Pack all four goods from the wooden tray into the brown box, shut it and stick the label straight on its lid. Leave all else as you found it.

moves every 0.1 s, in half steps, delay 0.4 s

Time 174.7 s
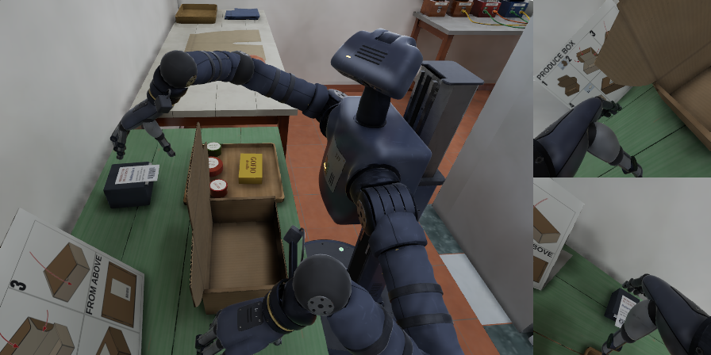C541 R433615399500600500400500492096t515488623i521606624m504606625r487607622l472604602e483591475 L495642304500600500600500508096t515512623i521394624m504394625r487393622l472396602e576646285

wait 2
Ri501500500r500489501l500498501
Ri502500500m501500500r500458494l502476507
Ri502500500m502500500r502437467l506446496
Rm502500500r503450448l507439468
Rl505462455
Rl501490465
Rl500501487
Rr500501495l501500495
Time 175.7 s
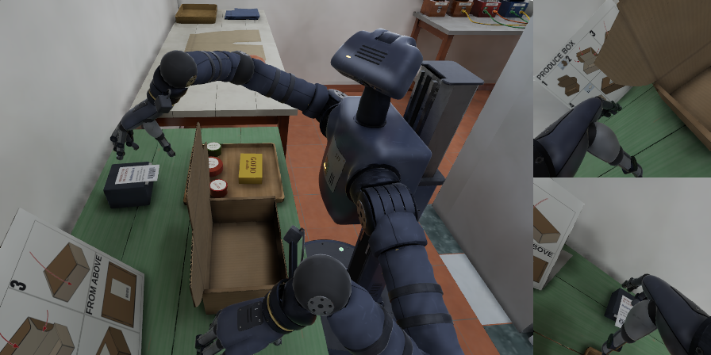C541 R433615399500600500400500492096t515488623i523605624m505606625r488561613l474576609e483591475 L495642304500600500600500508096t515512623i521394624m504394625r487393622l472396602e576646285

Rl501501497
Rr500500498l501500498 Li501500500r500511501l500502501
Rr500500499l500500499 Li502500500m501500500r500542494l502524507
Rl500500499 Li502500500m502500500r502563467l506554496
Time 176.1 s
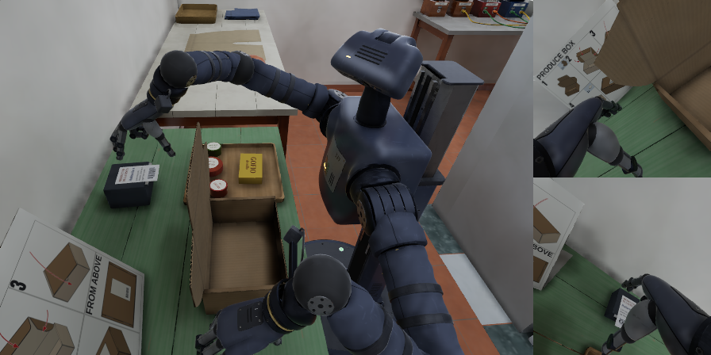C541 R433615399500600500400500492096t515488623i523606624m506606625r490539571l478538563e483591475 L495642304500600500600500508096t515512623i521394624m504394625r487393622l472396602e576646285

Lr503550448l507561468
Ll505538455
Ll501511465
Ll500500486
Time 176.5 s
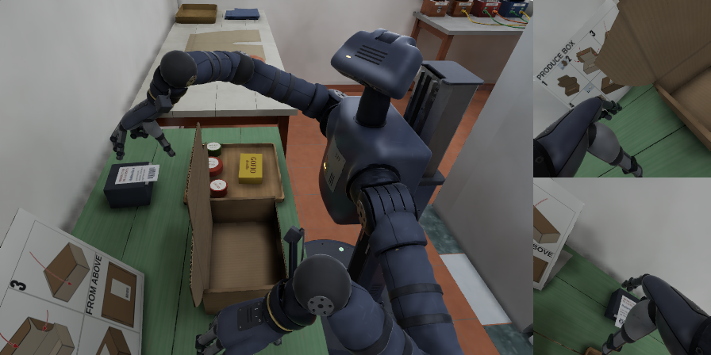C541 R433615399500600500400500492096t515488623i523606624m506606625r490540567l479539561e483591475 L495642304500600500600500508096t515512623i522395624m504394625r487411622l472403606e576646285

Lr500500498l501500496
R500496500 L500496500r500499496l501499497
R500486500e500488500 L500486500l500499497e500488500
R500474500e500474500 L500474500r500500498l500499498e500474500
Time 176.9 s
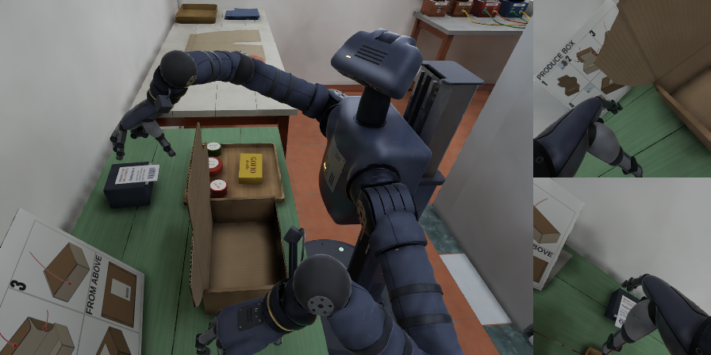C541 R433615399500600500400500492096t515488623i523606624m506606625r490540566l479539560e483591475 L495642304500600500600500508096t515512623i523394624m506394625r490460571l479463566e576646285

R501464502e500464500 L501464502r500500499e500464500
R501454502e502458499 L501454502e499456498
R500450500e501454497 L500450500e499452498
R502452499e501456497 L500454500e499454498
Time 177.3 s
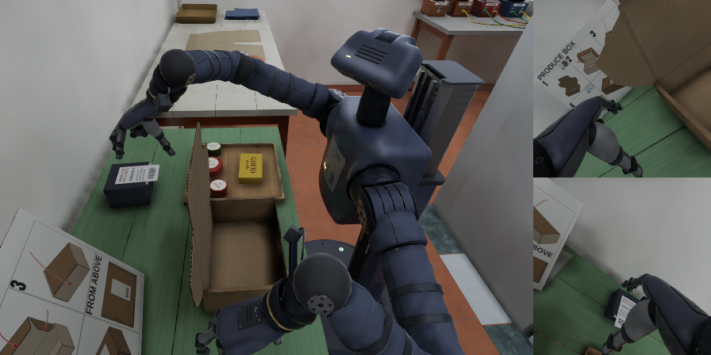C541 R433613399500600500400500492096t515488623i523606624m506606625r490540566l479539560e483590474 L495640304500600500600500508096t515512623i523394624m506394625r490460567l479461560e575644285

R500460500e500460500 L500460500e500462500
R500464500e498462501 L500462500e500464500
R500460500e500458500 L500458500e500458500
R501456502e500458500 L501456502e500458500
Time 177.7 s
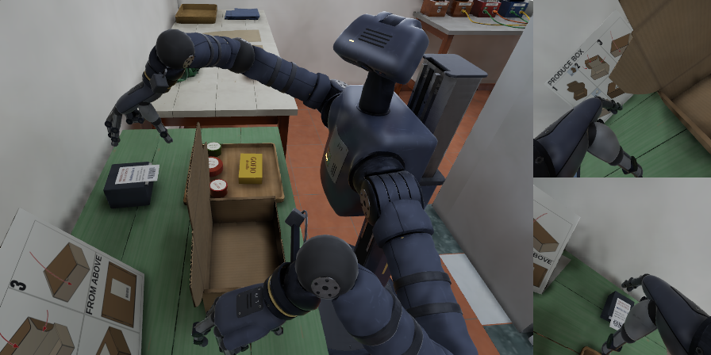C541 R433603399500600500400500492096t515488623i523606624m506606625r490540566l479539560e484580474 L495631304500600500600500508096t515512623i523394624m506394625r490460566l479461560e575635285

R501458502e500458500 L501458502e500460500
R500462500e500460500 L500460500e500460500
R500462500e500462500 L500462500e501462502
R500462500e500462500 L500462500e501462502
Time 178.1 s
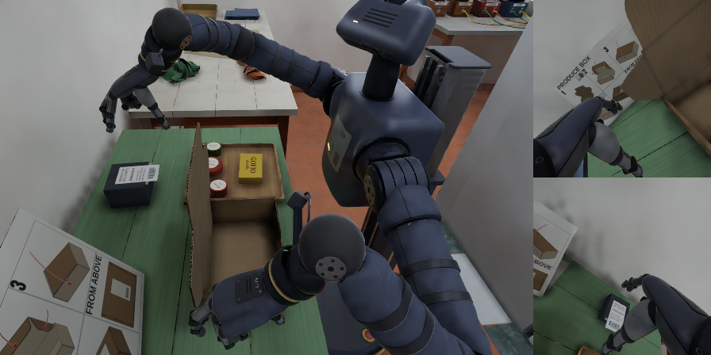C541 R433594399500600500400500492096t515488623i523606624m506606625r490540566l479539560e484571474 L495621304500600500600500508096t515512623i523394624m506394625r490460566l479461560e575626285

R500460500e500460500 L500460500e500460500
R501458502e500460500 L500460500e500460500
R501462502e498462501 L500464500e501464502
R500472500e497466504 L500472500e504470503
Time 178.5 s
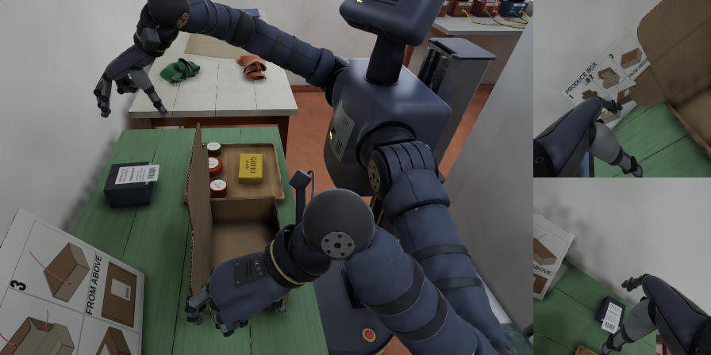C541 R433585399500600500400500492096t515488623i523606624m506606625r490540566l479539560e484562474 L495612304500600500600500508096t515512623i523394624m506394625r490460566l479461560e575617285

R500486500e497478504 L501484502e504482503
hold
hold
hold
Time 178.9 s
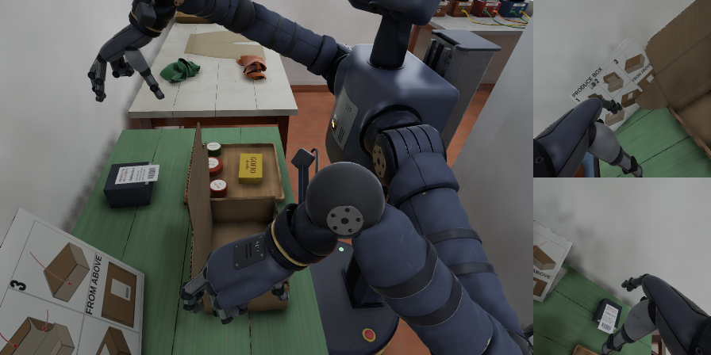C541 R433576400500600500400500492096t515488623i523606624m506606625r490540566l479539560e484553474 L495604304500600500600500508096t515512623i523394624m506394625r490460566l479461560e575608285

hold
hold
R500508513t500507501i500489501m500493500
R498522532500502500500t500512501i500485501m500488500
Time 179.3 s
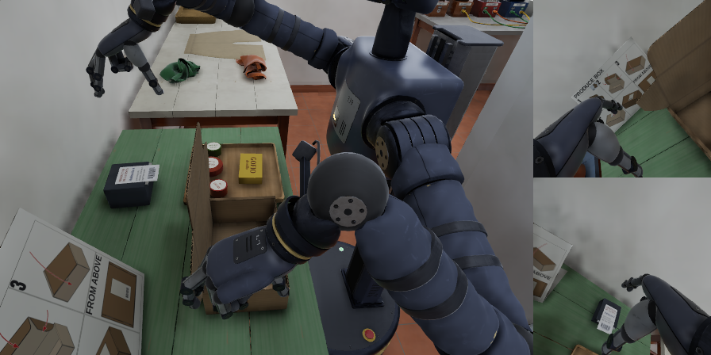C541 R433575399500600500400500492096t515488623i523606624m506606625r490540566l479539560e483551475 L495602304500600500600500508096t515512623i523394624m506394625r490460566l479461560e576606285

R494542556t500512501i501488500m500488500
R494556574500504500500t500505500m500495500
R494562583500504500500t500505500m500495500
R494562583500504500500t500505500i500497500m500498500
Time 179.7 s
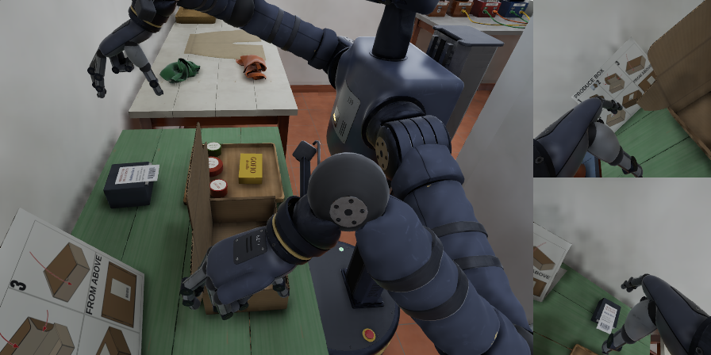C541 R433576401500600500400500492093t515492624i523598626m506602625r490540566l479539560e483551476 L495602304500600500600500508096t515512623i523394624m506394625r490460566l479461560e576606285

R495562580500504500500t500517500i499492500m500492499r500501498l500501498
R495562580499504498500t500501500i499500500m500498500r499500500l500501500
R493562581499504498500i500503500r500500501l500500501
R494564583502504499500r500500501l500499501
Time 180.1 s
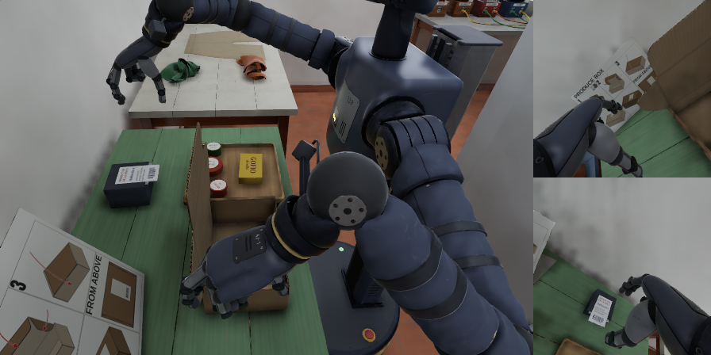C541 R432589418500600500400500495074t515502624i524590625m506592625r490540566l479539560e482558492 L495602305500600500600500508096t515512623i523394624m506394625r490460566l479461560e576606285

R496564582502504499500
R495562580500504500500
R493562581500504500500
R493562581500504500500
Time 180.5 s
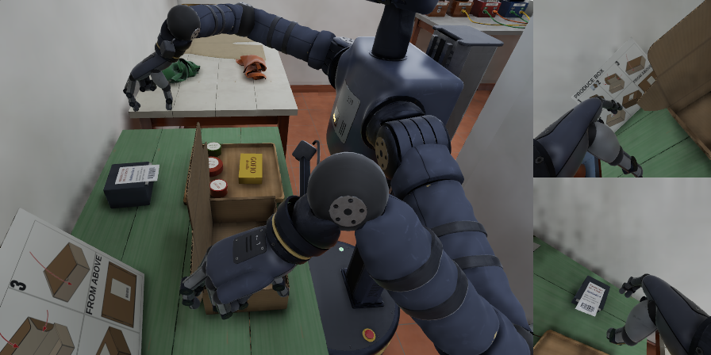C541 R430603436500600499400500498068t515506624i523589625m506589625r490540566l479539560e485566509 L495602304500600500600500508096t515512623i523394624m506394625r490460566l479461560e576606285

R496562582500504500500
R496562582500504500500
R495562580500504500500
R493562581500504500500
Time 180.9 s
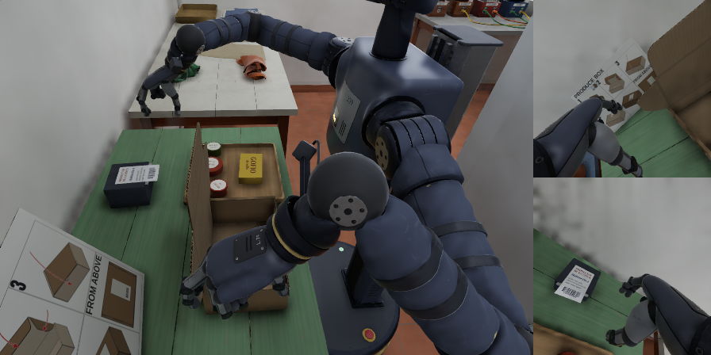C541 R429617454500600500400500501070t515504624i524590625m506590625r490540566l479539560e492575523 L495602304500600500600500508096t515512623i523394624m506394625r490460566l479461560e576606285

R494564583500504500500
R494564583500504500500
R495562580500504500500
R495558576500504500500
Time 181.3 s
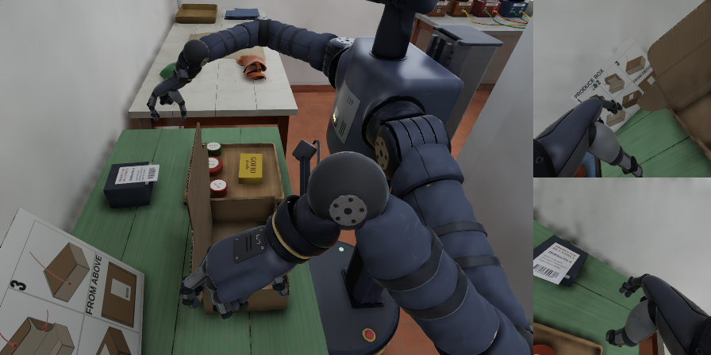C541 R428631472500600500400500504070t515504624i524590625m506590625r490540566l479539560e501582535 L495602304500600500600500508096t515512623i523394624m506394625r490460566l479461560e576606285

R496544560
R497530539501502502500
R498514519
hold
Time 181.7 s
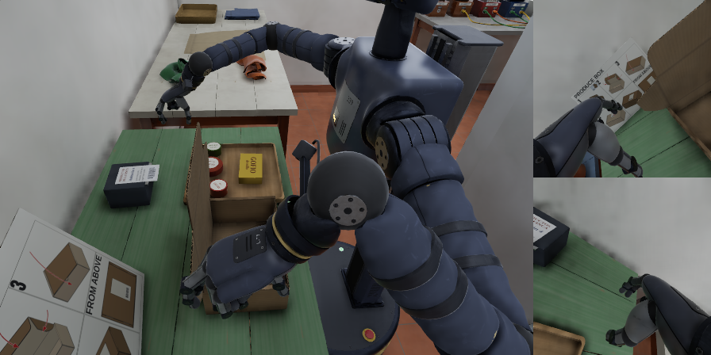C541 R427645490500600500400500507070t515504624i524590625m506590625r490540566l479539560e510587543 L495602305500600500600500508096t515512623i523394624m506394625r490460566l479461560e576606285

hold
hold
hold
B499500500
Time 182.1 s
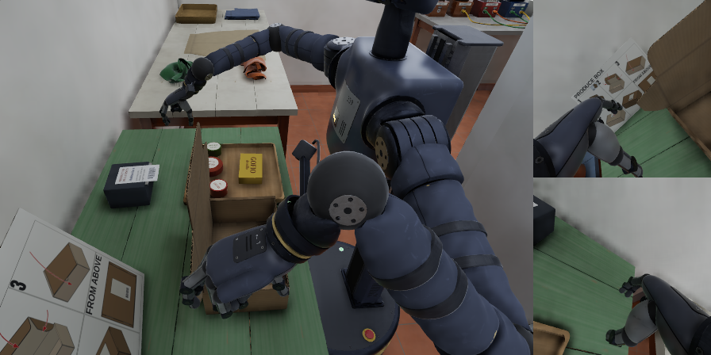C541 R426651498500600500400500508070t515504624i524590625m506590625r490540566l479539560e514589545 L495602305500600500600500508096t515512623i523394624m506394625r490460566l479461560e576606285

B492500504
R502500499 B479500512
B465499520
R508492498 L513496498 B453499527
B445499530
B443498531
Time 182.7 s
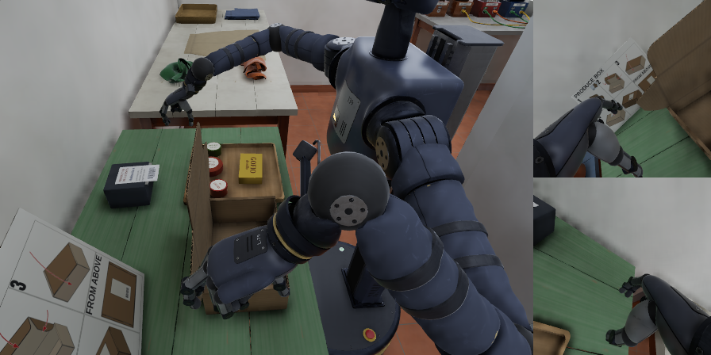C541 R427651497500600500400500508070t515504624i524590625m506590625r490540566l479539560e515589545 L496602304500600500600500508096t515512623i523394624m506394625r490460566l479461560e578606285

B445498531
B451499526
B461499520
B474500514
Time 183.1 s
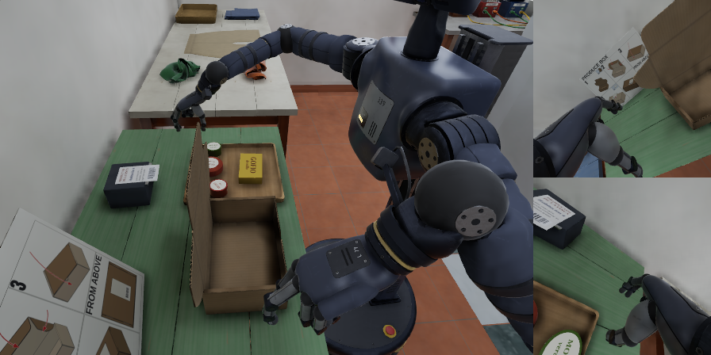C541 R441650487500600500400500500070t515504624i524590625m506590625r490540566l479539560e525589542 L525602300500600500599500515096t515512623i523394624m506394625r490460566l479461560e607606288

R496504500 L491502500 B488500506
hold
hold
hold
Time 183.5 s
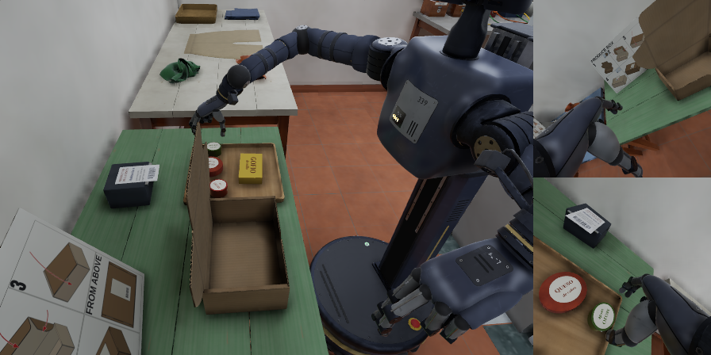C541 R458650478499600500400499492070t515504624i524590625m506590625r490540566l479539560e536589539 L558602299499600500597501524096t515512623i523394624m506394625r490460566l479461560e640606293

hold
R499512498
R493534495
R494554496
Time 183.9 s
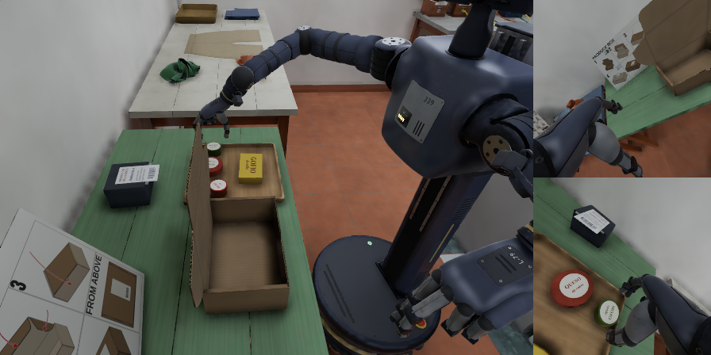C541 R460651477500600500400500491070t515504624i524590625m506590625r490540566l479539560e538589539 L561602299500600500597500525096t515512623i523394624m506394625r490460566l479461560e644606294

R496562500
R500546500
R502524499
R500510500
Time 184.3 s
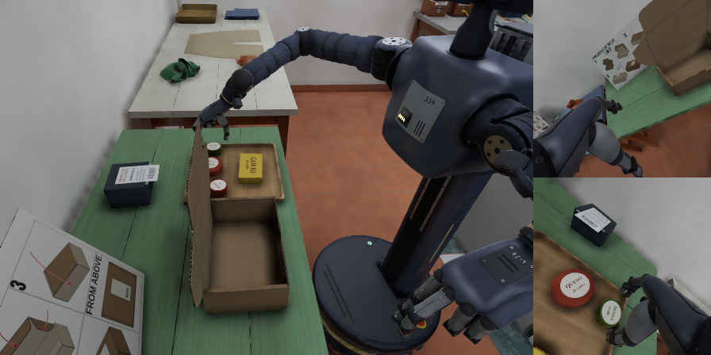C541 R460653477500600500400500491070t515504624i524590625m506590625r490540566l479539560e537590538 L561602299500600500597500525096t515512623i523394624m506394625r490460566l479461560e644606294

R500504500
hold
hold
Rt500505500i500495500m500496500
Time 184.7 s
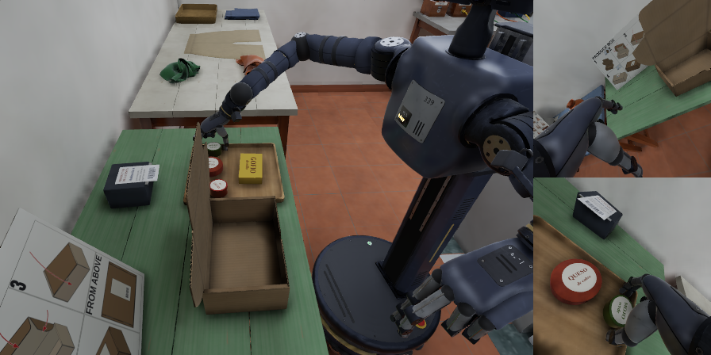C541 R459664476500600500400500491070t515504624i524590625m506590625r490540566l479539560e536594536 L561602299500600500597500525096t515512623i523394624m506394625r490460566l479461560e644606294

Rt500513500i500487500m500488500
Ri500487500m500488500
Rt500511500i500489500m500488500
Ri500497500m500497499
Rt502524495i499490498m500491497r500500497l501501498
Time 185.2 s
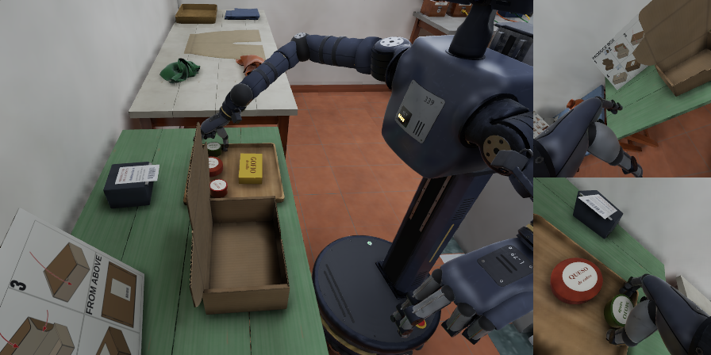C541 R459664476500600500400500491065t515507624i524587625m506587625r490540566l479539560e536594536 L561602299500600500597500525096t515512623i523394624m506394625r490460566l479461560e644606294

Rt504540488i498483496m500484494
Rt504542486i498480496m500481494r500500497l501500497
R500496500t504543485i497476495m500477493r500500497l500500497
R500484500i497475494r500500497
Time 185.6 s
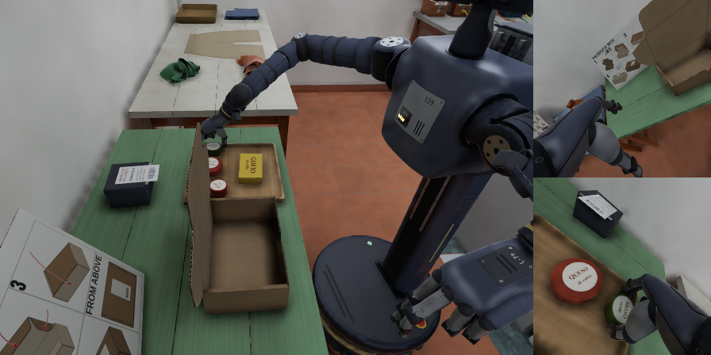C541 R459664476500600500400500491049t515514625i524577625m506578625r490540566l479539560e536594536 L561602299500600500597500525096t515512623i523394624m506394625r490460566l479461560e644606294

R501468497m499477493r500500497l500500498
R508448485t504541486i498477495m499479494r500500497l501501498
R515434468500498500500t503538487i498479495m499481494l501501498
R529446441502494499500t503535490i498481496m500482495r500501497l500501498
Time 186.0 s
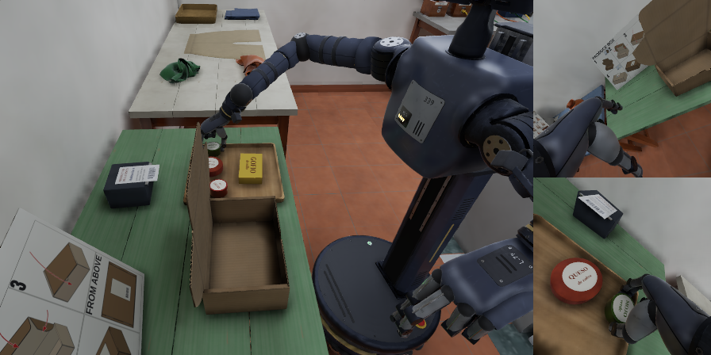C541 R459664476500600500400500491046t515517624i524578625m506578625r490540562l479539556e536594536 L561602299500600500597500525096t515512623i523394624m506394625r490460566l479461560e644606294

R539468416502494499500t503532491i497482496m500484495l500500498
R541478406500494500500t503530492i498483497m500485496l500501498
R543478406500494500500t503529492i498484497r499501499l500501499e467494460
R544476407500492500500t502529493e464490453
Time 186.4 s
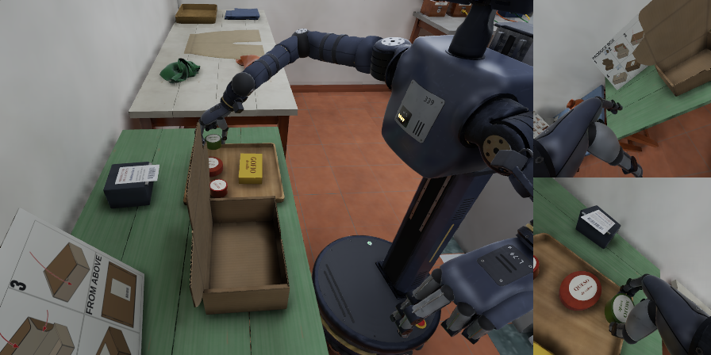C541 R461652471499600500401499490046t515517624i525577625m505578625r490540559l479540553e536591537 L561602299500600500597500525096t515512623i523394624m506394625r490460566l479461560e644606294

R545478406499492498500t503531492i498483497r500502499
R545478406499494498500t503535490i498481496m500483495
R544476407500494500500t503536489i498480496m500482495
R544478407500492500500t503537489
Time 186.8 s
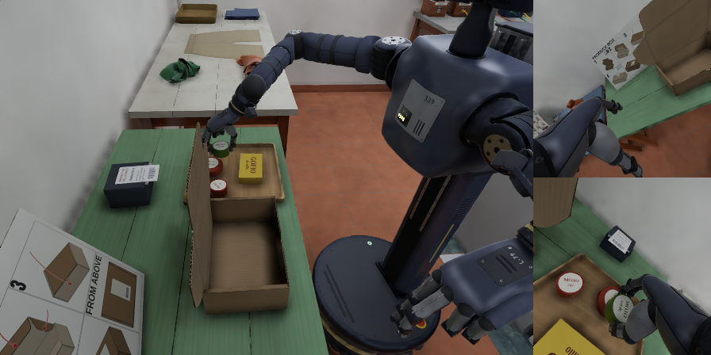C541 R471647451499600500401499485046t515516624i524577625m506578625r490541557l478541551e530590530 L561602299500600500597500525096t515512623i523394624m506394625r490460566l479461560e644605294

R544478407500492500500
R543478406500494500500
R538480405500494500500
R532484402500494500500t503536490r499500500
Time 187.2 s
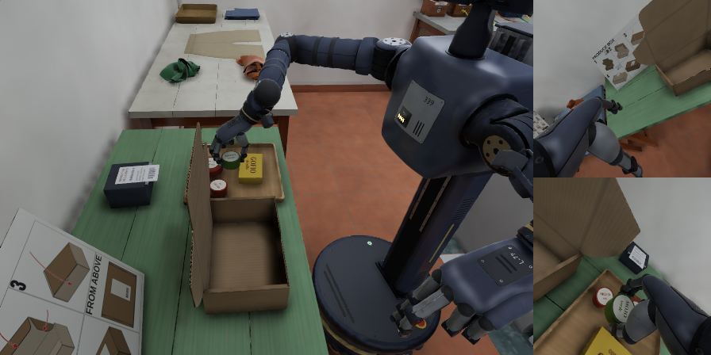C541 R481642430500600500402500479046t515516624i524577625m506578625r490543556l478542551e522589517 L561602299500600500597500525096t515512623i523394624m506394625r490460566l479461560e644606294

R527488400500492500500
R519492397500492500500
R510494397500494500500t503534490i498482496m500483495
R503498396500494500500
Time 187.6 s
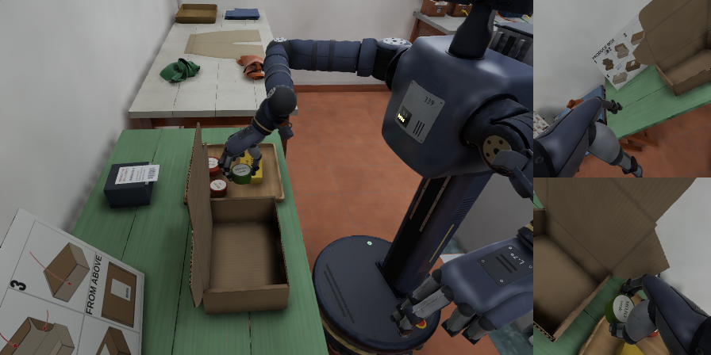C541 R490638409500600500403500474046t515516624i524577625m506578625r490543556l478542551e515588499 L561602299500600500597500525096t515512623i523394624m506394625r490460566l479461560e644606294

R500502395498492501500
R498502396498492501500
R496502397498494501500
R496506397498494501500
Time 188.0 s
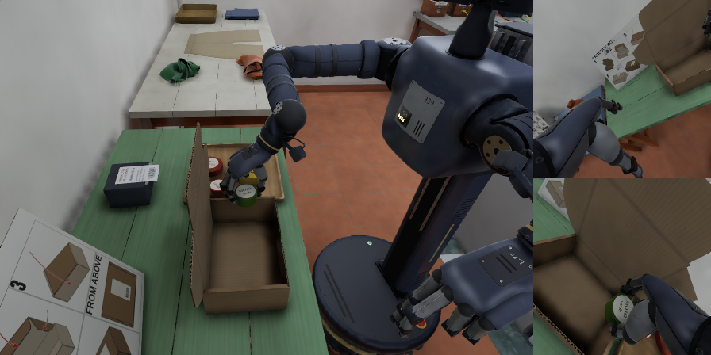C541 R493636386500600501405500470046t515516624i524577625m506578625r490543556l478542551e513587477 L561602299500600500597500525096t515512623i523394624m506394625r490460566l479461560e644606294

R497518403498494501500
R497544426498494501500
R496570451
R496586478
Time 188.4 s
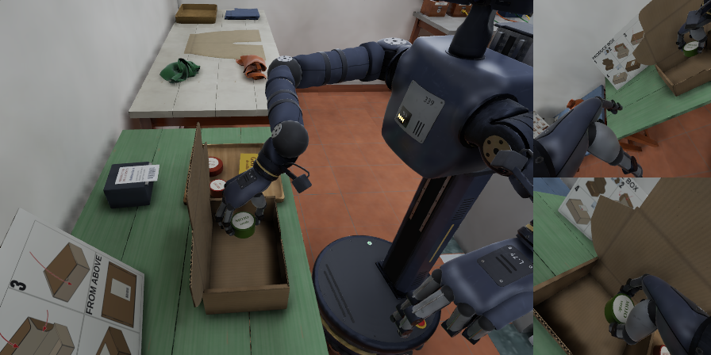C541 R492637362501600501407501465046t515516624i524577625m506578625r490543556l478542551e516587455 L561602299500600500597500525096t515512623i523394624m506394625r490460566l479461560e644606294

R497590495
R499576503
R499556503
R501536502
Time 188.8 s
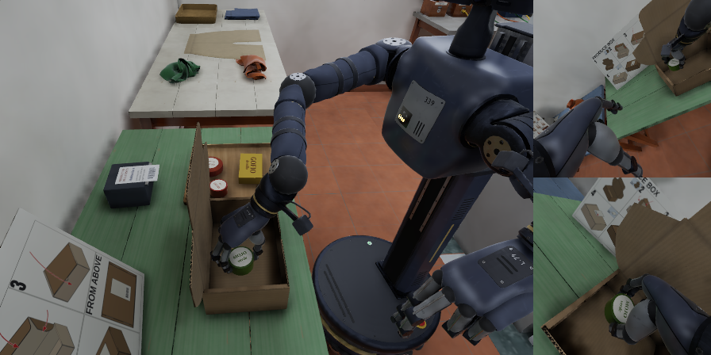C541 R492649347501600501408501461046t515516624i524577625m506578625r490543556l478542551e524591438 L561602298500600500597500525096t515512623i523394624m506394625r490460566l479461560e644606294

R500518500
R499508503
hold
hold
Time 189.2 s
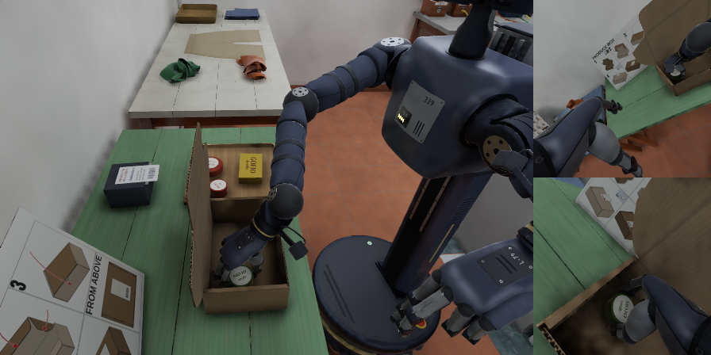C541 R492664347501600500408501461046t515516624i524577625m506578625r490543556l478542551e527600436 L561602299500600500597500525096t515512623i523394624m506394625r490460566l479461560e644606294

R500500500
Rt503526494i498486497m500488497
Rt501509499i499495499m500496499
Rt500499500i500501500m500501500
Rt500498500i500502500m500502500
Rt500497500i500503500m500503500
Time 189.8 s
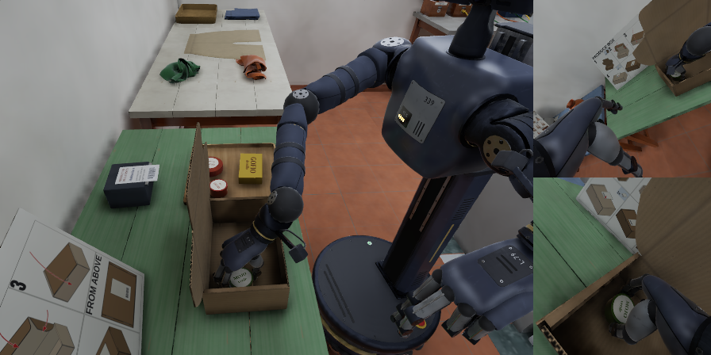C541 R492665347500600500408500461046t515516624i524577625m506578625r490543556l478542551e527601436 L561602299500600500597500525096t515512623i523394624m506394625r490460566l479461560e644606294

Rt500497500i500504500m500504500
Rt500491500i500510500m500510500r500498504l500499501
Rt500493500i500507500m500506500r500499503l501498505
Rt500496500r500498507l500499504
Ri499500500l500499503
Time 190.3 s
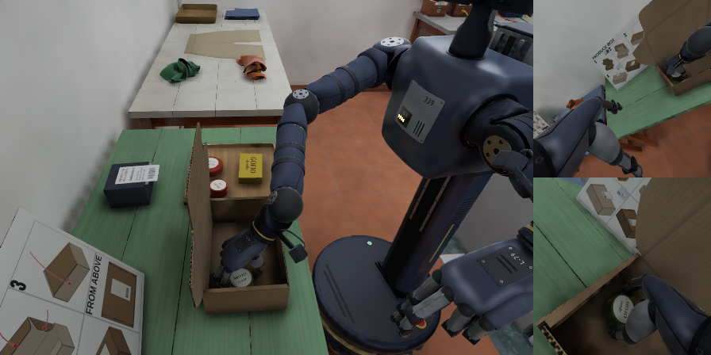C541 R492665347500600500408500461052t515513624i524579625m506580625r490543556l478542551e527601436 L561602299500600500597500525096t515512623i523394624m506394625r490460566l479461560e644606294

Rt500501500r500500504l500500502
R500490500r500500502
R500474500r500500502l501500502
R501448502e490480507
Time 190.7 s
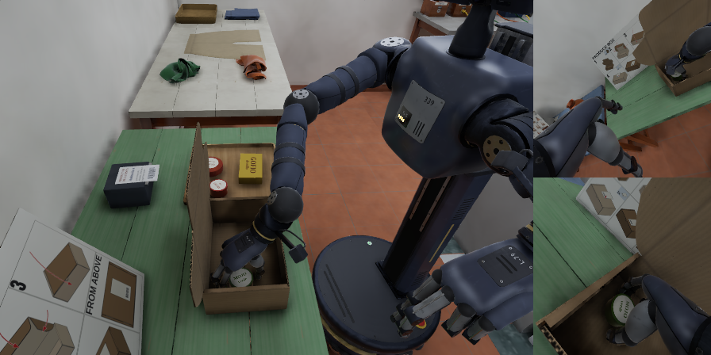C541 R492665347500600500408500461067t515505624i524588625m506588625r490541560l478540555e527601436 L561602299500600500597500525096t515512623i523394624m506394625r490460566l479461560e644606294

R499424503l500500502
R496408511r500500501
R498410523l500500501
R497434553500504500500
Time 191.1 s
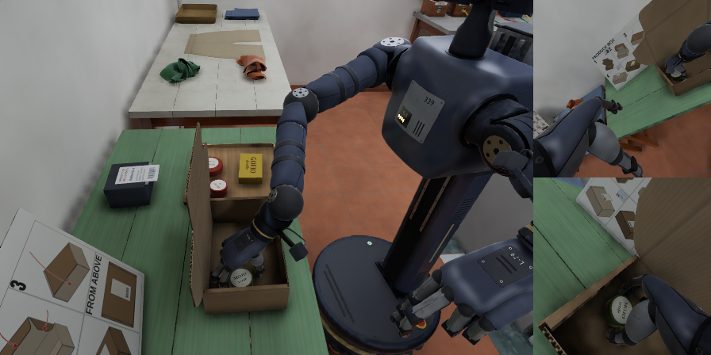C541 R492663347500600500408500462066t515506624i523587625m506588625r490540565l478540557e527600436 L561602299500600500597500525096t515512623i523394624m506394625r490460566l479461560e644606294

R493464581502506499500
R489486597502506499500e464494591
R489500601500506500500e470504597
R492504602500506500500e477508598
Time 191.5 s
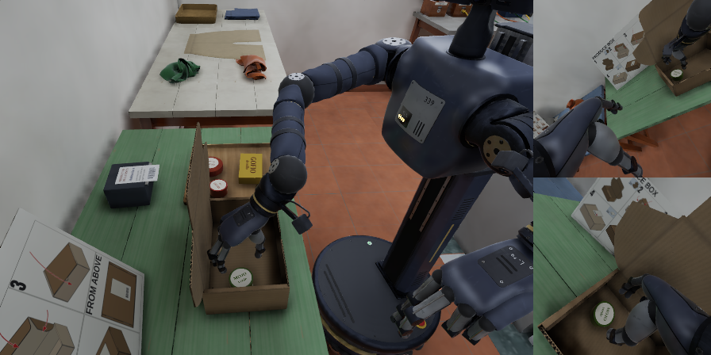C541 R491644349500600500408500461066t515506624i523587625m506588625r490540566l478540559e523591440 L561602298500600500597500525096t515512623i523394624m506394625r490460566l479461560e644606294

R492506602502506499500e483500593
R491506600502506499500e489500592
R491504600501506497500
R489504601501506497500
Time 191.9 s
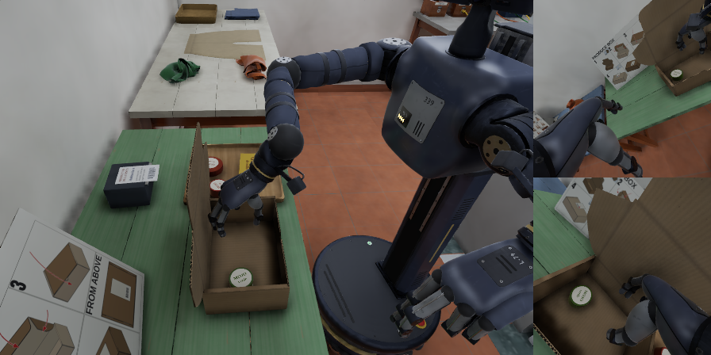C541 R490639366499600500406499465066t515506624i523587625m506588625r490540566l478540559e515588459 L561602299500600500597500525096t515512623i523394624m506394625r490460566l479461560e644606294

R490506603502506499500
R491506600502506499500
R488508597500506500500
R480516595500508500500
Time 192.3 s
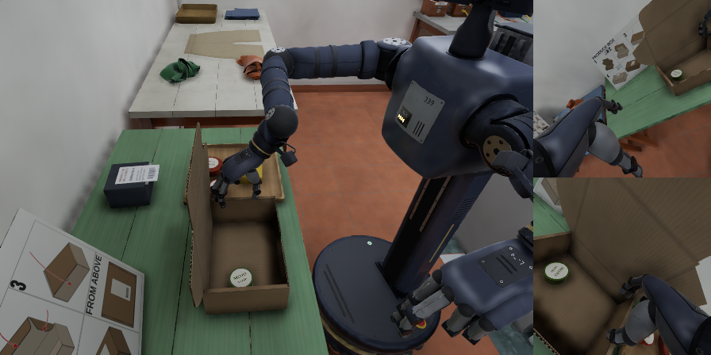C541 R488640391499600500405499470066t515506624i523587625m506588625r490540566l478540559e513589481 L561602299500600500597500525096t515512623i523394624m506394625r490460566l479461560e644606294

R469526587502508499500
R446534553502506499500
R429538519500506500500
R437530500500504500500
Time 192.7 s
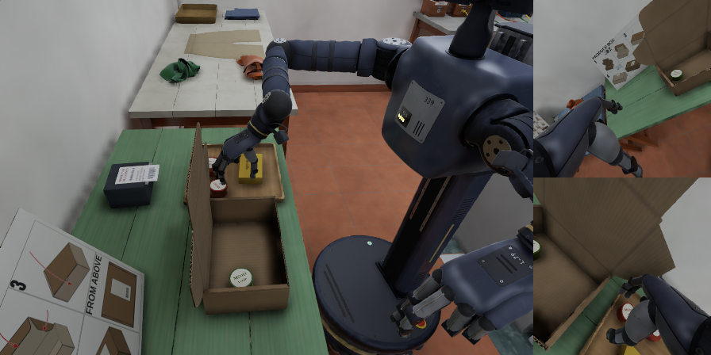C541 R486641414499600500403499475066t515506624i523587625m506588625r490540566l478540559e516589501 L561602299500600500597500525096t515512623i523394624m506394625r490460566l479461560e644606294

R456520493500504500500
R479510494
hold
R500498500
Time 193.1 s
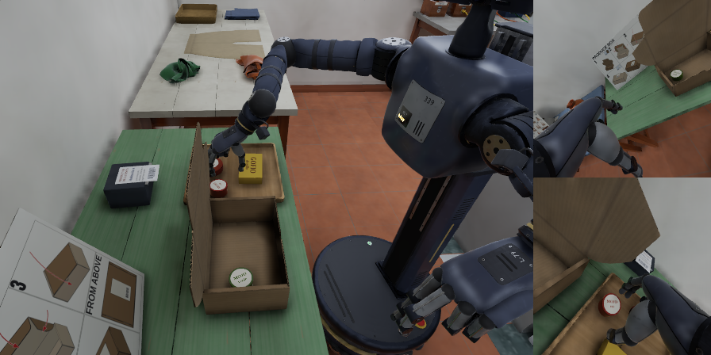C541 R475648426500600500402500480066t515506624i523587625m506588625r490540566l478540559e519591510 L561602299500600500597500525096t515512623i523394624m506394625r490460566l479461560e644606294

hold
R500502500t500498500i500502500m500502500
R502514499
R503530501t500498500i500502500
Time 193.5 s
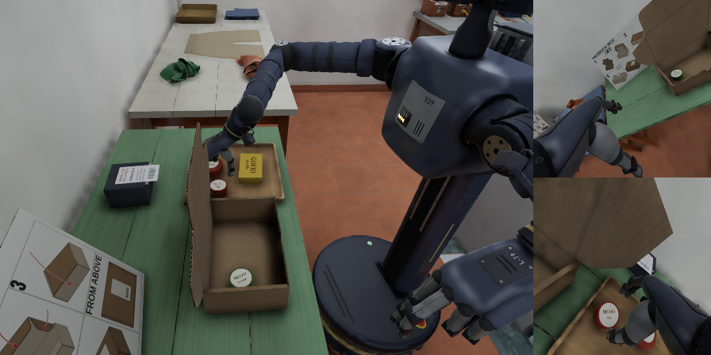C541 R469651425500600500402500482066t515506624i523587625m506588625r490540566l478540559e518592507 L561602299500600500597500525096t515512623i523394624m506394625r490460566l479461560e644606294

R503548501
R502560499
R502548499
R502526499
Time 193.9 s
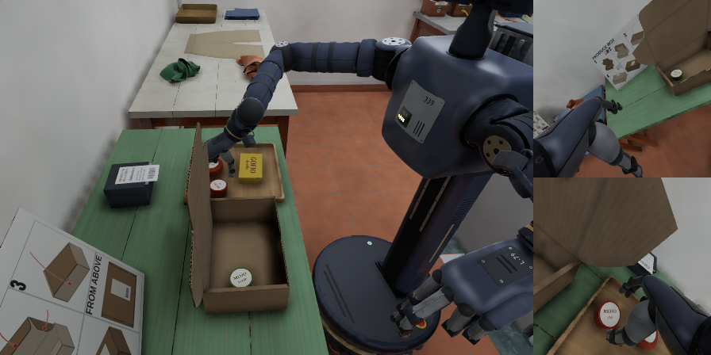C541 R469652425500600500402500482069t515505624i523589625m506589625r490540566l478540559e518593507 L561602299500600500597500525096t515512623i523394624m506394625r490460566l479461560e644606294

hold
R501502502
hold
hold
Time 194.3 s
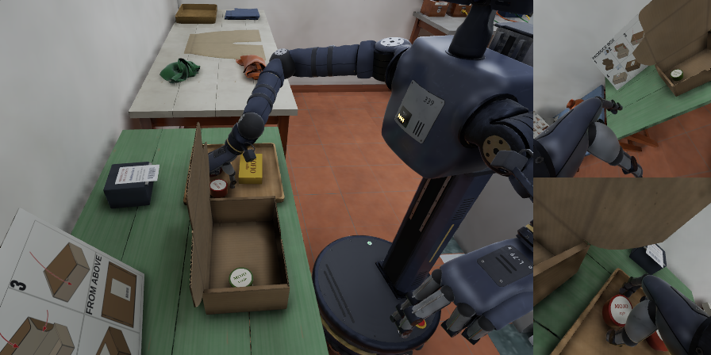C541 R469664425500600500402500482070t515504624i524589625m506589625r490540566l478540559e518598506 L561602299500600500597500525096t515512623i523394624m506394625r490460566l479461560e644606294

Rt500504500i500496500m500496500
Rt500512500i500488500m500488500
Ri500488500m500488500
Rt500511500i500488500m500488500
R500500500t500497500i501500500m500495500
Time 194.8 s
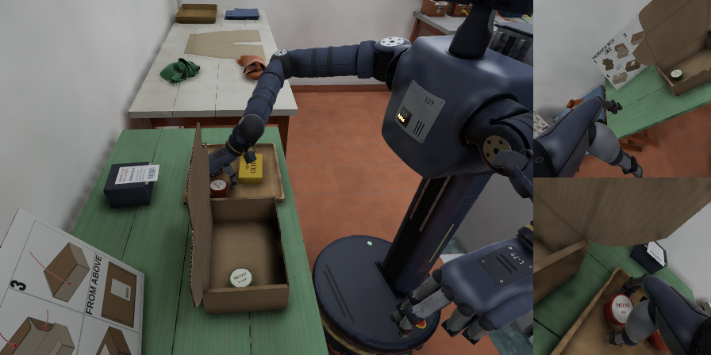C541 R469665425500600500402500482070t515504624i524589625m506589625r490540566l478540559e518599506 L561602299500600500597500525096t515512623i523394624m506394625r490460566l479461560e644606294

Rt501506499i500497499m500497499
Rt502525495i499490498m500491497r500500497l501500498
Rt504541488i498481496m500484494
R500496500t504543486i498479495m500481493r500500497l501500497
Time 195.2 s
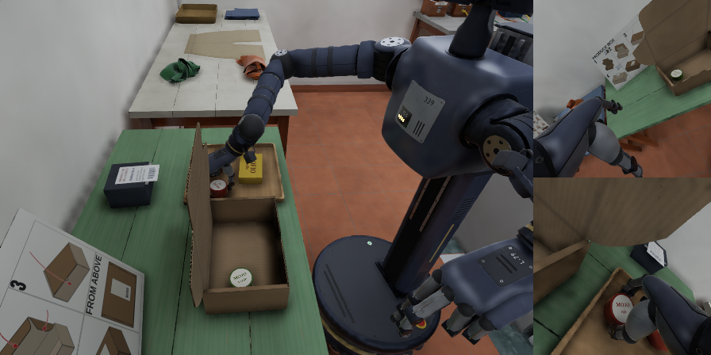C541 R469665425500600500402500482049t515513625i524578626m506578626r490540566l478540559e518599506 L561602299500600500597500525096t515512623i523394624m506394625r490460566l479461560e644606294

R500484500t504543485i497476494m500478492r500500497
R502468499l501500498
R512446497500498500500r500500497l500500498
R525428492t503542486i498476495m499479493l500500498
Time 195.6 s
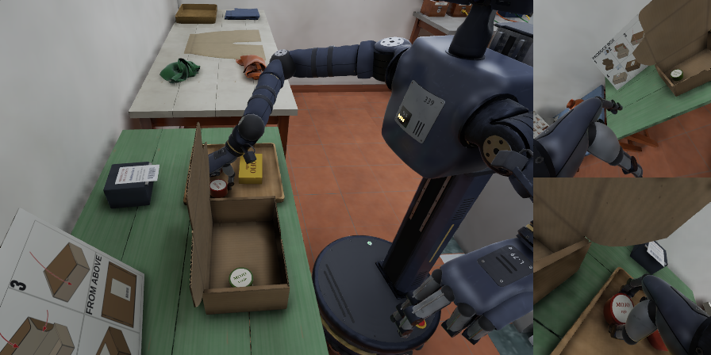C541 R469665425500600500402500482046t515515624i524577625m506576625r490540564l479540558e518599506 L561602299500600500597500525096t515512623i523394624m506394625r490460566l479461560e644606294

R549430482500496500500t503539488i498478496m500480494r500501497l500500498
R571442472500494500500t502536489i498480496m500482494r500501497l500501498
R575452459500494500500t502532491i497482496m500483495l500501498
R568458444501492497500t502528493i497484497m499485496r500501498
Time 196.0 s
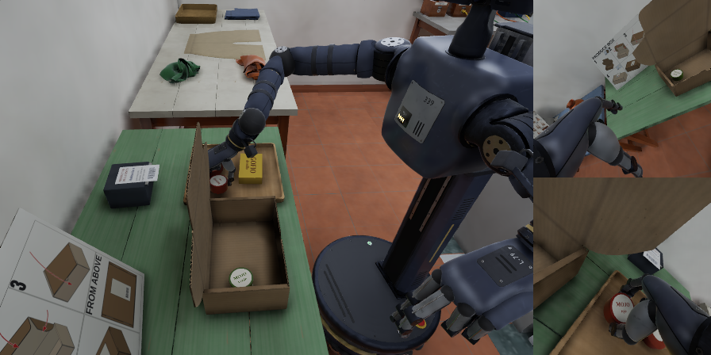C541 R470658425500600500402500481046t516516624i524577625m506576625r490540561l479540555e518596507 L561602299500600500597500525096t515512623i523394624m506394625r490460566l479461560e644606294

R550468424501492497500t502526494i498485497m500486496l500501499
R531478409500492500500t502525495i498486498m500487497r500501499l500501499
R516486401500492500500t502527494i498485497r500501499
R503492398500494500500t502531493i498483497m500485496r500501499
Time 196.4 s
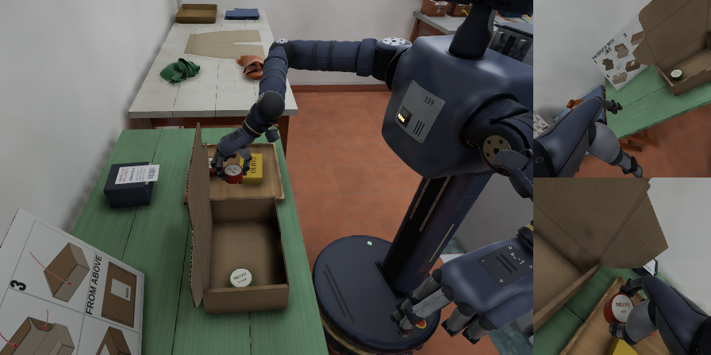C541 R484644419499600500403499478046t515516624i525577625m506576625r490541558l478541552e517590506 L561602299500600500597500525096t515512623i523394624m506394625r490460566l479461560e644606294

R499496398500494500500t503535491i498482496m500483495
R499496398500494500500t503538489i498480496m500482494
R499496398500494500500
R499496398498492501500
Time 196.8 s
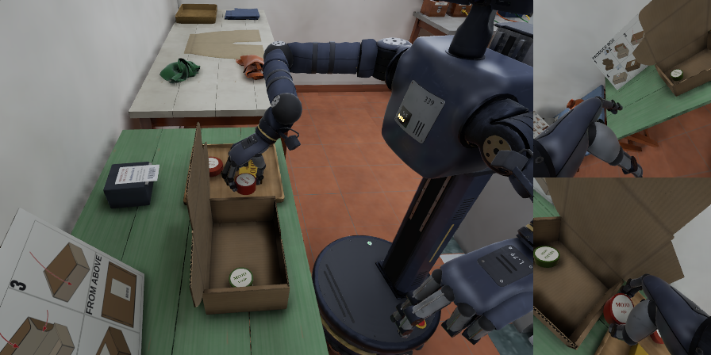C541 R492639400500600500404500472046t515515624i524577625m506576625r490542556l478542551e513588489 L561602299500600500597500525096t515512623i523394624m506394625r490460566l479461560e644606294

R497496399498492501500t503537490i497481496
R498500401498494501500t504536490i497482496
R498512405498494501500t504534491m500484495
R498528414498494501500t503533491i498483496
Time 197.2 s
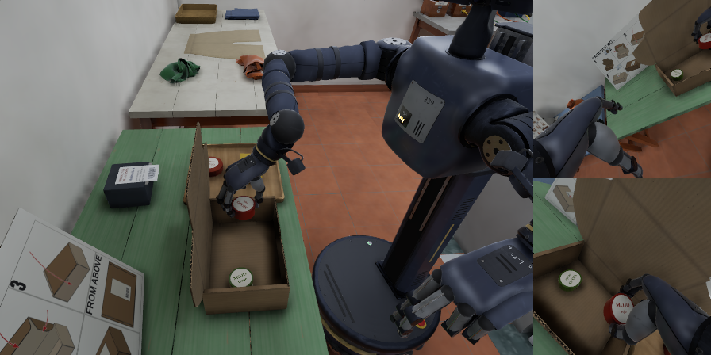C541 R491638377501600501406501467046t515515624i525576625m506576625r490542556l478542551e514588466 L561602299500600500597500525096t515512623i523394624m506394625r490460566l479461560e644606294

R498556445t503532492m500485495
R498578479
R496572497
R498552501
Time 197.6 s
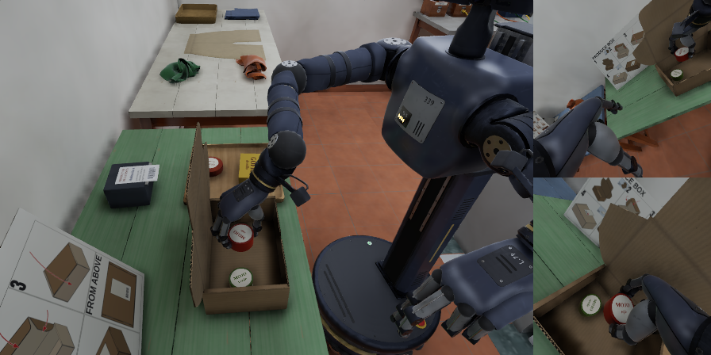C541 R491639355501600501407501462046t515515624i524576625m506576625r490542556l478542551e520588445 L561602299500600500597500525096t515512623i523394624m506394625r490460566l479461560e644606294

R498532501
R500518500
hold
R499502503
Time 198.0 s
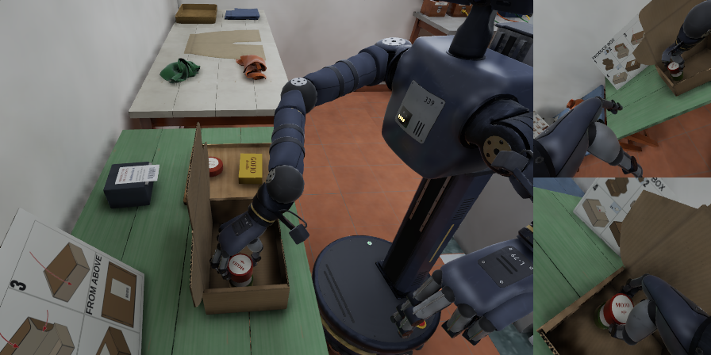C541 R491653347501600500408501461046t515515624i524576625m506576625r490542556l478542551e525595437 L561602299500600500597500525096t515512623i523394624m506394625r490460566l479461560e644606294

Rt503533492
hold
hold
hold
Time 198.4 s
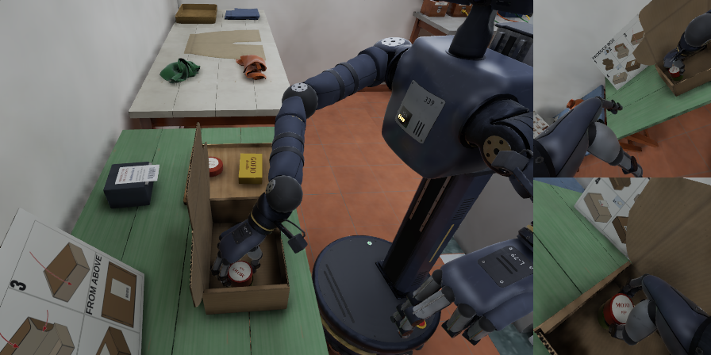C541 R491658347501600500408500461046t515515624i524576625m506576625r490542556l478542551e526597436 L561602298500600500597500525096t515512623i523394624m506394625r490460566l479461560e644606294

hold
R499500503
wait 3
R500502500t502518497i499492499m500492498
Rt500501500i500499500m500499500
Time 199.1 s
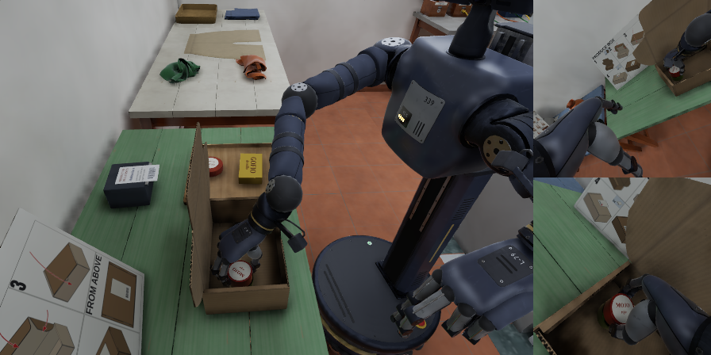C541 R491658347500600500408500461046t515515624i524576625m506576625r490542556l478542551e526597437 L561602299500600500597500525096t515512623i523394624m506394625r490460566l479461560e644606294

Rt500499500i500502500m500501500
Rt500498500i500503500m500503500
Rt500497500i500504500m500504500
Rt500493500i500507500m500508500r500499502l500499501
Rt500493500i499508500m500509500r500497503l501497503
Rt500496500m500506500r500498506l501498505
Rr500499504
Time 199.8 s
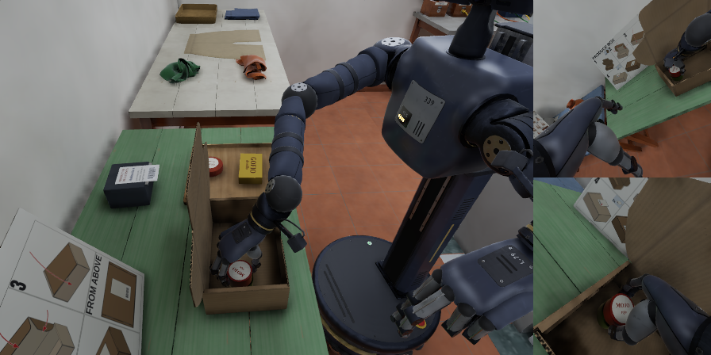C541 R490658347500600500408500461050t515512624i525578625m506577625r490542556l478542551e526597437 L561602299500600500597500525096t515512623i523394624m506394625r490460566l479461560e644606294

Rt500501500r500500503l500500502
R500492500r500500502l500500502
R501482502r500500502
R501460502r500500502e495490507
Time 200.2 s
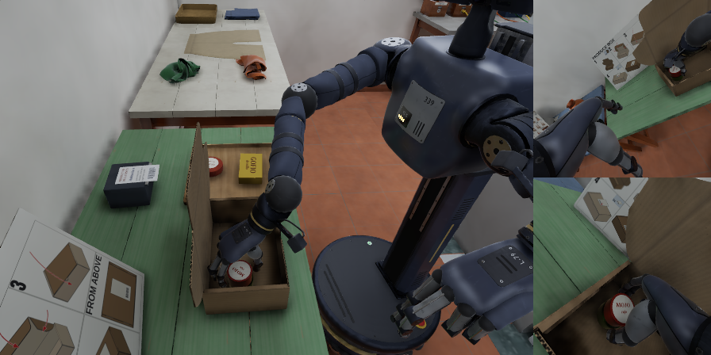C541 R491658347501600500408500461066t515505624i524587625m506587625r490540559l479539554e526597437 L561602299500600500597500525096t515512623i523394624m506394625r490460566l479461560e644606294

R500432500r500500502l500500502e493474508
R501424520500502500500r500500502
R503436552500506500500
R503458579500508500500l501500501
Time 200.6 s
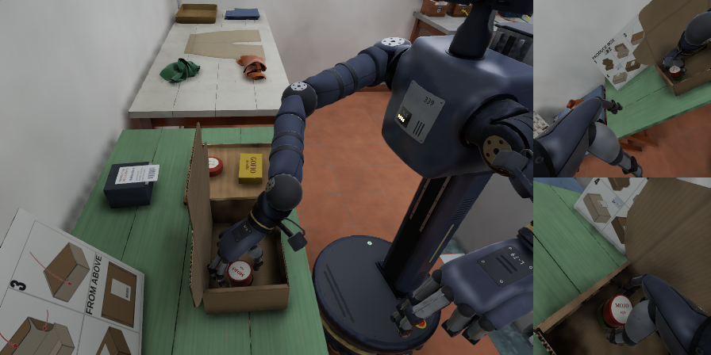C541 R491656347501600500408500461066t515506624i524587625m506587625r490540563l478539557e525596437 L561602299500600500597500525096t515512623i523394624m506394625r490460566l479461560e644606294

R503484597502510499500
R504500603502510499500
R505504605502510499500
R505506605502512499500
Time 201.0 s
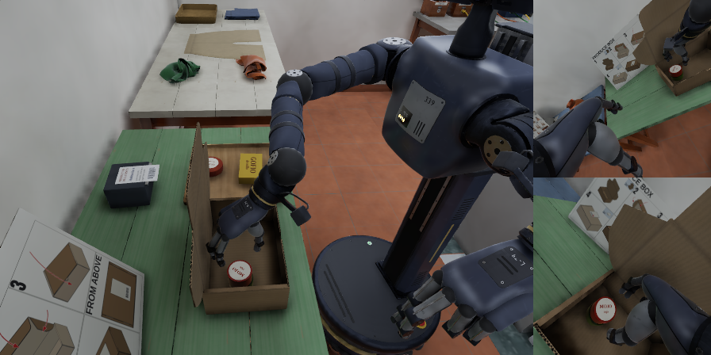C541 R491642352500600500407500463066t515506624i524587625m506587625r490540565l478539559e521590443 L561602298500600500597500525096t515512623i523394624m506394625r490460566l479461560e644606294

R505506605501512497500
R505508605501512497500e495512594
R505510605502512499500e500510591
R505514605502510499500
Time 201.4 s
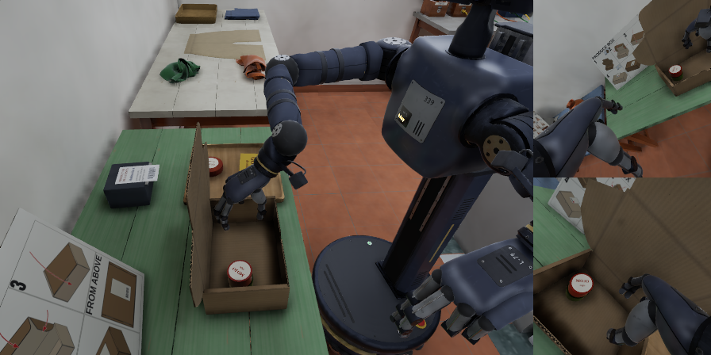C541 R492640374499600500405499470066t515506624i524587625m506587625r490540566l479539559e514588463 L561602299500600500597500525096t515512623i523394624m506394625r490460566l479461560e644606294

R502514604502510499500
R500516605502512499500
R499520603500512500500
R498522601500510500500
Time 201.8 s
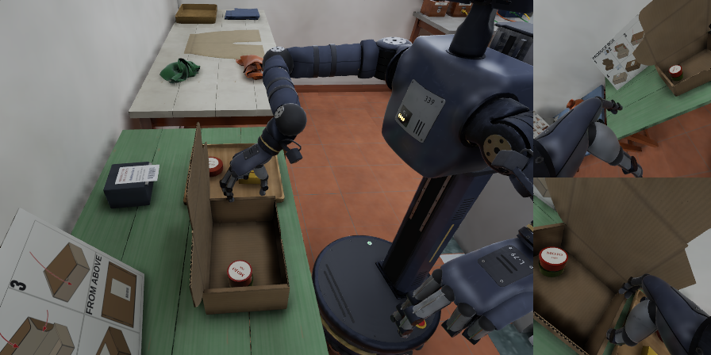C541 R493641397500600500402500479066t515506624i524587625m506587625r490540566l479539559e513589484 L561602299500600500597500525096t515512623i523394624m506394625r490460566l479461560e644606294

R498520601502510499500
R497520599502512499500
R497522599500512500500
R499518585500510500500
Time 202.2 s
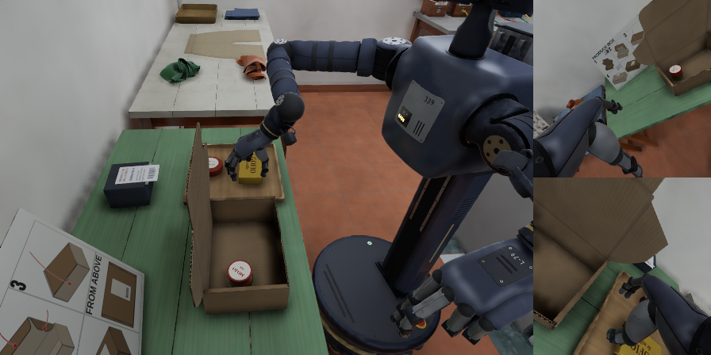C541 R493645420499600500401499487066t515506624i524587625m506587625r490540566l479539559e517590505 L561602299500600500597500525096t515512623i523394624m506394625r490460566l479461560e644606294

R499512561502506499500
R499508534502504499500
R500504513
R499500503500500500500
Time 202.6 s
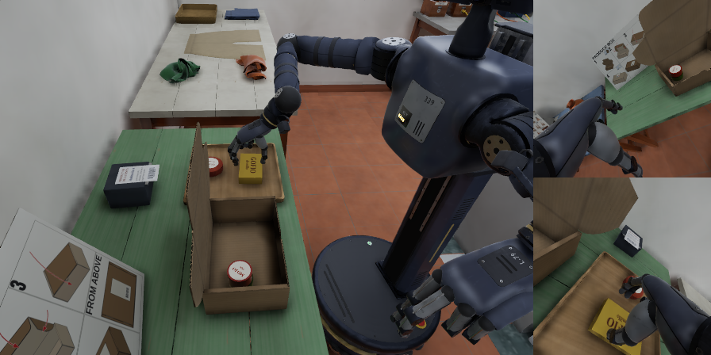C541 R493649443499600500400499496066t515506624i524587625m506587625r490540566l479539559e526591524 L561602299500600500597500525096t515512623i523394624m506394625r490460566l479461560e644606294

hold
hold
hold
hold
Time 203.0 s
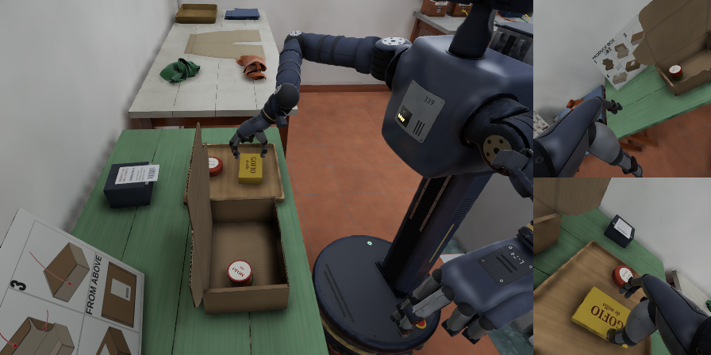C541 R493651451500600500400500499066t515506624i524587625m506587625r490540566l479539559e531591531 L561602299500600500597500525096t515512623i523394624m506394625r490460566l479461560e644606294

R501498497
hold
hold
hold
R503518501499500498500t500492500i500508500m500509500
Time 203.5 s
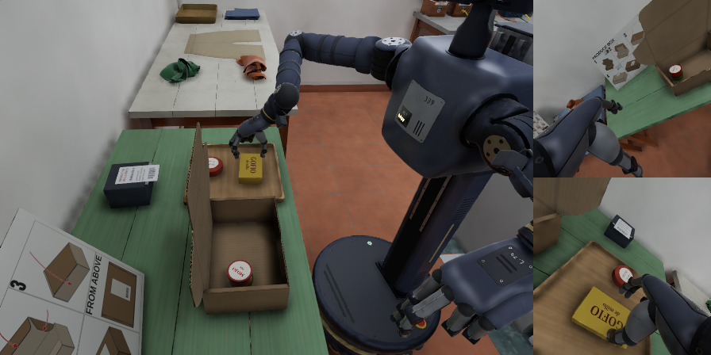C541 R492651452500600500400500499066t515506624i524587625m506587625r490540566l479539559e531591531 L561602299500600500597500525096t515512623i523394624m506394625r490460566l479461560e644606294

R504536500t500487500i500513500m500514500
R504554500
R503562501
R502548499
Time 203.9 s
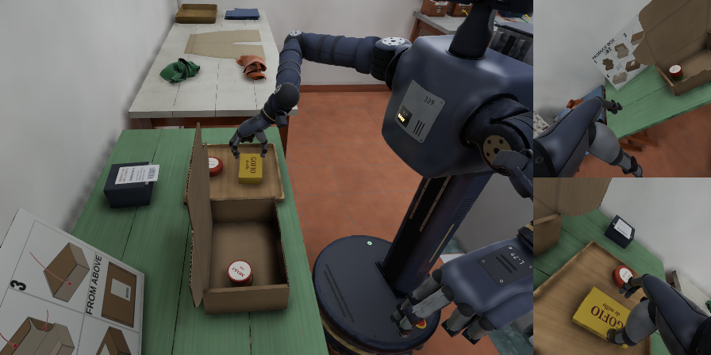C541 R493651451500600500400500499066t515506624i524588625m506587625r490540566l479539559e531591531 L561602299500600500597500525096t515512623i523394624m506394625r490460566l479461560e644606294

R500526500
R500510500
hold
hold
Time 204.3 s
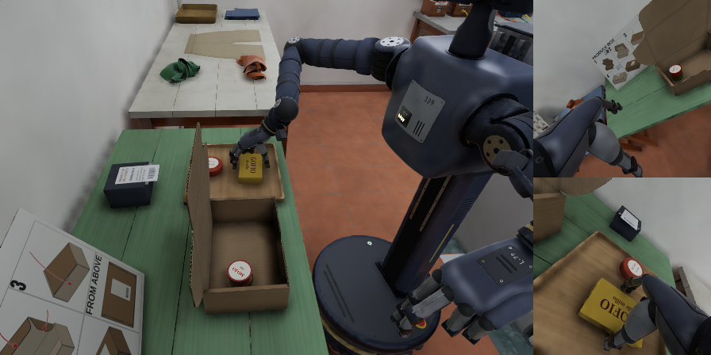C541 R493663451501600500400501499092t515493624i524600625m506601625r490540566l479539559e531596530 L561602299500600500597500525096t515512623i523394624m506394625r490460566l479461560e644606294

Rt500504500i500496500m500496500
Rt500512500i500488500m500488500
Ri500488500m500488500
Rt500510500i500489500m500488500
Ri500497501m500497500
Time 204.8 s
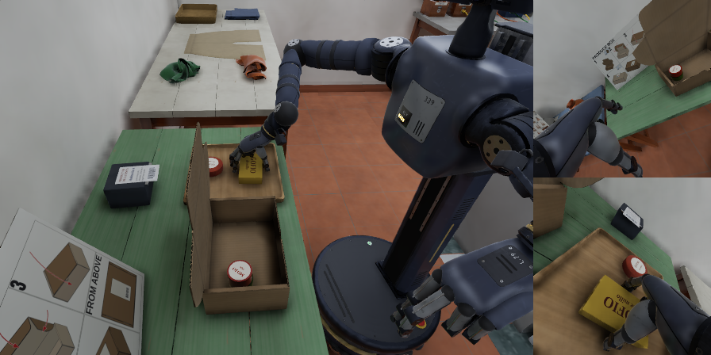C541 R493665451500600500400500499092t515493624i524600625m506601625r490540566l479539559e531597530 L561602299500600500597500525096t515512623i523394624m506394625r490460566l479461560e644606294

Rt501525499i499490500m500491499r500501498l500500498
Rt503542494i499482499m500483497r500500497
Rt503545492i498479498m499480496l501500497
R500496500t504546490i498476497m499477495r500500497
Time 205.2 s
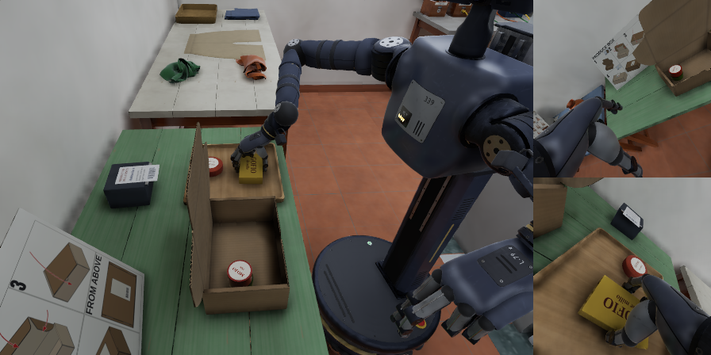C541 R493665451500600500400500499071t515502624i524589625m506589625r490540566l479539559e531597530 L561602299500600500597500525096t515512623i523394624m506394625r490460566l479461560e644606294

R500484500r500500497l501500497
R501466497
R499442485r500500497l500500498
R499426467i499476498l500500498
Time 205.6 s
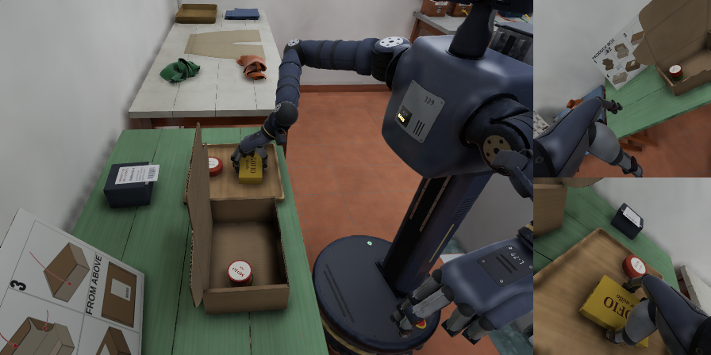C541 R493665451500600500400500499068t515506625i523589626m506589625r491540563l479539557e531597530 L561602299500600500597500525096t515512623i523394624m506394625r490460566l479461560e644606294

R499430438500498500500
R498442414500496500500r499501498l500501498e451478428
R495450404e449478409
R496454402500498500500
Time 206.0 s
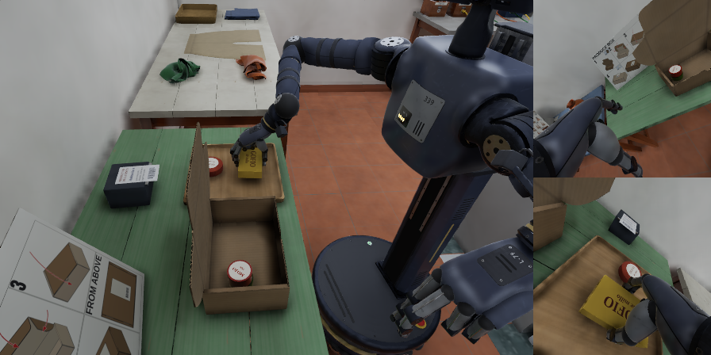C541 R493656449500600500400500499067t515506625i523588625m506589625r491540559l479539554e530595529 L561602299500600500597500525096t515512623i523394624m506394625r490460566l479461560e644606294

R497460399500496500500t503545490r500501499l500501499
R497466399
R495476395500498500500
R495486394498496501500r500502499l500501500
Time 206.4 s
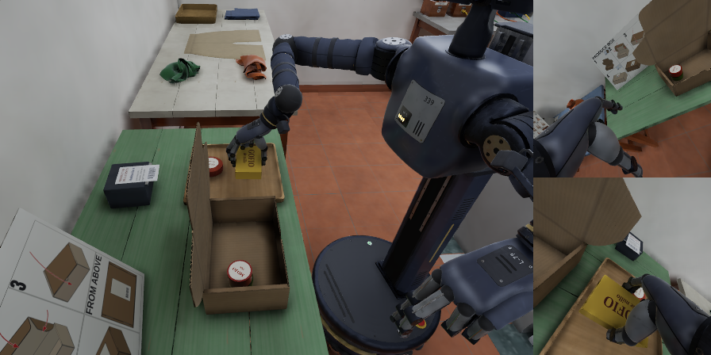C541 R492644430500600500400500497067t515506625i524588625m506589625r490541557l479540552e521590515 L561602299500600500597500525096t515512623i523394624m506394625r490460566l479461560e644606294

R495496394
R495500394501498502500
R495506394501498502500
R494514398498496501500
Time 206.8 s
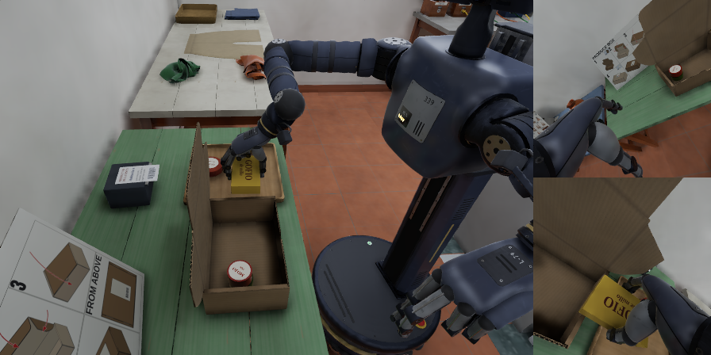C541 R491637407501600500400501495067t515506625i524588625m506589625r490541557l478541551e514587493 L561602299500600500597500525096t515512623i523394624m506394625r490460566l479461560e644606294

R495540418
R497568444
R498588472
R497592495
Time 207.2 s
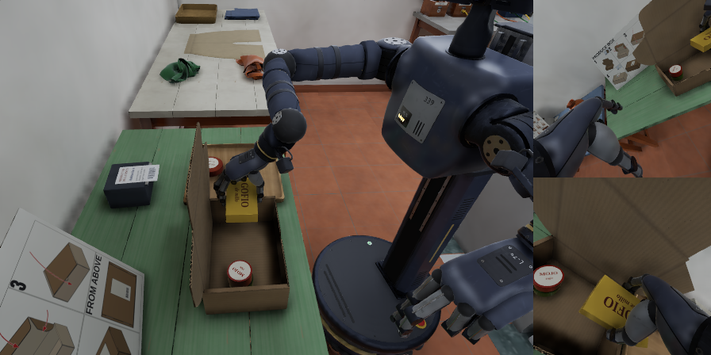C541 R490638383500600501400501493067t515506625i524588625m506589625r490543556l478542551e513587469 L561602299500600500597500525096t515512623i523394624m506394625r490460566l479461560e644606294

R499580503
R500560504e507538501
R501536502
R501518502
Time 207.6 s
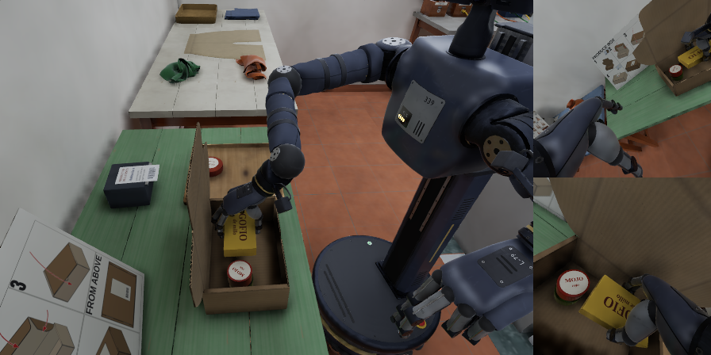C541 R489654372501600500400501492067t515506625i524588625m506589625r490543556l478542551e517593455 L561602298500600500597500525096t515512623i523394624m506394625r490460566l479461560e644606294

R500506500
hold
hold
R501500502t501534494i499482499m500482497
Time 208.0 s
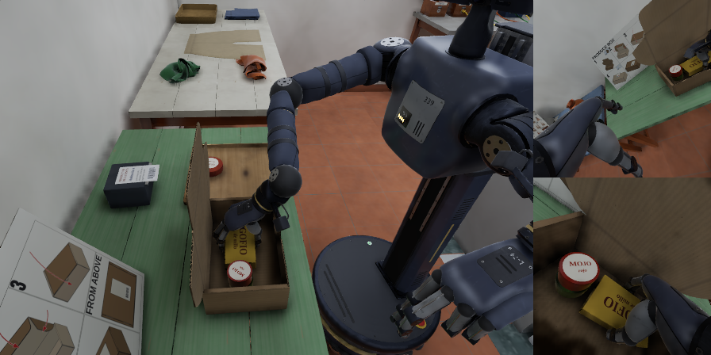C541 R489665372500600500400500492067t515506625i524588625m506589625r490543556l478542551e518601455 L561602299500600500597500525096t515512623i523394624m506394625r490460566l479461560e644606294

Rt500512500i500494500m500494500
Rt500499500i500501500m500501500
Rt500499500i500502500m500502500
Rt501498500i500503500m500503500
Rt500498500i500504500m500504500
Rt501491500i500509500m500509500r500498504l501498502
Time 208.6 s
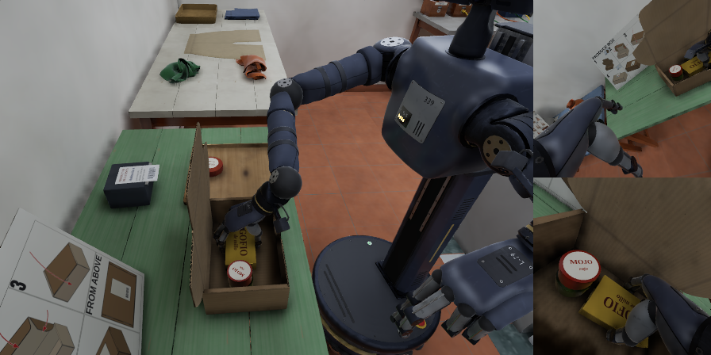C541 R489666373500600500400500492068t514505625i524589625m506589625r490543556l478542551e518602455 L561602299500600500597500525096t515512623i523394624m506394625r490460566l479461560e644606294

Rt500493500i500506500m500506500r500499503l500499503
Rr500498507l500498505
Rr500500504
R500498500t500501500r500500504
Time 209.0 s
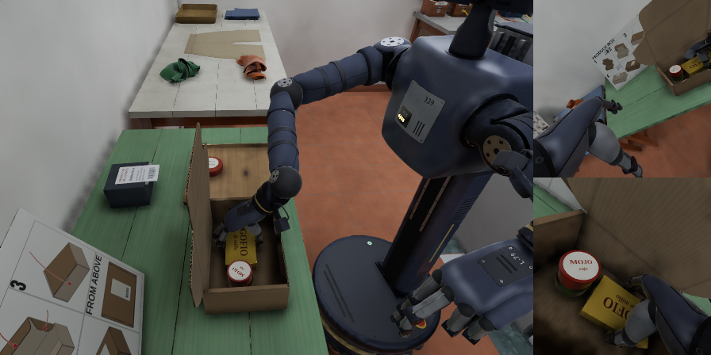C541 R489666373500600500400500492076t515501625i524592625m506592625r490543556l478542551e518602455 L561602299500600500597500525096t515512623i523394624m506394625r490460566l479461560e644606294

R500488500r500500502l500500502
R500474500r500500502
R500446500l501500502
R499420503r500499502
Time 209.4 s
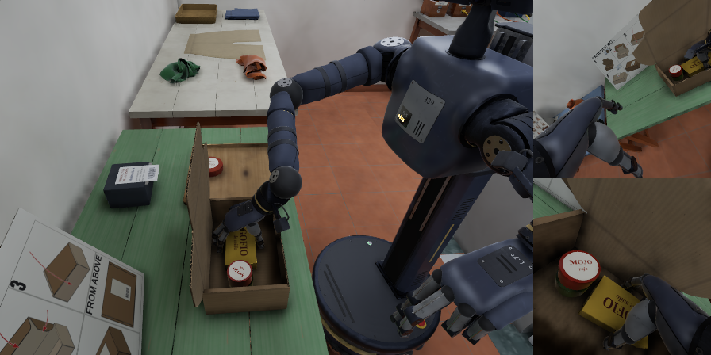C541 R489666373500600500400500492089t515494625i524598625m506598625r490541562l478539556e518602455 L561602299500600500597500525096t515512623i523394624m506394625r490460566l479461560e644606294

R499406512501498502500
R501408529500496504500l500500501
R498436559497494508500e482472567
R493470590496492511500
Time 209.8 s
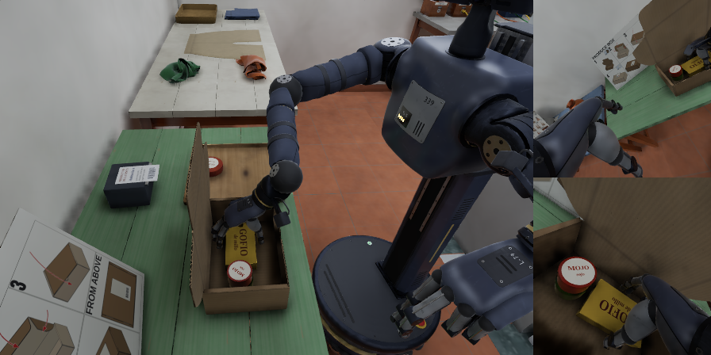C541 R489659372500600500400500492088t515495625i524598625m506598625r490541565l478539558e517598455 L561602299500600500597500525096t515512623i523394624m506394625r490460566l479461560e644606294

R491494605497490513500
R489502605497490513500
R487506605497490513500
R482504605495490513500
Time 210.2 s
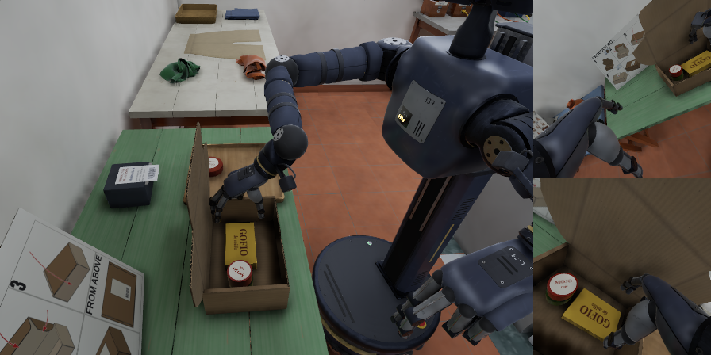C541 R489641379496600499401496489088t515495625i524598625m506598625r490540566l479539559e514589464 L561602298500600500597500525096t515512623i523394624m506394625r490460566l479461560e644606294

R480502604495490513500
R477502603498490514500
R474500602498490514500
R472500603497490513500
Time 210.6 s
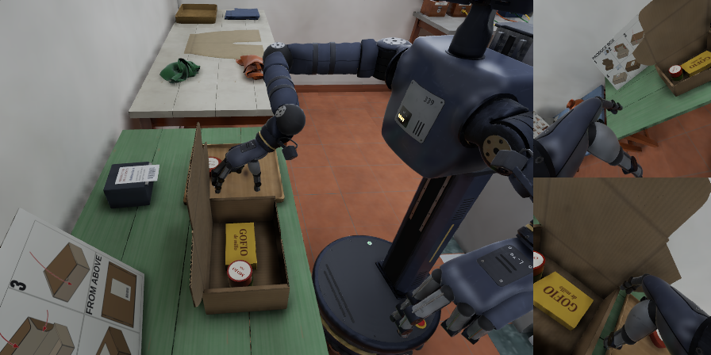C541 R486640403486599495403485482088t515495625i524598625m506598625r490540566l479539560e513588490 L561602299500600500597500525096t515512623i523394624m506394625r490460566l479461560e644606294

R472500603495490513500
R472500603496490515500
R474498602496490515500
R473500600495490513500
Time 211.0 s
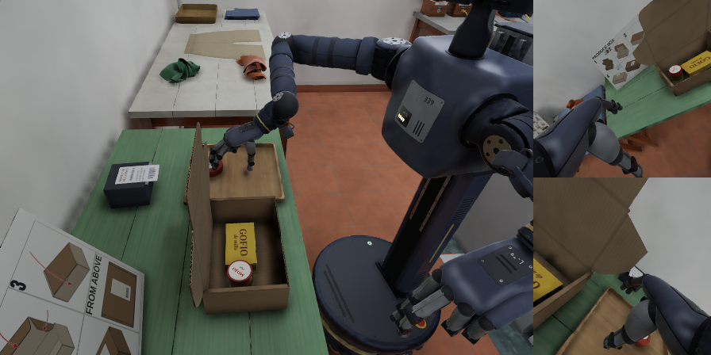C541 R481641425475596491407474475088t515495625i524598625m506598625r490540566l479539560e521588516 L561602299500600500597500525096t515512623i523394624m506394625r490460566l479461560e644606294

R473500596495490513500e579506566
R475500590497490513500e579520557
R481500574498492510500e564524540
R486500554499496507500e544514525
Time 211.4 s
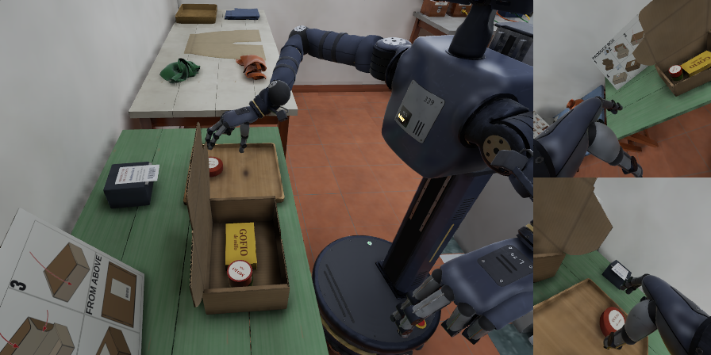C541 R474640448466593486413463469088t515495625i524598625m506598625r490540566l479539560e537588538 L561602299500600500597500525096t515512623i523394624m506394625r490460566l479461560e644606294

R492498529
R495498509498500501500
hold
hold
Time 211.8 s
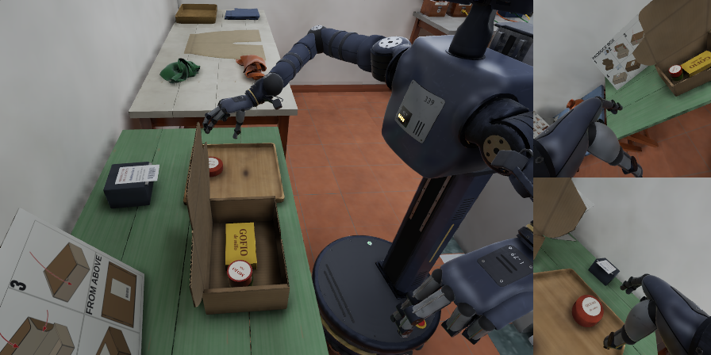C541 R469640467458589481419455463088t515495625i524598625m506598625r490540566l479539560e554591550 L561602299500600500597500525096t515512623i523394624m506394625r490460566l479461560e644606294

hold
R502494499e500494500 L500492500e500492500
R502480499e500480500 L500480500e500478500
R500464500e500466500 L500464500e500464500
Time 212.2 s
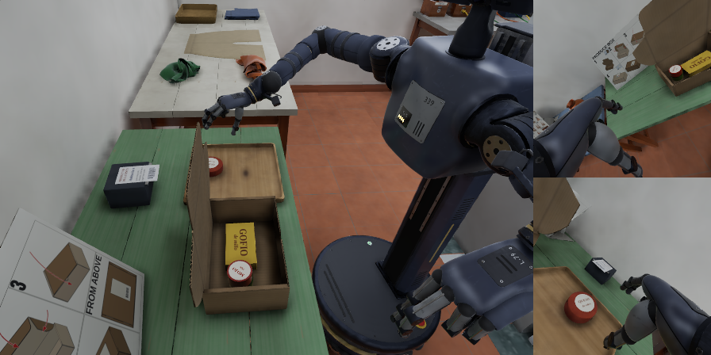C541 R468640471457588480420453463088t515495625i524598625m506598625r490540566l479539560e556592552 L561602299500600500597500525096t515512623i523394624m506394625r490460566l479461560e644606294

R500452500e500458500 L500452500e499454498
R500448500e501454502 L501448502e498452496
R500460500e500460500 L501460502e500462500
R500460500e500462500 L500462500e500462500
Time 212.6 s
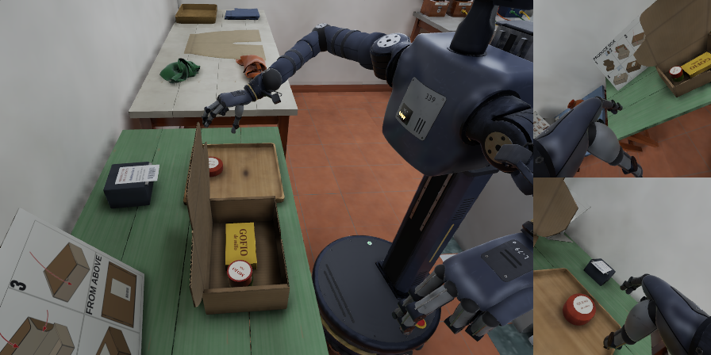C541 R468637471457588480420453463088t515495625i524598625m506598625r490540566l479539560e556590552 L561599299500600500597500525096t515512623i523394624m506394625r490460566l479461560e644603294

R500464500e500464500 L499464498e500464500
R500466500e500464500 L500466500e501466502
R500476500e499466498 L500474500e503472505
R500488500
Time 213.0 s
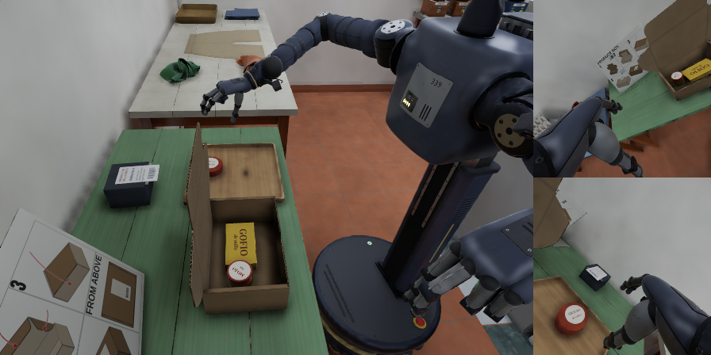C541 R468627471457588480420453463088t515495625i524598625m506598625r490540566l479539560e556580552 L561588299500600500597500525096t515512623i523394624m506394625r490460566l479461560e644593293

hold
L500500500
hold
hold
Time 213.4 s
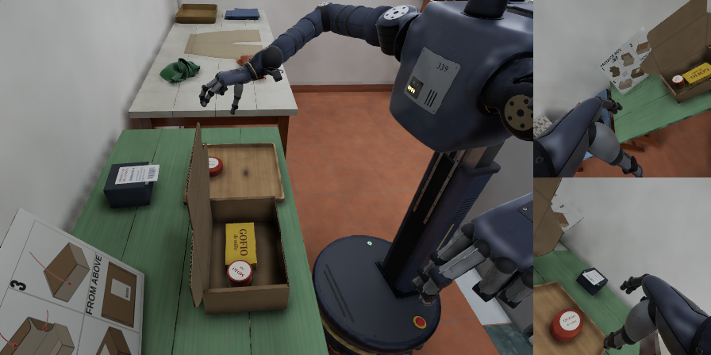C541 R468620471457588480420453463088t515495625i524598625m506598625r490540566l479539560e556572552 L561582299500600500597500525096t515512623i523394624m506394625r490460566l479461560e644586294

hold
hold
R501502497496500497500
R504504494493500495500
R506504490488502490500
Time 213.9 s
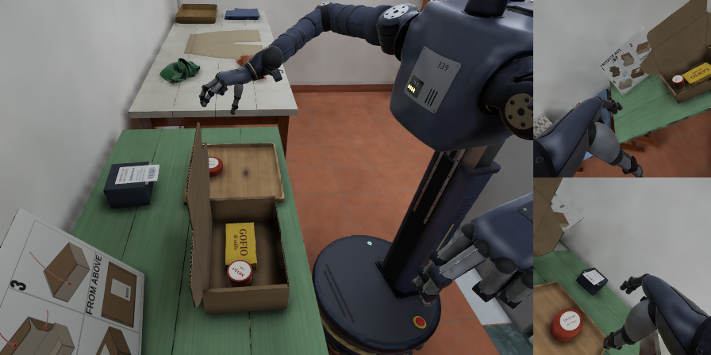C541 R468620471457588480420453463088t515495625i524598625m506598625r490540566l479539560e556572552 L561582299500600500597500525096t515512623i523394624m506394625r490460566l479461560e644586294

R508504489485502487500
R509506487481502485500
R512508483480504481500
R512506479476506478500
R513504476470506475500
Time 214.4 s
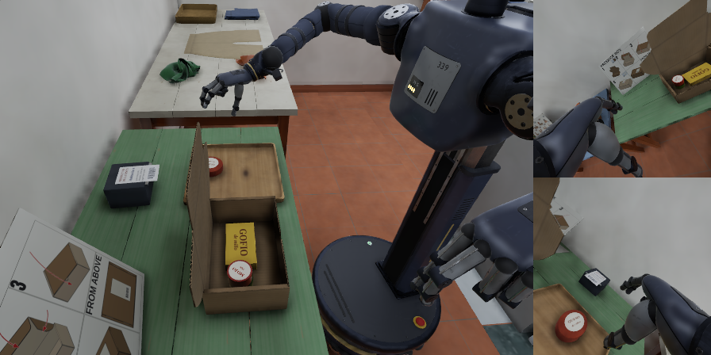C541 R469621469461589476418455466088t515495625i524598625m506598625r490540566l479539560e556572552 L561582299500600500597500525096t515512623i523394624m506394625r490460566l479461560e644586294

R516502474466506472500
R517500472464508471500
R515496471462510468500
R514492469458510465500
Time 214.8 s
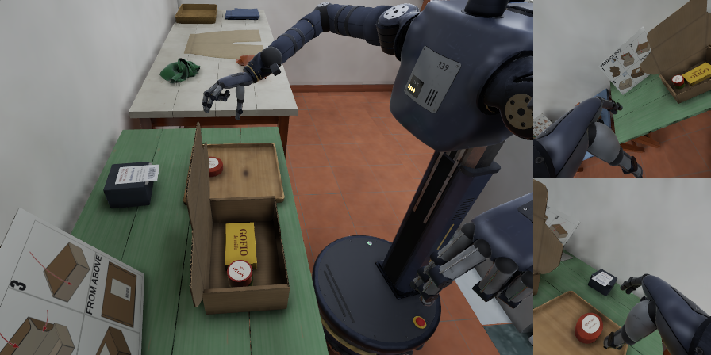C541 R472622465472589463411462476088t515495625i524598625m506598625r490540566l479539560e555573551 L561582299500600500597500525096t515512623i523394624m506394625r490460566l479461560e644586294

R512488470455512462500
R510484471452514461500
R507478470448516458500
R502474472447518455500e496514495
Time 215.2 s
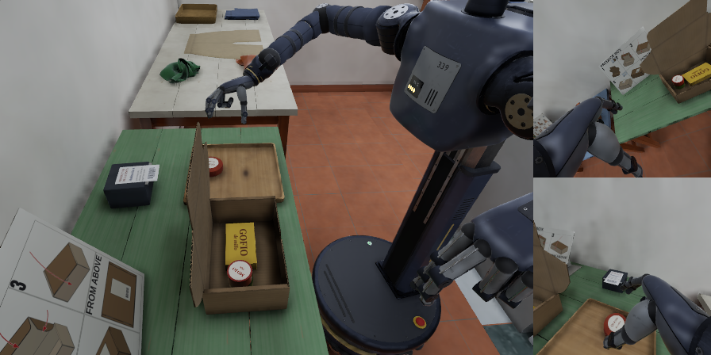C541 R476622458489579440403479490088t515495625i524598625m506598625r490540566l479539560e555573551 L561582299500600500597500525096t515512623i523394624m506394625r490460566l479461560e644586294

R497470477446520453500e495514494
R490466480443522452500e496510495
R484464486440522451500e496510495
R479466493440524449500
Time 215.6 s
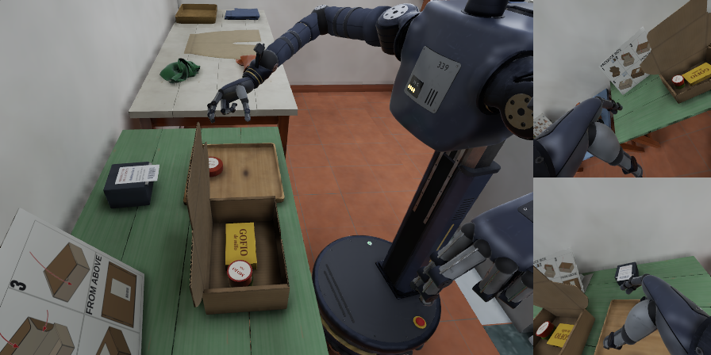C541 R478617450501553415400508503088t515495625i524598625m506598625r490540566l479539560e553575550 L561582299500600500597500525096t515512623i523394624m506394625r490460566l479461560e644586294

R473466500439526448500
R467468505438528446500
R461474515437530444500
R455482522437532444500
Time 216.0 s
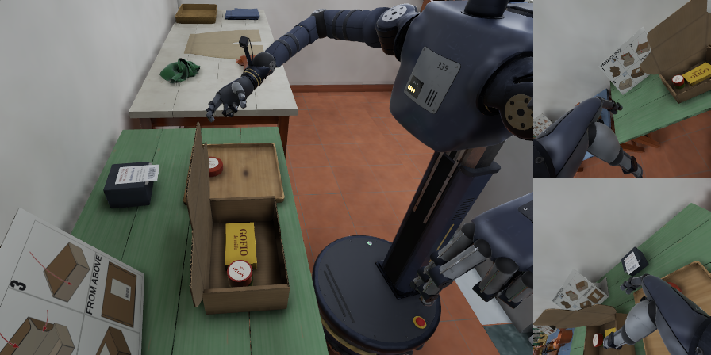C541 R476608445498511401412546507088t515495625i524598625m506598625r490540566l479539560e552577549 L561582299500600500597500525096t515512623i523394624m506394625r490460566l479461560e644586294

R454492529436532442500
R452500535436534442500e500518496
R453512541436536442500e499520494
R453522545434538439500e497514495
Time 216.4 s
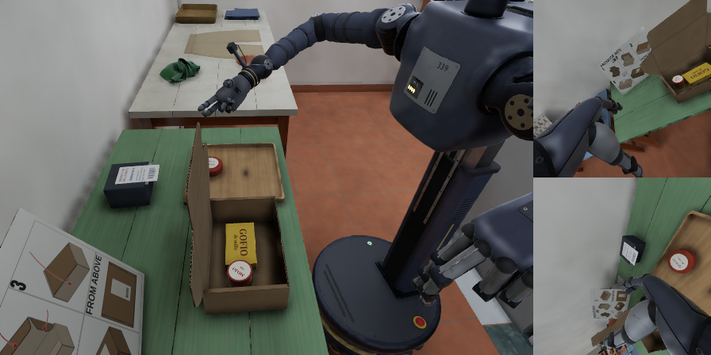C541 R468600447472469409439578492088t515495625i524598625m506598625r490540566l479539560e552580548 L561582299500600500597500525096t515512623i523394624m506394625r490460566l479461560e644586294

R459532544437536440500e497512495
R467544545440536441500e497512495
R475554544440538441500e497512495
R482560540441538440500e499514494
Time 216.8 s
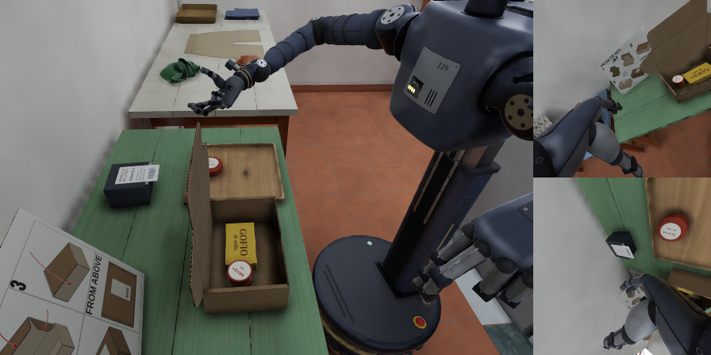C541 R456599456434452442470588462088t515495625i524598625m506598625r490540566l479539560e551583546 L561582299500600500597500525096t515512623i523394624m506394625r490460566l479461560e644586294

R489564537444538441500
R498566532445538442500
R503564525448538443500e497512495
R507556519449536447500e496514493
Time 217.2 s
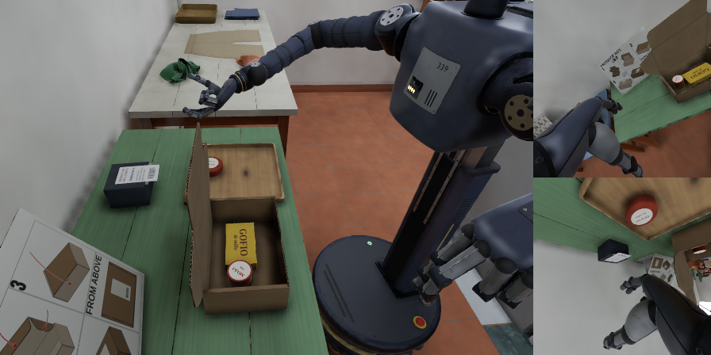C541 R447607466407468479490573432088t515495625i524598625m506598625r490540566l479539560e550586545 L561582299500600500597500525096t515512623i523394624m506394625r490460566l479461560e644586294

R508544512452534452500e496510493
R507532505456532455500e494508492
R506524499456528457500e491506491
R506516495457526459500e491506491
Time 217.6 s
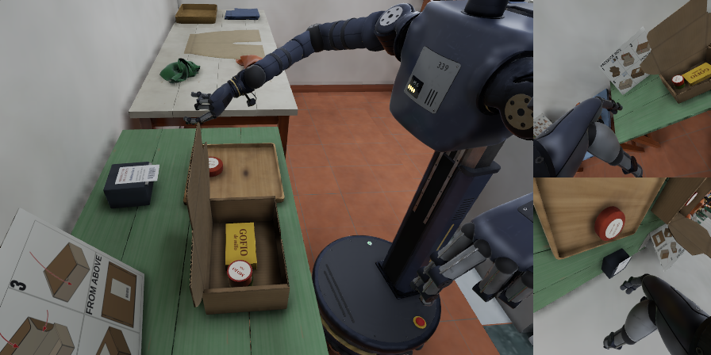C541 R446625476403518516491536407088t515495625i524598625m506598625r490540566l479539560e549588543 L561582299500600500597500525096t515512623i523394624m506394625r490460566l479461560e644586294

R508510489461524461500e491504491
R512504483462522463500e491504491
R511500481463518465500e494506492
R512496479466516468500
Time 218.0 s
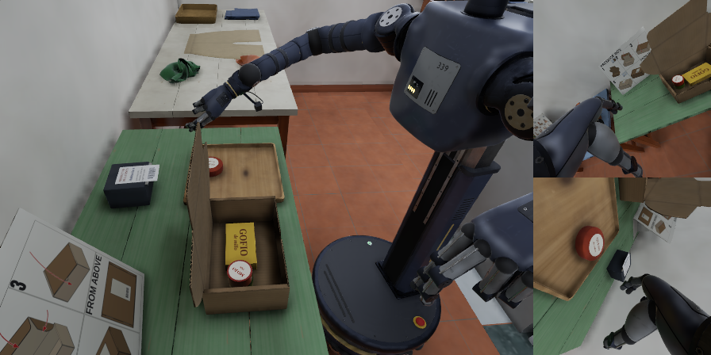C541 R448634478419553525478511403088t515495625i524598625m506598625r490540566l479539560e548590542 L561582299500600500597500525096t515512623i523394624m506394625r490460566l479461560e644586294

R514496478470514470500
R514492478471512472500
R512490479472510474500
R510488480475508477500
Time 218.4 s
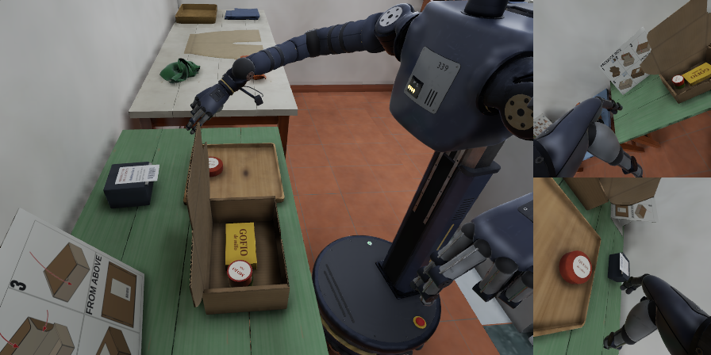C541 R451637474446583514459488410088t515495625i524598625m506598625r490540566l479539560e547591540 L561582299500600500597500525096t515512623i523394624m506394625r490460566l479461560e644586294

R511490481479508479500
R510488484482506482500
R509490487484504486500
R505492488488504488500
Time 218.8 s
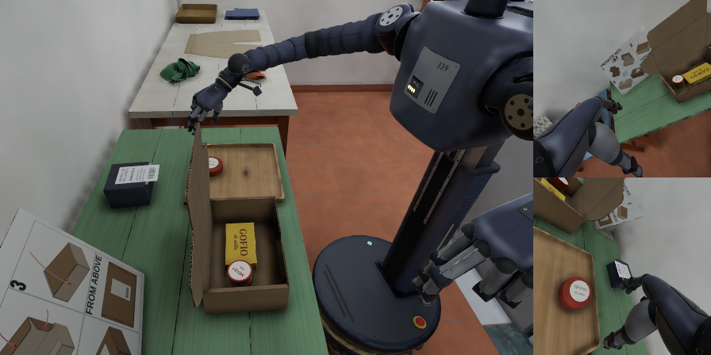C541 R455636468466594498447479418088t515495625i524598625m506598625r490540566l479539560e545592538 L561582299500600500597500525096t515512623i523394624m506394625r490460566l479461560e644586294

R505494491491502491500
R504494494493500495500
R501498497496500497500
hold
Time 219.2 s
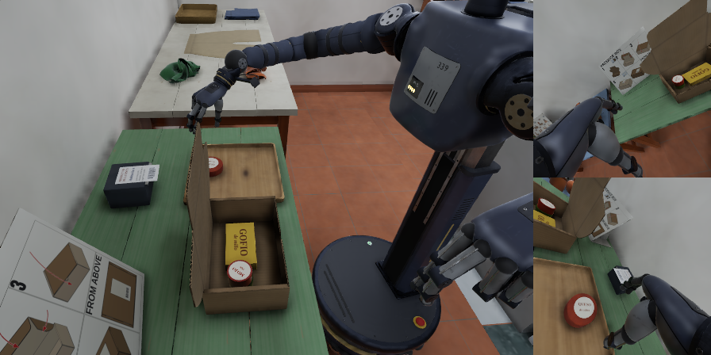C541 R457634464478597486440476424088t515495625i524598625m506598625r490540566l479539560e544593538 L561582299500600500597500525096t515512623i523394624m506394625r490460566l479461560e644586294

R500498500
hold
hold
R501514493504500498500t500495499i500505500m500505500
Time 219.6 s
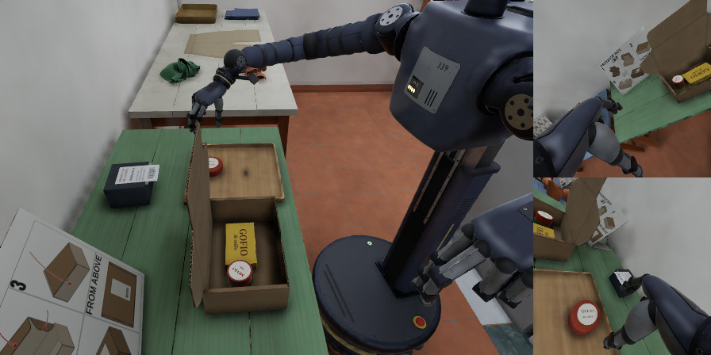C541 R458633462483597480438474426088t515495625i524598625m506598625r490540566l479539560e544593537 L561582299500600500597500525096t515512623i523394624m506394625r490460566l479461560e644586294

R501532484510500493500
R501556470515500486500
R501574462519500484500t500498500
R500582460521500483500m500501500
R500582464520502486500
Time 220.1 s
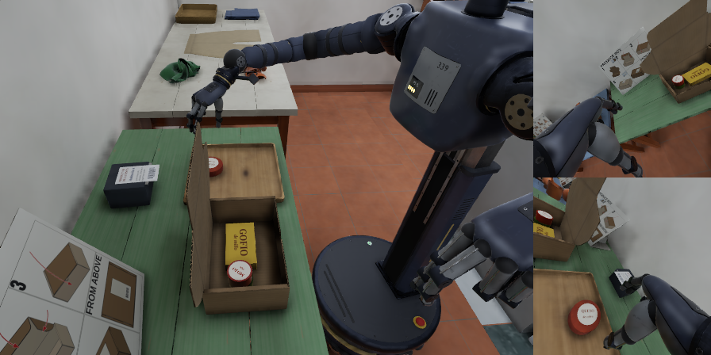C541 R458634462484597481438475426090t515495624i524600626m506600625r490540566l479539560e544593536 L561582299500600500597500525096t515512623i523394624m506394625r490460566l479461560e644586294

R502576477512502492500
R503568492505500497500i500501500
R502548499
R500526500
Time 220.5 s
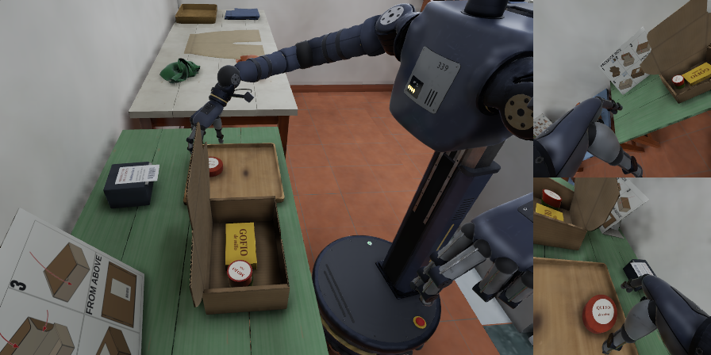C541 R459649455496600494436493424096t515490624i524603625m506603625r490540566l479539560e537598526 L561582299500600500597500525096t515512623i523394624m506394625r490460566l479461560e644586294

hold
R500502500
hold
hold
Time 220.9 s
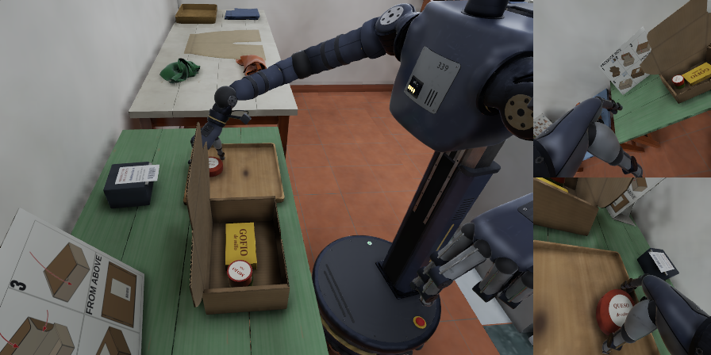C541 R459664452500600500435500424096t515490624i524603625m506604625r490540566l479539560e535604519 L561582299500600500597500525096t515512623i523394624m506394625r490460566l479461560e644586294

Rt500506501i500496501m500496500 Lt500496501i500507501m500504500
Rt500514501i500488501m500489500 Lt500488501i500515501m500512500
Ri500488500m500488500 Li501514501m500512500
Rt500502500i500491499m500489500 Lt500487500i501511500m500512500
Rt500497500i500503500m500500499 Lt500488500i500511500m500512500
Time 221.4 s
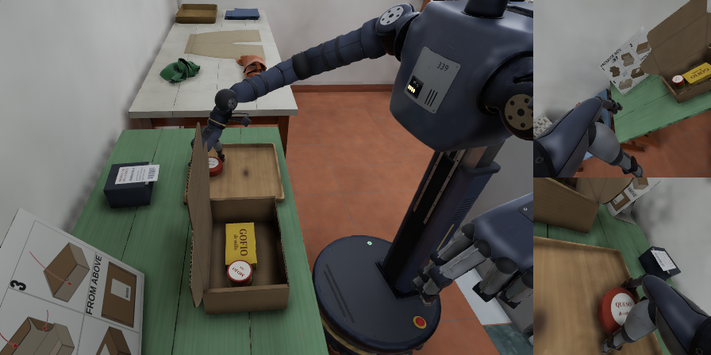C541 R459665452500600500435500424096t515490624i524603625m506604625r490540566l479539560e536604519 L561582299500600500597500525096t515512623i523395624m506394625r490460566l479461560e644586294

Rt501518501i499496501m500495500r500500498l500500499 Lt500487500i500511500m500512500
Rt502539498i499486501m500488499r500500497l500500497 Lt500487500i500511500m500512500
Rt502548493i498477500m499477497l501500497 Lt500489500i500511500m500512500
Rt502544493i498477500m499475496r500500497 Lt500490500i500506500m500511500
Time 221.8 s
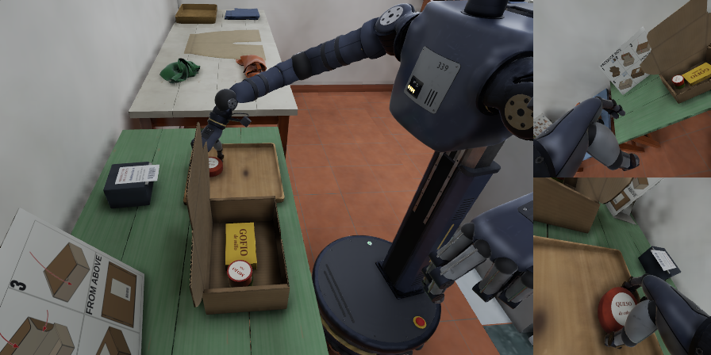C541 R459665452500600500435500424080t515497624i524592625m506592625r490540566l479539560e536604519 L561582299500600500597500525072t515497624i524412626m506409625r490460566l479461560e644586294

Ri498476500r500500497l501501498 Lt500498500i500505500m500505500
Rl500500498 Lt500498500m500503500
Rr500500497l500500498 Lt500498499i500503499m500502499
Rl500500498 Lt501486497i499508498m500508498r500500498l500499498
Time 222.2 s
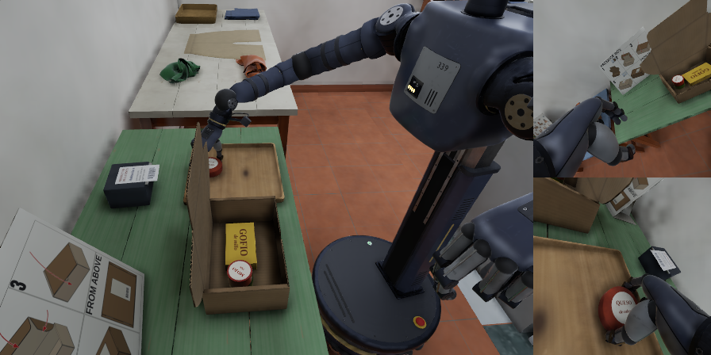C541 R459665452500600500435500424075t515503625i524594626m506593625r491540563l479539557e536604519 L561582299500600500597500525041t515482624i524427626m506425625r490460566l479461560e644586294

Rr500500497l500501498 Lt500498500i500501500m500501500r500500499l500499500
R500496500 L498500501t501489498i499504499m500505499r500500498l500500499
R500484500 L484500508t499505502i500495501m500496501r500500501l500501501
R502466499r499501499l500501498 L466498517499502503500
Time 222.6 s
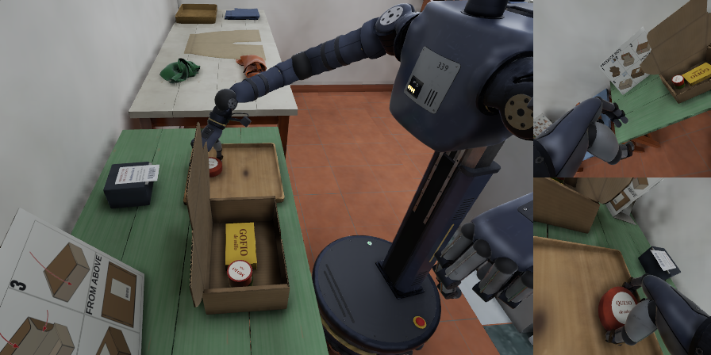C541 R459665452500600500435500424074t515503625i524593626m506592625r491540560l479540554e536604519 L561582299500600500597500525032t515478624i524431625m506430625r490460566l479461559e644586294

R512444488500504500500 L438494528500504504500l500500501
R527432473499508498500 L416492537499504507500t500503500
R546440453500514500500r500502499 L407492541499504507500
R564458435500520500500 L405494542499504507500
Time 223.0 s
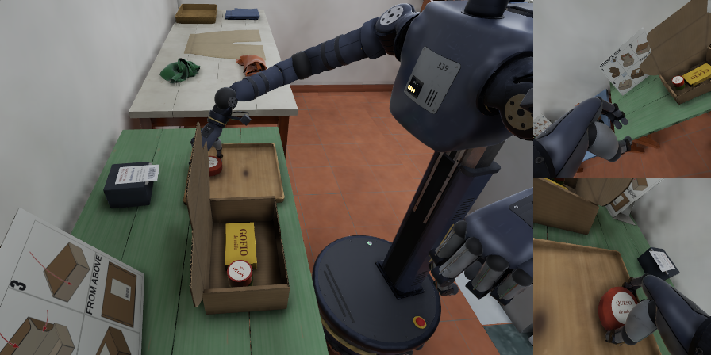C541 R459663452500600500435500424074t515503625i524593626m506592625r491540558l479541553e535604519 L558582300500600500597500525025t515472624i523432625m506432625r490460565l479461559e644584293

R573466426499522498500 L402494541499504507500e446358509
R569466424499522498500 L403494543500504509500
R562466418500522500500e482516455 L401494544500506509500
R555468413500522500500e475516436 L400492542500506509500
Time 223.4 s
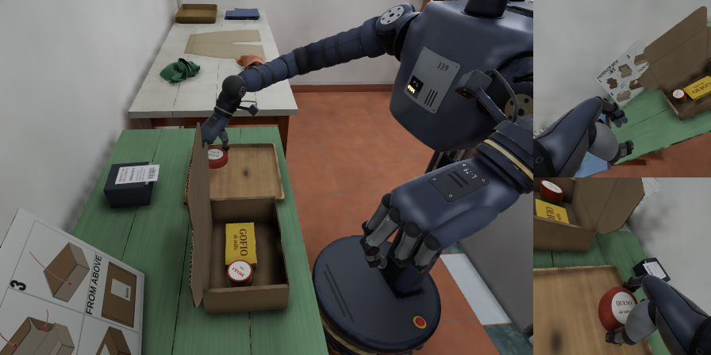C541 R467650444499600500429500429074t515503625i524593626m506592625r490542557l478541551e535601522 L540580308496600499598504521032t515477624i523429625m506430625r490460566l479461560e640561289

R539472403500522500500t501544492r500501499e471520414 L401492544500504509500
R525480396499522498500e469518397 L401494544500504509500
R514486393499522498500 L401494544500506509500
R512492392502522499500 L402494546500506509500
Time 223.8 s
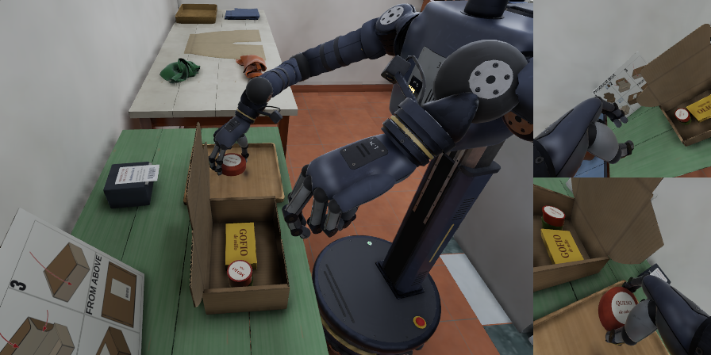C541 R482643426499600500418499443074t515503625i524593626m506592625r490542556l478541551e534604516 L518579317492600498598508517032t515477624i523429625m506429625r490460566l479461560e625533293

R512492392500522500500 L406494549499504507500
R510494393500520500500 L411494555499504507500
R509502395500520500500 L423498571500506509500e424510535
R511516403501520502500 L439504585e432514533
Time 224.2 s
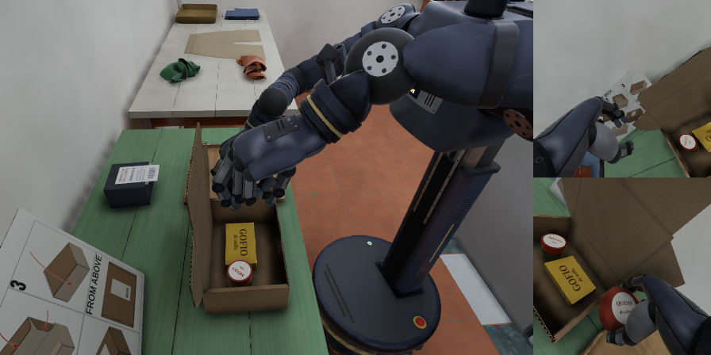C541 R487639403500600500409500458074t514503625i524593626m506592625r490543556l478541551e528608495 L496578327487599498598513514032t515477624i523429625m506429625r490460566l479461560e604521302

R508548434499514503500 L459510594500502504500e438522528
R504574467498506501500 L474512597498504505500e444552509
R501576493 L485510579e456570493
R500558500 L492506551500500504500e467562492
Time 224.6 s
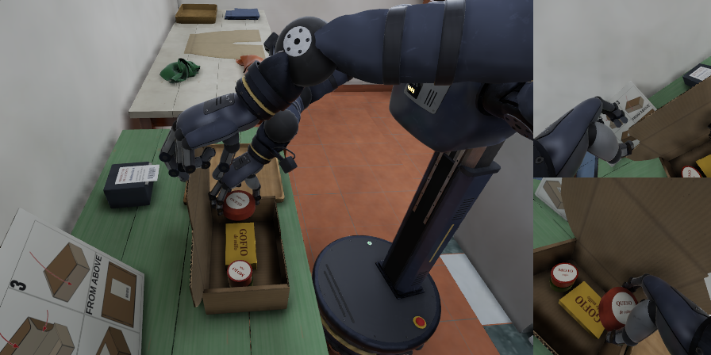C541 R489640380501600500404501473074t514503625i524593626m506592625r490543556l478541551e527608467 L478578341483598498598517510032t515477624i523429625m506429625r490460566l479461560e585520311

R500536500t504543493 L497502521e484536495
R502520499
R501508502 L503498501
hold
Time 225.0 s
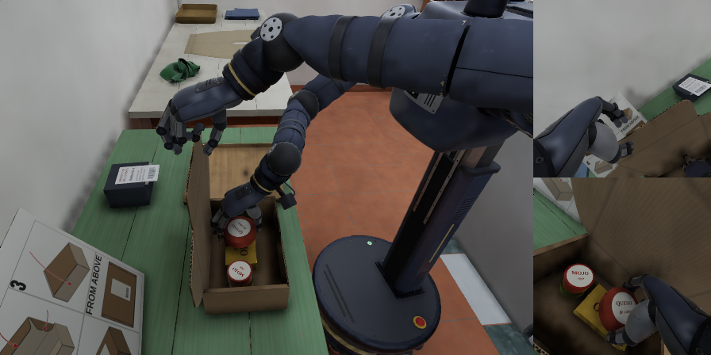C541 R489654373501600500403501478074t513503625i524593626m506592625r490543556l478541551e532611457 L472580360480598498598520508032t515477624i523429625m506429625r490460566l479461560e572529315

hold
hold
Rt502533497i499483500m500482498 L509492487501500497500e513488494
Rt500511501i500494501m500494500 L523484471e531476485
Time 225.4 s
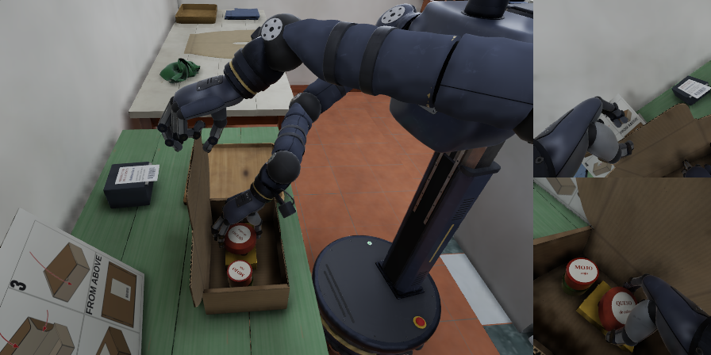C541 R489658372500600500403500477074t514503625i524593626m506592625r490543556l478541551e533613457 L472580361479598498597521508032t515477624i523429625m506429625r490460566l479461560e570534314

R502488499t500499500i500501500m500501500 L541472451501502497500e550476471
R502472499t500499500i500502500m500502500 L552464434500502496500e567474465
R500442500t500498500i500504500m500503500 L560468424502500495500e575484459
R501418506500502500500t500497500m500504500 L567480423
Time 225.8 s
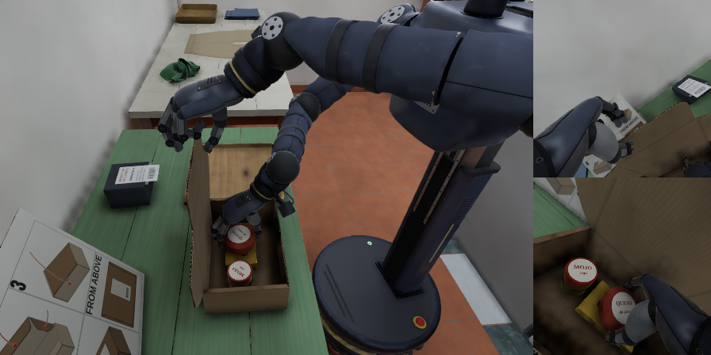C541 R489658373501600500403500477075t514503625i524593626m506592625r490543556l478541551e533613458 L473579359480598498598520508032t515477624i523429625m506429625r490460566l479461560e571533314

R502412528493502499500t501492499i500507499m500509500r500498504l500500503e475478530 L572492425e584508454
R502422555487502500500i500505499m500507500l500499503 L573498426e588510461
R500442582481504498500r500498507l501498506 L572500429e586524462
R502460599476504496500t500498500l500499504 L573502431e584540463
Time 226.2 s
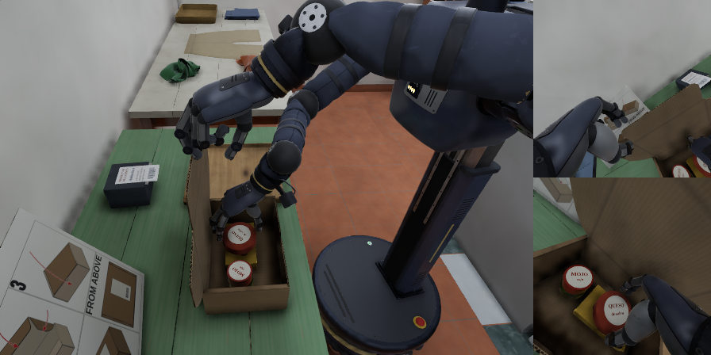C541 R489649373500600499403500478082t514499625i524597626m506595625r490543556l478541551e531611458 L485573344482598499598518508032t515477624i523429625m506429625r490460566l479461560e585528306

R500466605473504495500r500500504l500500503 L574504428e584548468
R499464603473504495500m501500500r500500502l500500502 L573504426e581556474
R493454599472504498500r500500502 L571504427
R486446594472506498500r500500502 L568504431
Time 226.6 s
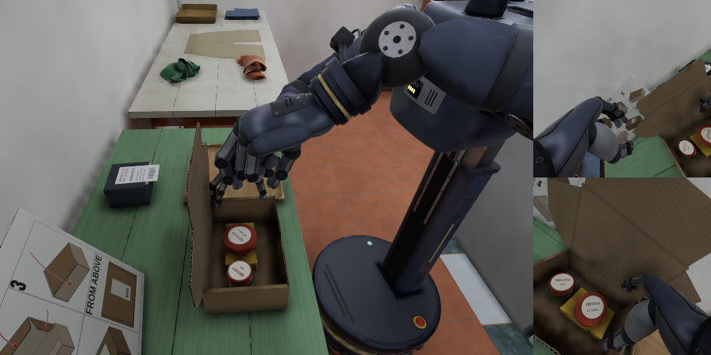C541 R490633386500599488402498480096t515492624i524602625m506603625r490541562l479540556e527609470 L502572327482598499598518508032t515477624i523429625m506429625r490460566l479461560e605532296

R478438582473506495500l500500501 L554502447
R467432570473504495500 L534502465
R450430552471504496500 L514502484
R437436531470506497500l501499501
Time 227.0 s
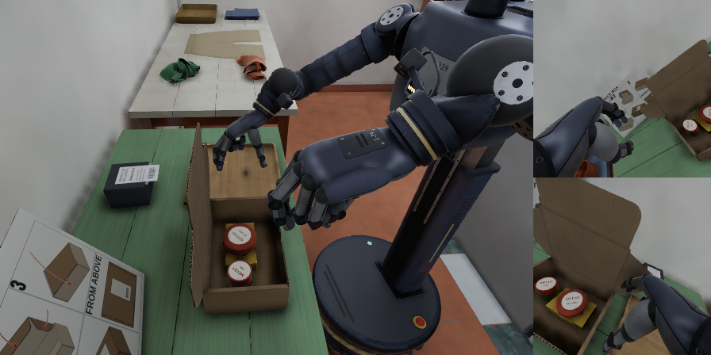C541 R489624407501594467401495484096t515491624i524602625m507603625r490540565l478540558e531613497 L518573311482598499598518508032t515477624i523429625m506429625r490460566l479461560e623544290

R429462497472506498500
R429490468479504499500
R454514460487502500500 L501500497
R482526469
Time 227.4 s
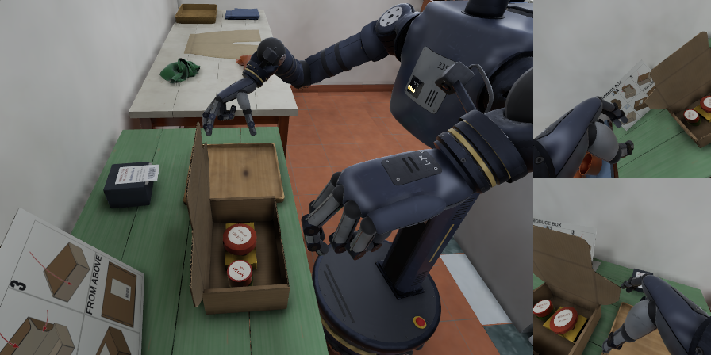C541 R480608420502585447401495489096t515491624i524602625m507603625r490541566l478540559e535609512 L524574305483598499598517508032t515477624i523429625m506429625r490460566l479461560e632552289

R497520486
R501508497
hold
hold
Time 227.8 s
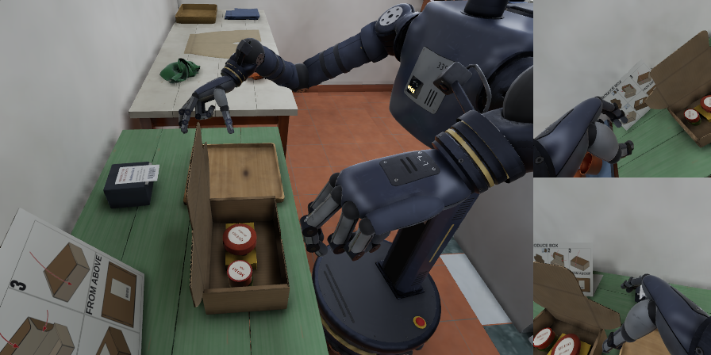C541 R468607414501577436400495492096t515491624i524602625m507603625r490541566l479539560e533610506 L524574304483599499598517508032t515477624i523429625m506429625r490460566l479461560e632552289

hold
hold
L503500496500498500500
L506500490
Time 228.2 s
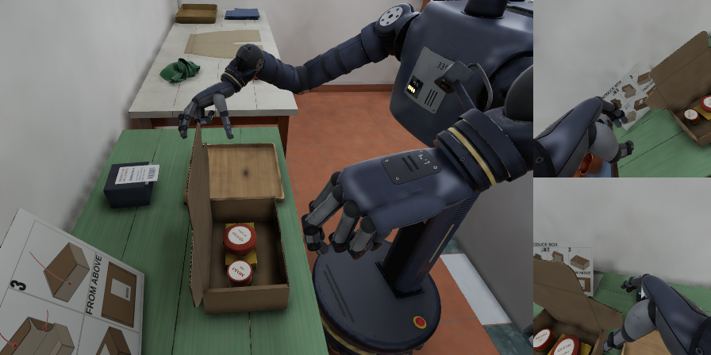C541 R468609413501577436400494492096t515491624i524602625m507603625r490541566l479539560e533611505 L524574305483599499598517508032t515477624i523429625m506429625r490460566l479461560e632552289

L509500487500496500500
L511502481500494500500
L514504478500492500500
L517506476502490499500e514510502
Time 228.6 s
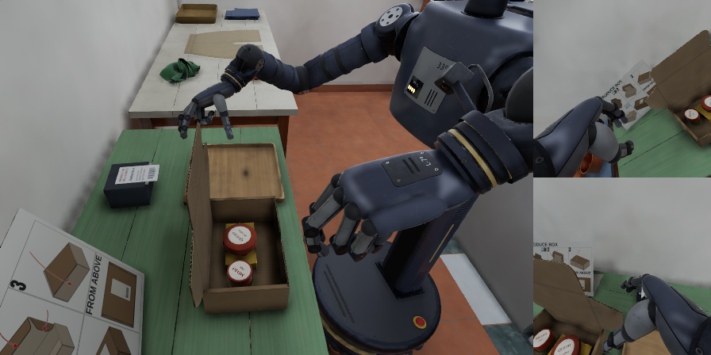C541 R468609413501577436400494492096t515491624i524602625m507603625r490541566l479539560e533611505 L525574304483599499598517509032t515477624i523429625m506429625r490460566l479461560e632552289

L516506474503490501500e521510503
L518506473503490501500e519516502
L518510473503490501500e517524503
L517516476504490500500
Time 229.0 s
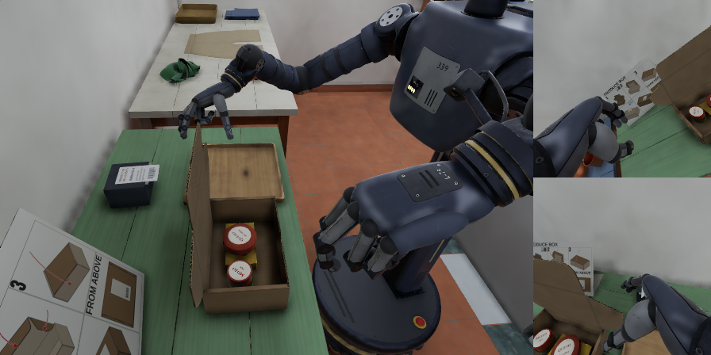C541 R468609413501577436400494492096t515491624i524602625m507603625r490541566l479539560e533611505 L527574300483599498598517514032t515477624i523429625m506429625r490460566l479461560e634554289

L514518480504490500500
L512520483504490500500
Re501500502 L507520488505492502500e503534501
Re501500502 L501520493507494501500e496540500
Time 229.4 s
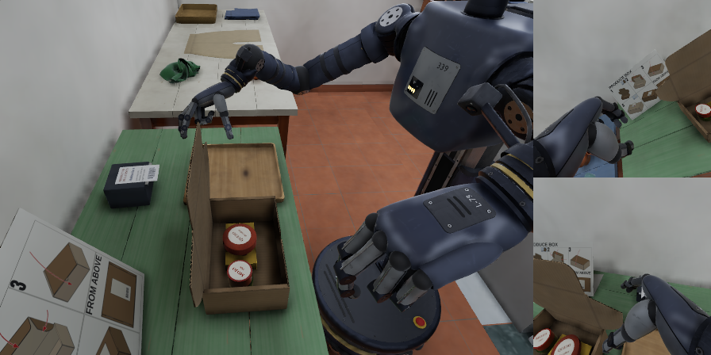C541 R468609413501577436400494492096t515491624i524602625m507603625r490541566l479539560e533612505 L531576294482598500596518522032t515477624i523429625m506429625r490460566l479461560e638558289

L496520500507496501500e487540500
L490522507507496501500e485540501
L485522514507498501500e480538501
L477518522505502502500e473534500
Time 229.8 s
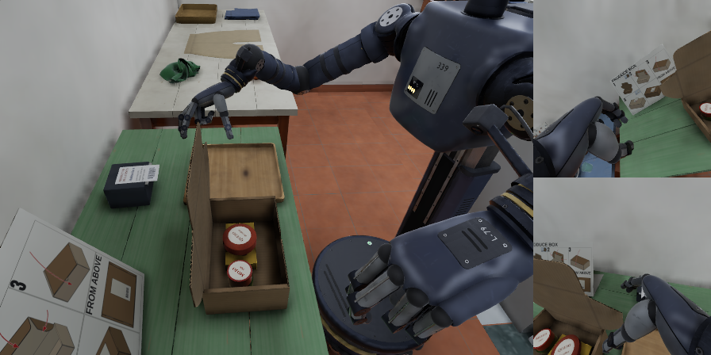C541 R468609413501577436400494492096t515491624i524602625m507603625r490541566l479539560e533611505 L533581290481598503594517529032t515477624i523429625m506429625r490460566l479461560e640565290

L471514528504504500500e466530499
L468510534503504501500
L465504537503506501500
L463500543501508502500e452518501
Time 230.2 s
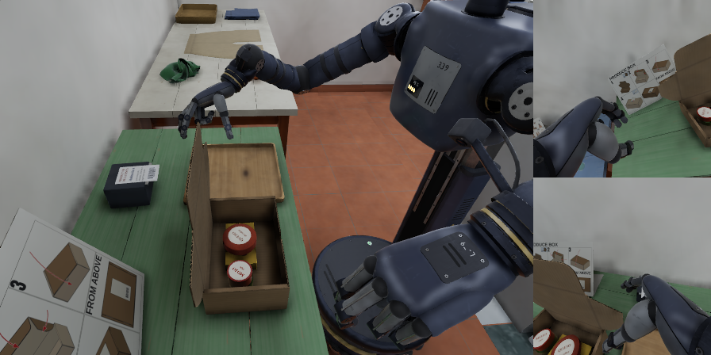C541 R468609413501577436400494492096t515491624i524602625m507603625r490541566l479539560e533611505 L530586293481598508594516532032t515477624i523429625m506429625r490460566l479461560e637574290

L462496545498508501500e453506501
L462492545496510502500e452502501
L463488547495510503500e450496502
L467486545494508501500e454494502
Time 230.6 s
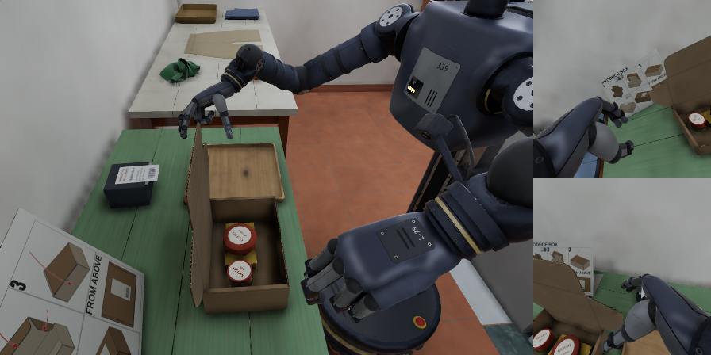C541 R468609413501577436400494492096t515491624i524602625m507603625r490541566l479539560e533611505 L523587300481598511595516528032t515477624i523429625m506429625r490460566l479461560e628580290

L470484544494508501500e457492503
L472482543492508502500e457486503
L475482539492508502500e462486503
L478482533492508502500e464484504
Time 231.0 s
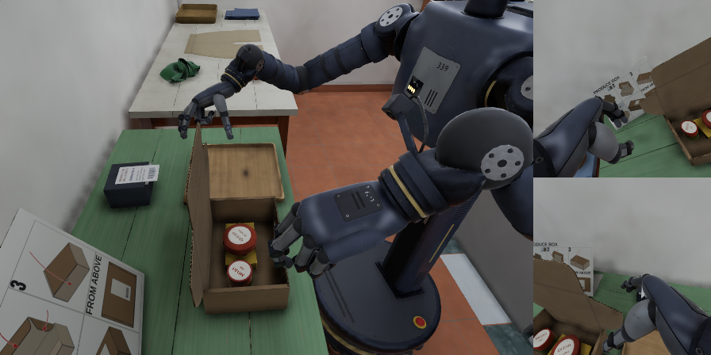C541 R468609413501577436400494492096t515491624i524602625m507603625r490541566l479539560e533611505 L515586311481598509596517521032t515477624i523429625m506429625r490460566l479461560e617581290

R500498500 L481484529492506502500e472482502
Re498494505 L486484525492504502500e477486503
L490486520494504501500e479488503
L493490517496504502500e486488503
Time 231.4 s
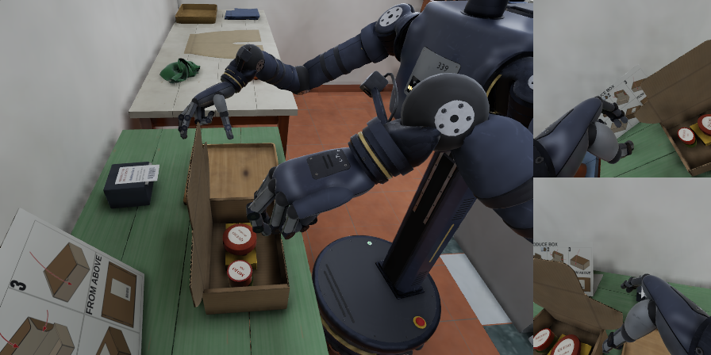C541 R468609413501577436400494492096t515491624i524602625m507603625r490541566l479539560e533611505 L509582319481598504597519514032t515477624i523429625m506429625r490460566l479461560e607578291

L495494512496502502500e492492502
L496496506
hold
hold
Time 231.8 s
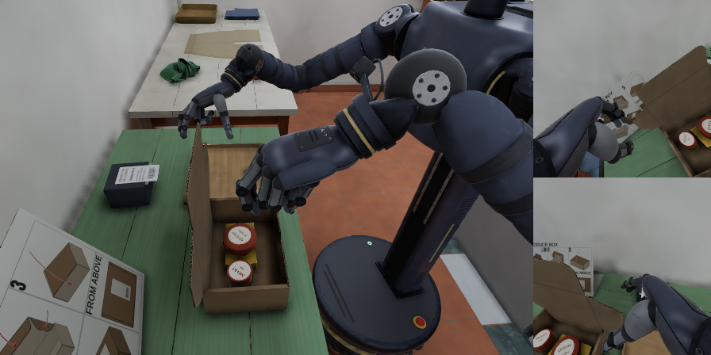C541 R468609413501577436400494492096t515491624i524602625m507603625r490541566l479539560e533611506 L506579324480598499598520509032t515477624i523429625m506429625r490460566l479461560e601575292

hold
Rt500508500i500491500m500493500 L487498511
Rt500513500i500487500m500488500 L474496524
Rt500512500i500488500m500488500 L454494543
Rt500511500i500488500m500488500 L440490559
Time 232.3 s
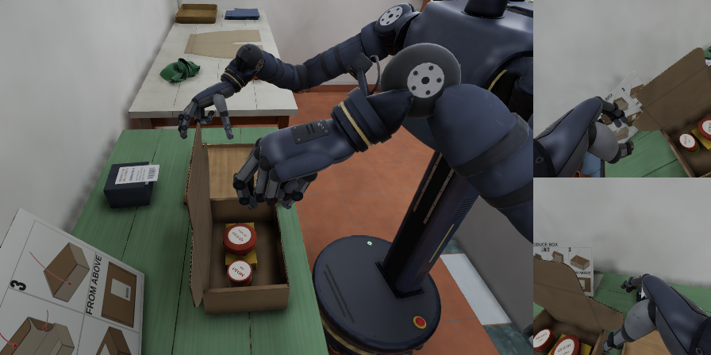C541 R468609413501577436400494492096t515491624i524602625m507603625r490541566l479539560e533611506 L505578326479598498597521508032t515477624i523429625m506429625r490460566l479461560e600574292

Rt500513500i500487500m500488500 L433490564
Rt500513500i500488500m500488500 L433490564
Rt500511500i500488500m500488500 L434492566
Rt500509500i500495500m500493500 L437498567
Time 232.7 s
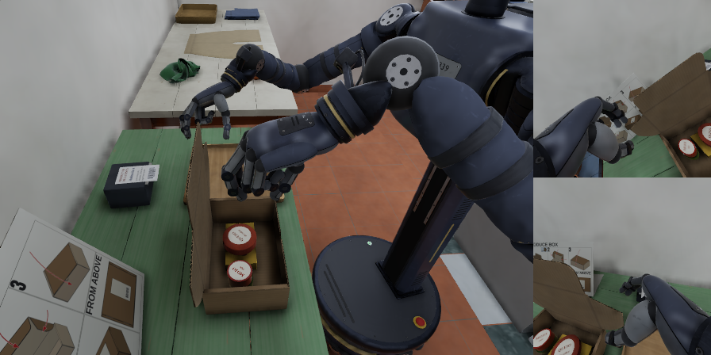C541 R468608413501577436400494492073t515503624i524590625m507592625r490541566l479539560e533611506 L499577331479598498597521508032t515477624i523429625m506429625r490460566l479461560e592575295

Rt500502500i500496500m500495500 L442512568e442494549
Rt500503500m500496500 L450522567e454496543
Rt500503499i500497499m500497499 L465522551e468504534
Rt501516496i499491498m499492497r500500498l500501498 L481516534
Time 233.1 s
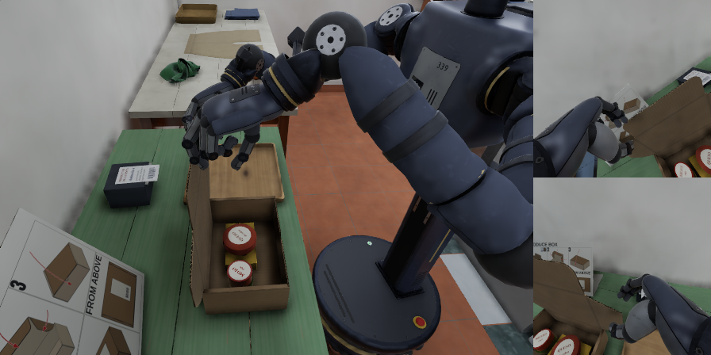C541 R468609413501577436400494492043t515517625i524575625m507577625r490541566l479539560e533611506 L484575345480598498598520508032t515477624i523429625m506429625r490460566l479461560e573574305

Rt500505499i500498500m500497499r499500500l500500499 L493510517
Rt501511498i499495500m500494499r500500498l500501498
Rt500492502i500505501m500504502r500500501l500500501
hold
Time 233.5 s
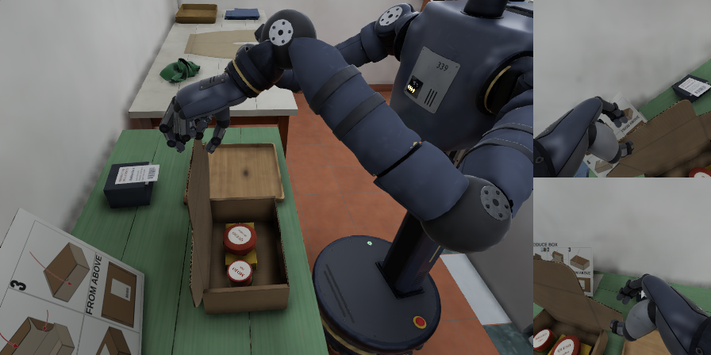C541 R468609413501577436400494492033t515522624i524570625m507571625r490541566l479539560e533611506 L473579359480598498598520508032t515477624i523429625m506429625r490460566l479461560e563573315

L500502500t500496500i500504500m500504500
L502508499t500495500i500505500
L502516499t500495500i500505500m500505500
L500528500t500496500i500505500m500505500
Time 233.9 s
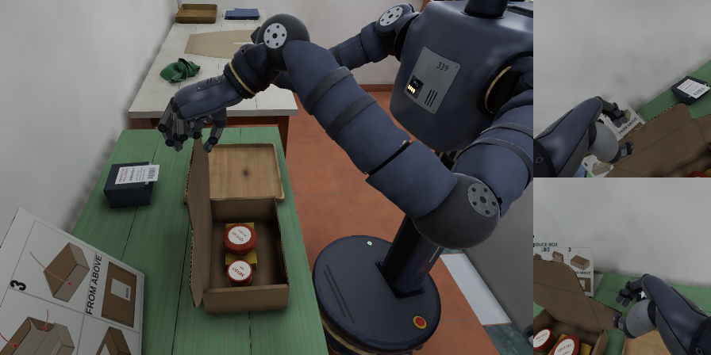C541 R468608413501577436400494492018t516532623i523566625m506566624r490541565l479540558e533611506 L472580361479598498597521508032t515477624i523429625m506429625r490460566l479461560e561574317

L496536500t500496500i500505500m500505500
L496530500t500496500i500505500m501505500
L496520500t500496500i500505500m501505500
L497510499t500496500i500505500m500505500
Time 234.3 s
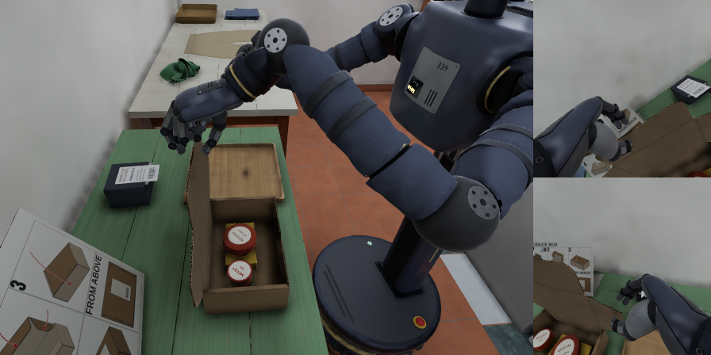C541 R468609413501577436400494492032t515523624i523570625m506570625r490541566l479539559e533611506 L472582361479598498597521508024t515472624i523434625m506434625r490460566l479461560e562575316

Lt500496500i500506500m500505500
Lt500496500i500506500m500505500
L503500501t500496500i500506500m500505500
L510500502498500505500t500496500m500505500
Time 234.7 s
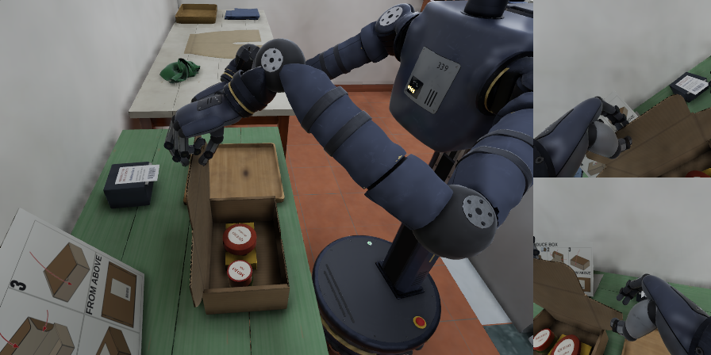C541 R468609413501577436400494492032t515523624i523570625m506570625r490541566l479539559e533611506 L471589361479598498597521508013t515468624i523440626m507440625r490460566l479461560e563578316

L519502502497500513500t500499500m500501500
L532504502497500521500t501484494i498509496m499507496r500500498l500500499
L546508502499500530500t504470485i496516492m498514491r500500497l501500497
L551510504499500534500t506460476i494521488m498519487
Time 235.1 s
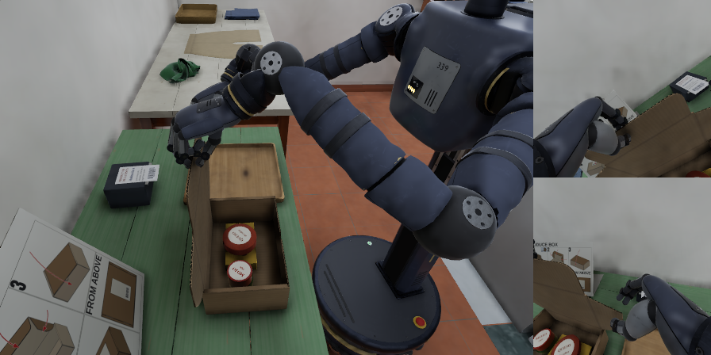C541 R468609413501577436400494492032t515523624i523570625m506570625r490541566l479539559e533611506 L471589361479598498597521508002t515463624i524447626m507446625r490460566l479461560e563578316

L549512505496500533500t505462477i493521489m497518488r500500497l501499497
L543516506496502533500r500500497
L537518502497502535500t505464479r500500497l500500498
L528522502497500535500i494522488r500500497l500500498e551540486
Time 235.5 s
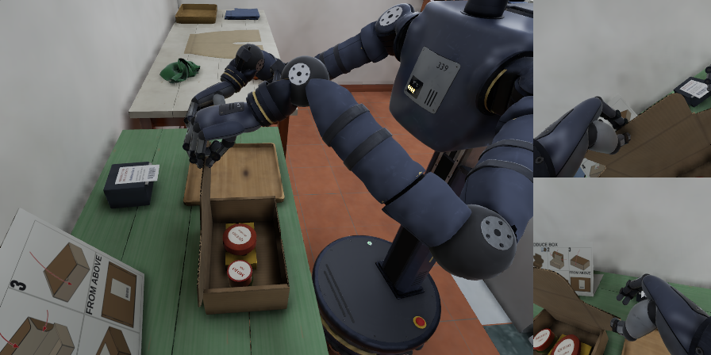C541 R468609413501577436400494492032t515523624i523570625m506570625r490541566l479539559e533611506 L477590361464593497593536508000t516461624i525449626m507448625r490460565l479461558e570584311

L519524502497500535500
L512526501496500533500m497519488r500499497l500499498
L504530500496500533500
L497536499496500533500
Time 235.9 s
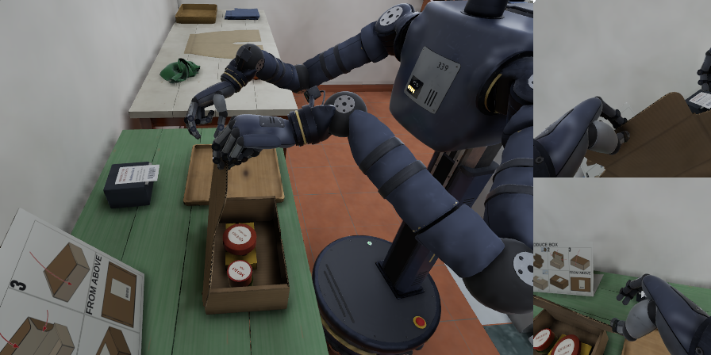C541 R468608413501577436400494492032t515523624i523570625m506570625r490541566l479539559e533611506 L486591362441580495580560506000t515459623i523448626m507447625r490460561l479460555e582593305

L493542499496500533500t506466480i493523488m497520487r499499499l500499498
L490550498496500533500e533556526
L486556498498500532500e528554531
L483560497497498530500r500499499e521552534
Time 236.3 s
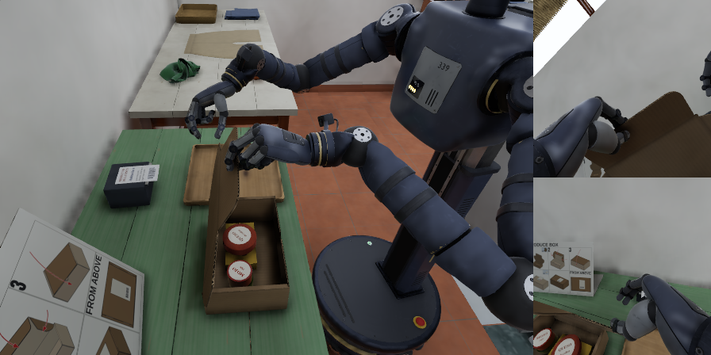C541 R468608413501577436400494492032t515523624i523570625m506570625r490541566l479539559e533611506 L490593363421561493561579505000t515458623i525447626m507447625r491459558l479459553e592602305

L484558499497500526500
L487548500498500519500
L488536499499500512500t506463478m498518489r500499499
hold
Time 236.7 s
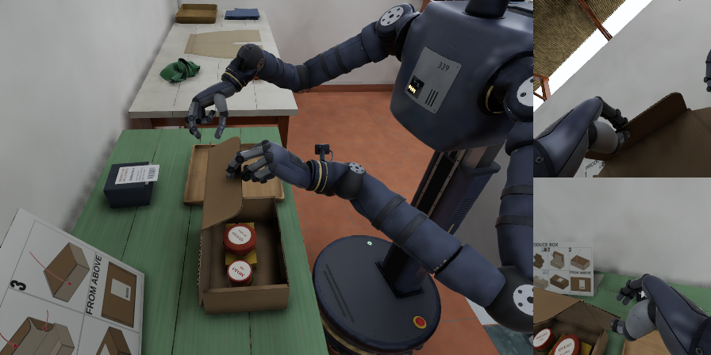C541 R468608413501577436400494492032t515523624i523570625m506570625r490541566l479539559e533611506 L489599362408538492538593503000t516459623i524447626m507447624r490458557l478458551e599613310

L496516500
L496514500
hold
L496512500t504471485i495516492m499514492
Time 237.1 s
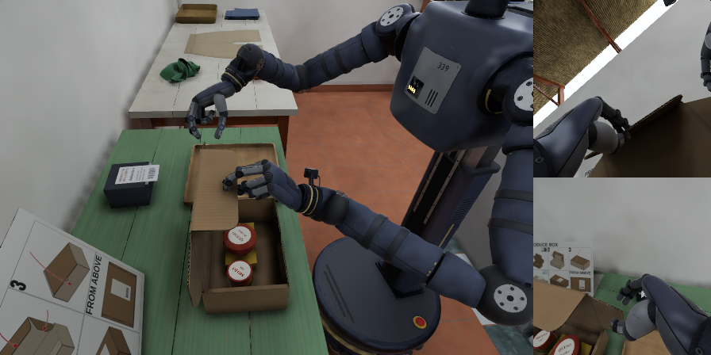C541 R468608413501577436400494492032t515523624i523570625m506570625r490541566l479539559e533611506 L487606362403521492521598502000t516461624i524449625m506448624r490458556l478458551e601620315

L497502499501500488500t501489497i498506498m500505498
L499490498502500481500t500501500i499499500m501499500
L502470499502498472500t499501499i498497500m501497500
L507450501501498466500t500502499i500497500m500496500
L521440503503500465500t500504500i500496500m500496500
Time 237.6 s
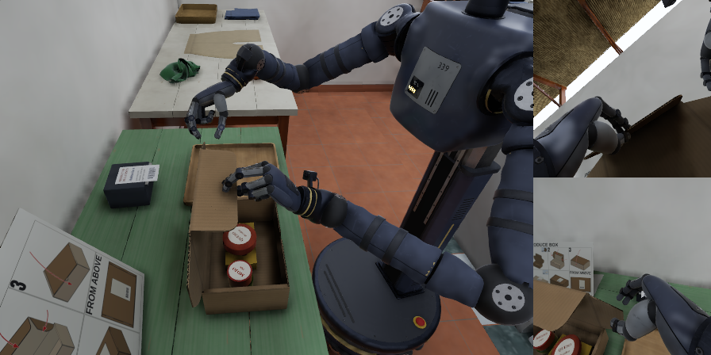C541 R468608413501577436400494492032t515523624i523570625m506570625r490541566l479539559e533611506 L486607362402520492520598502000t515461624i525449625m505448624r490457556l478458551e601620315

L532440498503502465500t500511501i501486500m500488501r500502504l500501504e483436457
L530452479508506467500t499512501i499485500m500486501r500501503l500501503e497424448
L521466456515508468500r500502506l501502505
L507482437518510469500r500501504l500500503
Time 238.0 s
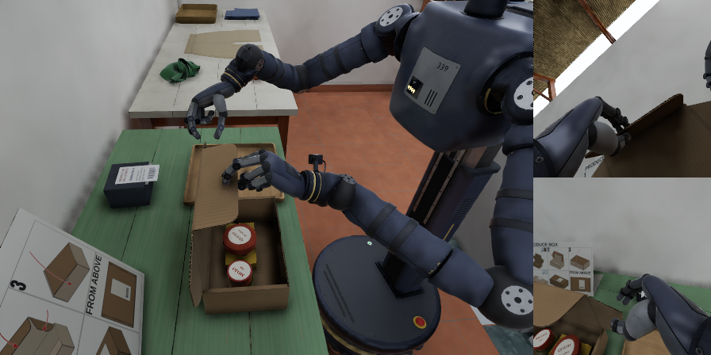C541 R468609413501577436400494492032t515523624i523570625m506570625r490541566l479539559e533611506 L487601362408538491538592503003t516463623i524445626m506445624r490457556l478458551e599616312

L495494427522512472500t500502500i500499500l500500503
L489498423524512472500r500500502l500500503
L489498423524512472500r500500502l500500502
L489498423523510473500r500500502
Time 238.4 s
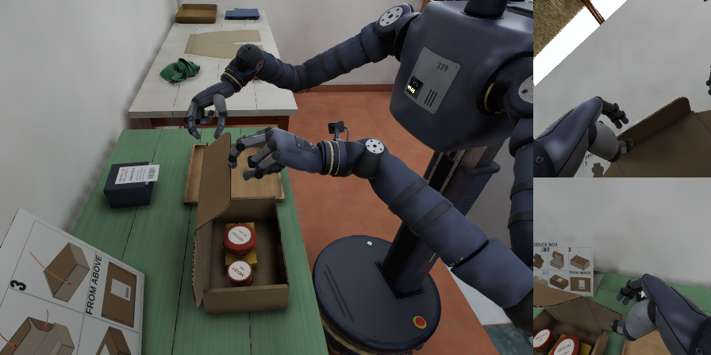C541 R468609413501577436400494492032t515523624i523570625m506570625r490541566l479539559e533611506 L494591358420560498560580507029t515475624i524431626m506431625r490459560l478460554e599601301

L488500426523510473500r500500502l501500501
L484506430524512472500r500500502
L481512434524512472500
L477520444523510473500l500501501
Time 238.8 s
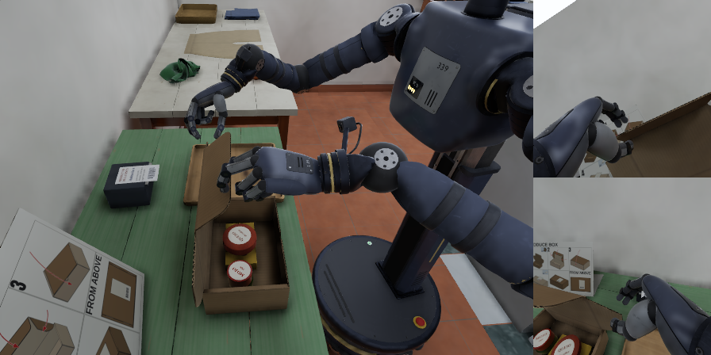C541 R468608413501577436400494492032t515523624i523570625m506570625r490541566l479539559e533611506 L492591342435575516576563513032t515477624i524429626m506430625r490460564l478460558e608585292

L473528453523510473500
L468538462523512473500
L465544466523512475500
L463548469523512475500
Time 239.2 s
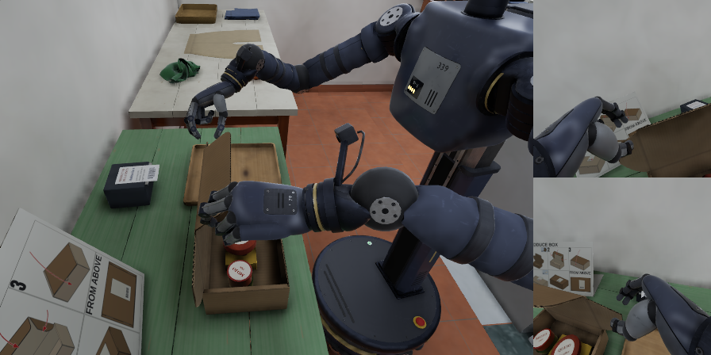C541 R468608413501577436400494492032t515523624i523570625m506570625r490541566l479539559e533611506 L489592326454582534589544515032t515477624i524429626m506430625r490460566l479460559e609576290

L464546473522510476500
L472536480515508481500
L482524486509504487500
L492512493504502494500
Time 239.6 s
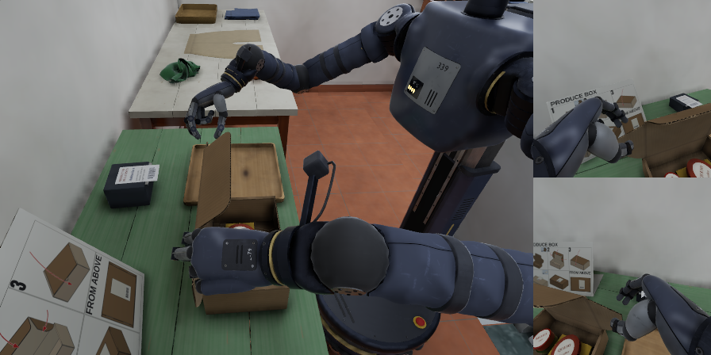C541 R468608413501577436400494492032t515523624i523570625m506570625r490541566l479539559e533611506 L483600318474582552597522513032t515477624i524429626m506430625r490460566l479461560e598578293

hold
hold
hold
R500506496498500496500t500504500i500497500m500496500 L497506504501498497500t500496500i500505500m500504500
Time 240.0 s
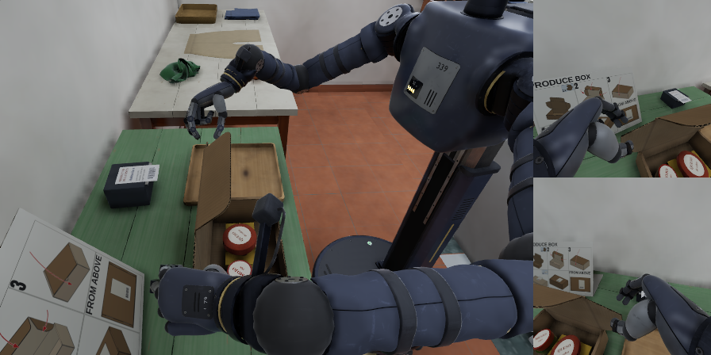C541 R468609413501577436400494492032t515523624i523570625m506570625r490541566l479539559e533611506 L477608313490577563599506508032t515477624i524429626m506430625r490460566l479461560e584581300

R499514489500500496500t500505500i500496500m500495500 L494514510500498496500t500495500i500506500m500505500
R500522482500500496500t500505500i500496500m500495500 L493524517500500496500t500495500i500506500m500505500
R500526478t500504500i500496500m500495500 L494528521500500496500t500495500i500506500m500505500e495504504
R502522481t500504500i500496500m500495500 L497522517t500496500i500506500m500505500e501504502
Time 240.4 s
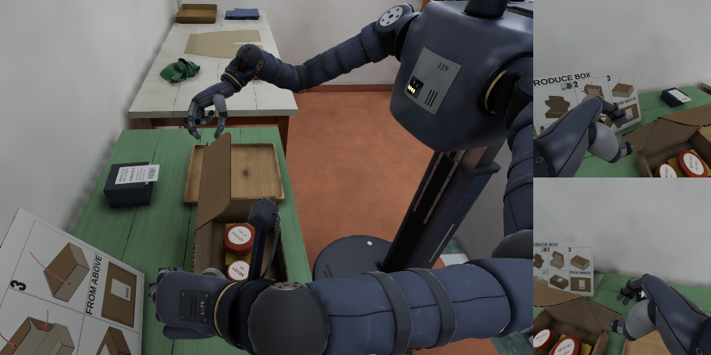C541 R468608413501577436400494492032t515523624i523570625m506570625r490541566l479539559e533611506 L477608313490577564600506508032t515477624i524429626m506430625r490460566l479461560e583581301

R501514488t499504500i500496500m500495500 L499514512t500496500i500507500m500505500e500502500
R502506495t499504500i500495500m500495500 Lt500496500i500507500m500505500e500502500
R501502497500498500500t500504500i500495500m500495500 Lt500495500i500507500m500505500
R500500500t500504500i500495500m500495500 L501500502t500495500i500507499m500505500
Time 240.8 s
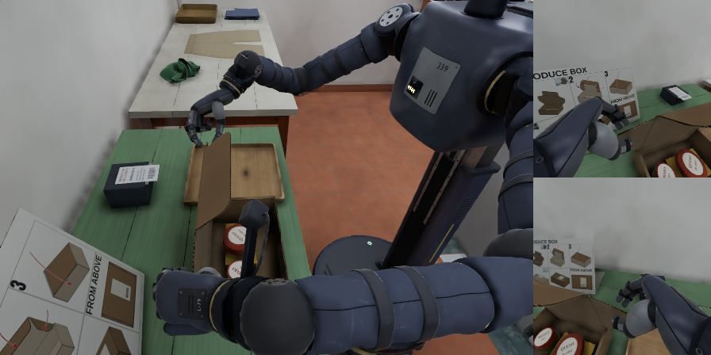C541 R468613409503576435400498492021t516529624i523566625m506564625r490541566l479539559e533612503 L476613317493577564600502509020t515471624i524437626m506436625r490460566l479461560e582582302

R500498500500502500500t500504500i500495500m500495500 L501500502500498500500t500495500i499503499m500505500
R503498501500506500500t500504500i500495500m500495500 L503500501500494500500t500495500m500505500
R506500499500512500500t500504500i500495500m500496500 L505500502500488500500t500495498i499503499m500502499
R510500497500522500500i500495500m500499499 L508502503500478500500t501488495i498509497m500505497r500500498l500500498
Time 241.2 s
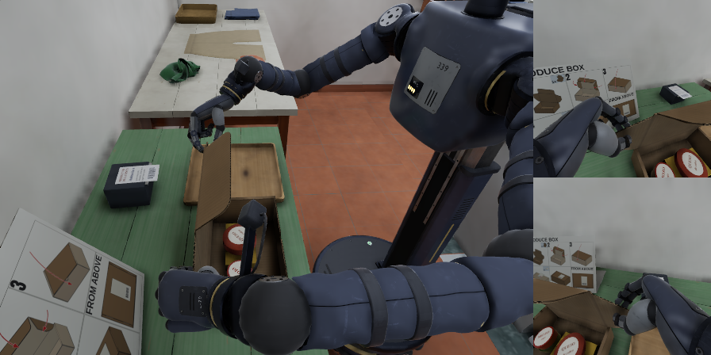C541 R468615408504576436400497491010t515534624i523560625m506558626r490541566l479539559e533613501 L476615318493577564600502509007t515466625i524445626m506442625r490460566l479461560e582582302

R512500497500530500500t501508497i499497498m500495497r500500499l500500499 L511502504500470500500t502480491i497513495m499509494r500500497l501500497
R513500496500534500500t502517493i498494496m499491495r500500497l500500497 L513500505501466502500t503478491i497513495m499510494
R515500495498536501500t503523489i498491495m499487493l501500497 L514500506503464501500t503478491m499511494r500500497l501499497
R516500492498536501500t504522490i498492496r500500497 L516500510502466499500t504478491r500500497
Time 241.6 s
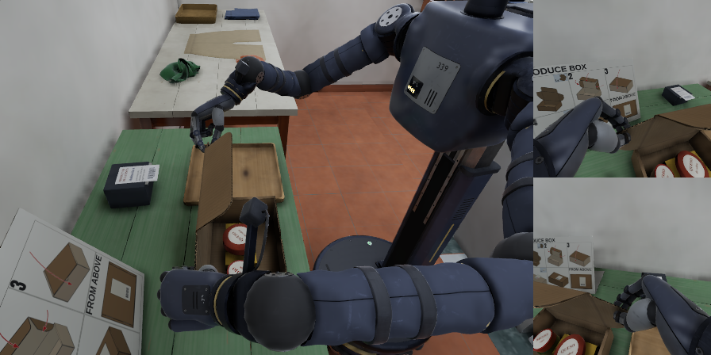C541 R468615408501576435400498496001t515537625i523554626m506553626r490541566l479539559e534614501 L476615318489577563599502514000t515462625i524447626m506446626r490460566l479461560e584582300

R520500490498534501500t505521491m499486492r500500497l501501498 L518500514502466499500r500500497l500500498
R524500486498534501500m498485492l500500498 L518500518503466501500i496510495r500500497l500500498
R528500484498534501500i499492497r500500497l500500498e506512453 L522502523501466502500
R533500481497532499500l500500498 L527502527503468501500i496511495r500499497l500499498
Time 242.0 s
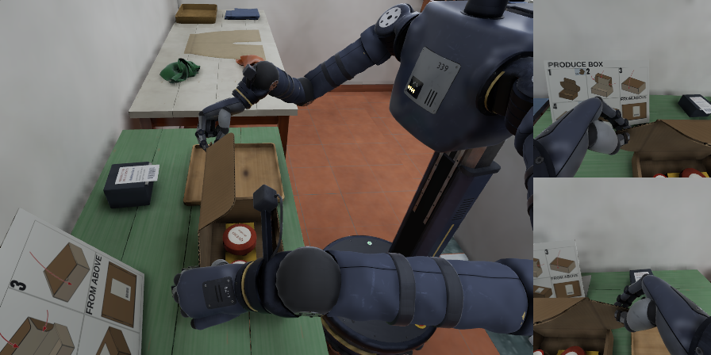C541 R470615407484576437402497521000t514540623i523551624m506554626r490540564l479539557e536619495 L478615319474576559592503538000t514461624i525450625m506447625r490460563l479461557e594580295

R535504481496530500500t509520492r500501497l500501498 L526502530505470502500
R534506479493526499500 L525502532505474502500
R535506476492520497500 L526502534507480501500t504479491i494514494r499499499l500499498e506504499
R533506473493518499500t507522491i497490496m504489494r499501498l500501498 L524504535509484500500
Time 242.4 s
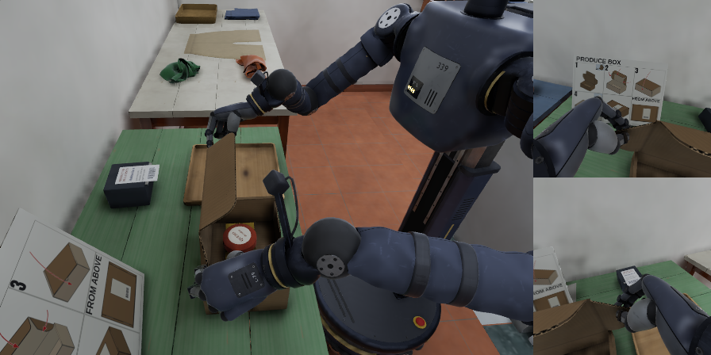C541 R474615406468575443411497546000t511540623i522551624m502554626r490540560l479540555e538622487 L482615320459576550579503561000t514460624i525449625m506446625r490460559l479460554e600578293

R532508469493518499500 L520506537510484502500i495516493m499508496
R528508466492520502500i497487495m502491495 L519508538508480503500m499507496r500499499
R527508464492522506500t501523490r500501499 L518510540507478505500t502477490i496516494m500506497
R529514468493520512500e519506466 L519514539504480513500t498476489i492515493m500502499r500499499
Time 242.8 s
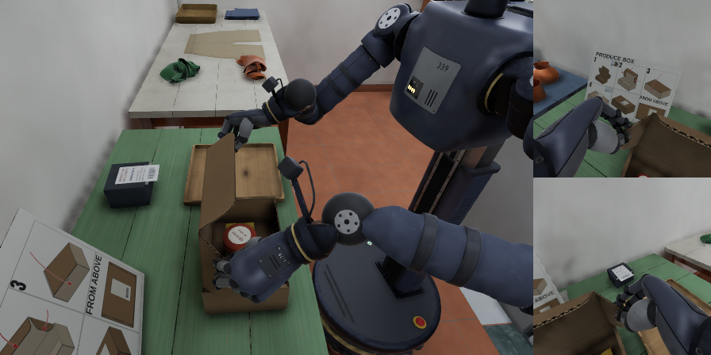C541 R481615402457573447422500563000t513539624i524553625m502551625r490541558l479540553e541625477 L488616325448573544565501576000t516461624i525447626m506449624r490459557l479459552e604580292

R536522473495514518500t498523490i498487494e521512483 L525520537499486521500
R541532480497504526500e526520507 L531530527497494526500
R546540484500496531500 L537540520495502531500t496476490i493518493m500501500
R546548489501494533500t496522490 L537546517494506532500
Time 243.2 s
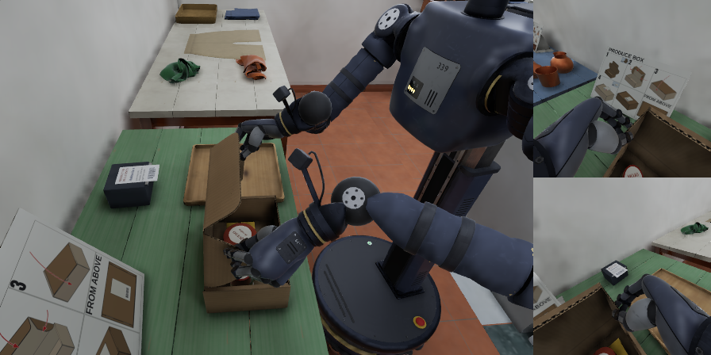C541 R486617397446569452435502576000t519538624i523556626m507551625r490542556l478541551e545627467 L492617331439569539551497586000t521463625i529446626m506452622r490458556l478459551e604584293

R541552489501494533500 L535550516494506532500
R535554490502494530500t495521491 L529554515494504532500t495477490m500502499
R530556489502494530500 L524554513494504532500e533560526
R523552493502492526500 L516550510493504526500e536568533
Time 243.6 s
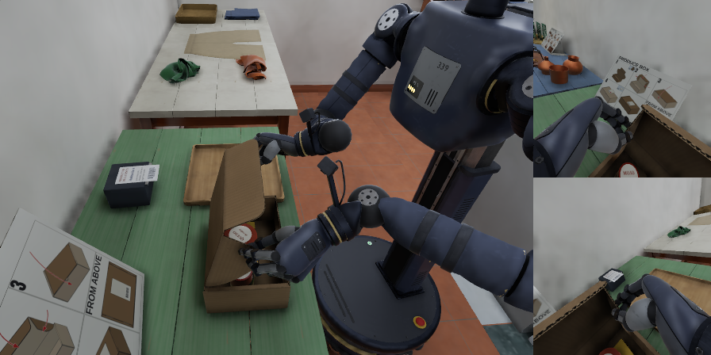C541 R493622396428555457443491582001t520539624i524558626m507552625r490543556l478541551e550631468 L499622335423555530542509590000t520462624i527444627m506451623r490457556l478459551e610591294

R516544497503492519500 L508540512494504521500e544578545
R513540498503494516500t494520491 L504536509495504518500e564596571
R509538500504494513500e519508511 L501528511495506518500t495477490i494520492m500501500e575612603
R508532503503494512500e523512511 L505526502495504512500e579610628
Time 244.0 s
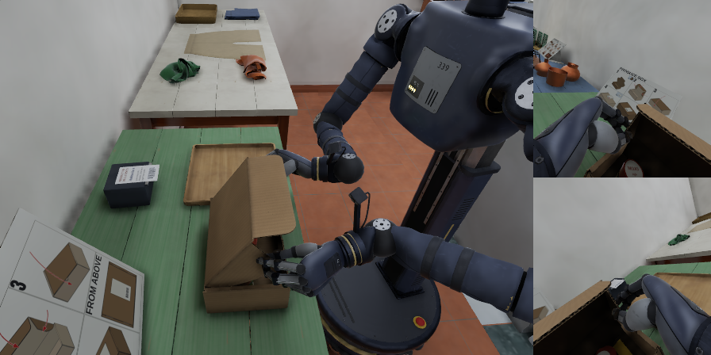C541 R501631396416534458449476583001t520539624i524558626m507552625r490543556l478541551e556636473 L506631336410535528537524590000t519462624i526443627m506450624r490457556l478459551e618601297

R504524500504494507500e515508508 L510526493493500504500e556572600
Rt493520491i496482493 L508520494e524526544
hold
Ri496485494m498490495
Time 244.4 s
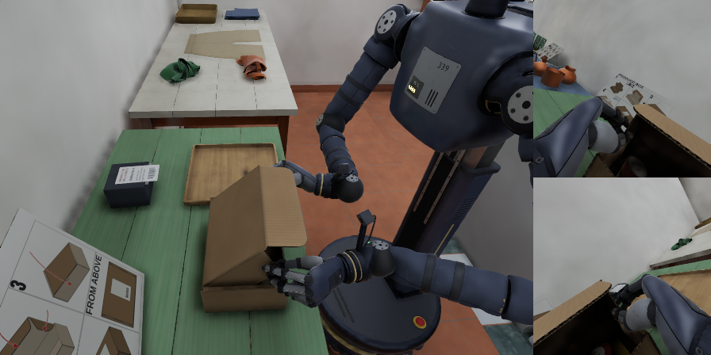C541 R503637397412521458453467582001t519540624i525558626m507552625r490543556l478541551e559637475 L508637336406520528533532588000t518462625i526443627m506450624r490457556l478459551e631621313

Rt493519491i497486495m498491495 Lt496479491i495518493m500500499
Rt493515494i497488496m499492496 Lt498490497i498508498m500500499
Rt493512495i498489497m500494497 Lt500501500i500499500m500499500
Rt493510496i498490497m500495498 Lt500502500i500498500m500498501
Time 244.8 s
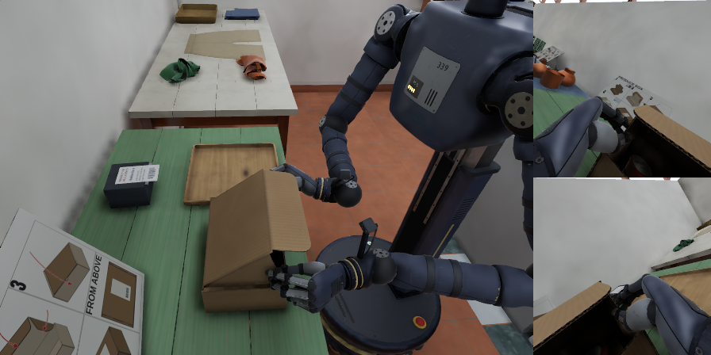C541 R504640398411518458454465582000t518539624i525557626m507552625r490543556l478541551e562638476 L509639335405518527532535588000t517462625i525444627m506450624r490457556l478459551e639631326

R500504496t493509496i499491497m500496498 Lt500502500i500497500m500496501
Rt494509497i499492497m500497499 Lt499502499i501492500m500495500
Rt494509497m500498499 Lt499508499i501488499m500489500r500502502l500501502
Rt495509497 Lt498518499i499484496m500482501r500502506l500502505
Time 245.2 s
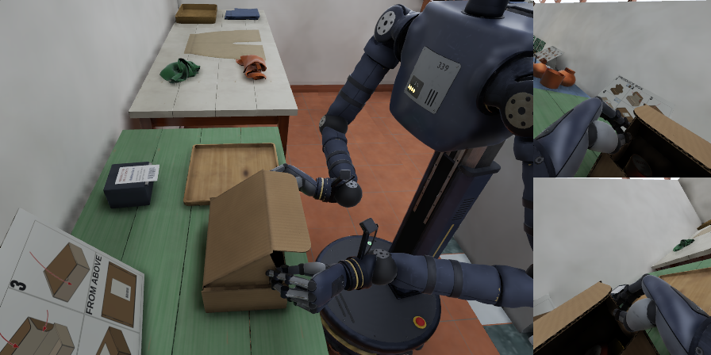C541 R504640398411518457454465581000t517539624i524557626m506552625r490543556l478541551e562638476 L510640335406518527532535588002t517463625i525443627m506450623r490457556l478459551e639631326

Rt495508497 Lt498520499i500475493m500478501r500500505l500501504
Ri499493498m500499499 Lt499512500i499483497r500500503l501502503
Li500493501m500491500r500500502l501501504
Li499502502r500500502
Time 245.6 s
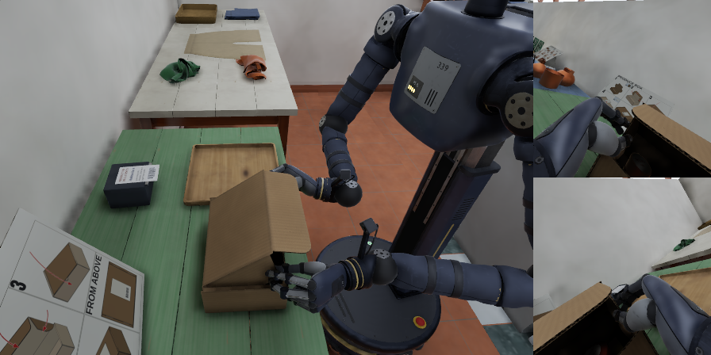C541 R504640398412518457453465581001t517538624i524557626m506551625r490543556l478541551e562638476 L510640335406519528533536587012t517468625i525438628m506443624r490458556l478459551e639631326

Li500504501r500500502l500499503
L506500499i500502501r500500502l500500501
L518498500r500500502l500500501e521500507
L530492497496504497500e537494507
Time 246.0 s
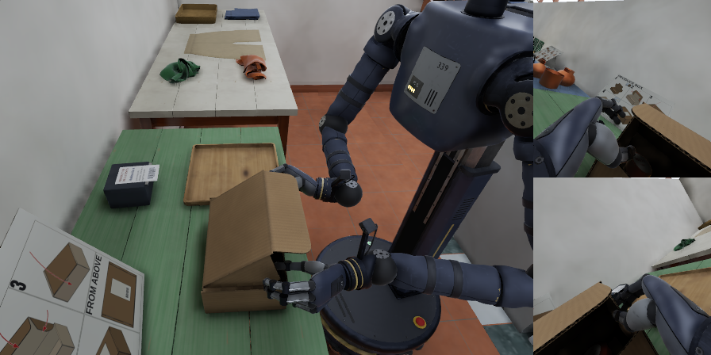C541 R504640398412519457453465581001t517538624i524557626m506551625r490543556l478541551e562638476 L510640335406519528533536587051t515486624i524417624m506422625r490459562l479461556e639631326

L536484491491510491500r500501501e546482493
L527476478487512486500r500501501e537466471
L512470465480514483500e519450444
L501466462477516480500e502428419
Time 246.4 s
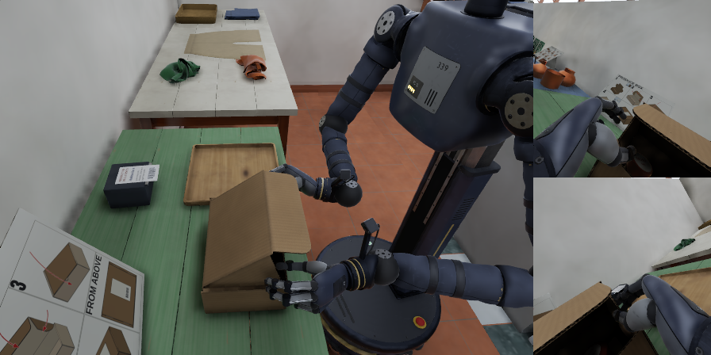C541 R504640398412519457453465581001t517538624i525557626m506551625r490543556l478541551e562638476 L511640335406519528533536587050t515486624i524420625m506421625r490459564l478461559e641631326

L498466465477518480500e489408405
L498466474477518480500e481394407
L497464481477516480500e473388418
L493462490477516480500e467390432
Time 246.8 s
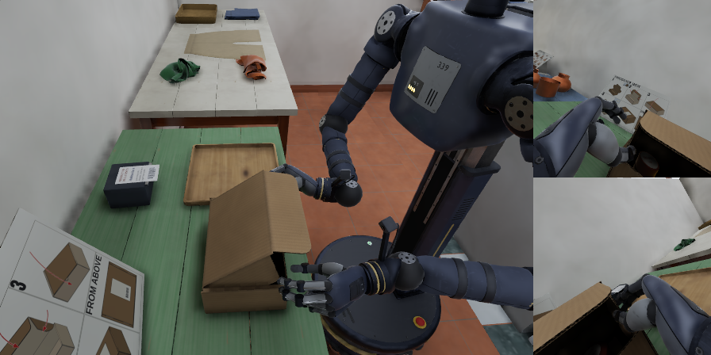C541 R504640398412518457453465581001t517538624i525557626m506551625r490543556l478541551e562638476 L517635331411532533544541580050t515486624i524420626m506420625r490460566l478461559e648623320

L490464498477516480500e465396446
L489464505477516480500
L490464512476516478500
L490464516476516478500
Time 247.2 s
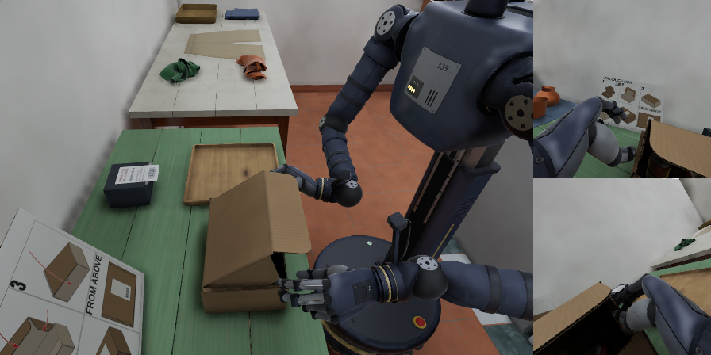C541 R504640398412519457453465581001t517538624i525557626m506551625r490543556l478541551e562638476 L517628325422551537560546565050t515486624i524420626m506420625r490460566l478461559e644601300

L486464518477516480500
L487466524477516480500
L487468529477516480500
L485474538477518480500
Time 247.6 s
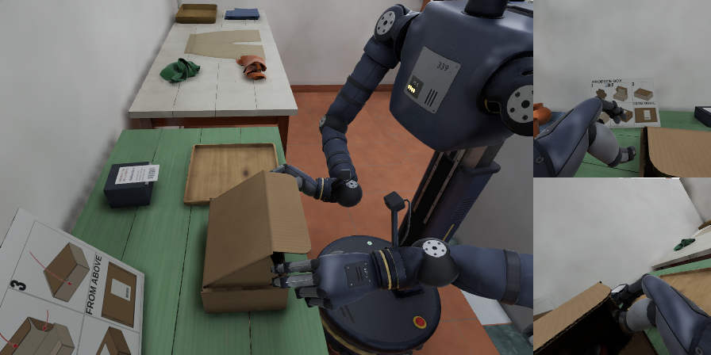C541 R504640398412519457453465581001t517538624i525557626m506551625r490543556l478541551e562638476 L516621326436568535575546548050t515486624i524420626m506420625r490460566l478461559e636581291

L485480547477518480500
Ri498492497m500500501 L485488561476518478500
L484498577476518478500
L483506588477516480500
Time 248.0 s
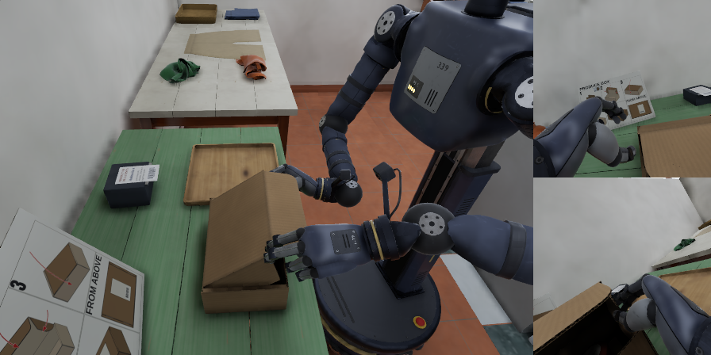C541 R504640398412519457453465581001t517538624i525557626m506551625r490543556l478541551e562638476 L513614331451583528586541531050t515486624i524420626m506420625r490460566l478461559e630577289

L483512597477516480500e386532531
L483516602478516482500
L483520597480514483500
L491530573485510487500
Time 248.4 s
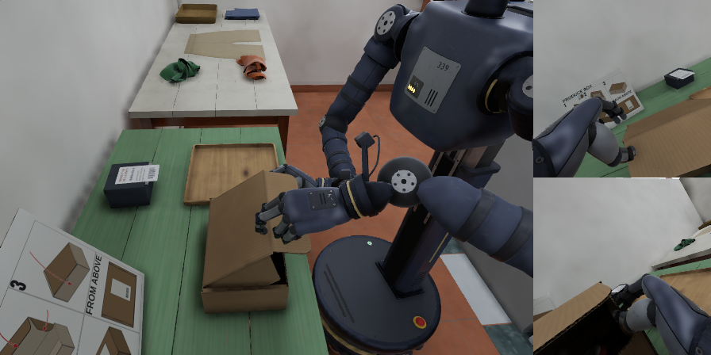C541 R504640398412519457453465581002t516538624i524557626m506552626r490543556l478541551e562638476 L511612344468593517595530512050t515486624i524420626m506420625r490460566l478461559e614583291

L499538543
L501534520499502498500
L502524508
L500514504500500500500
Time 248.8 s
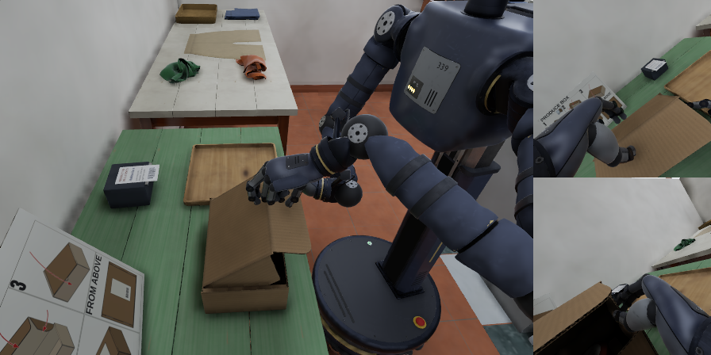C541 R504640398412519457453465581002t516538624i524557626m506552626r490543556l478541551e562638476 L508616366483598504598517496050t515486624i524420626m506420625r490460566l478461559e589590300

hold
hold
Rt496508497i499493498m500499499 L501506497
R501502497t498503499i500497499 L501508497
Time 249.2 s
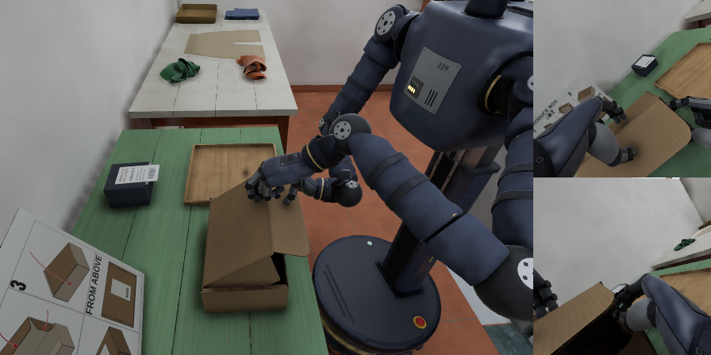C541 R504640398412519457453465581002t516537624i524557626m506552626r490543556l478541551e562638476 L508622372486599501599514493050t515486624i524420626m506420625r490460566l478461559e585594304

R511500499t500499500i500501500m500501500
R521498503502500499500t500498500i500502500m500502501 L500504500
R533492513503498496500t500497500i500502500m500504501 Lt501500500
R535488530505492491500t500497500i500503500m500505500
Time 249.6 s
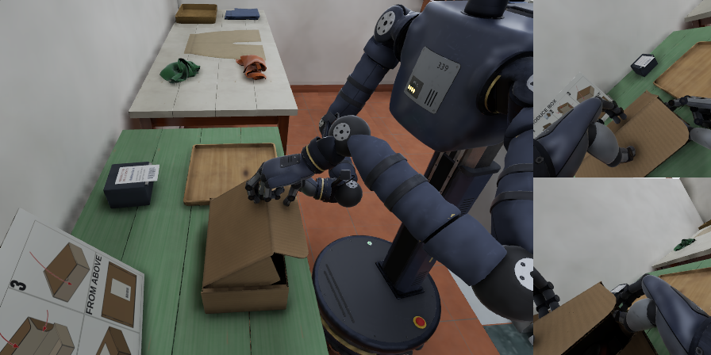C541 R504640398412519457453465581002t516537625i524557626m506551626r490543556l478541551e562638476 L508623372486599501599514493050t515486624i524420626m506420625r490460566l478461559e585594304

R513486549506482486500t500492500i500508500m500513500r500498502l500499502e511500581
R490486561509474482500t499484499i500515499m500519499r500498506l501498505e502490604
R475484559511472481500t499488500r500500505l500499504
R467484547511470481500i500507500r500500503
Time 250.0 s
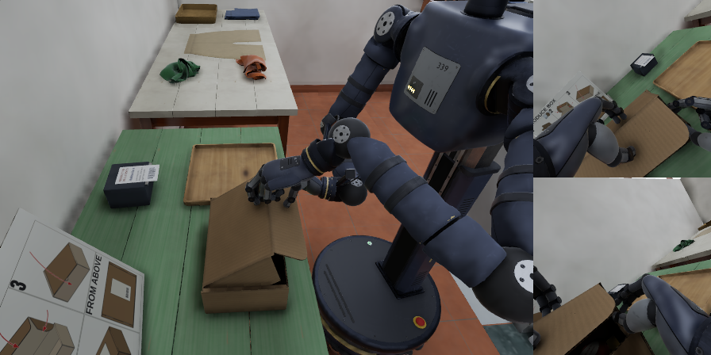C541 R509639398412521456452465580007t516534625i524559626m506553626r490543556l478541551e563639478 L508624372486599501599514493051t515486624i524420626m506420625r490460566l478461559e585594304

R457486530511470481500t500498500m500503500r500500502l500500502
R445490516510472480500r500500502 Lt501499500
R436492502510472480500r500500502e446446544
R429492492510470480500r500500502l500500502e440440532
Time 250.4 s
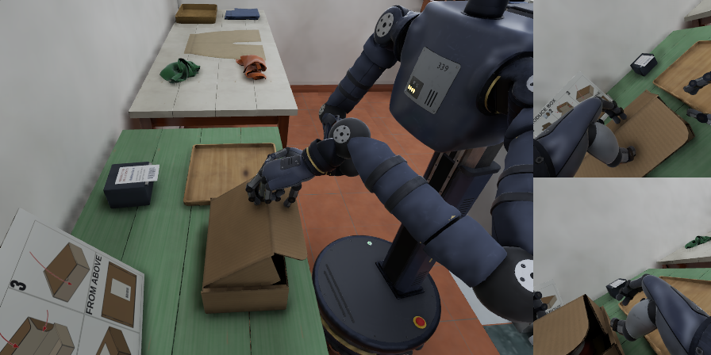C541 R509637410425535444434467568035t515521624i524573625m506571625r490541561l478540555e563637499 L508624372486599501599514493051t515486624i524420626m506420625r490460566l478461559e585595304

R425494488510470480500r500500502e440440523
R424496486512470479500r500500502e441440516
R424496486512472479500l501500501e441438507
R424494486512472479500r500499501e442434500 Lt500498500
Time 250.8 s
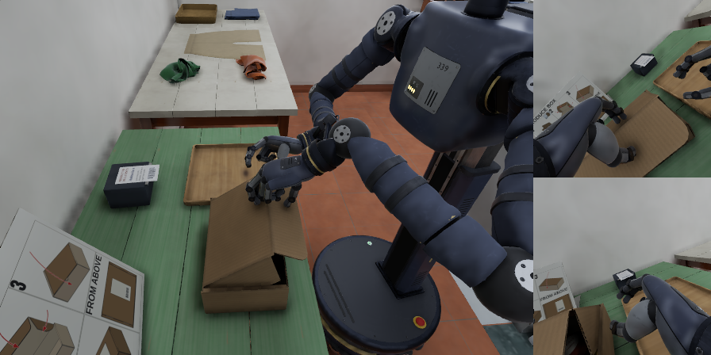C541 R498635413445549432417474549039t515520624i524574626m506574625r490541563l478540557e553626513 L508624372486599501599514493051t515486624i524420626m506420625r490460566l478461559e585595304

R425496483512470479500e442432491
R423500480510470480500e441430480
R426508472510472480500e439432463
R431516460513472480500
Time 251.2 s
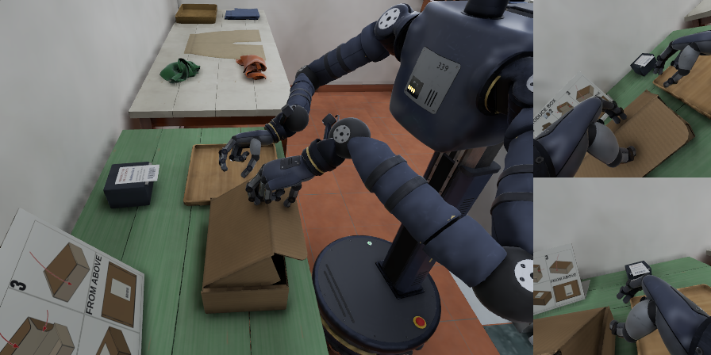C541 R482634410470562427405486527040t515519624i524574626m506574625r490541565l478540559e540613516 L508624372486599501599514493051t515486624i524420626m506420625r490460566l478461559e585594304

R441530440513472480500
R451544424511474481500
R467556414509478487500
R482560413508482489500
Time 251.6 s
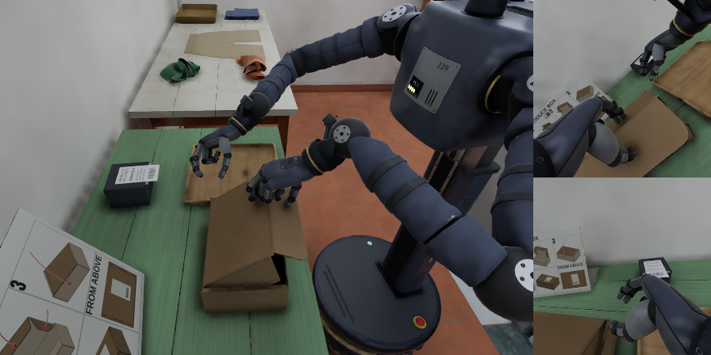C541 R467635405497570428400500504040t515519624i524574626m506574625r490540566l479540559e528598512 L508624372486599501599514493051t515486624i524420626m506420625r490460566l478461559e585594304

R501554426507488492500
R518542442505492496500
R523526464 L500504500501500506500
R519514484502500499500 L500506500502500513500
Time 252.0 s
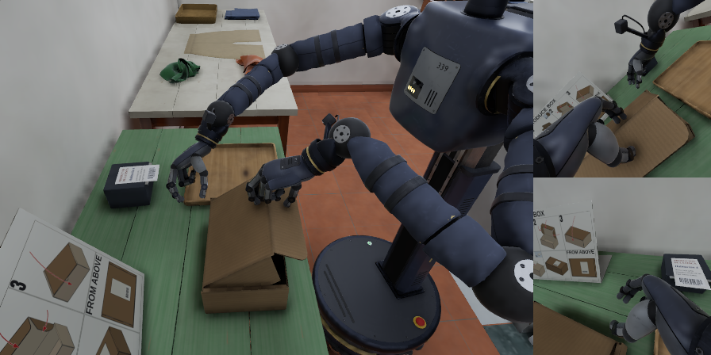C541 R457643390521573435402514484040t515519624i524574626m506574625r490540566l479540559e518591490 L508624372486599501599514493051t515486624i524420626m506420625r490460566l478461559e585595304

L500512500502500521500
R504502498 L497516499502500530500
L493520499502500532500
Rt500498500 L488522499502502528500t500497501
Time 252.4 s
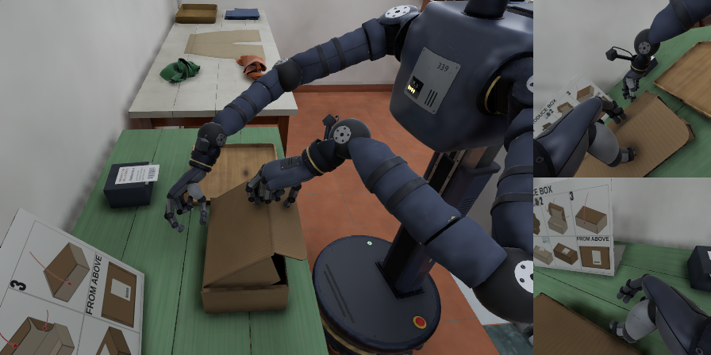C541 R460652377528574439404518478040t515519624i524574626m506574625r490540566l479540559e519595474 L508624372484599501599516493051t515486624i524420626m506420625r490460566l478461559e586595304

L482524500501502520500
Rt500497500 L479522497501500511500t501496500
Rt500496500 L481518498e497504504
L486514498500500500500
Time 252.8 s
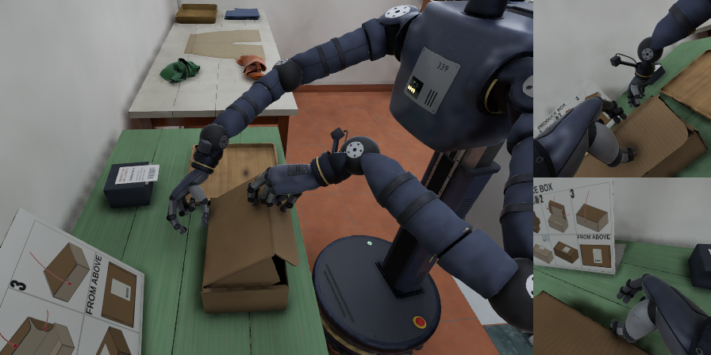C541 R461652377528574439404519478038t515521624i524574626m506574625r490540566l479540559e519595474 L507626372468595502595532494051t515486624i524420626m506420625r490460566l478461559e593600303

Rt500495501 Lt500495500
hold
Rt500495501 L496502500t500495500
R504504498t500495500
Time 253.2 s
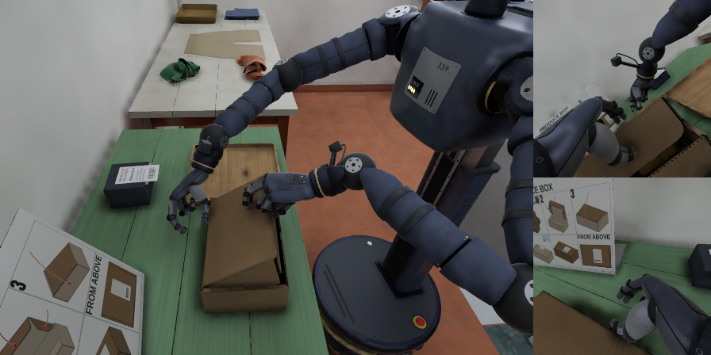C541 R461652377528574439404519478038t515522624i524574626m506574625r490540566l479540559e519595474 L503630372458591504590542494052t515487625i524420626m506420625r490460566l478461559e595603304

hold
Lt500494499
Rt500494500 Lt499496500i500499500m500498501
L500508500500500504500
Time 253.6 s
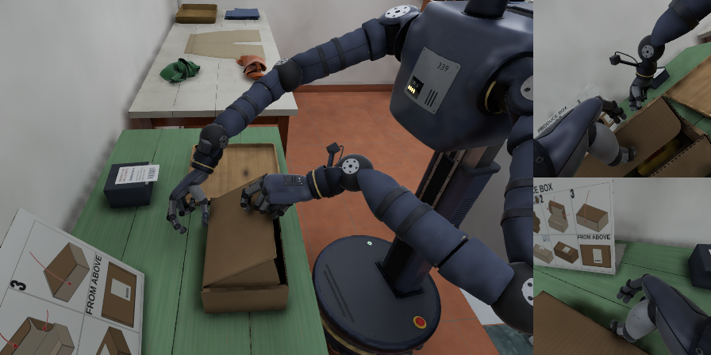C541 R461652377528574439404519478039t515520625i524574626m506574625r490540566l479540559e519595474 L503631372458591503591542493051t515487625i524420626m506420625r490460566l478461559e594603304

L503516501500500509500t499497500m500499500
Rt500494500 L507524501
Rt500494500 L512530501500500500500
Rt500493500 L509524500500500487500
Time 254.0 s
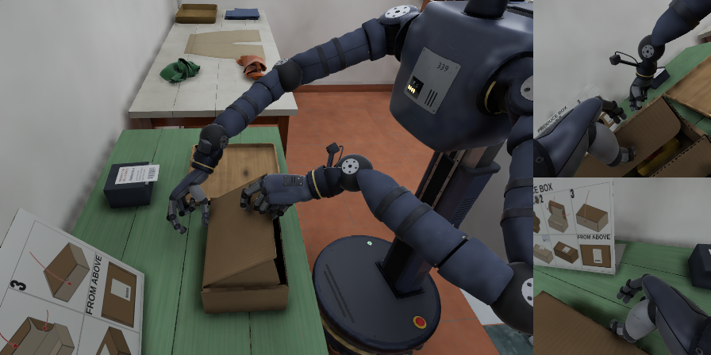C541 R460652377528574439404519478038t515521624i524574626m506574625r490540566l479540559e519595474 L502631372458591503591542493051t515486624i524420626m506420625r490460566l478461559e594603304

R504502498 L503512501498500472500
R501492506 L501508502497500466500
R498478514 L501512502498500463500t500496499m501501500
R494458529e488472539 L498516501499500461500
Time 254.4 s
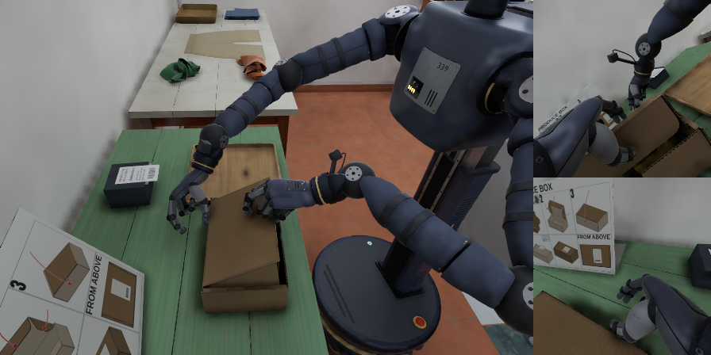C541 R460652377528574439404519478039t515520624i524574626m506574625r490540566l479540559e519595474 L504635372456590503589544493052t515486625i524420626m506419625r490460566l478461559e597605304

R493440544501500502500t499496501 L498516501498500459500
R497440562503504512500t499501500 L498516501496500460500
R509448573507506523500t500505500 L496518502497500462500t500496500m500502501
R518456578510508529500 L496522502496500464500
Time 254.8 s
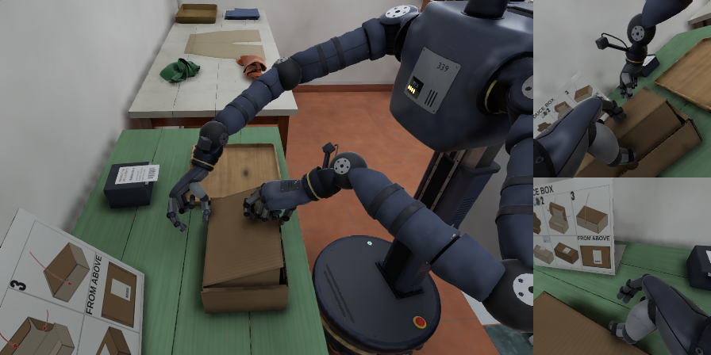C541 R460650378528574439404519478042t515517624i524574626m506574625r490540566l479540559e519594476 L506638372477597502597523493055t515488624i524419626m506418625r490460566l478461559e590601305

R522462576511508530500 L498522501498500468500t500499500i499501499
R516470570509508531500t500502500 L501518502499500480500t500503501e479492512
R508476561509508531500 L503512501
R497482553510508533500 Li500499500m500499500
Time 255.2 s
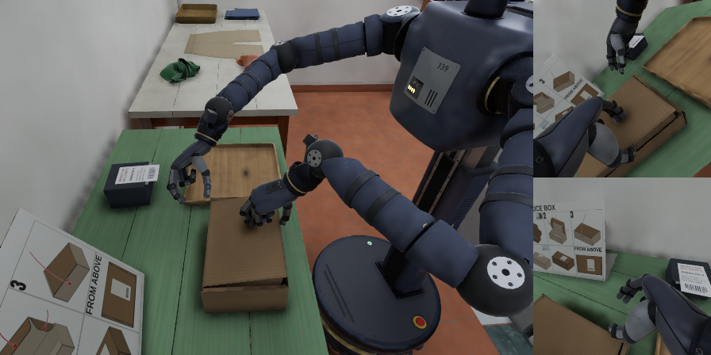C541 R460637391519578441402510482043t515516624i524574626m506574625r490540566l479540559e517586493 L506641372506600500600494493052t515486624i524419626m507419625r490460566l478461559e581598309

R489490546510510533500 Lt500501500
R479496539510510533500 L502508499i501499501
R471500532511510532500 Lm499499500
R467504527511510530500
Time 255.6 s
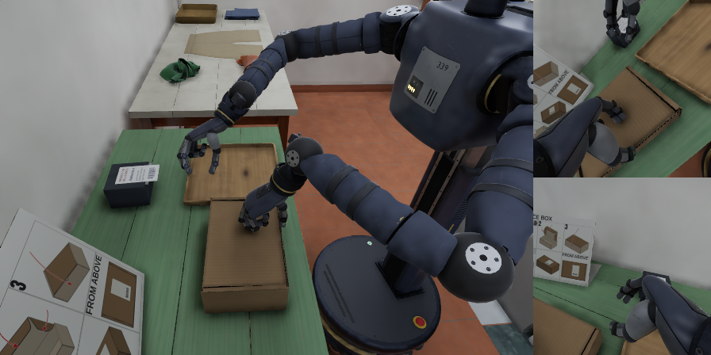C541 R463630407495584446402487488040t515519624i524574626m506574625r490540566l479540559e522585510 L506644372520598499598480493052t515487625i523420625m507420625r490460566l478461559e576596312

R462510523509510531500e507524496
R457512521510510533500e507526492
R457512521510510533500e507530488 Lm501500500
R459514520510510533500e508532485
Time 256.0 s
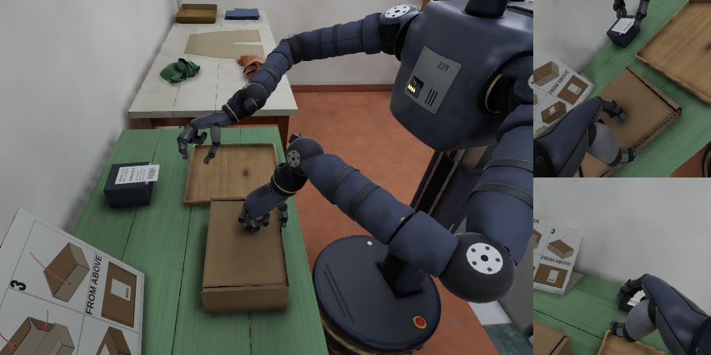C541 R458628417470584454407463494040t515519624i524574626m506574625r490540566l479540559e526590515 L506644372520598499598480493053t515487625i523420625m506420625r490460566l478461559e576596312

R458514518510510535500 Li501498501
R460516518510510535500
R465522515510510533500
R471530514510510533500 Li501497500
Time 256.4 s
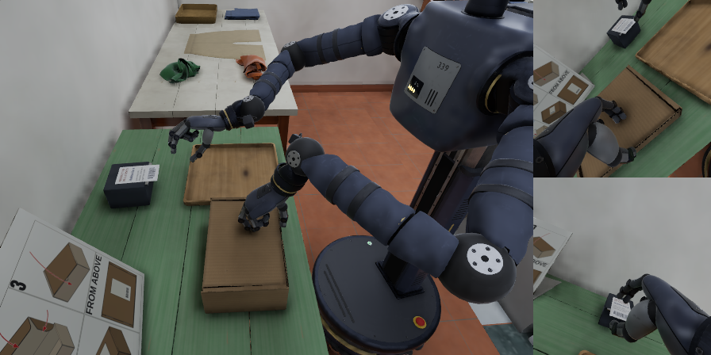C541 R448630422447576463419442497040t515519624i524574626m506574625r490540566l479540559e527596513 L506644372520598499598480493053t515488625i524420625m506419625r490460566l478461559e576597312

R479540512510510533500
R489554505510508533500
R496566500509508531500e508538438 Li501497500
R494558496505506520500
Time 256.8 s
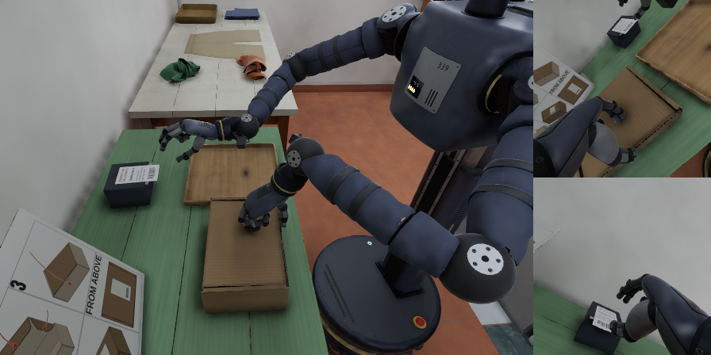C541 R439633427426562474436423497040t515519624i524574626m506574625r490540566l479540559e529603508 L506644372520598499598480493053t515488625i524420626m507419625r490460566l478461559e576597312

R489538496502502508500 Li501497500
R491520500
R496506500 Li500496501
hold
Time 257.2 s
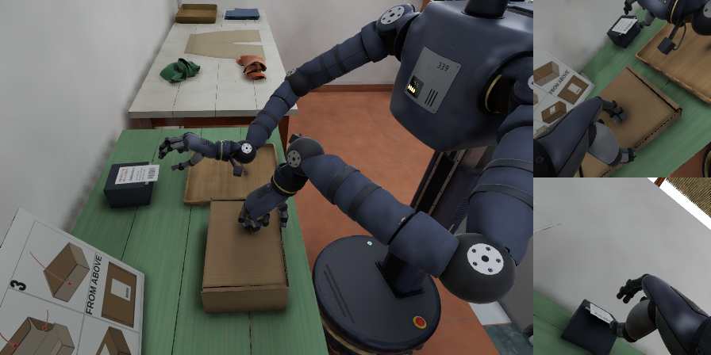C541 R435644429412544483457410494040t515519624i524574626m506574625r490540566l479540559e531612498 L506644372520598499598480493053t515488625i524420625m507419625r490460566l478461559e576597312

hold
R495504498t500503500i500495500m500497500 L504498498t500498499i500499500m500502500
R486508498502502499500t500505500i500494500m500495500 L502486495500502500500t500496500i500502500r500500499
R478508495t500505500i500493500 L493470481501510506500t500494500i500505500m500502500r500500497l501499498
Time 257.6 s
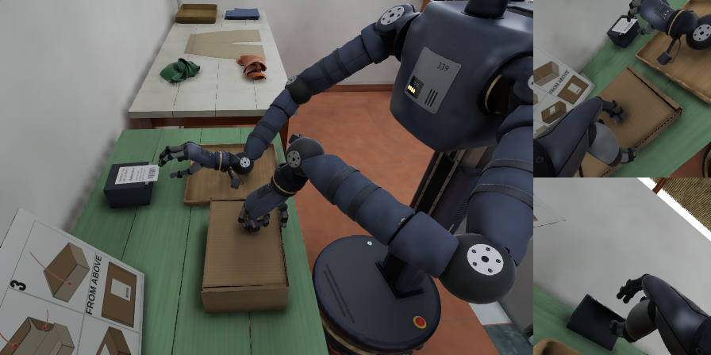C541 R434649429410541484460409494040t515519624i524574626m506574625r490540566l479540559e531614492 L506644372520598499598480493053t515487625i524420625m507419625r490460566l478461559e576597312

R472506494t500505500i500493500m500495500 L487460464503520510500t500495500i500505500m500502500l501500497
R472506494t500504500i500493500m500495500 L479468452504528509500t500502500i500500499m499500500r500500501l500500501
R472504494t500505500i500493500m500495500 L471482445504534507500i500498500m500499500l500500502
R476502496t500505500i499493500m500495500 L468490444504536507500l500500502
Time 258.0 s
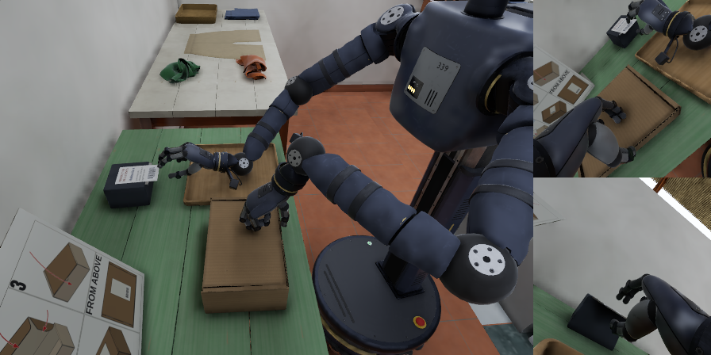C541 R432650428410541485460409494034t515522625i524570626m506572625r490540566l479540559e531614490 L507643372520598499598480493051t515486624i524419626m507420625r490460566l478461559e576596311

R484500499t500505500i499493499m500495500 L468490444504534507500i500499500r500500501
Rt500505500i500493499m500495500 L468490444504534507500
Rt500505500i500494500m500495500 L471490445504536507500
R500500500t500505500i500495500m500495500 L470490443504536507500
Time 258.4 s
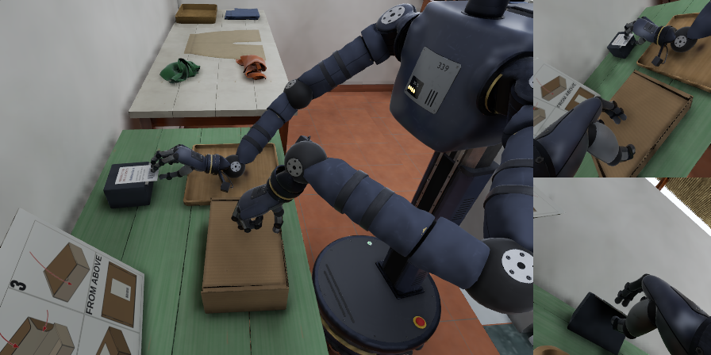C541 R426651427410541485460409493021t515527625i524562626m506565625r490540566l479540559e530614482 L502636362513599498595487472048t515484624i524422625m506421625r490460565l479461559e581592306

Rt500505500i500501500m500495500 L468490444504536507500
Rt500505500m500495500 L469492446504534507500
Rt500505500m500495500 L471492450504532507500
Rt499506500m500499500 L478492460503526505500
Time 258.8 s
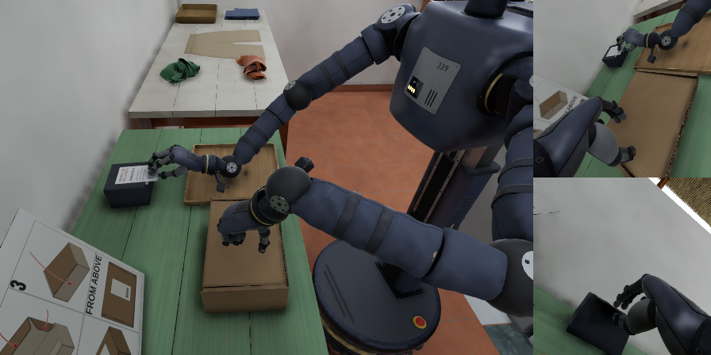C541 R424651427410541485459409494008t515533625i524554626m506559625r490540566l479540559e529613479 L495634350507600498585493448050t515486624i524421625m507420625r490460566l479461560e583589304

Rt500504498i499495498m500498498 L485494474500518504500
R498494501t501505497m500497497r500500497l500500498 L493498486
R497484499501500502500m500496498 L498500496500502500500
R496466500r500500497l500500497
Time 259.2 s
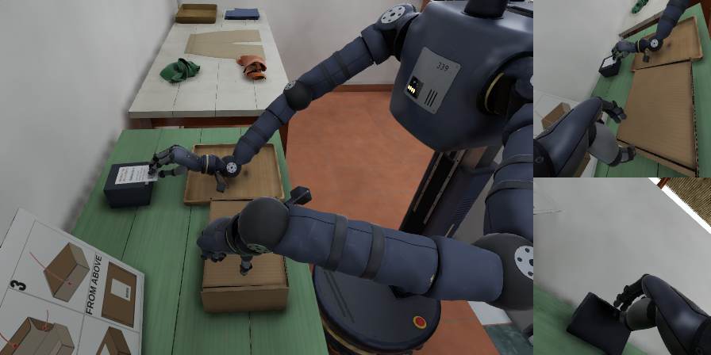C541 R424651427410541485459409494001t515538625i524555626m506554626r490540566l479540559e529613479 L488632338502600500569499427050t515486624i524421625m507420625r490460566l479461560e579588306

R494450501500500504500i499497500r500500497 L501500502
R490434498498500514500l501501498
R491426495495500522500
R509428487496500524500t500504499m500499500r500501498l500501498
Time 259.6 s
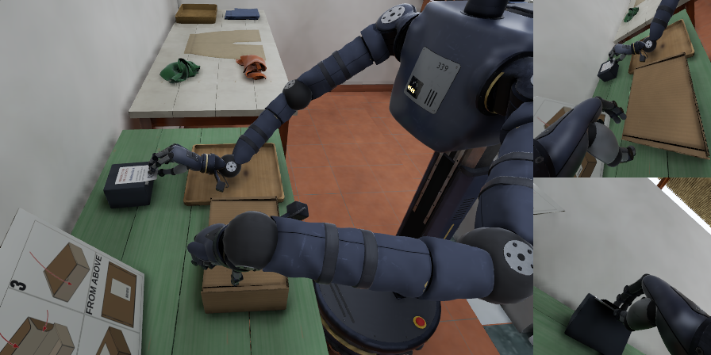C541 R423650427410541485460409493000t515540624i524553625m506553624r490540564l479540557e529613480 L485631334500600500563500422050t515486624i524421625m507420625r490460566l479461560e576588307

R534438479495502522500
R565462473496502515500e506506526
R587484468499504507500
R597494466
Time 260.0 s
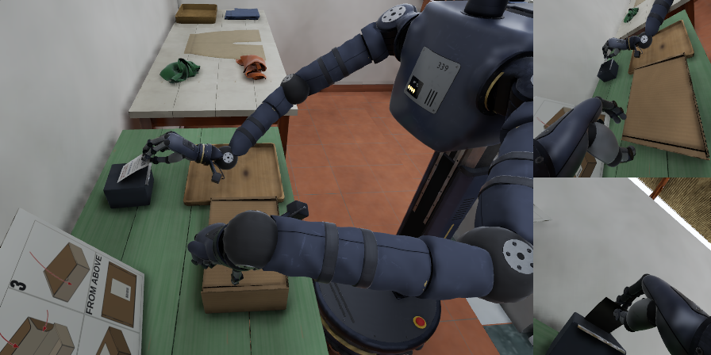C541 R421636426406532485469405495000t516540624i523552626m506552625r490540561l479540555e527609483 L486631334500600500563500422050t515486624i524421625m507420625r490460566l479461560e576588307

R597498466501504502500
R596500464
R598498463499502503500e520524499
R599498465499504503500e519522493
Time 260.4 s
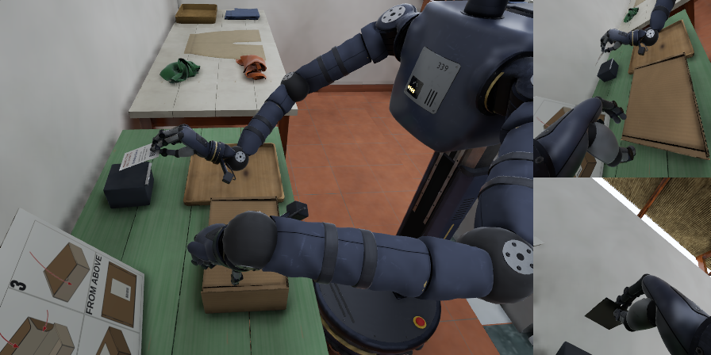C541 R434626420403521486480402497000t516540624i523552626m507553625r490541559l478541554e528611489 L486631334500600500563500422050t515486624i524421625m507420625r490460566l479461560e576588307

R596500464e521526488
R596500464500504500500e522528482
R598498463
R598498463499504503500
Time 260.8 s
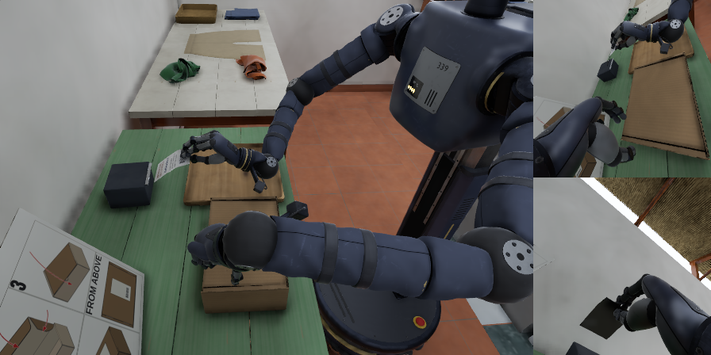C541 R456626413403520489481402497000t516540624i523552626m507553625r490541559l478541553e533616492 L486631334500600500563500422050t515486624i524421625m507420625r490460566l479461560e576588307

R596498464
R591498458501502502500
R581500447501504502500e525522443
R560504431e523514424
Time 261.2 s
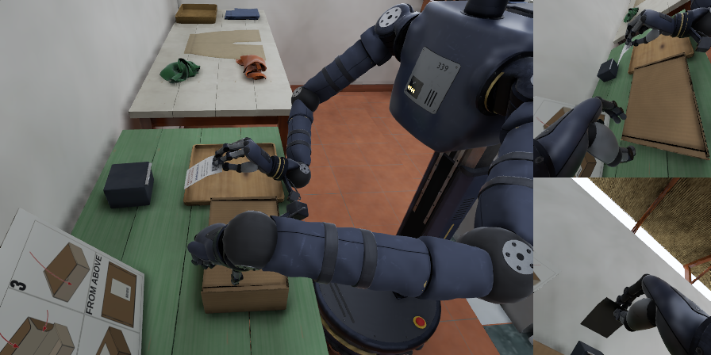C541 R477625405402520491481402498000t516540624i523552626m507553625r490541559l478541553e538622488 L486631334500600500563500422050t515486624i524421625m507420625r490460566l479461560e576588307

R535508418e522508413
R510510412e520500410
R494512416500500500500e518492413
R491508436
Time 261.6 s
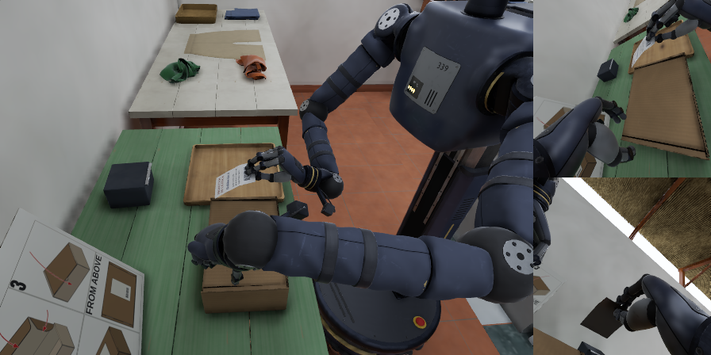C541 R498625395402518494482402498000t515540624i523552626m507553625r490541559l478541553e545629479 L486631334500600500563500422050t515486624i524421625m507420625r490460566l479461560e576588307

R494504456
R497502479
hold
hold
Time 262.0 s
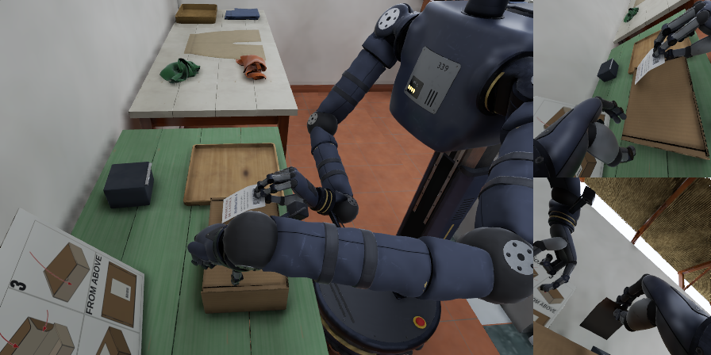C541 R501627376402517495483402499000t516540624i523552626m507553625r490541559l478541553e549629459 L486631334500600500563500422050t515486624i524421625m507420625r490460566l479461560e576588307

hold
hold
R500504500
R500512500497500499500
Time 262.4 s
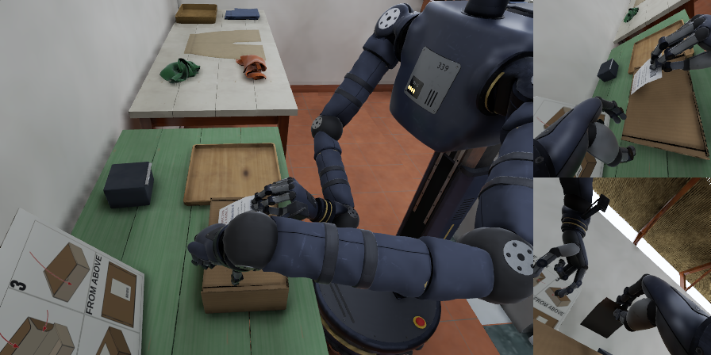C541 R500628370402517495483402499000t516540624i523552626m507553625r490541559l478541553e551628453 L486631334500600500563500422050t515486624i524421625m507420625r490460566l479461560e576588307

R500520500496500500500
R501526502494500501500
R503528501494498496500
R503526501496498493500
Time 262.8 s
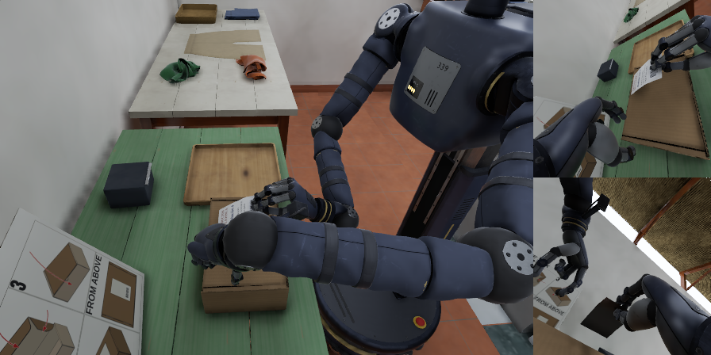C541 R500628371402518495482402499000t516540624i523552626m507553625r490541559l478541553e551628453 L486631334500600500563500422050t515486624i524421625m507420625r490460566l479461560e576588307

R503524501501500488500
R505522502501500484500 L499500503500502500500
R507518501501500479500 L500504518497506499500
R507518501502500477500 L499510538494510496500
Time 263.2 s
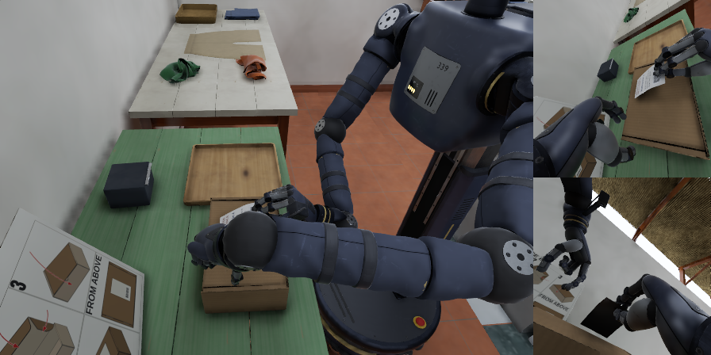C541 R500634371402519493481402503000t516540624i523552626m507553625r490541559l478541553e553629452 L486631334500600500563500422050t515486624i524421625m507420625r490460566l479461560e576588307

R505516502503500474500 L496518569490518494500e468498525
R503514501502500472500e492498506 L494524592488526493500e456500537
R501508502500500478500e486492503 L494528601488528493500e452504548
R500504500500500487500e489492501 L495530594490526494500e455506549
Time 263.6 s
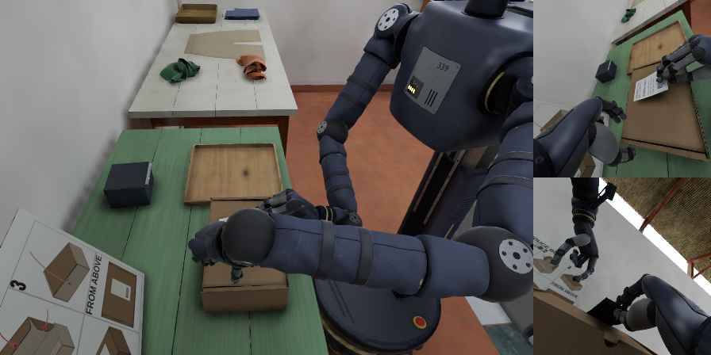C541 R502639371405532493468405502000t516540624i523552626m507553625r490541559l478541553e556630453 L486632337501600499560499420050t515486624i524421625m507420625r490460566l479461560e576588308

R502502499501500493500 L498530559494516496500
L502528526497506499500
L507524510
L512518505
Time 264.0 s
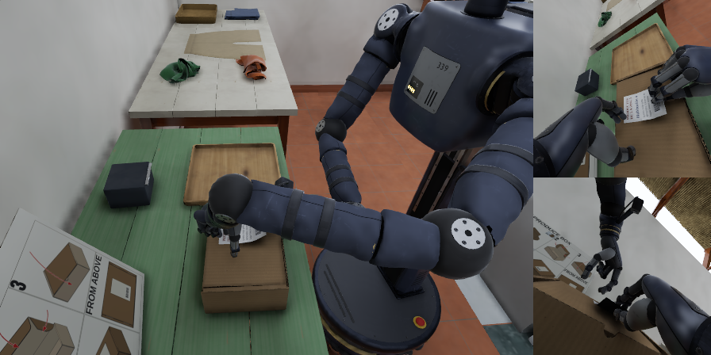C541 R503643371413548493451413501000t516540624i523552626m507553625r490541559l478541553e555630454 L485638356505599490544489411050t515486624i524421625m507420625r490460566l479461560e567588316

R501500502 L521510503
L530508503
L527506500
Rt499503499i500499499m499498498r500501499 L520506499m500499501
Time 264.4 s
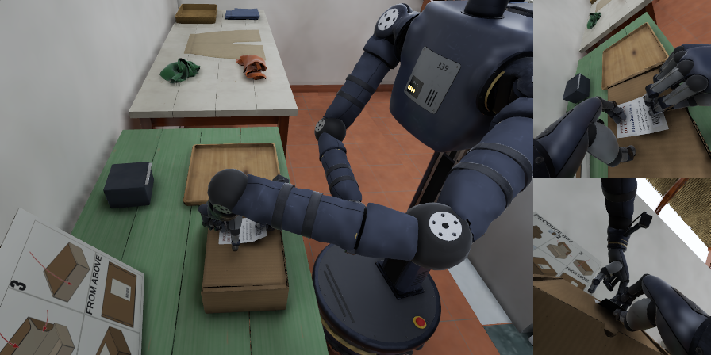C541 R503643371414550494450414501000t515540624i523552626m507553625r490541559l478541553e554630454 L485643362505599487539486409050t515486624i523421625m507421625r490460566l479461560e563591321

hold
Li501499501
R500498500 L504506498
hold
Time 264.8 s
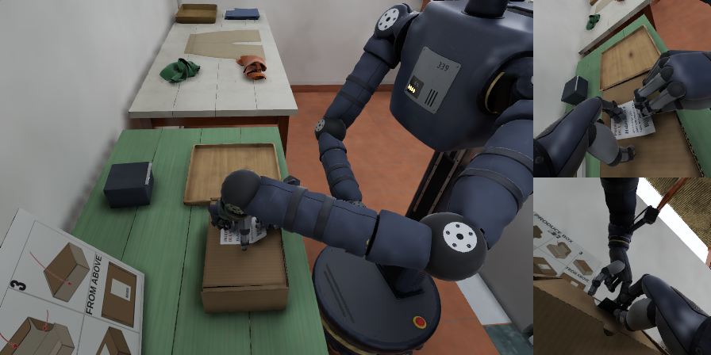C541 R503643371414550494450414501000t515540624i523552626m507553625r490541559l478541553e554630454 L490644363505599488539487409050t515486624i523421625m507421625r490460566l479461560e567592317

Rt500505499m500498500 Li501499500
Rt500504499m500499500
Rt500501500
Rt500499500i500501500m500501499
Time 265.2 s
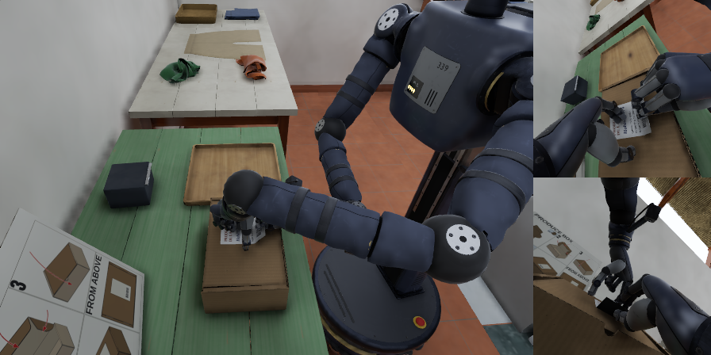C541 R503643371414550494450414501000t515539624i523552625m506553624r490542559l478541553e554630454 L491644363505599488539487409050t515486624i523421626m506420625r490460566l479461560e568592316

Rt500498500i500502500m500502500
Rt500496500i500504500m500504500
Rt500496499i500505500m500505500
Rt500494499i500507500m500506500r500499503l500500502 Lm500500501
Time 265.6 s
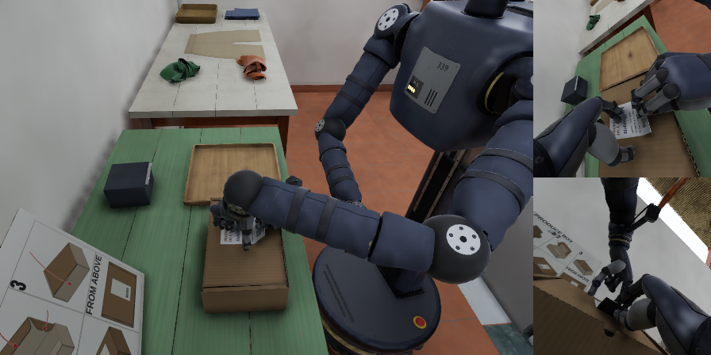C541 R503643371414550494450414501000t515539624i523552625m506553625r490542559l478541553e554630454 L491644363505599488539487409050t515486624i524421626m506421625r490460566l479461560e568592316

Rt500495500m500505501r500498503 Li500499500
Rt500496500r500498504
Ri500502501r500499503l500500502
hold
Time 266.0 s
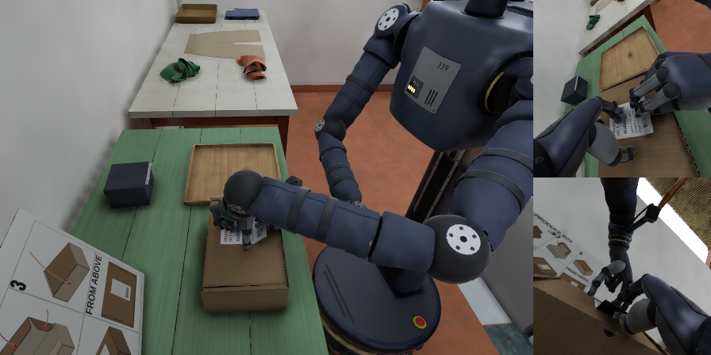C541 R503643371414550494450414501008t515534624i523557625m506557624r490542559l478541553e554630454 L491644363505599488539487409050t515486624i524421626m506421625r490460566l479461560e568592316

Rr500500502 Li499500500
R497500499t500499501r500500502l500500501
Rr500501502l501498503 Lm501499500
R496498500
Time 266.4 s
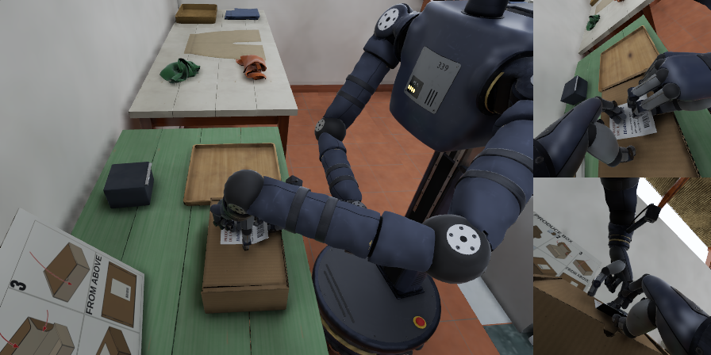C541 R503643371414550494450413501016t515530624i523562625m506561625r490539563l478541556e554630454 L491644363505599488539487409050t515486624i524420626m506421625r490460566l479461560e568592316

hold
R493500499t501500500 Li501501500
R493500499
R493498499
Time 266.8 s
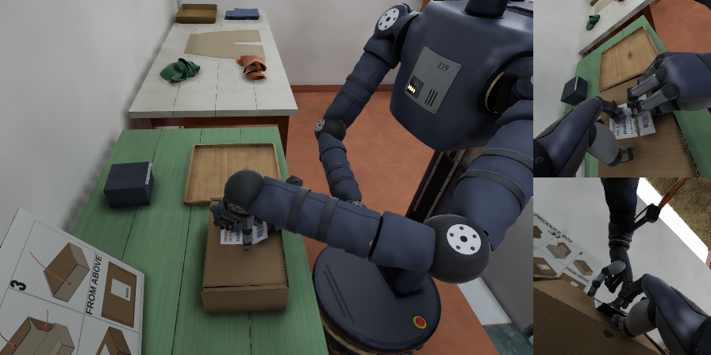C541 R503643371414550494450414501016t515530624i523562626m506561625r490540565l478540558e554630454 L491644363505599488539487409050t515486624i523420626m506421625r490460566l479461560e568592316

hold
Rt500501500 Lm500499501
hold
hold
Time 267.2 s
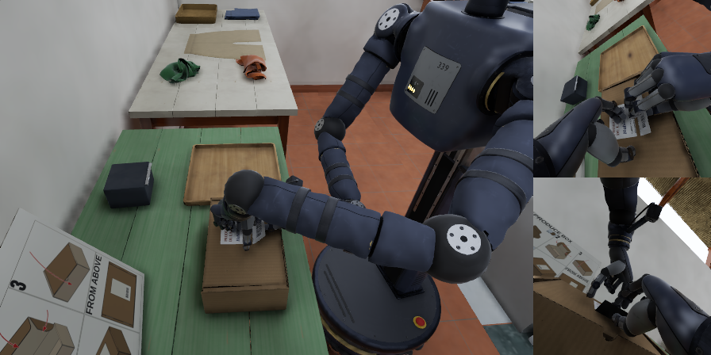C541 R502642371414550494450414501016t515531624i523562626m506561625r490540566l479539560e554630454 L491644363505599488539487409050t515486624i524421625m507421625r490460566l479461560e568592316

hold
R504498500t499492500i500508500m501509500
R512492501t499484500i500517500m501517500
R526484503t500484500m500516500
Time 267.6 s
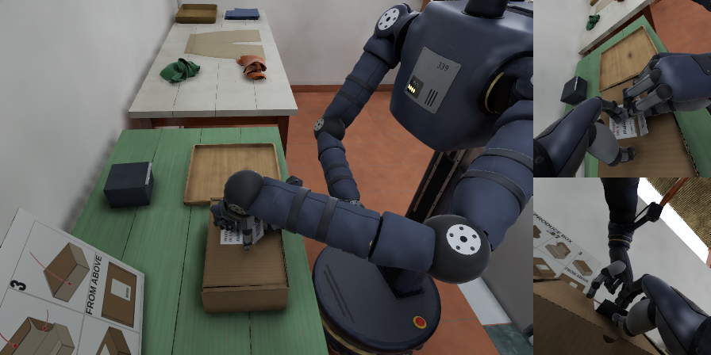C541 R501642371414550494450414501015t516531624i523562626m506561625r490540566l479539560e553630454 L491644363505599488539487409050t515486624i524421625m507421625r490460566l479461560e568592316

R538476506t500490500 Lm500498501
R549466518e501508515
R552458537m500501500e496508529
R538458559e505518551
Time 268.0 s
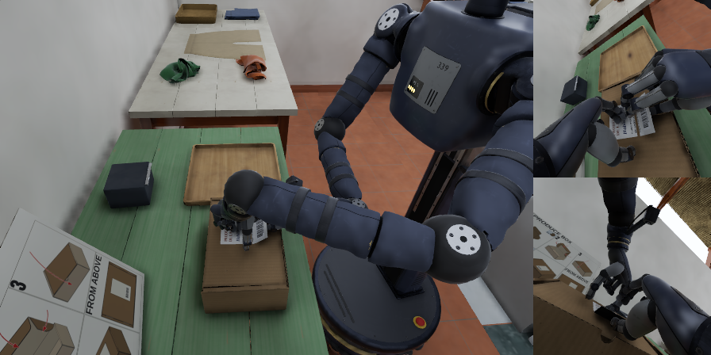C541 R503641371414550494450414501038t515521625i523574626m507573625r490540566l479539560e554630454 L491644363505599488539487409050t515486624i524421625m507421625r490460566l479461560e568592316

R523462578e512522570 L502506499
R507466592 L509506500
R497468597 L518508500
R492470597e498504592 L529508499
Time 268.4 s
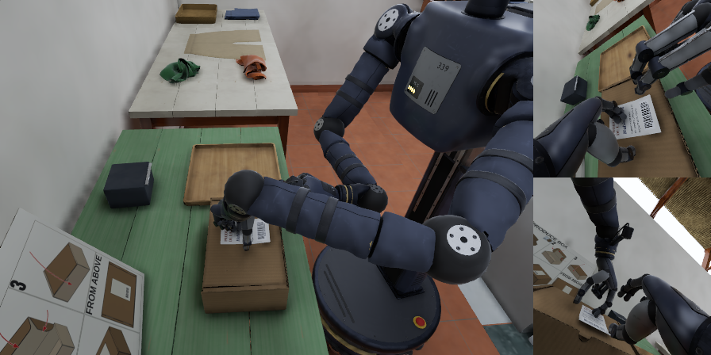C541 R514633377414550493450414501050t515514624i523579626m506579625r490540566l479539560e554632458 L491644363505599488539487409050t515486624i524421625m506421625r490460566l479461560e568592316

R492472593e513504590 L538508499
R495478572 L545508500
R497486548 L546508502i499499500m501498501
R498494523 L542502499
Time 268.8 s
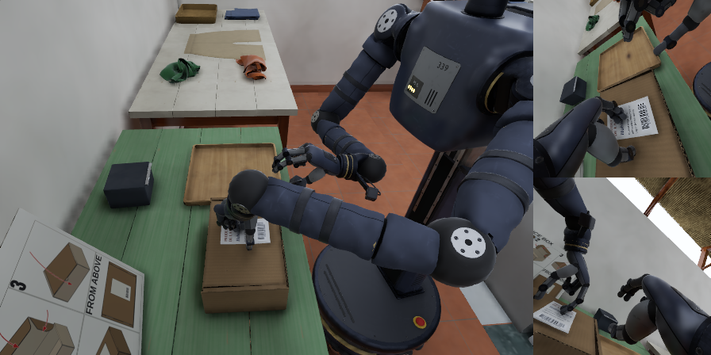C541 R515625397414550493449414501050t515514624i523579626m506579625r490540566l479539560e554635477 L493644363504599488539487409050t515486624i524421625m506421625r490460566l479461560e569593315

L539492492
L525464479499496498500
L511438463500490500500i501500500m500501500
L505438446504480503500m499501499e531466467
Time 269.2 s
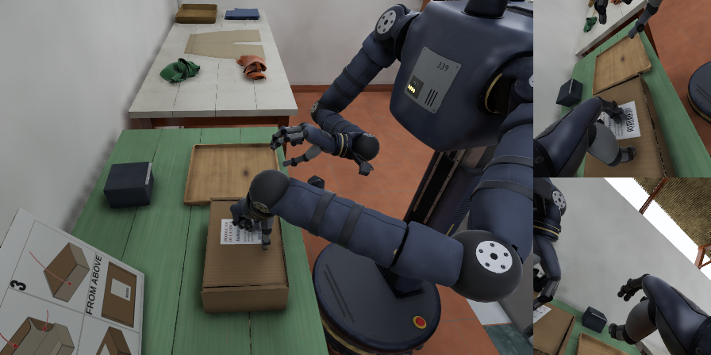C541 R515621412414550493450414501050t515514624i523579626m506579625r490540566l479539560e556634493 L502644364504599488539487409050t515486624i523421625m506421625r490460566l479461560e575594310

L505452433506470504500
L506462426506466504500
L507466428506466504500
L505466428507466505500
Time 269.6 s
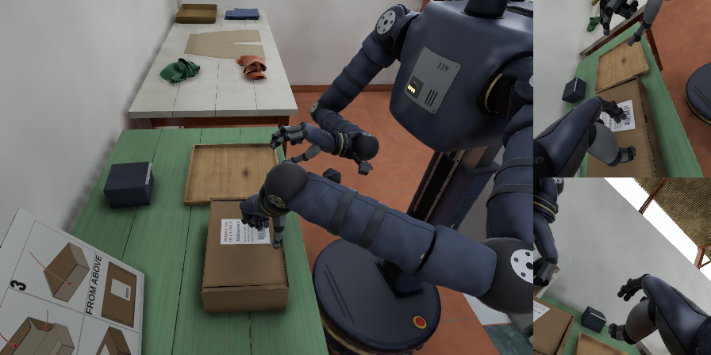C541 R514621412414550494450414501050t515514624i523579626m506579625r490540566l479539560e556634493 L507635358505599488544487411051t515486624i524420625m507419626r490460566l479461560e581590305

L506466430505468506500
L506468430504468505500
L507468432504468505500
L505476446504474503500
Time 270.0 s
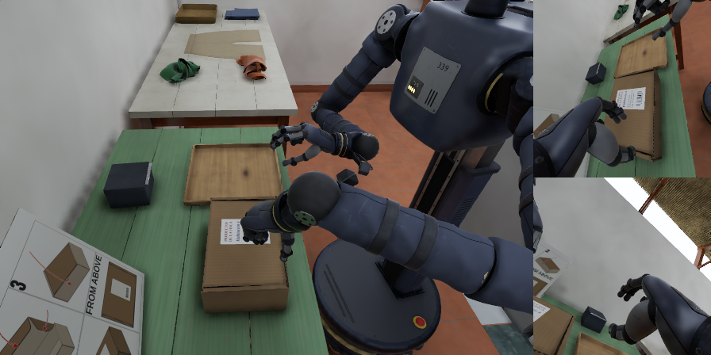C541 R514621411414550494450414501050t515514624i523579626m506579625r490540566l479539560e556634493 L508626342504600494566493425050t515486624i524420625m506420625r490460566l479461560e592585297

L503484465504484503500
hold
L500498496500498500500
hold
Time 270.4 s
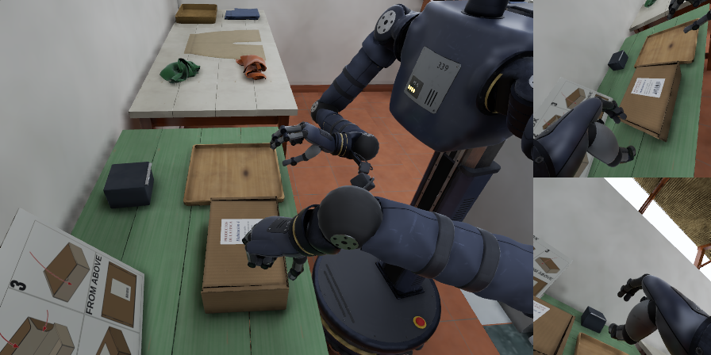C541 R514621411414550494450414501050t515514624i523579626m506579625r490540566l479539560e556634493 L509619327501600499582499443050t515486624i524420625m506420625r490460566l479461560e602581293

hold
hold
hold
hold
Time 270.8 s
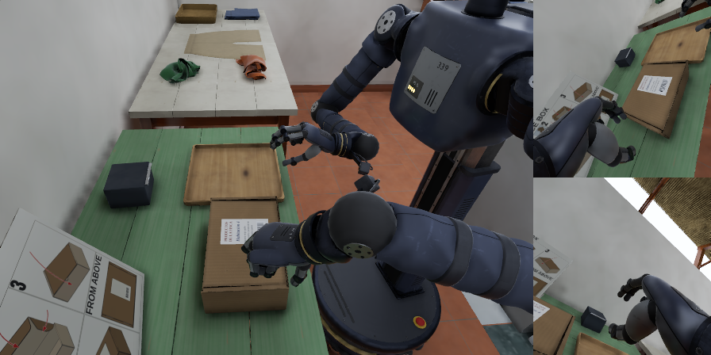C541 R514621412414550494450414501050t515514624i523579626m506579625r490540566l479539560e556634493 L509618324500600500585500447050t515486624i524420625m506420625r490460566l479461560e605580292

hold
hold
hold
hold
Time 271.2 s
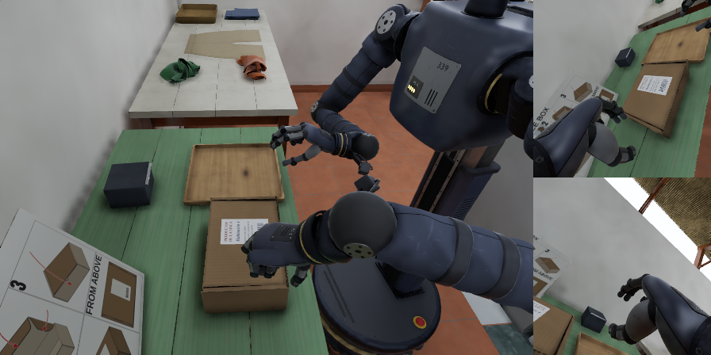C541 R514621412414550494450414501050t515514624i523579626m506579625r490540566l479539560e556634493 L509618324500600500585500447050t515486624i524420625m506420625r490460566l479461560e605580292

hold
hold
hold
hold
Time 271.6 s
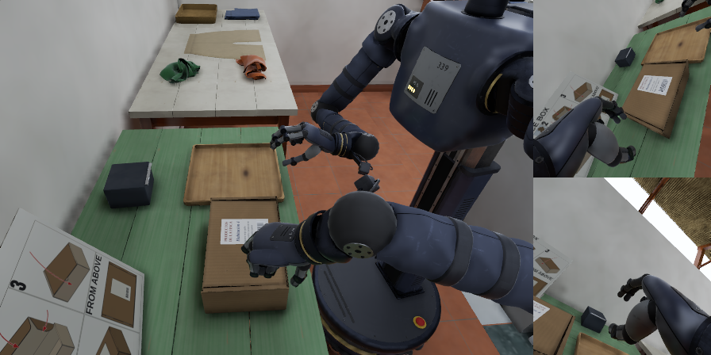C541 R514621412414550494450414501050t515514624i523579626m506579625r490540566l479539560e556634493 L509618324500600500585500447050t515486624i524420625m506420625r490460566l479461560e605580292

done
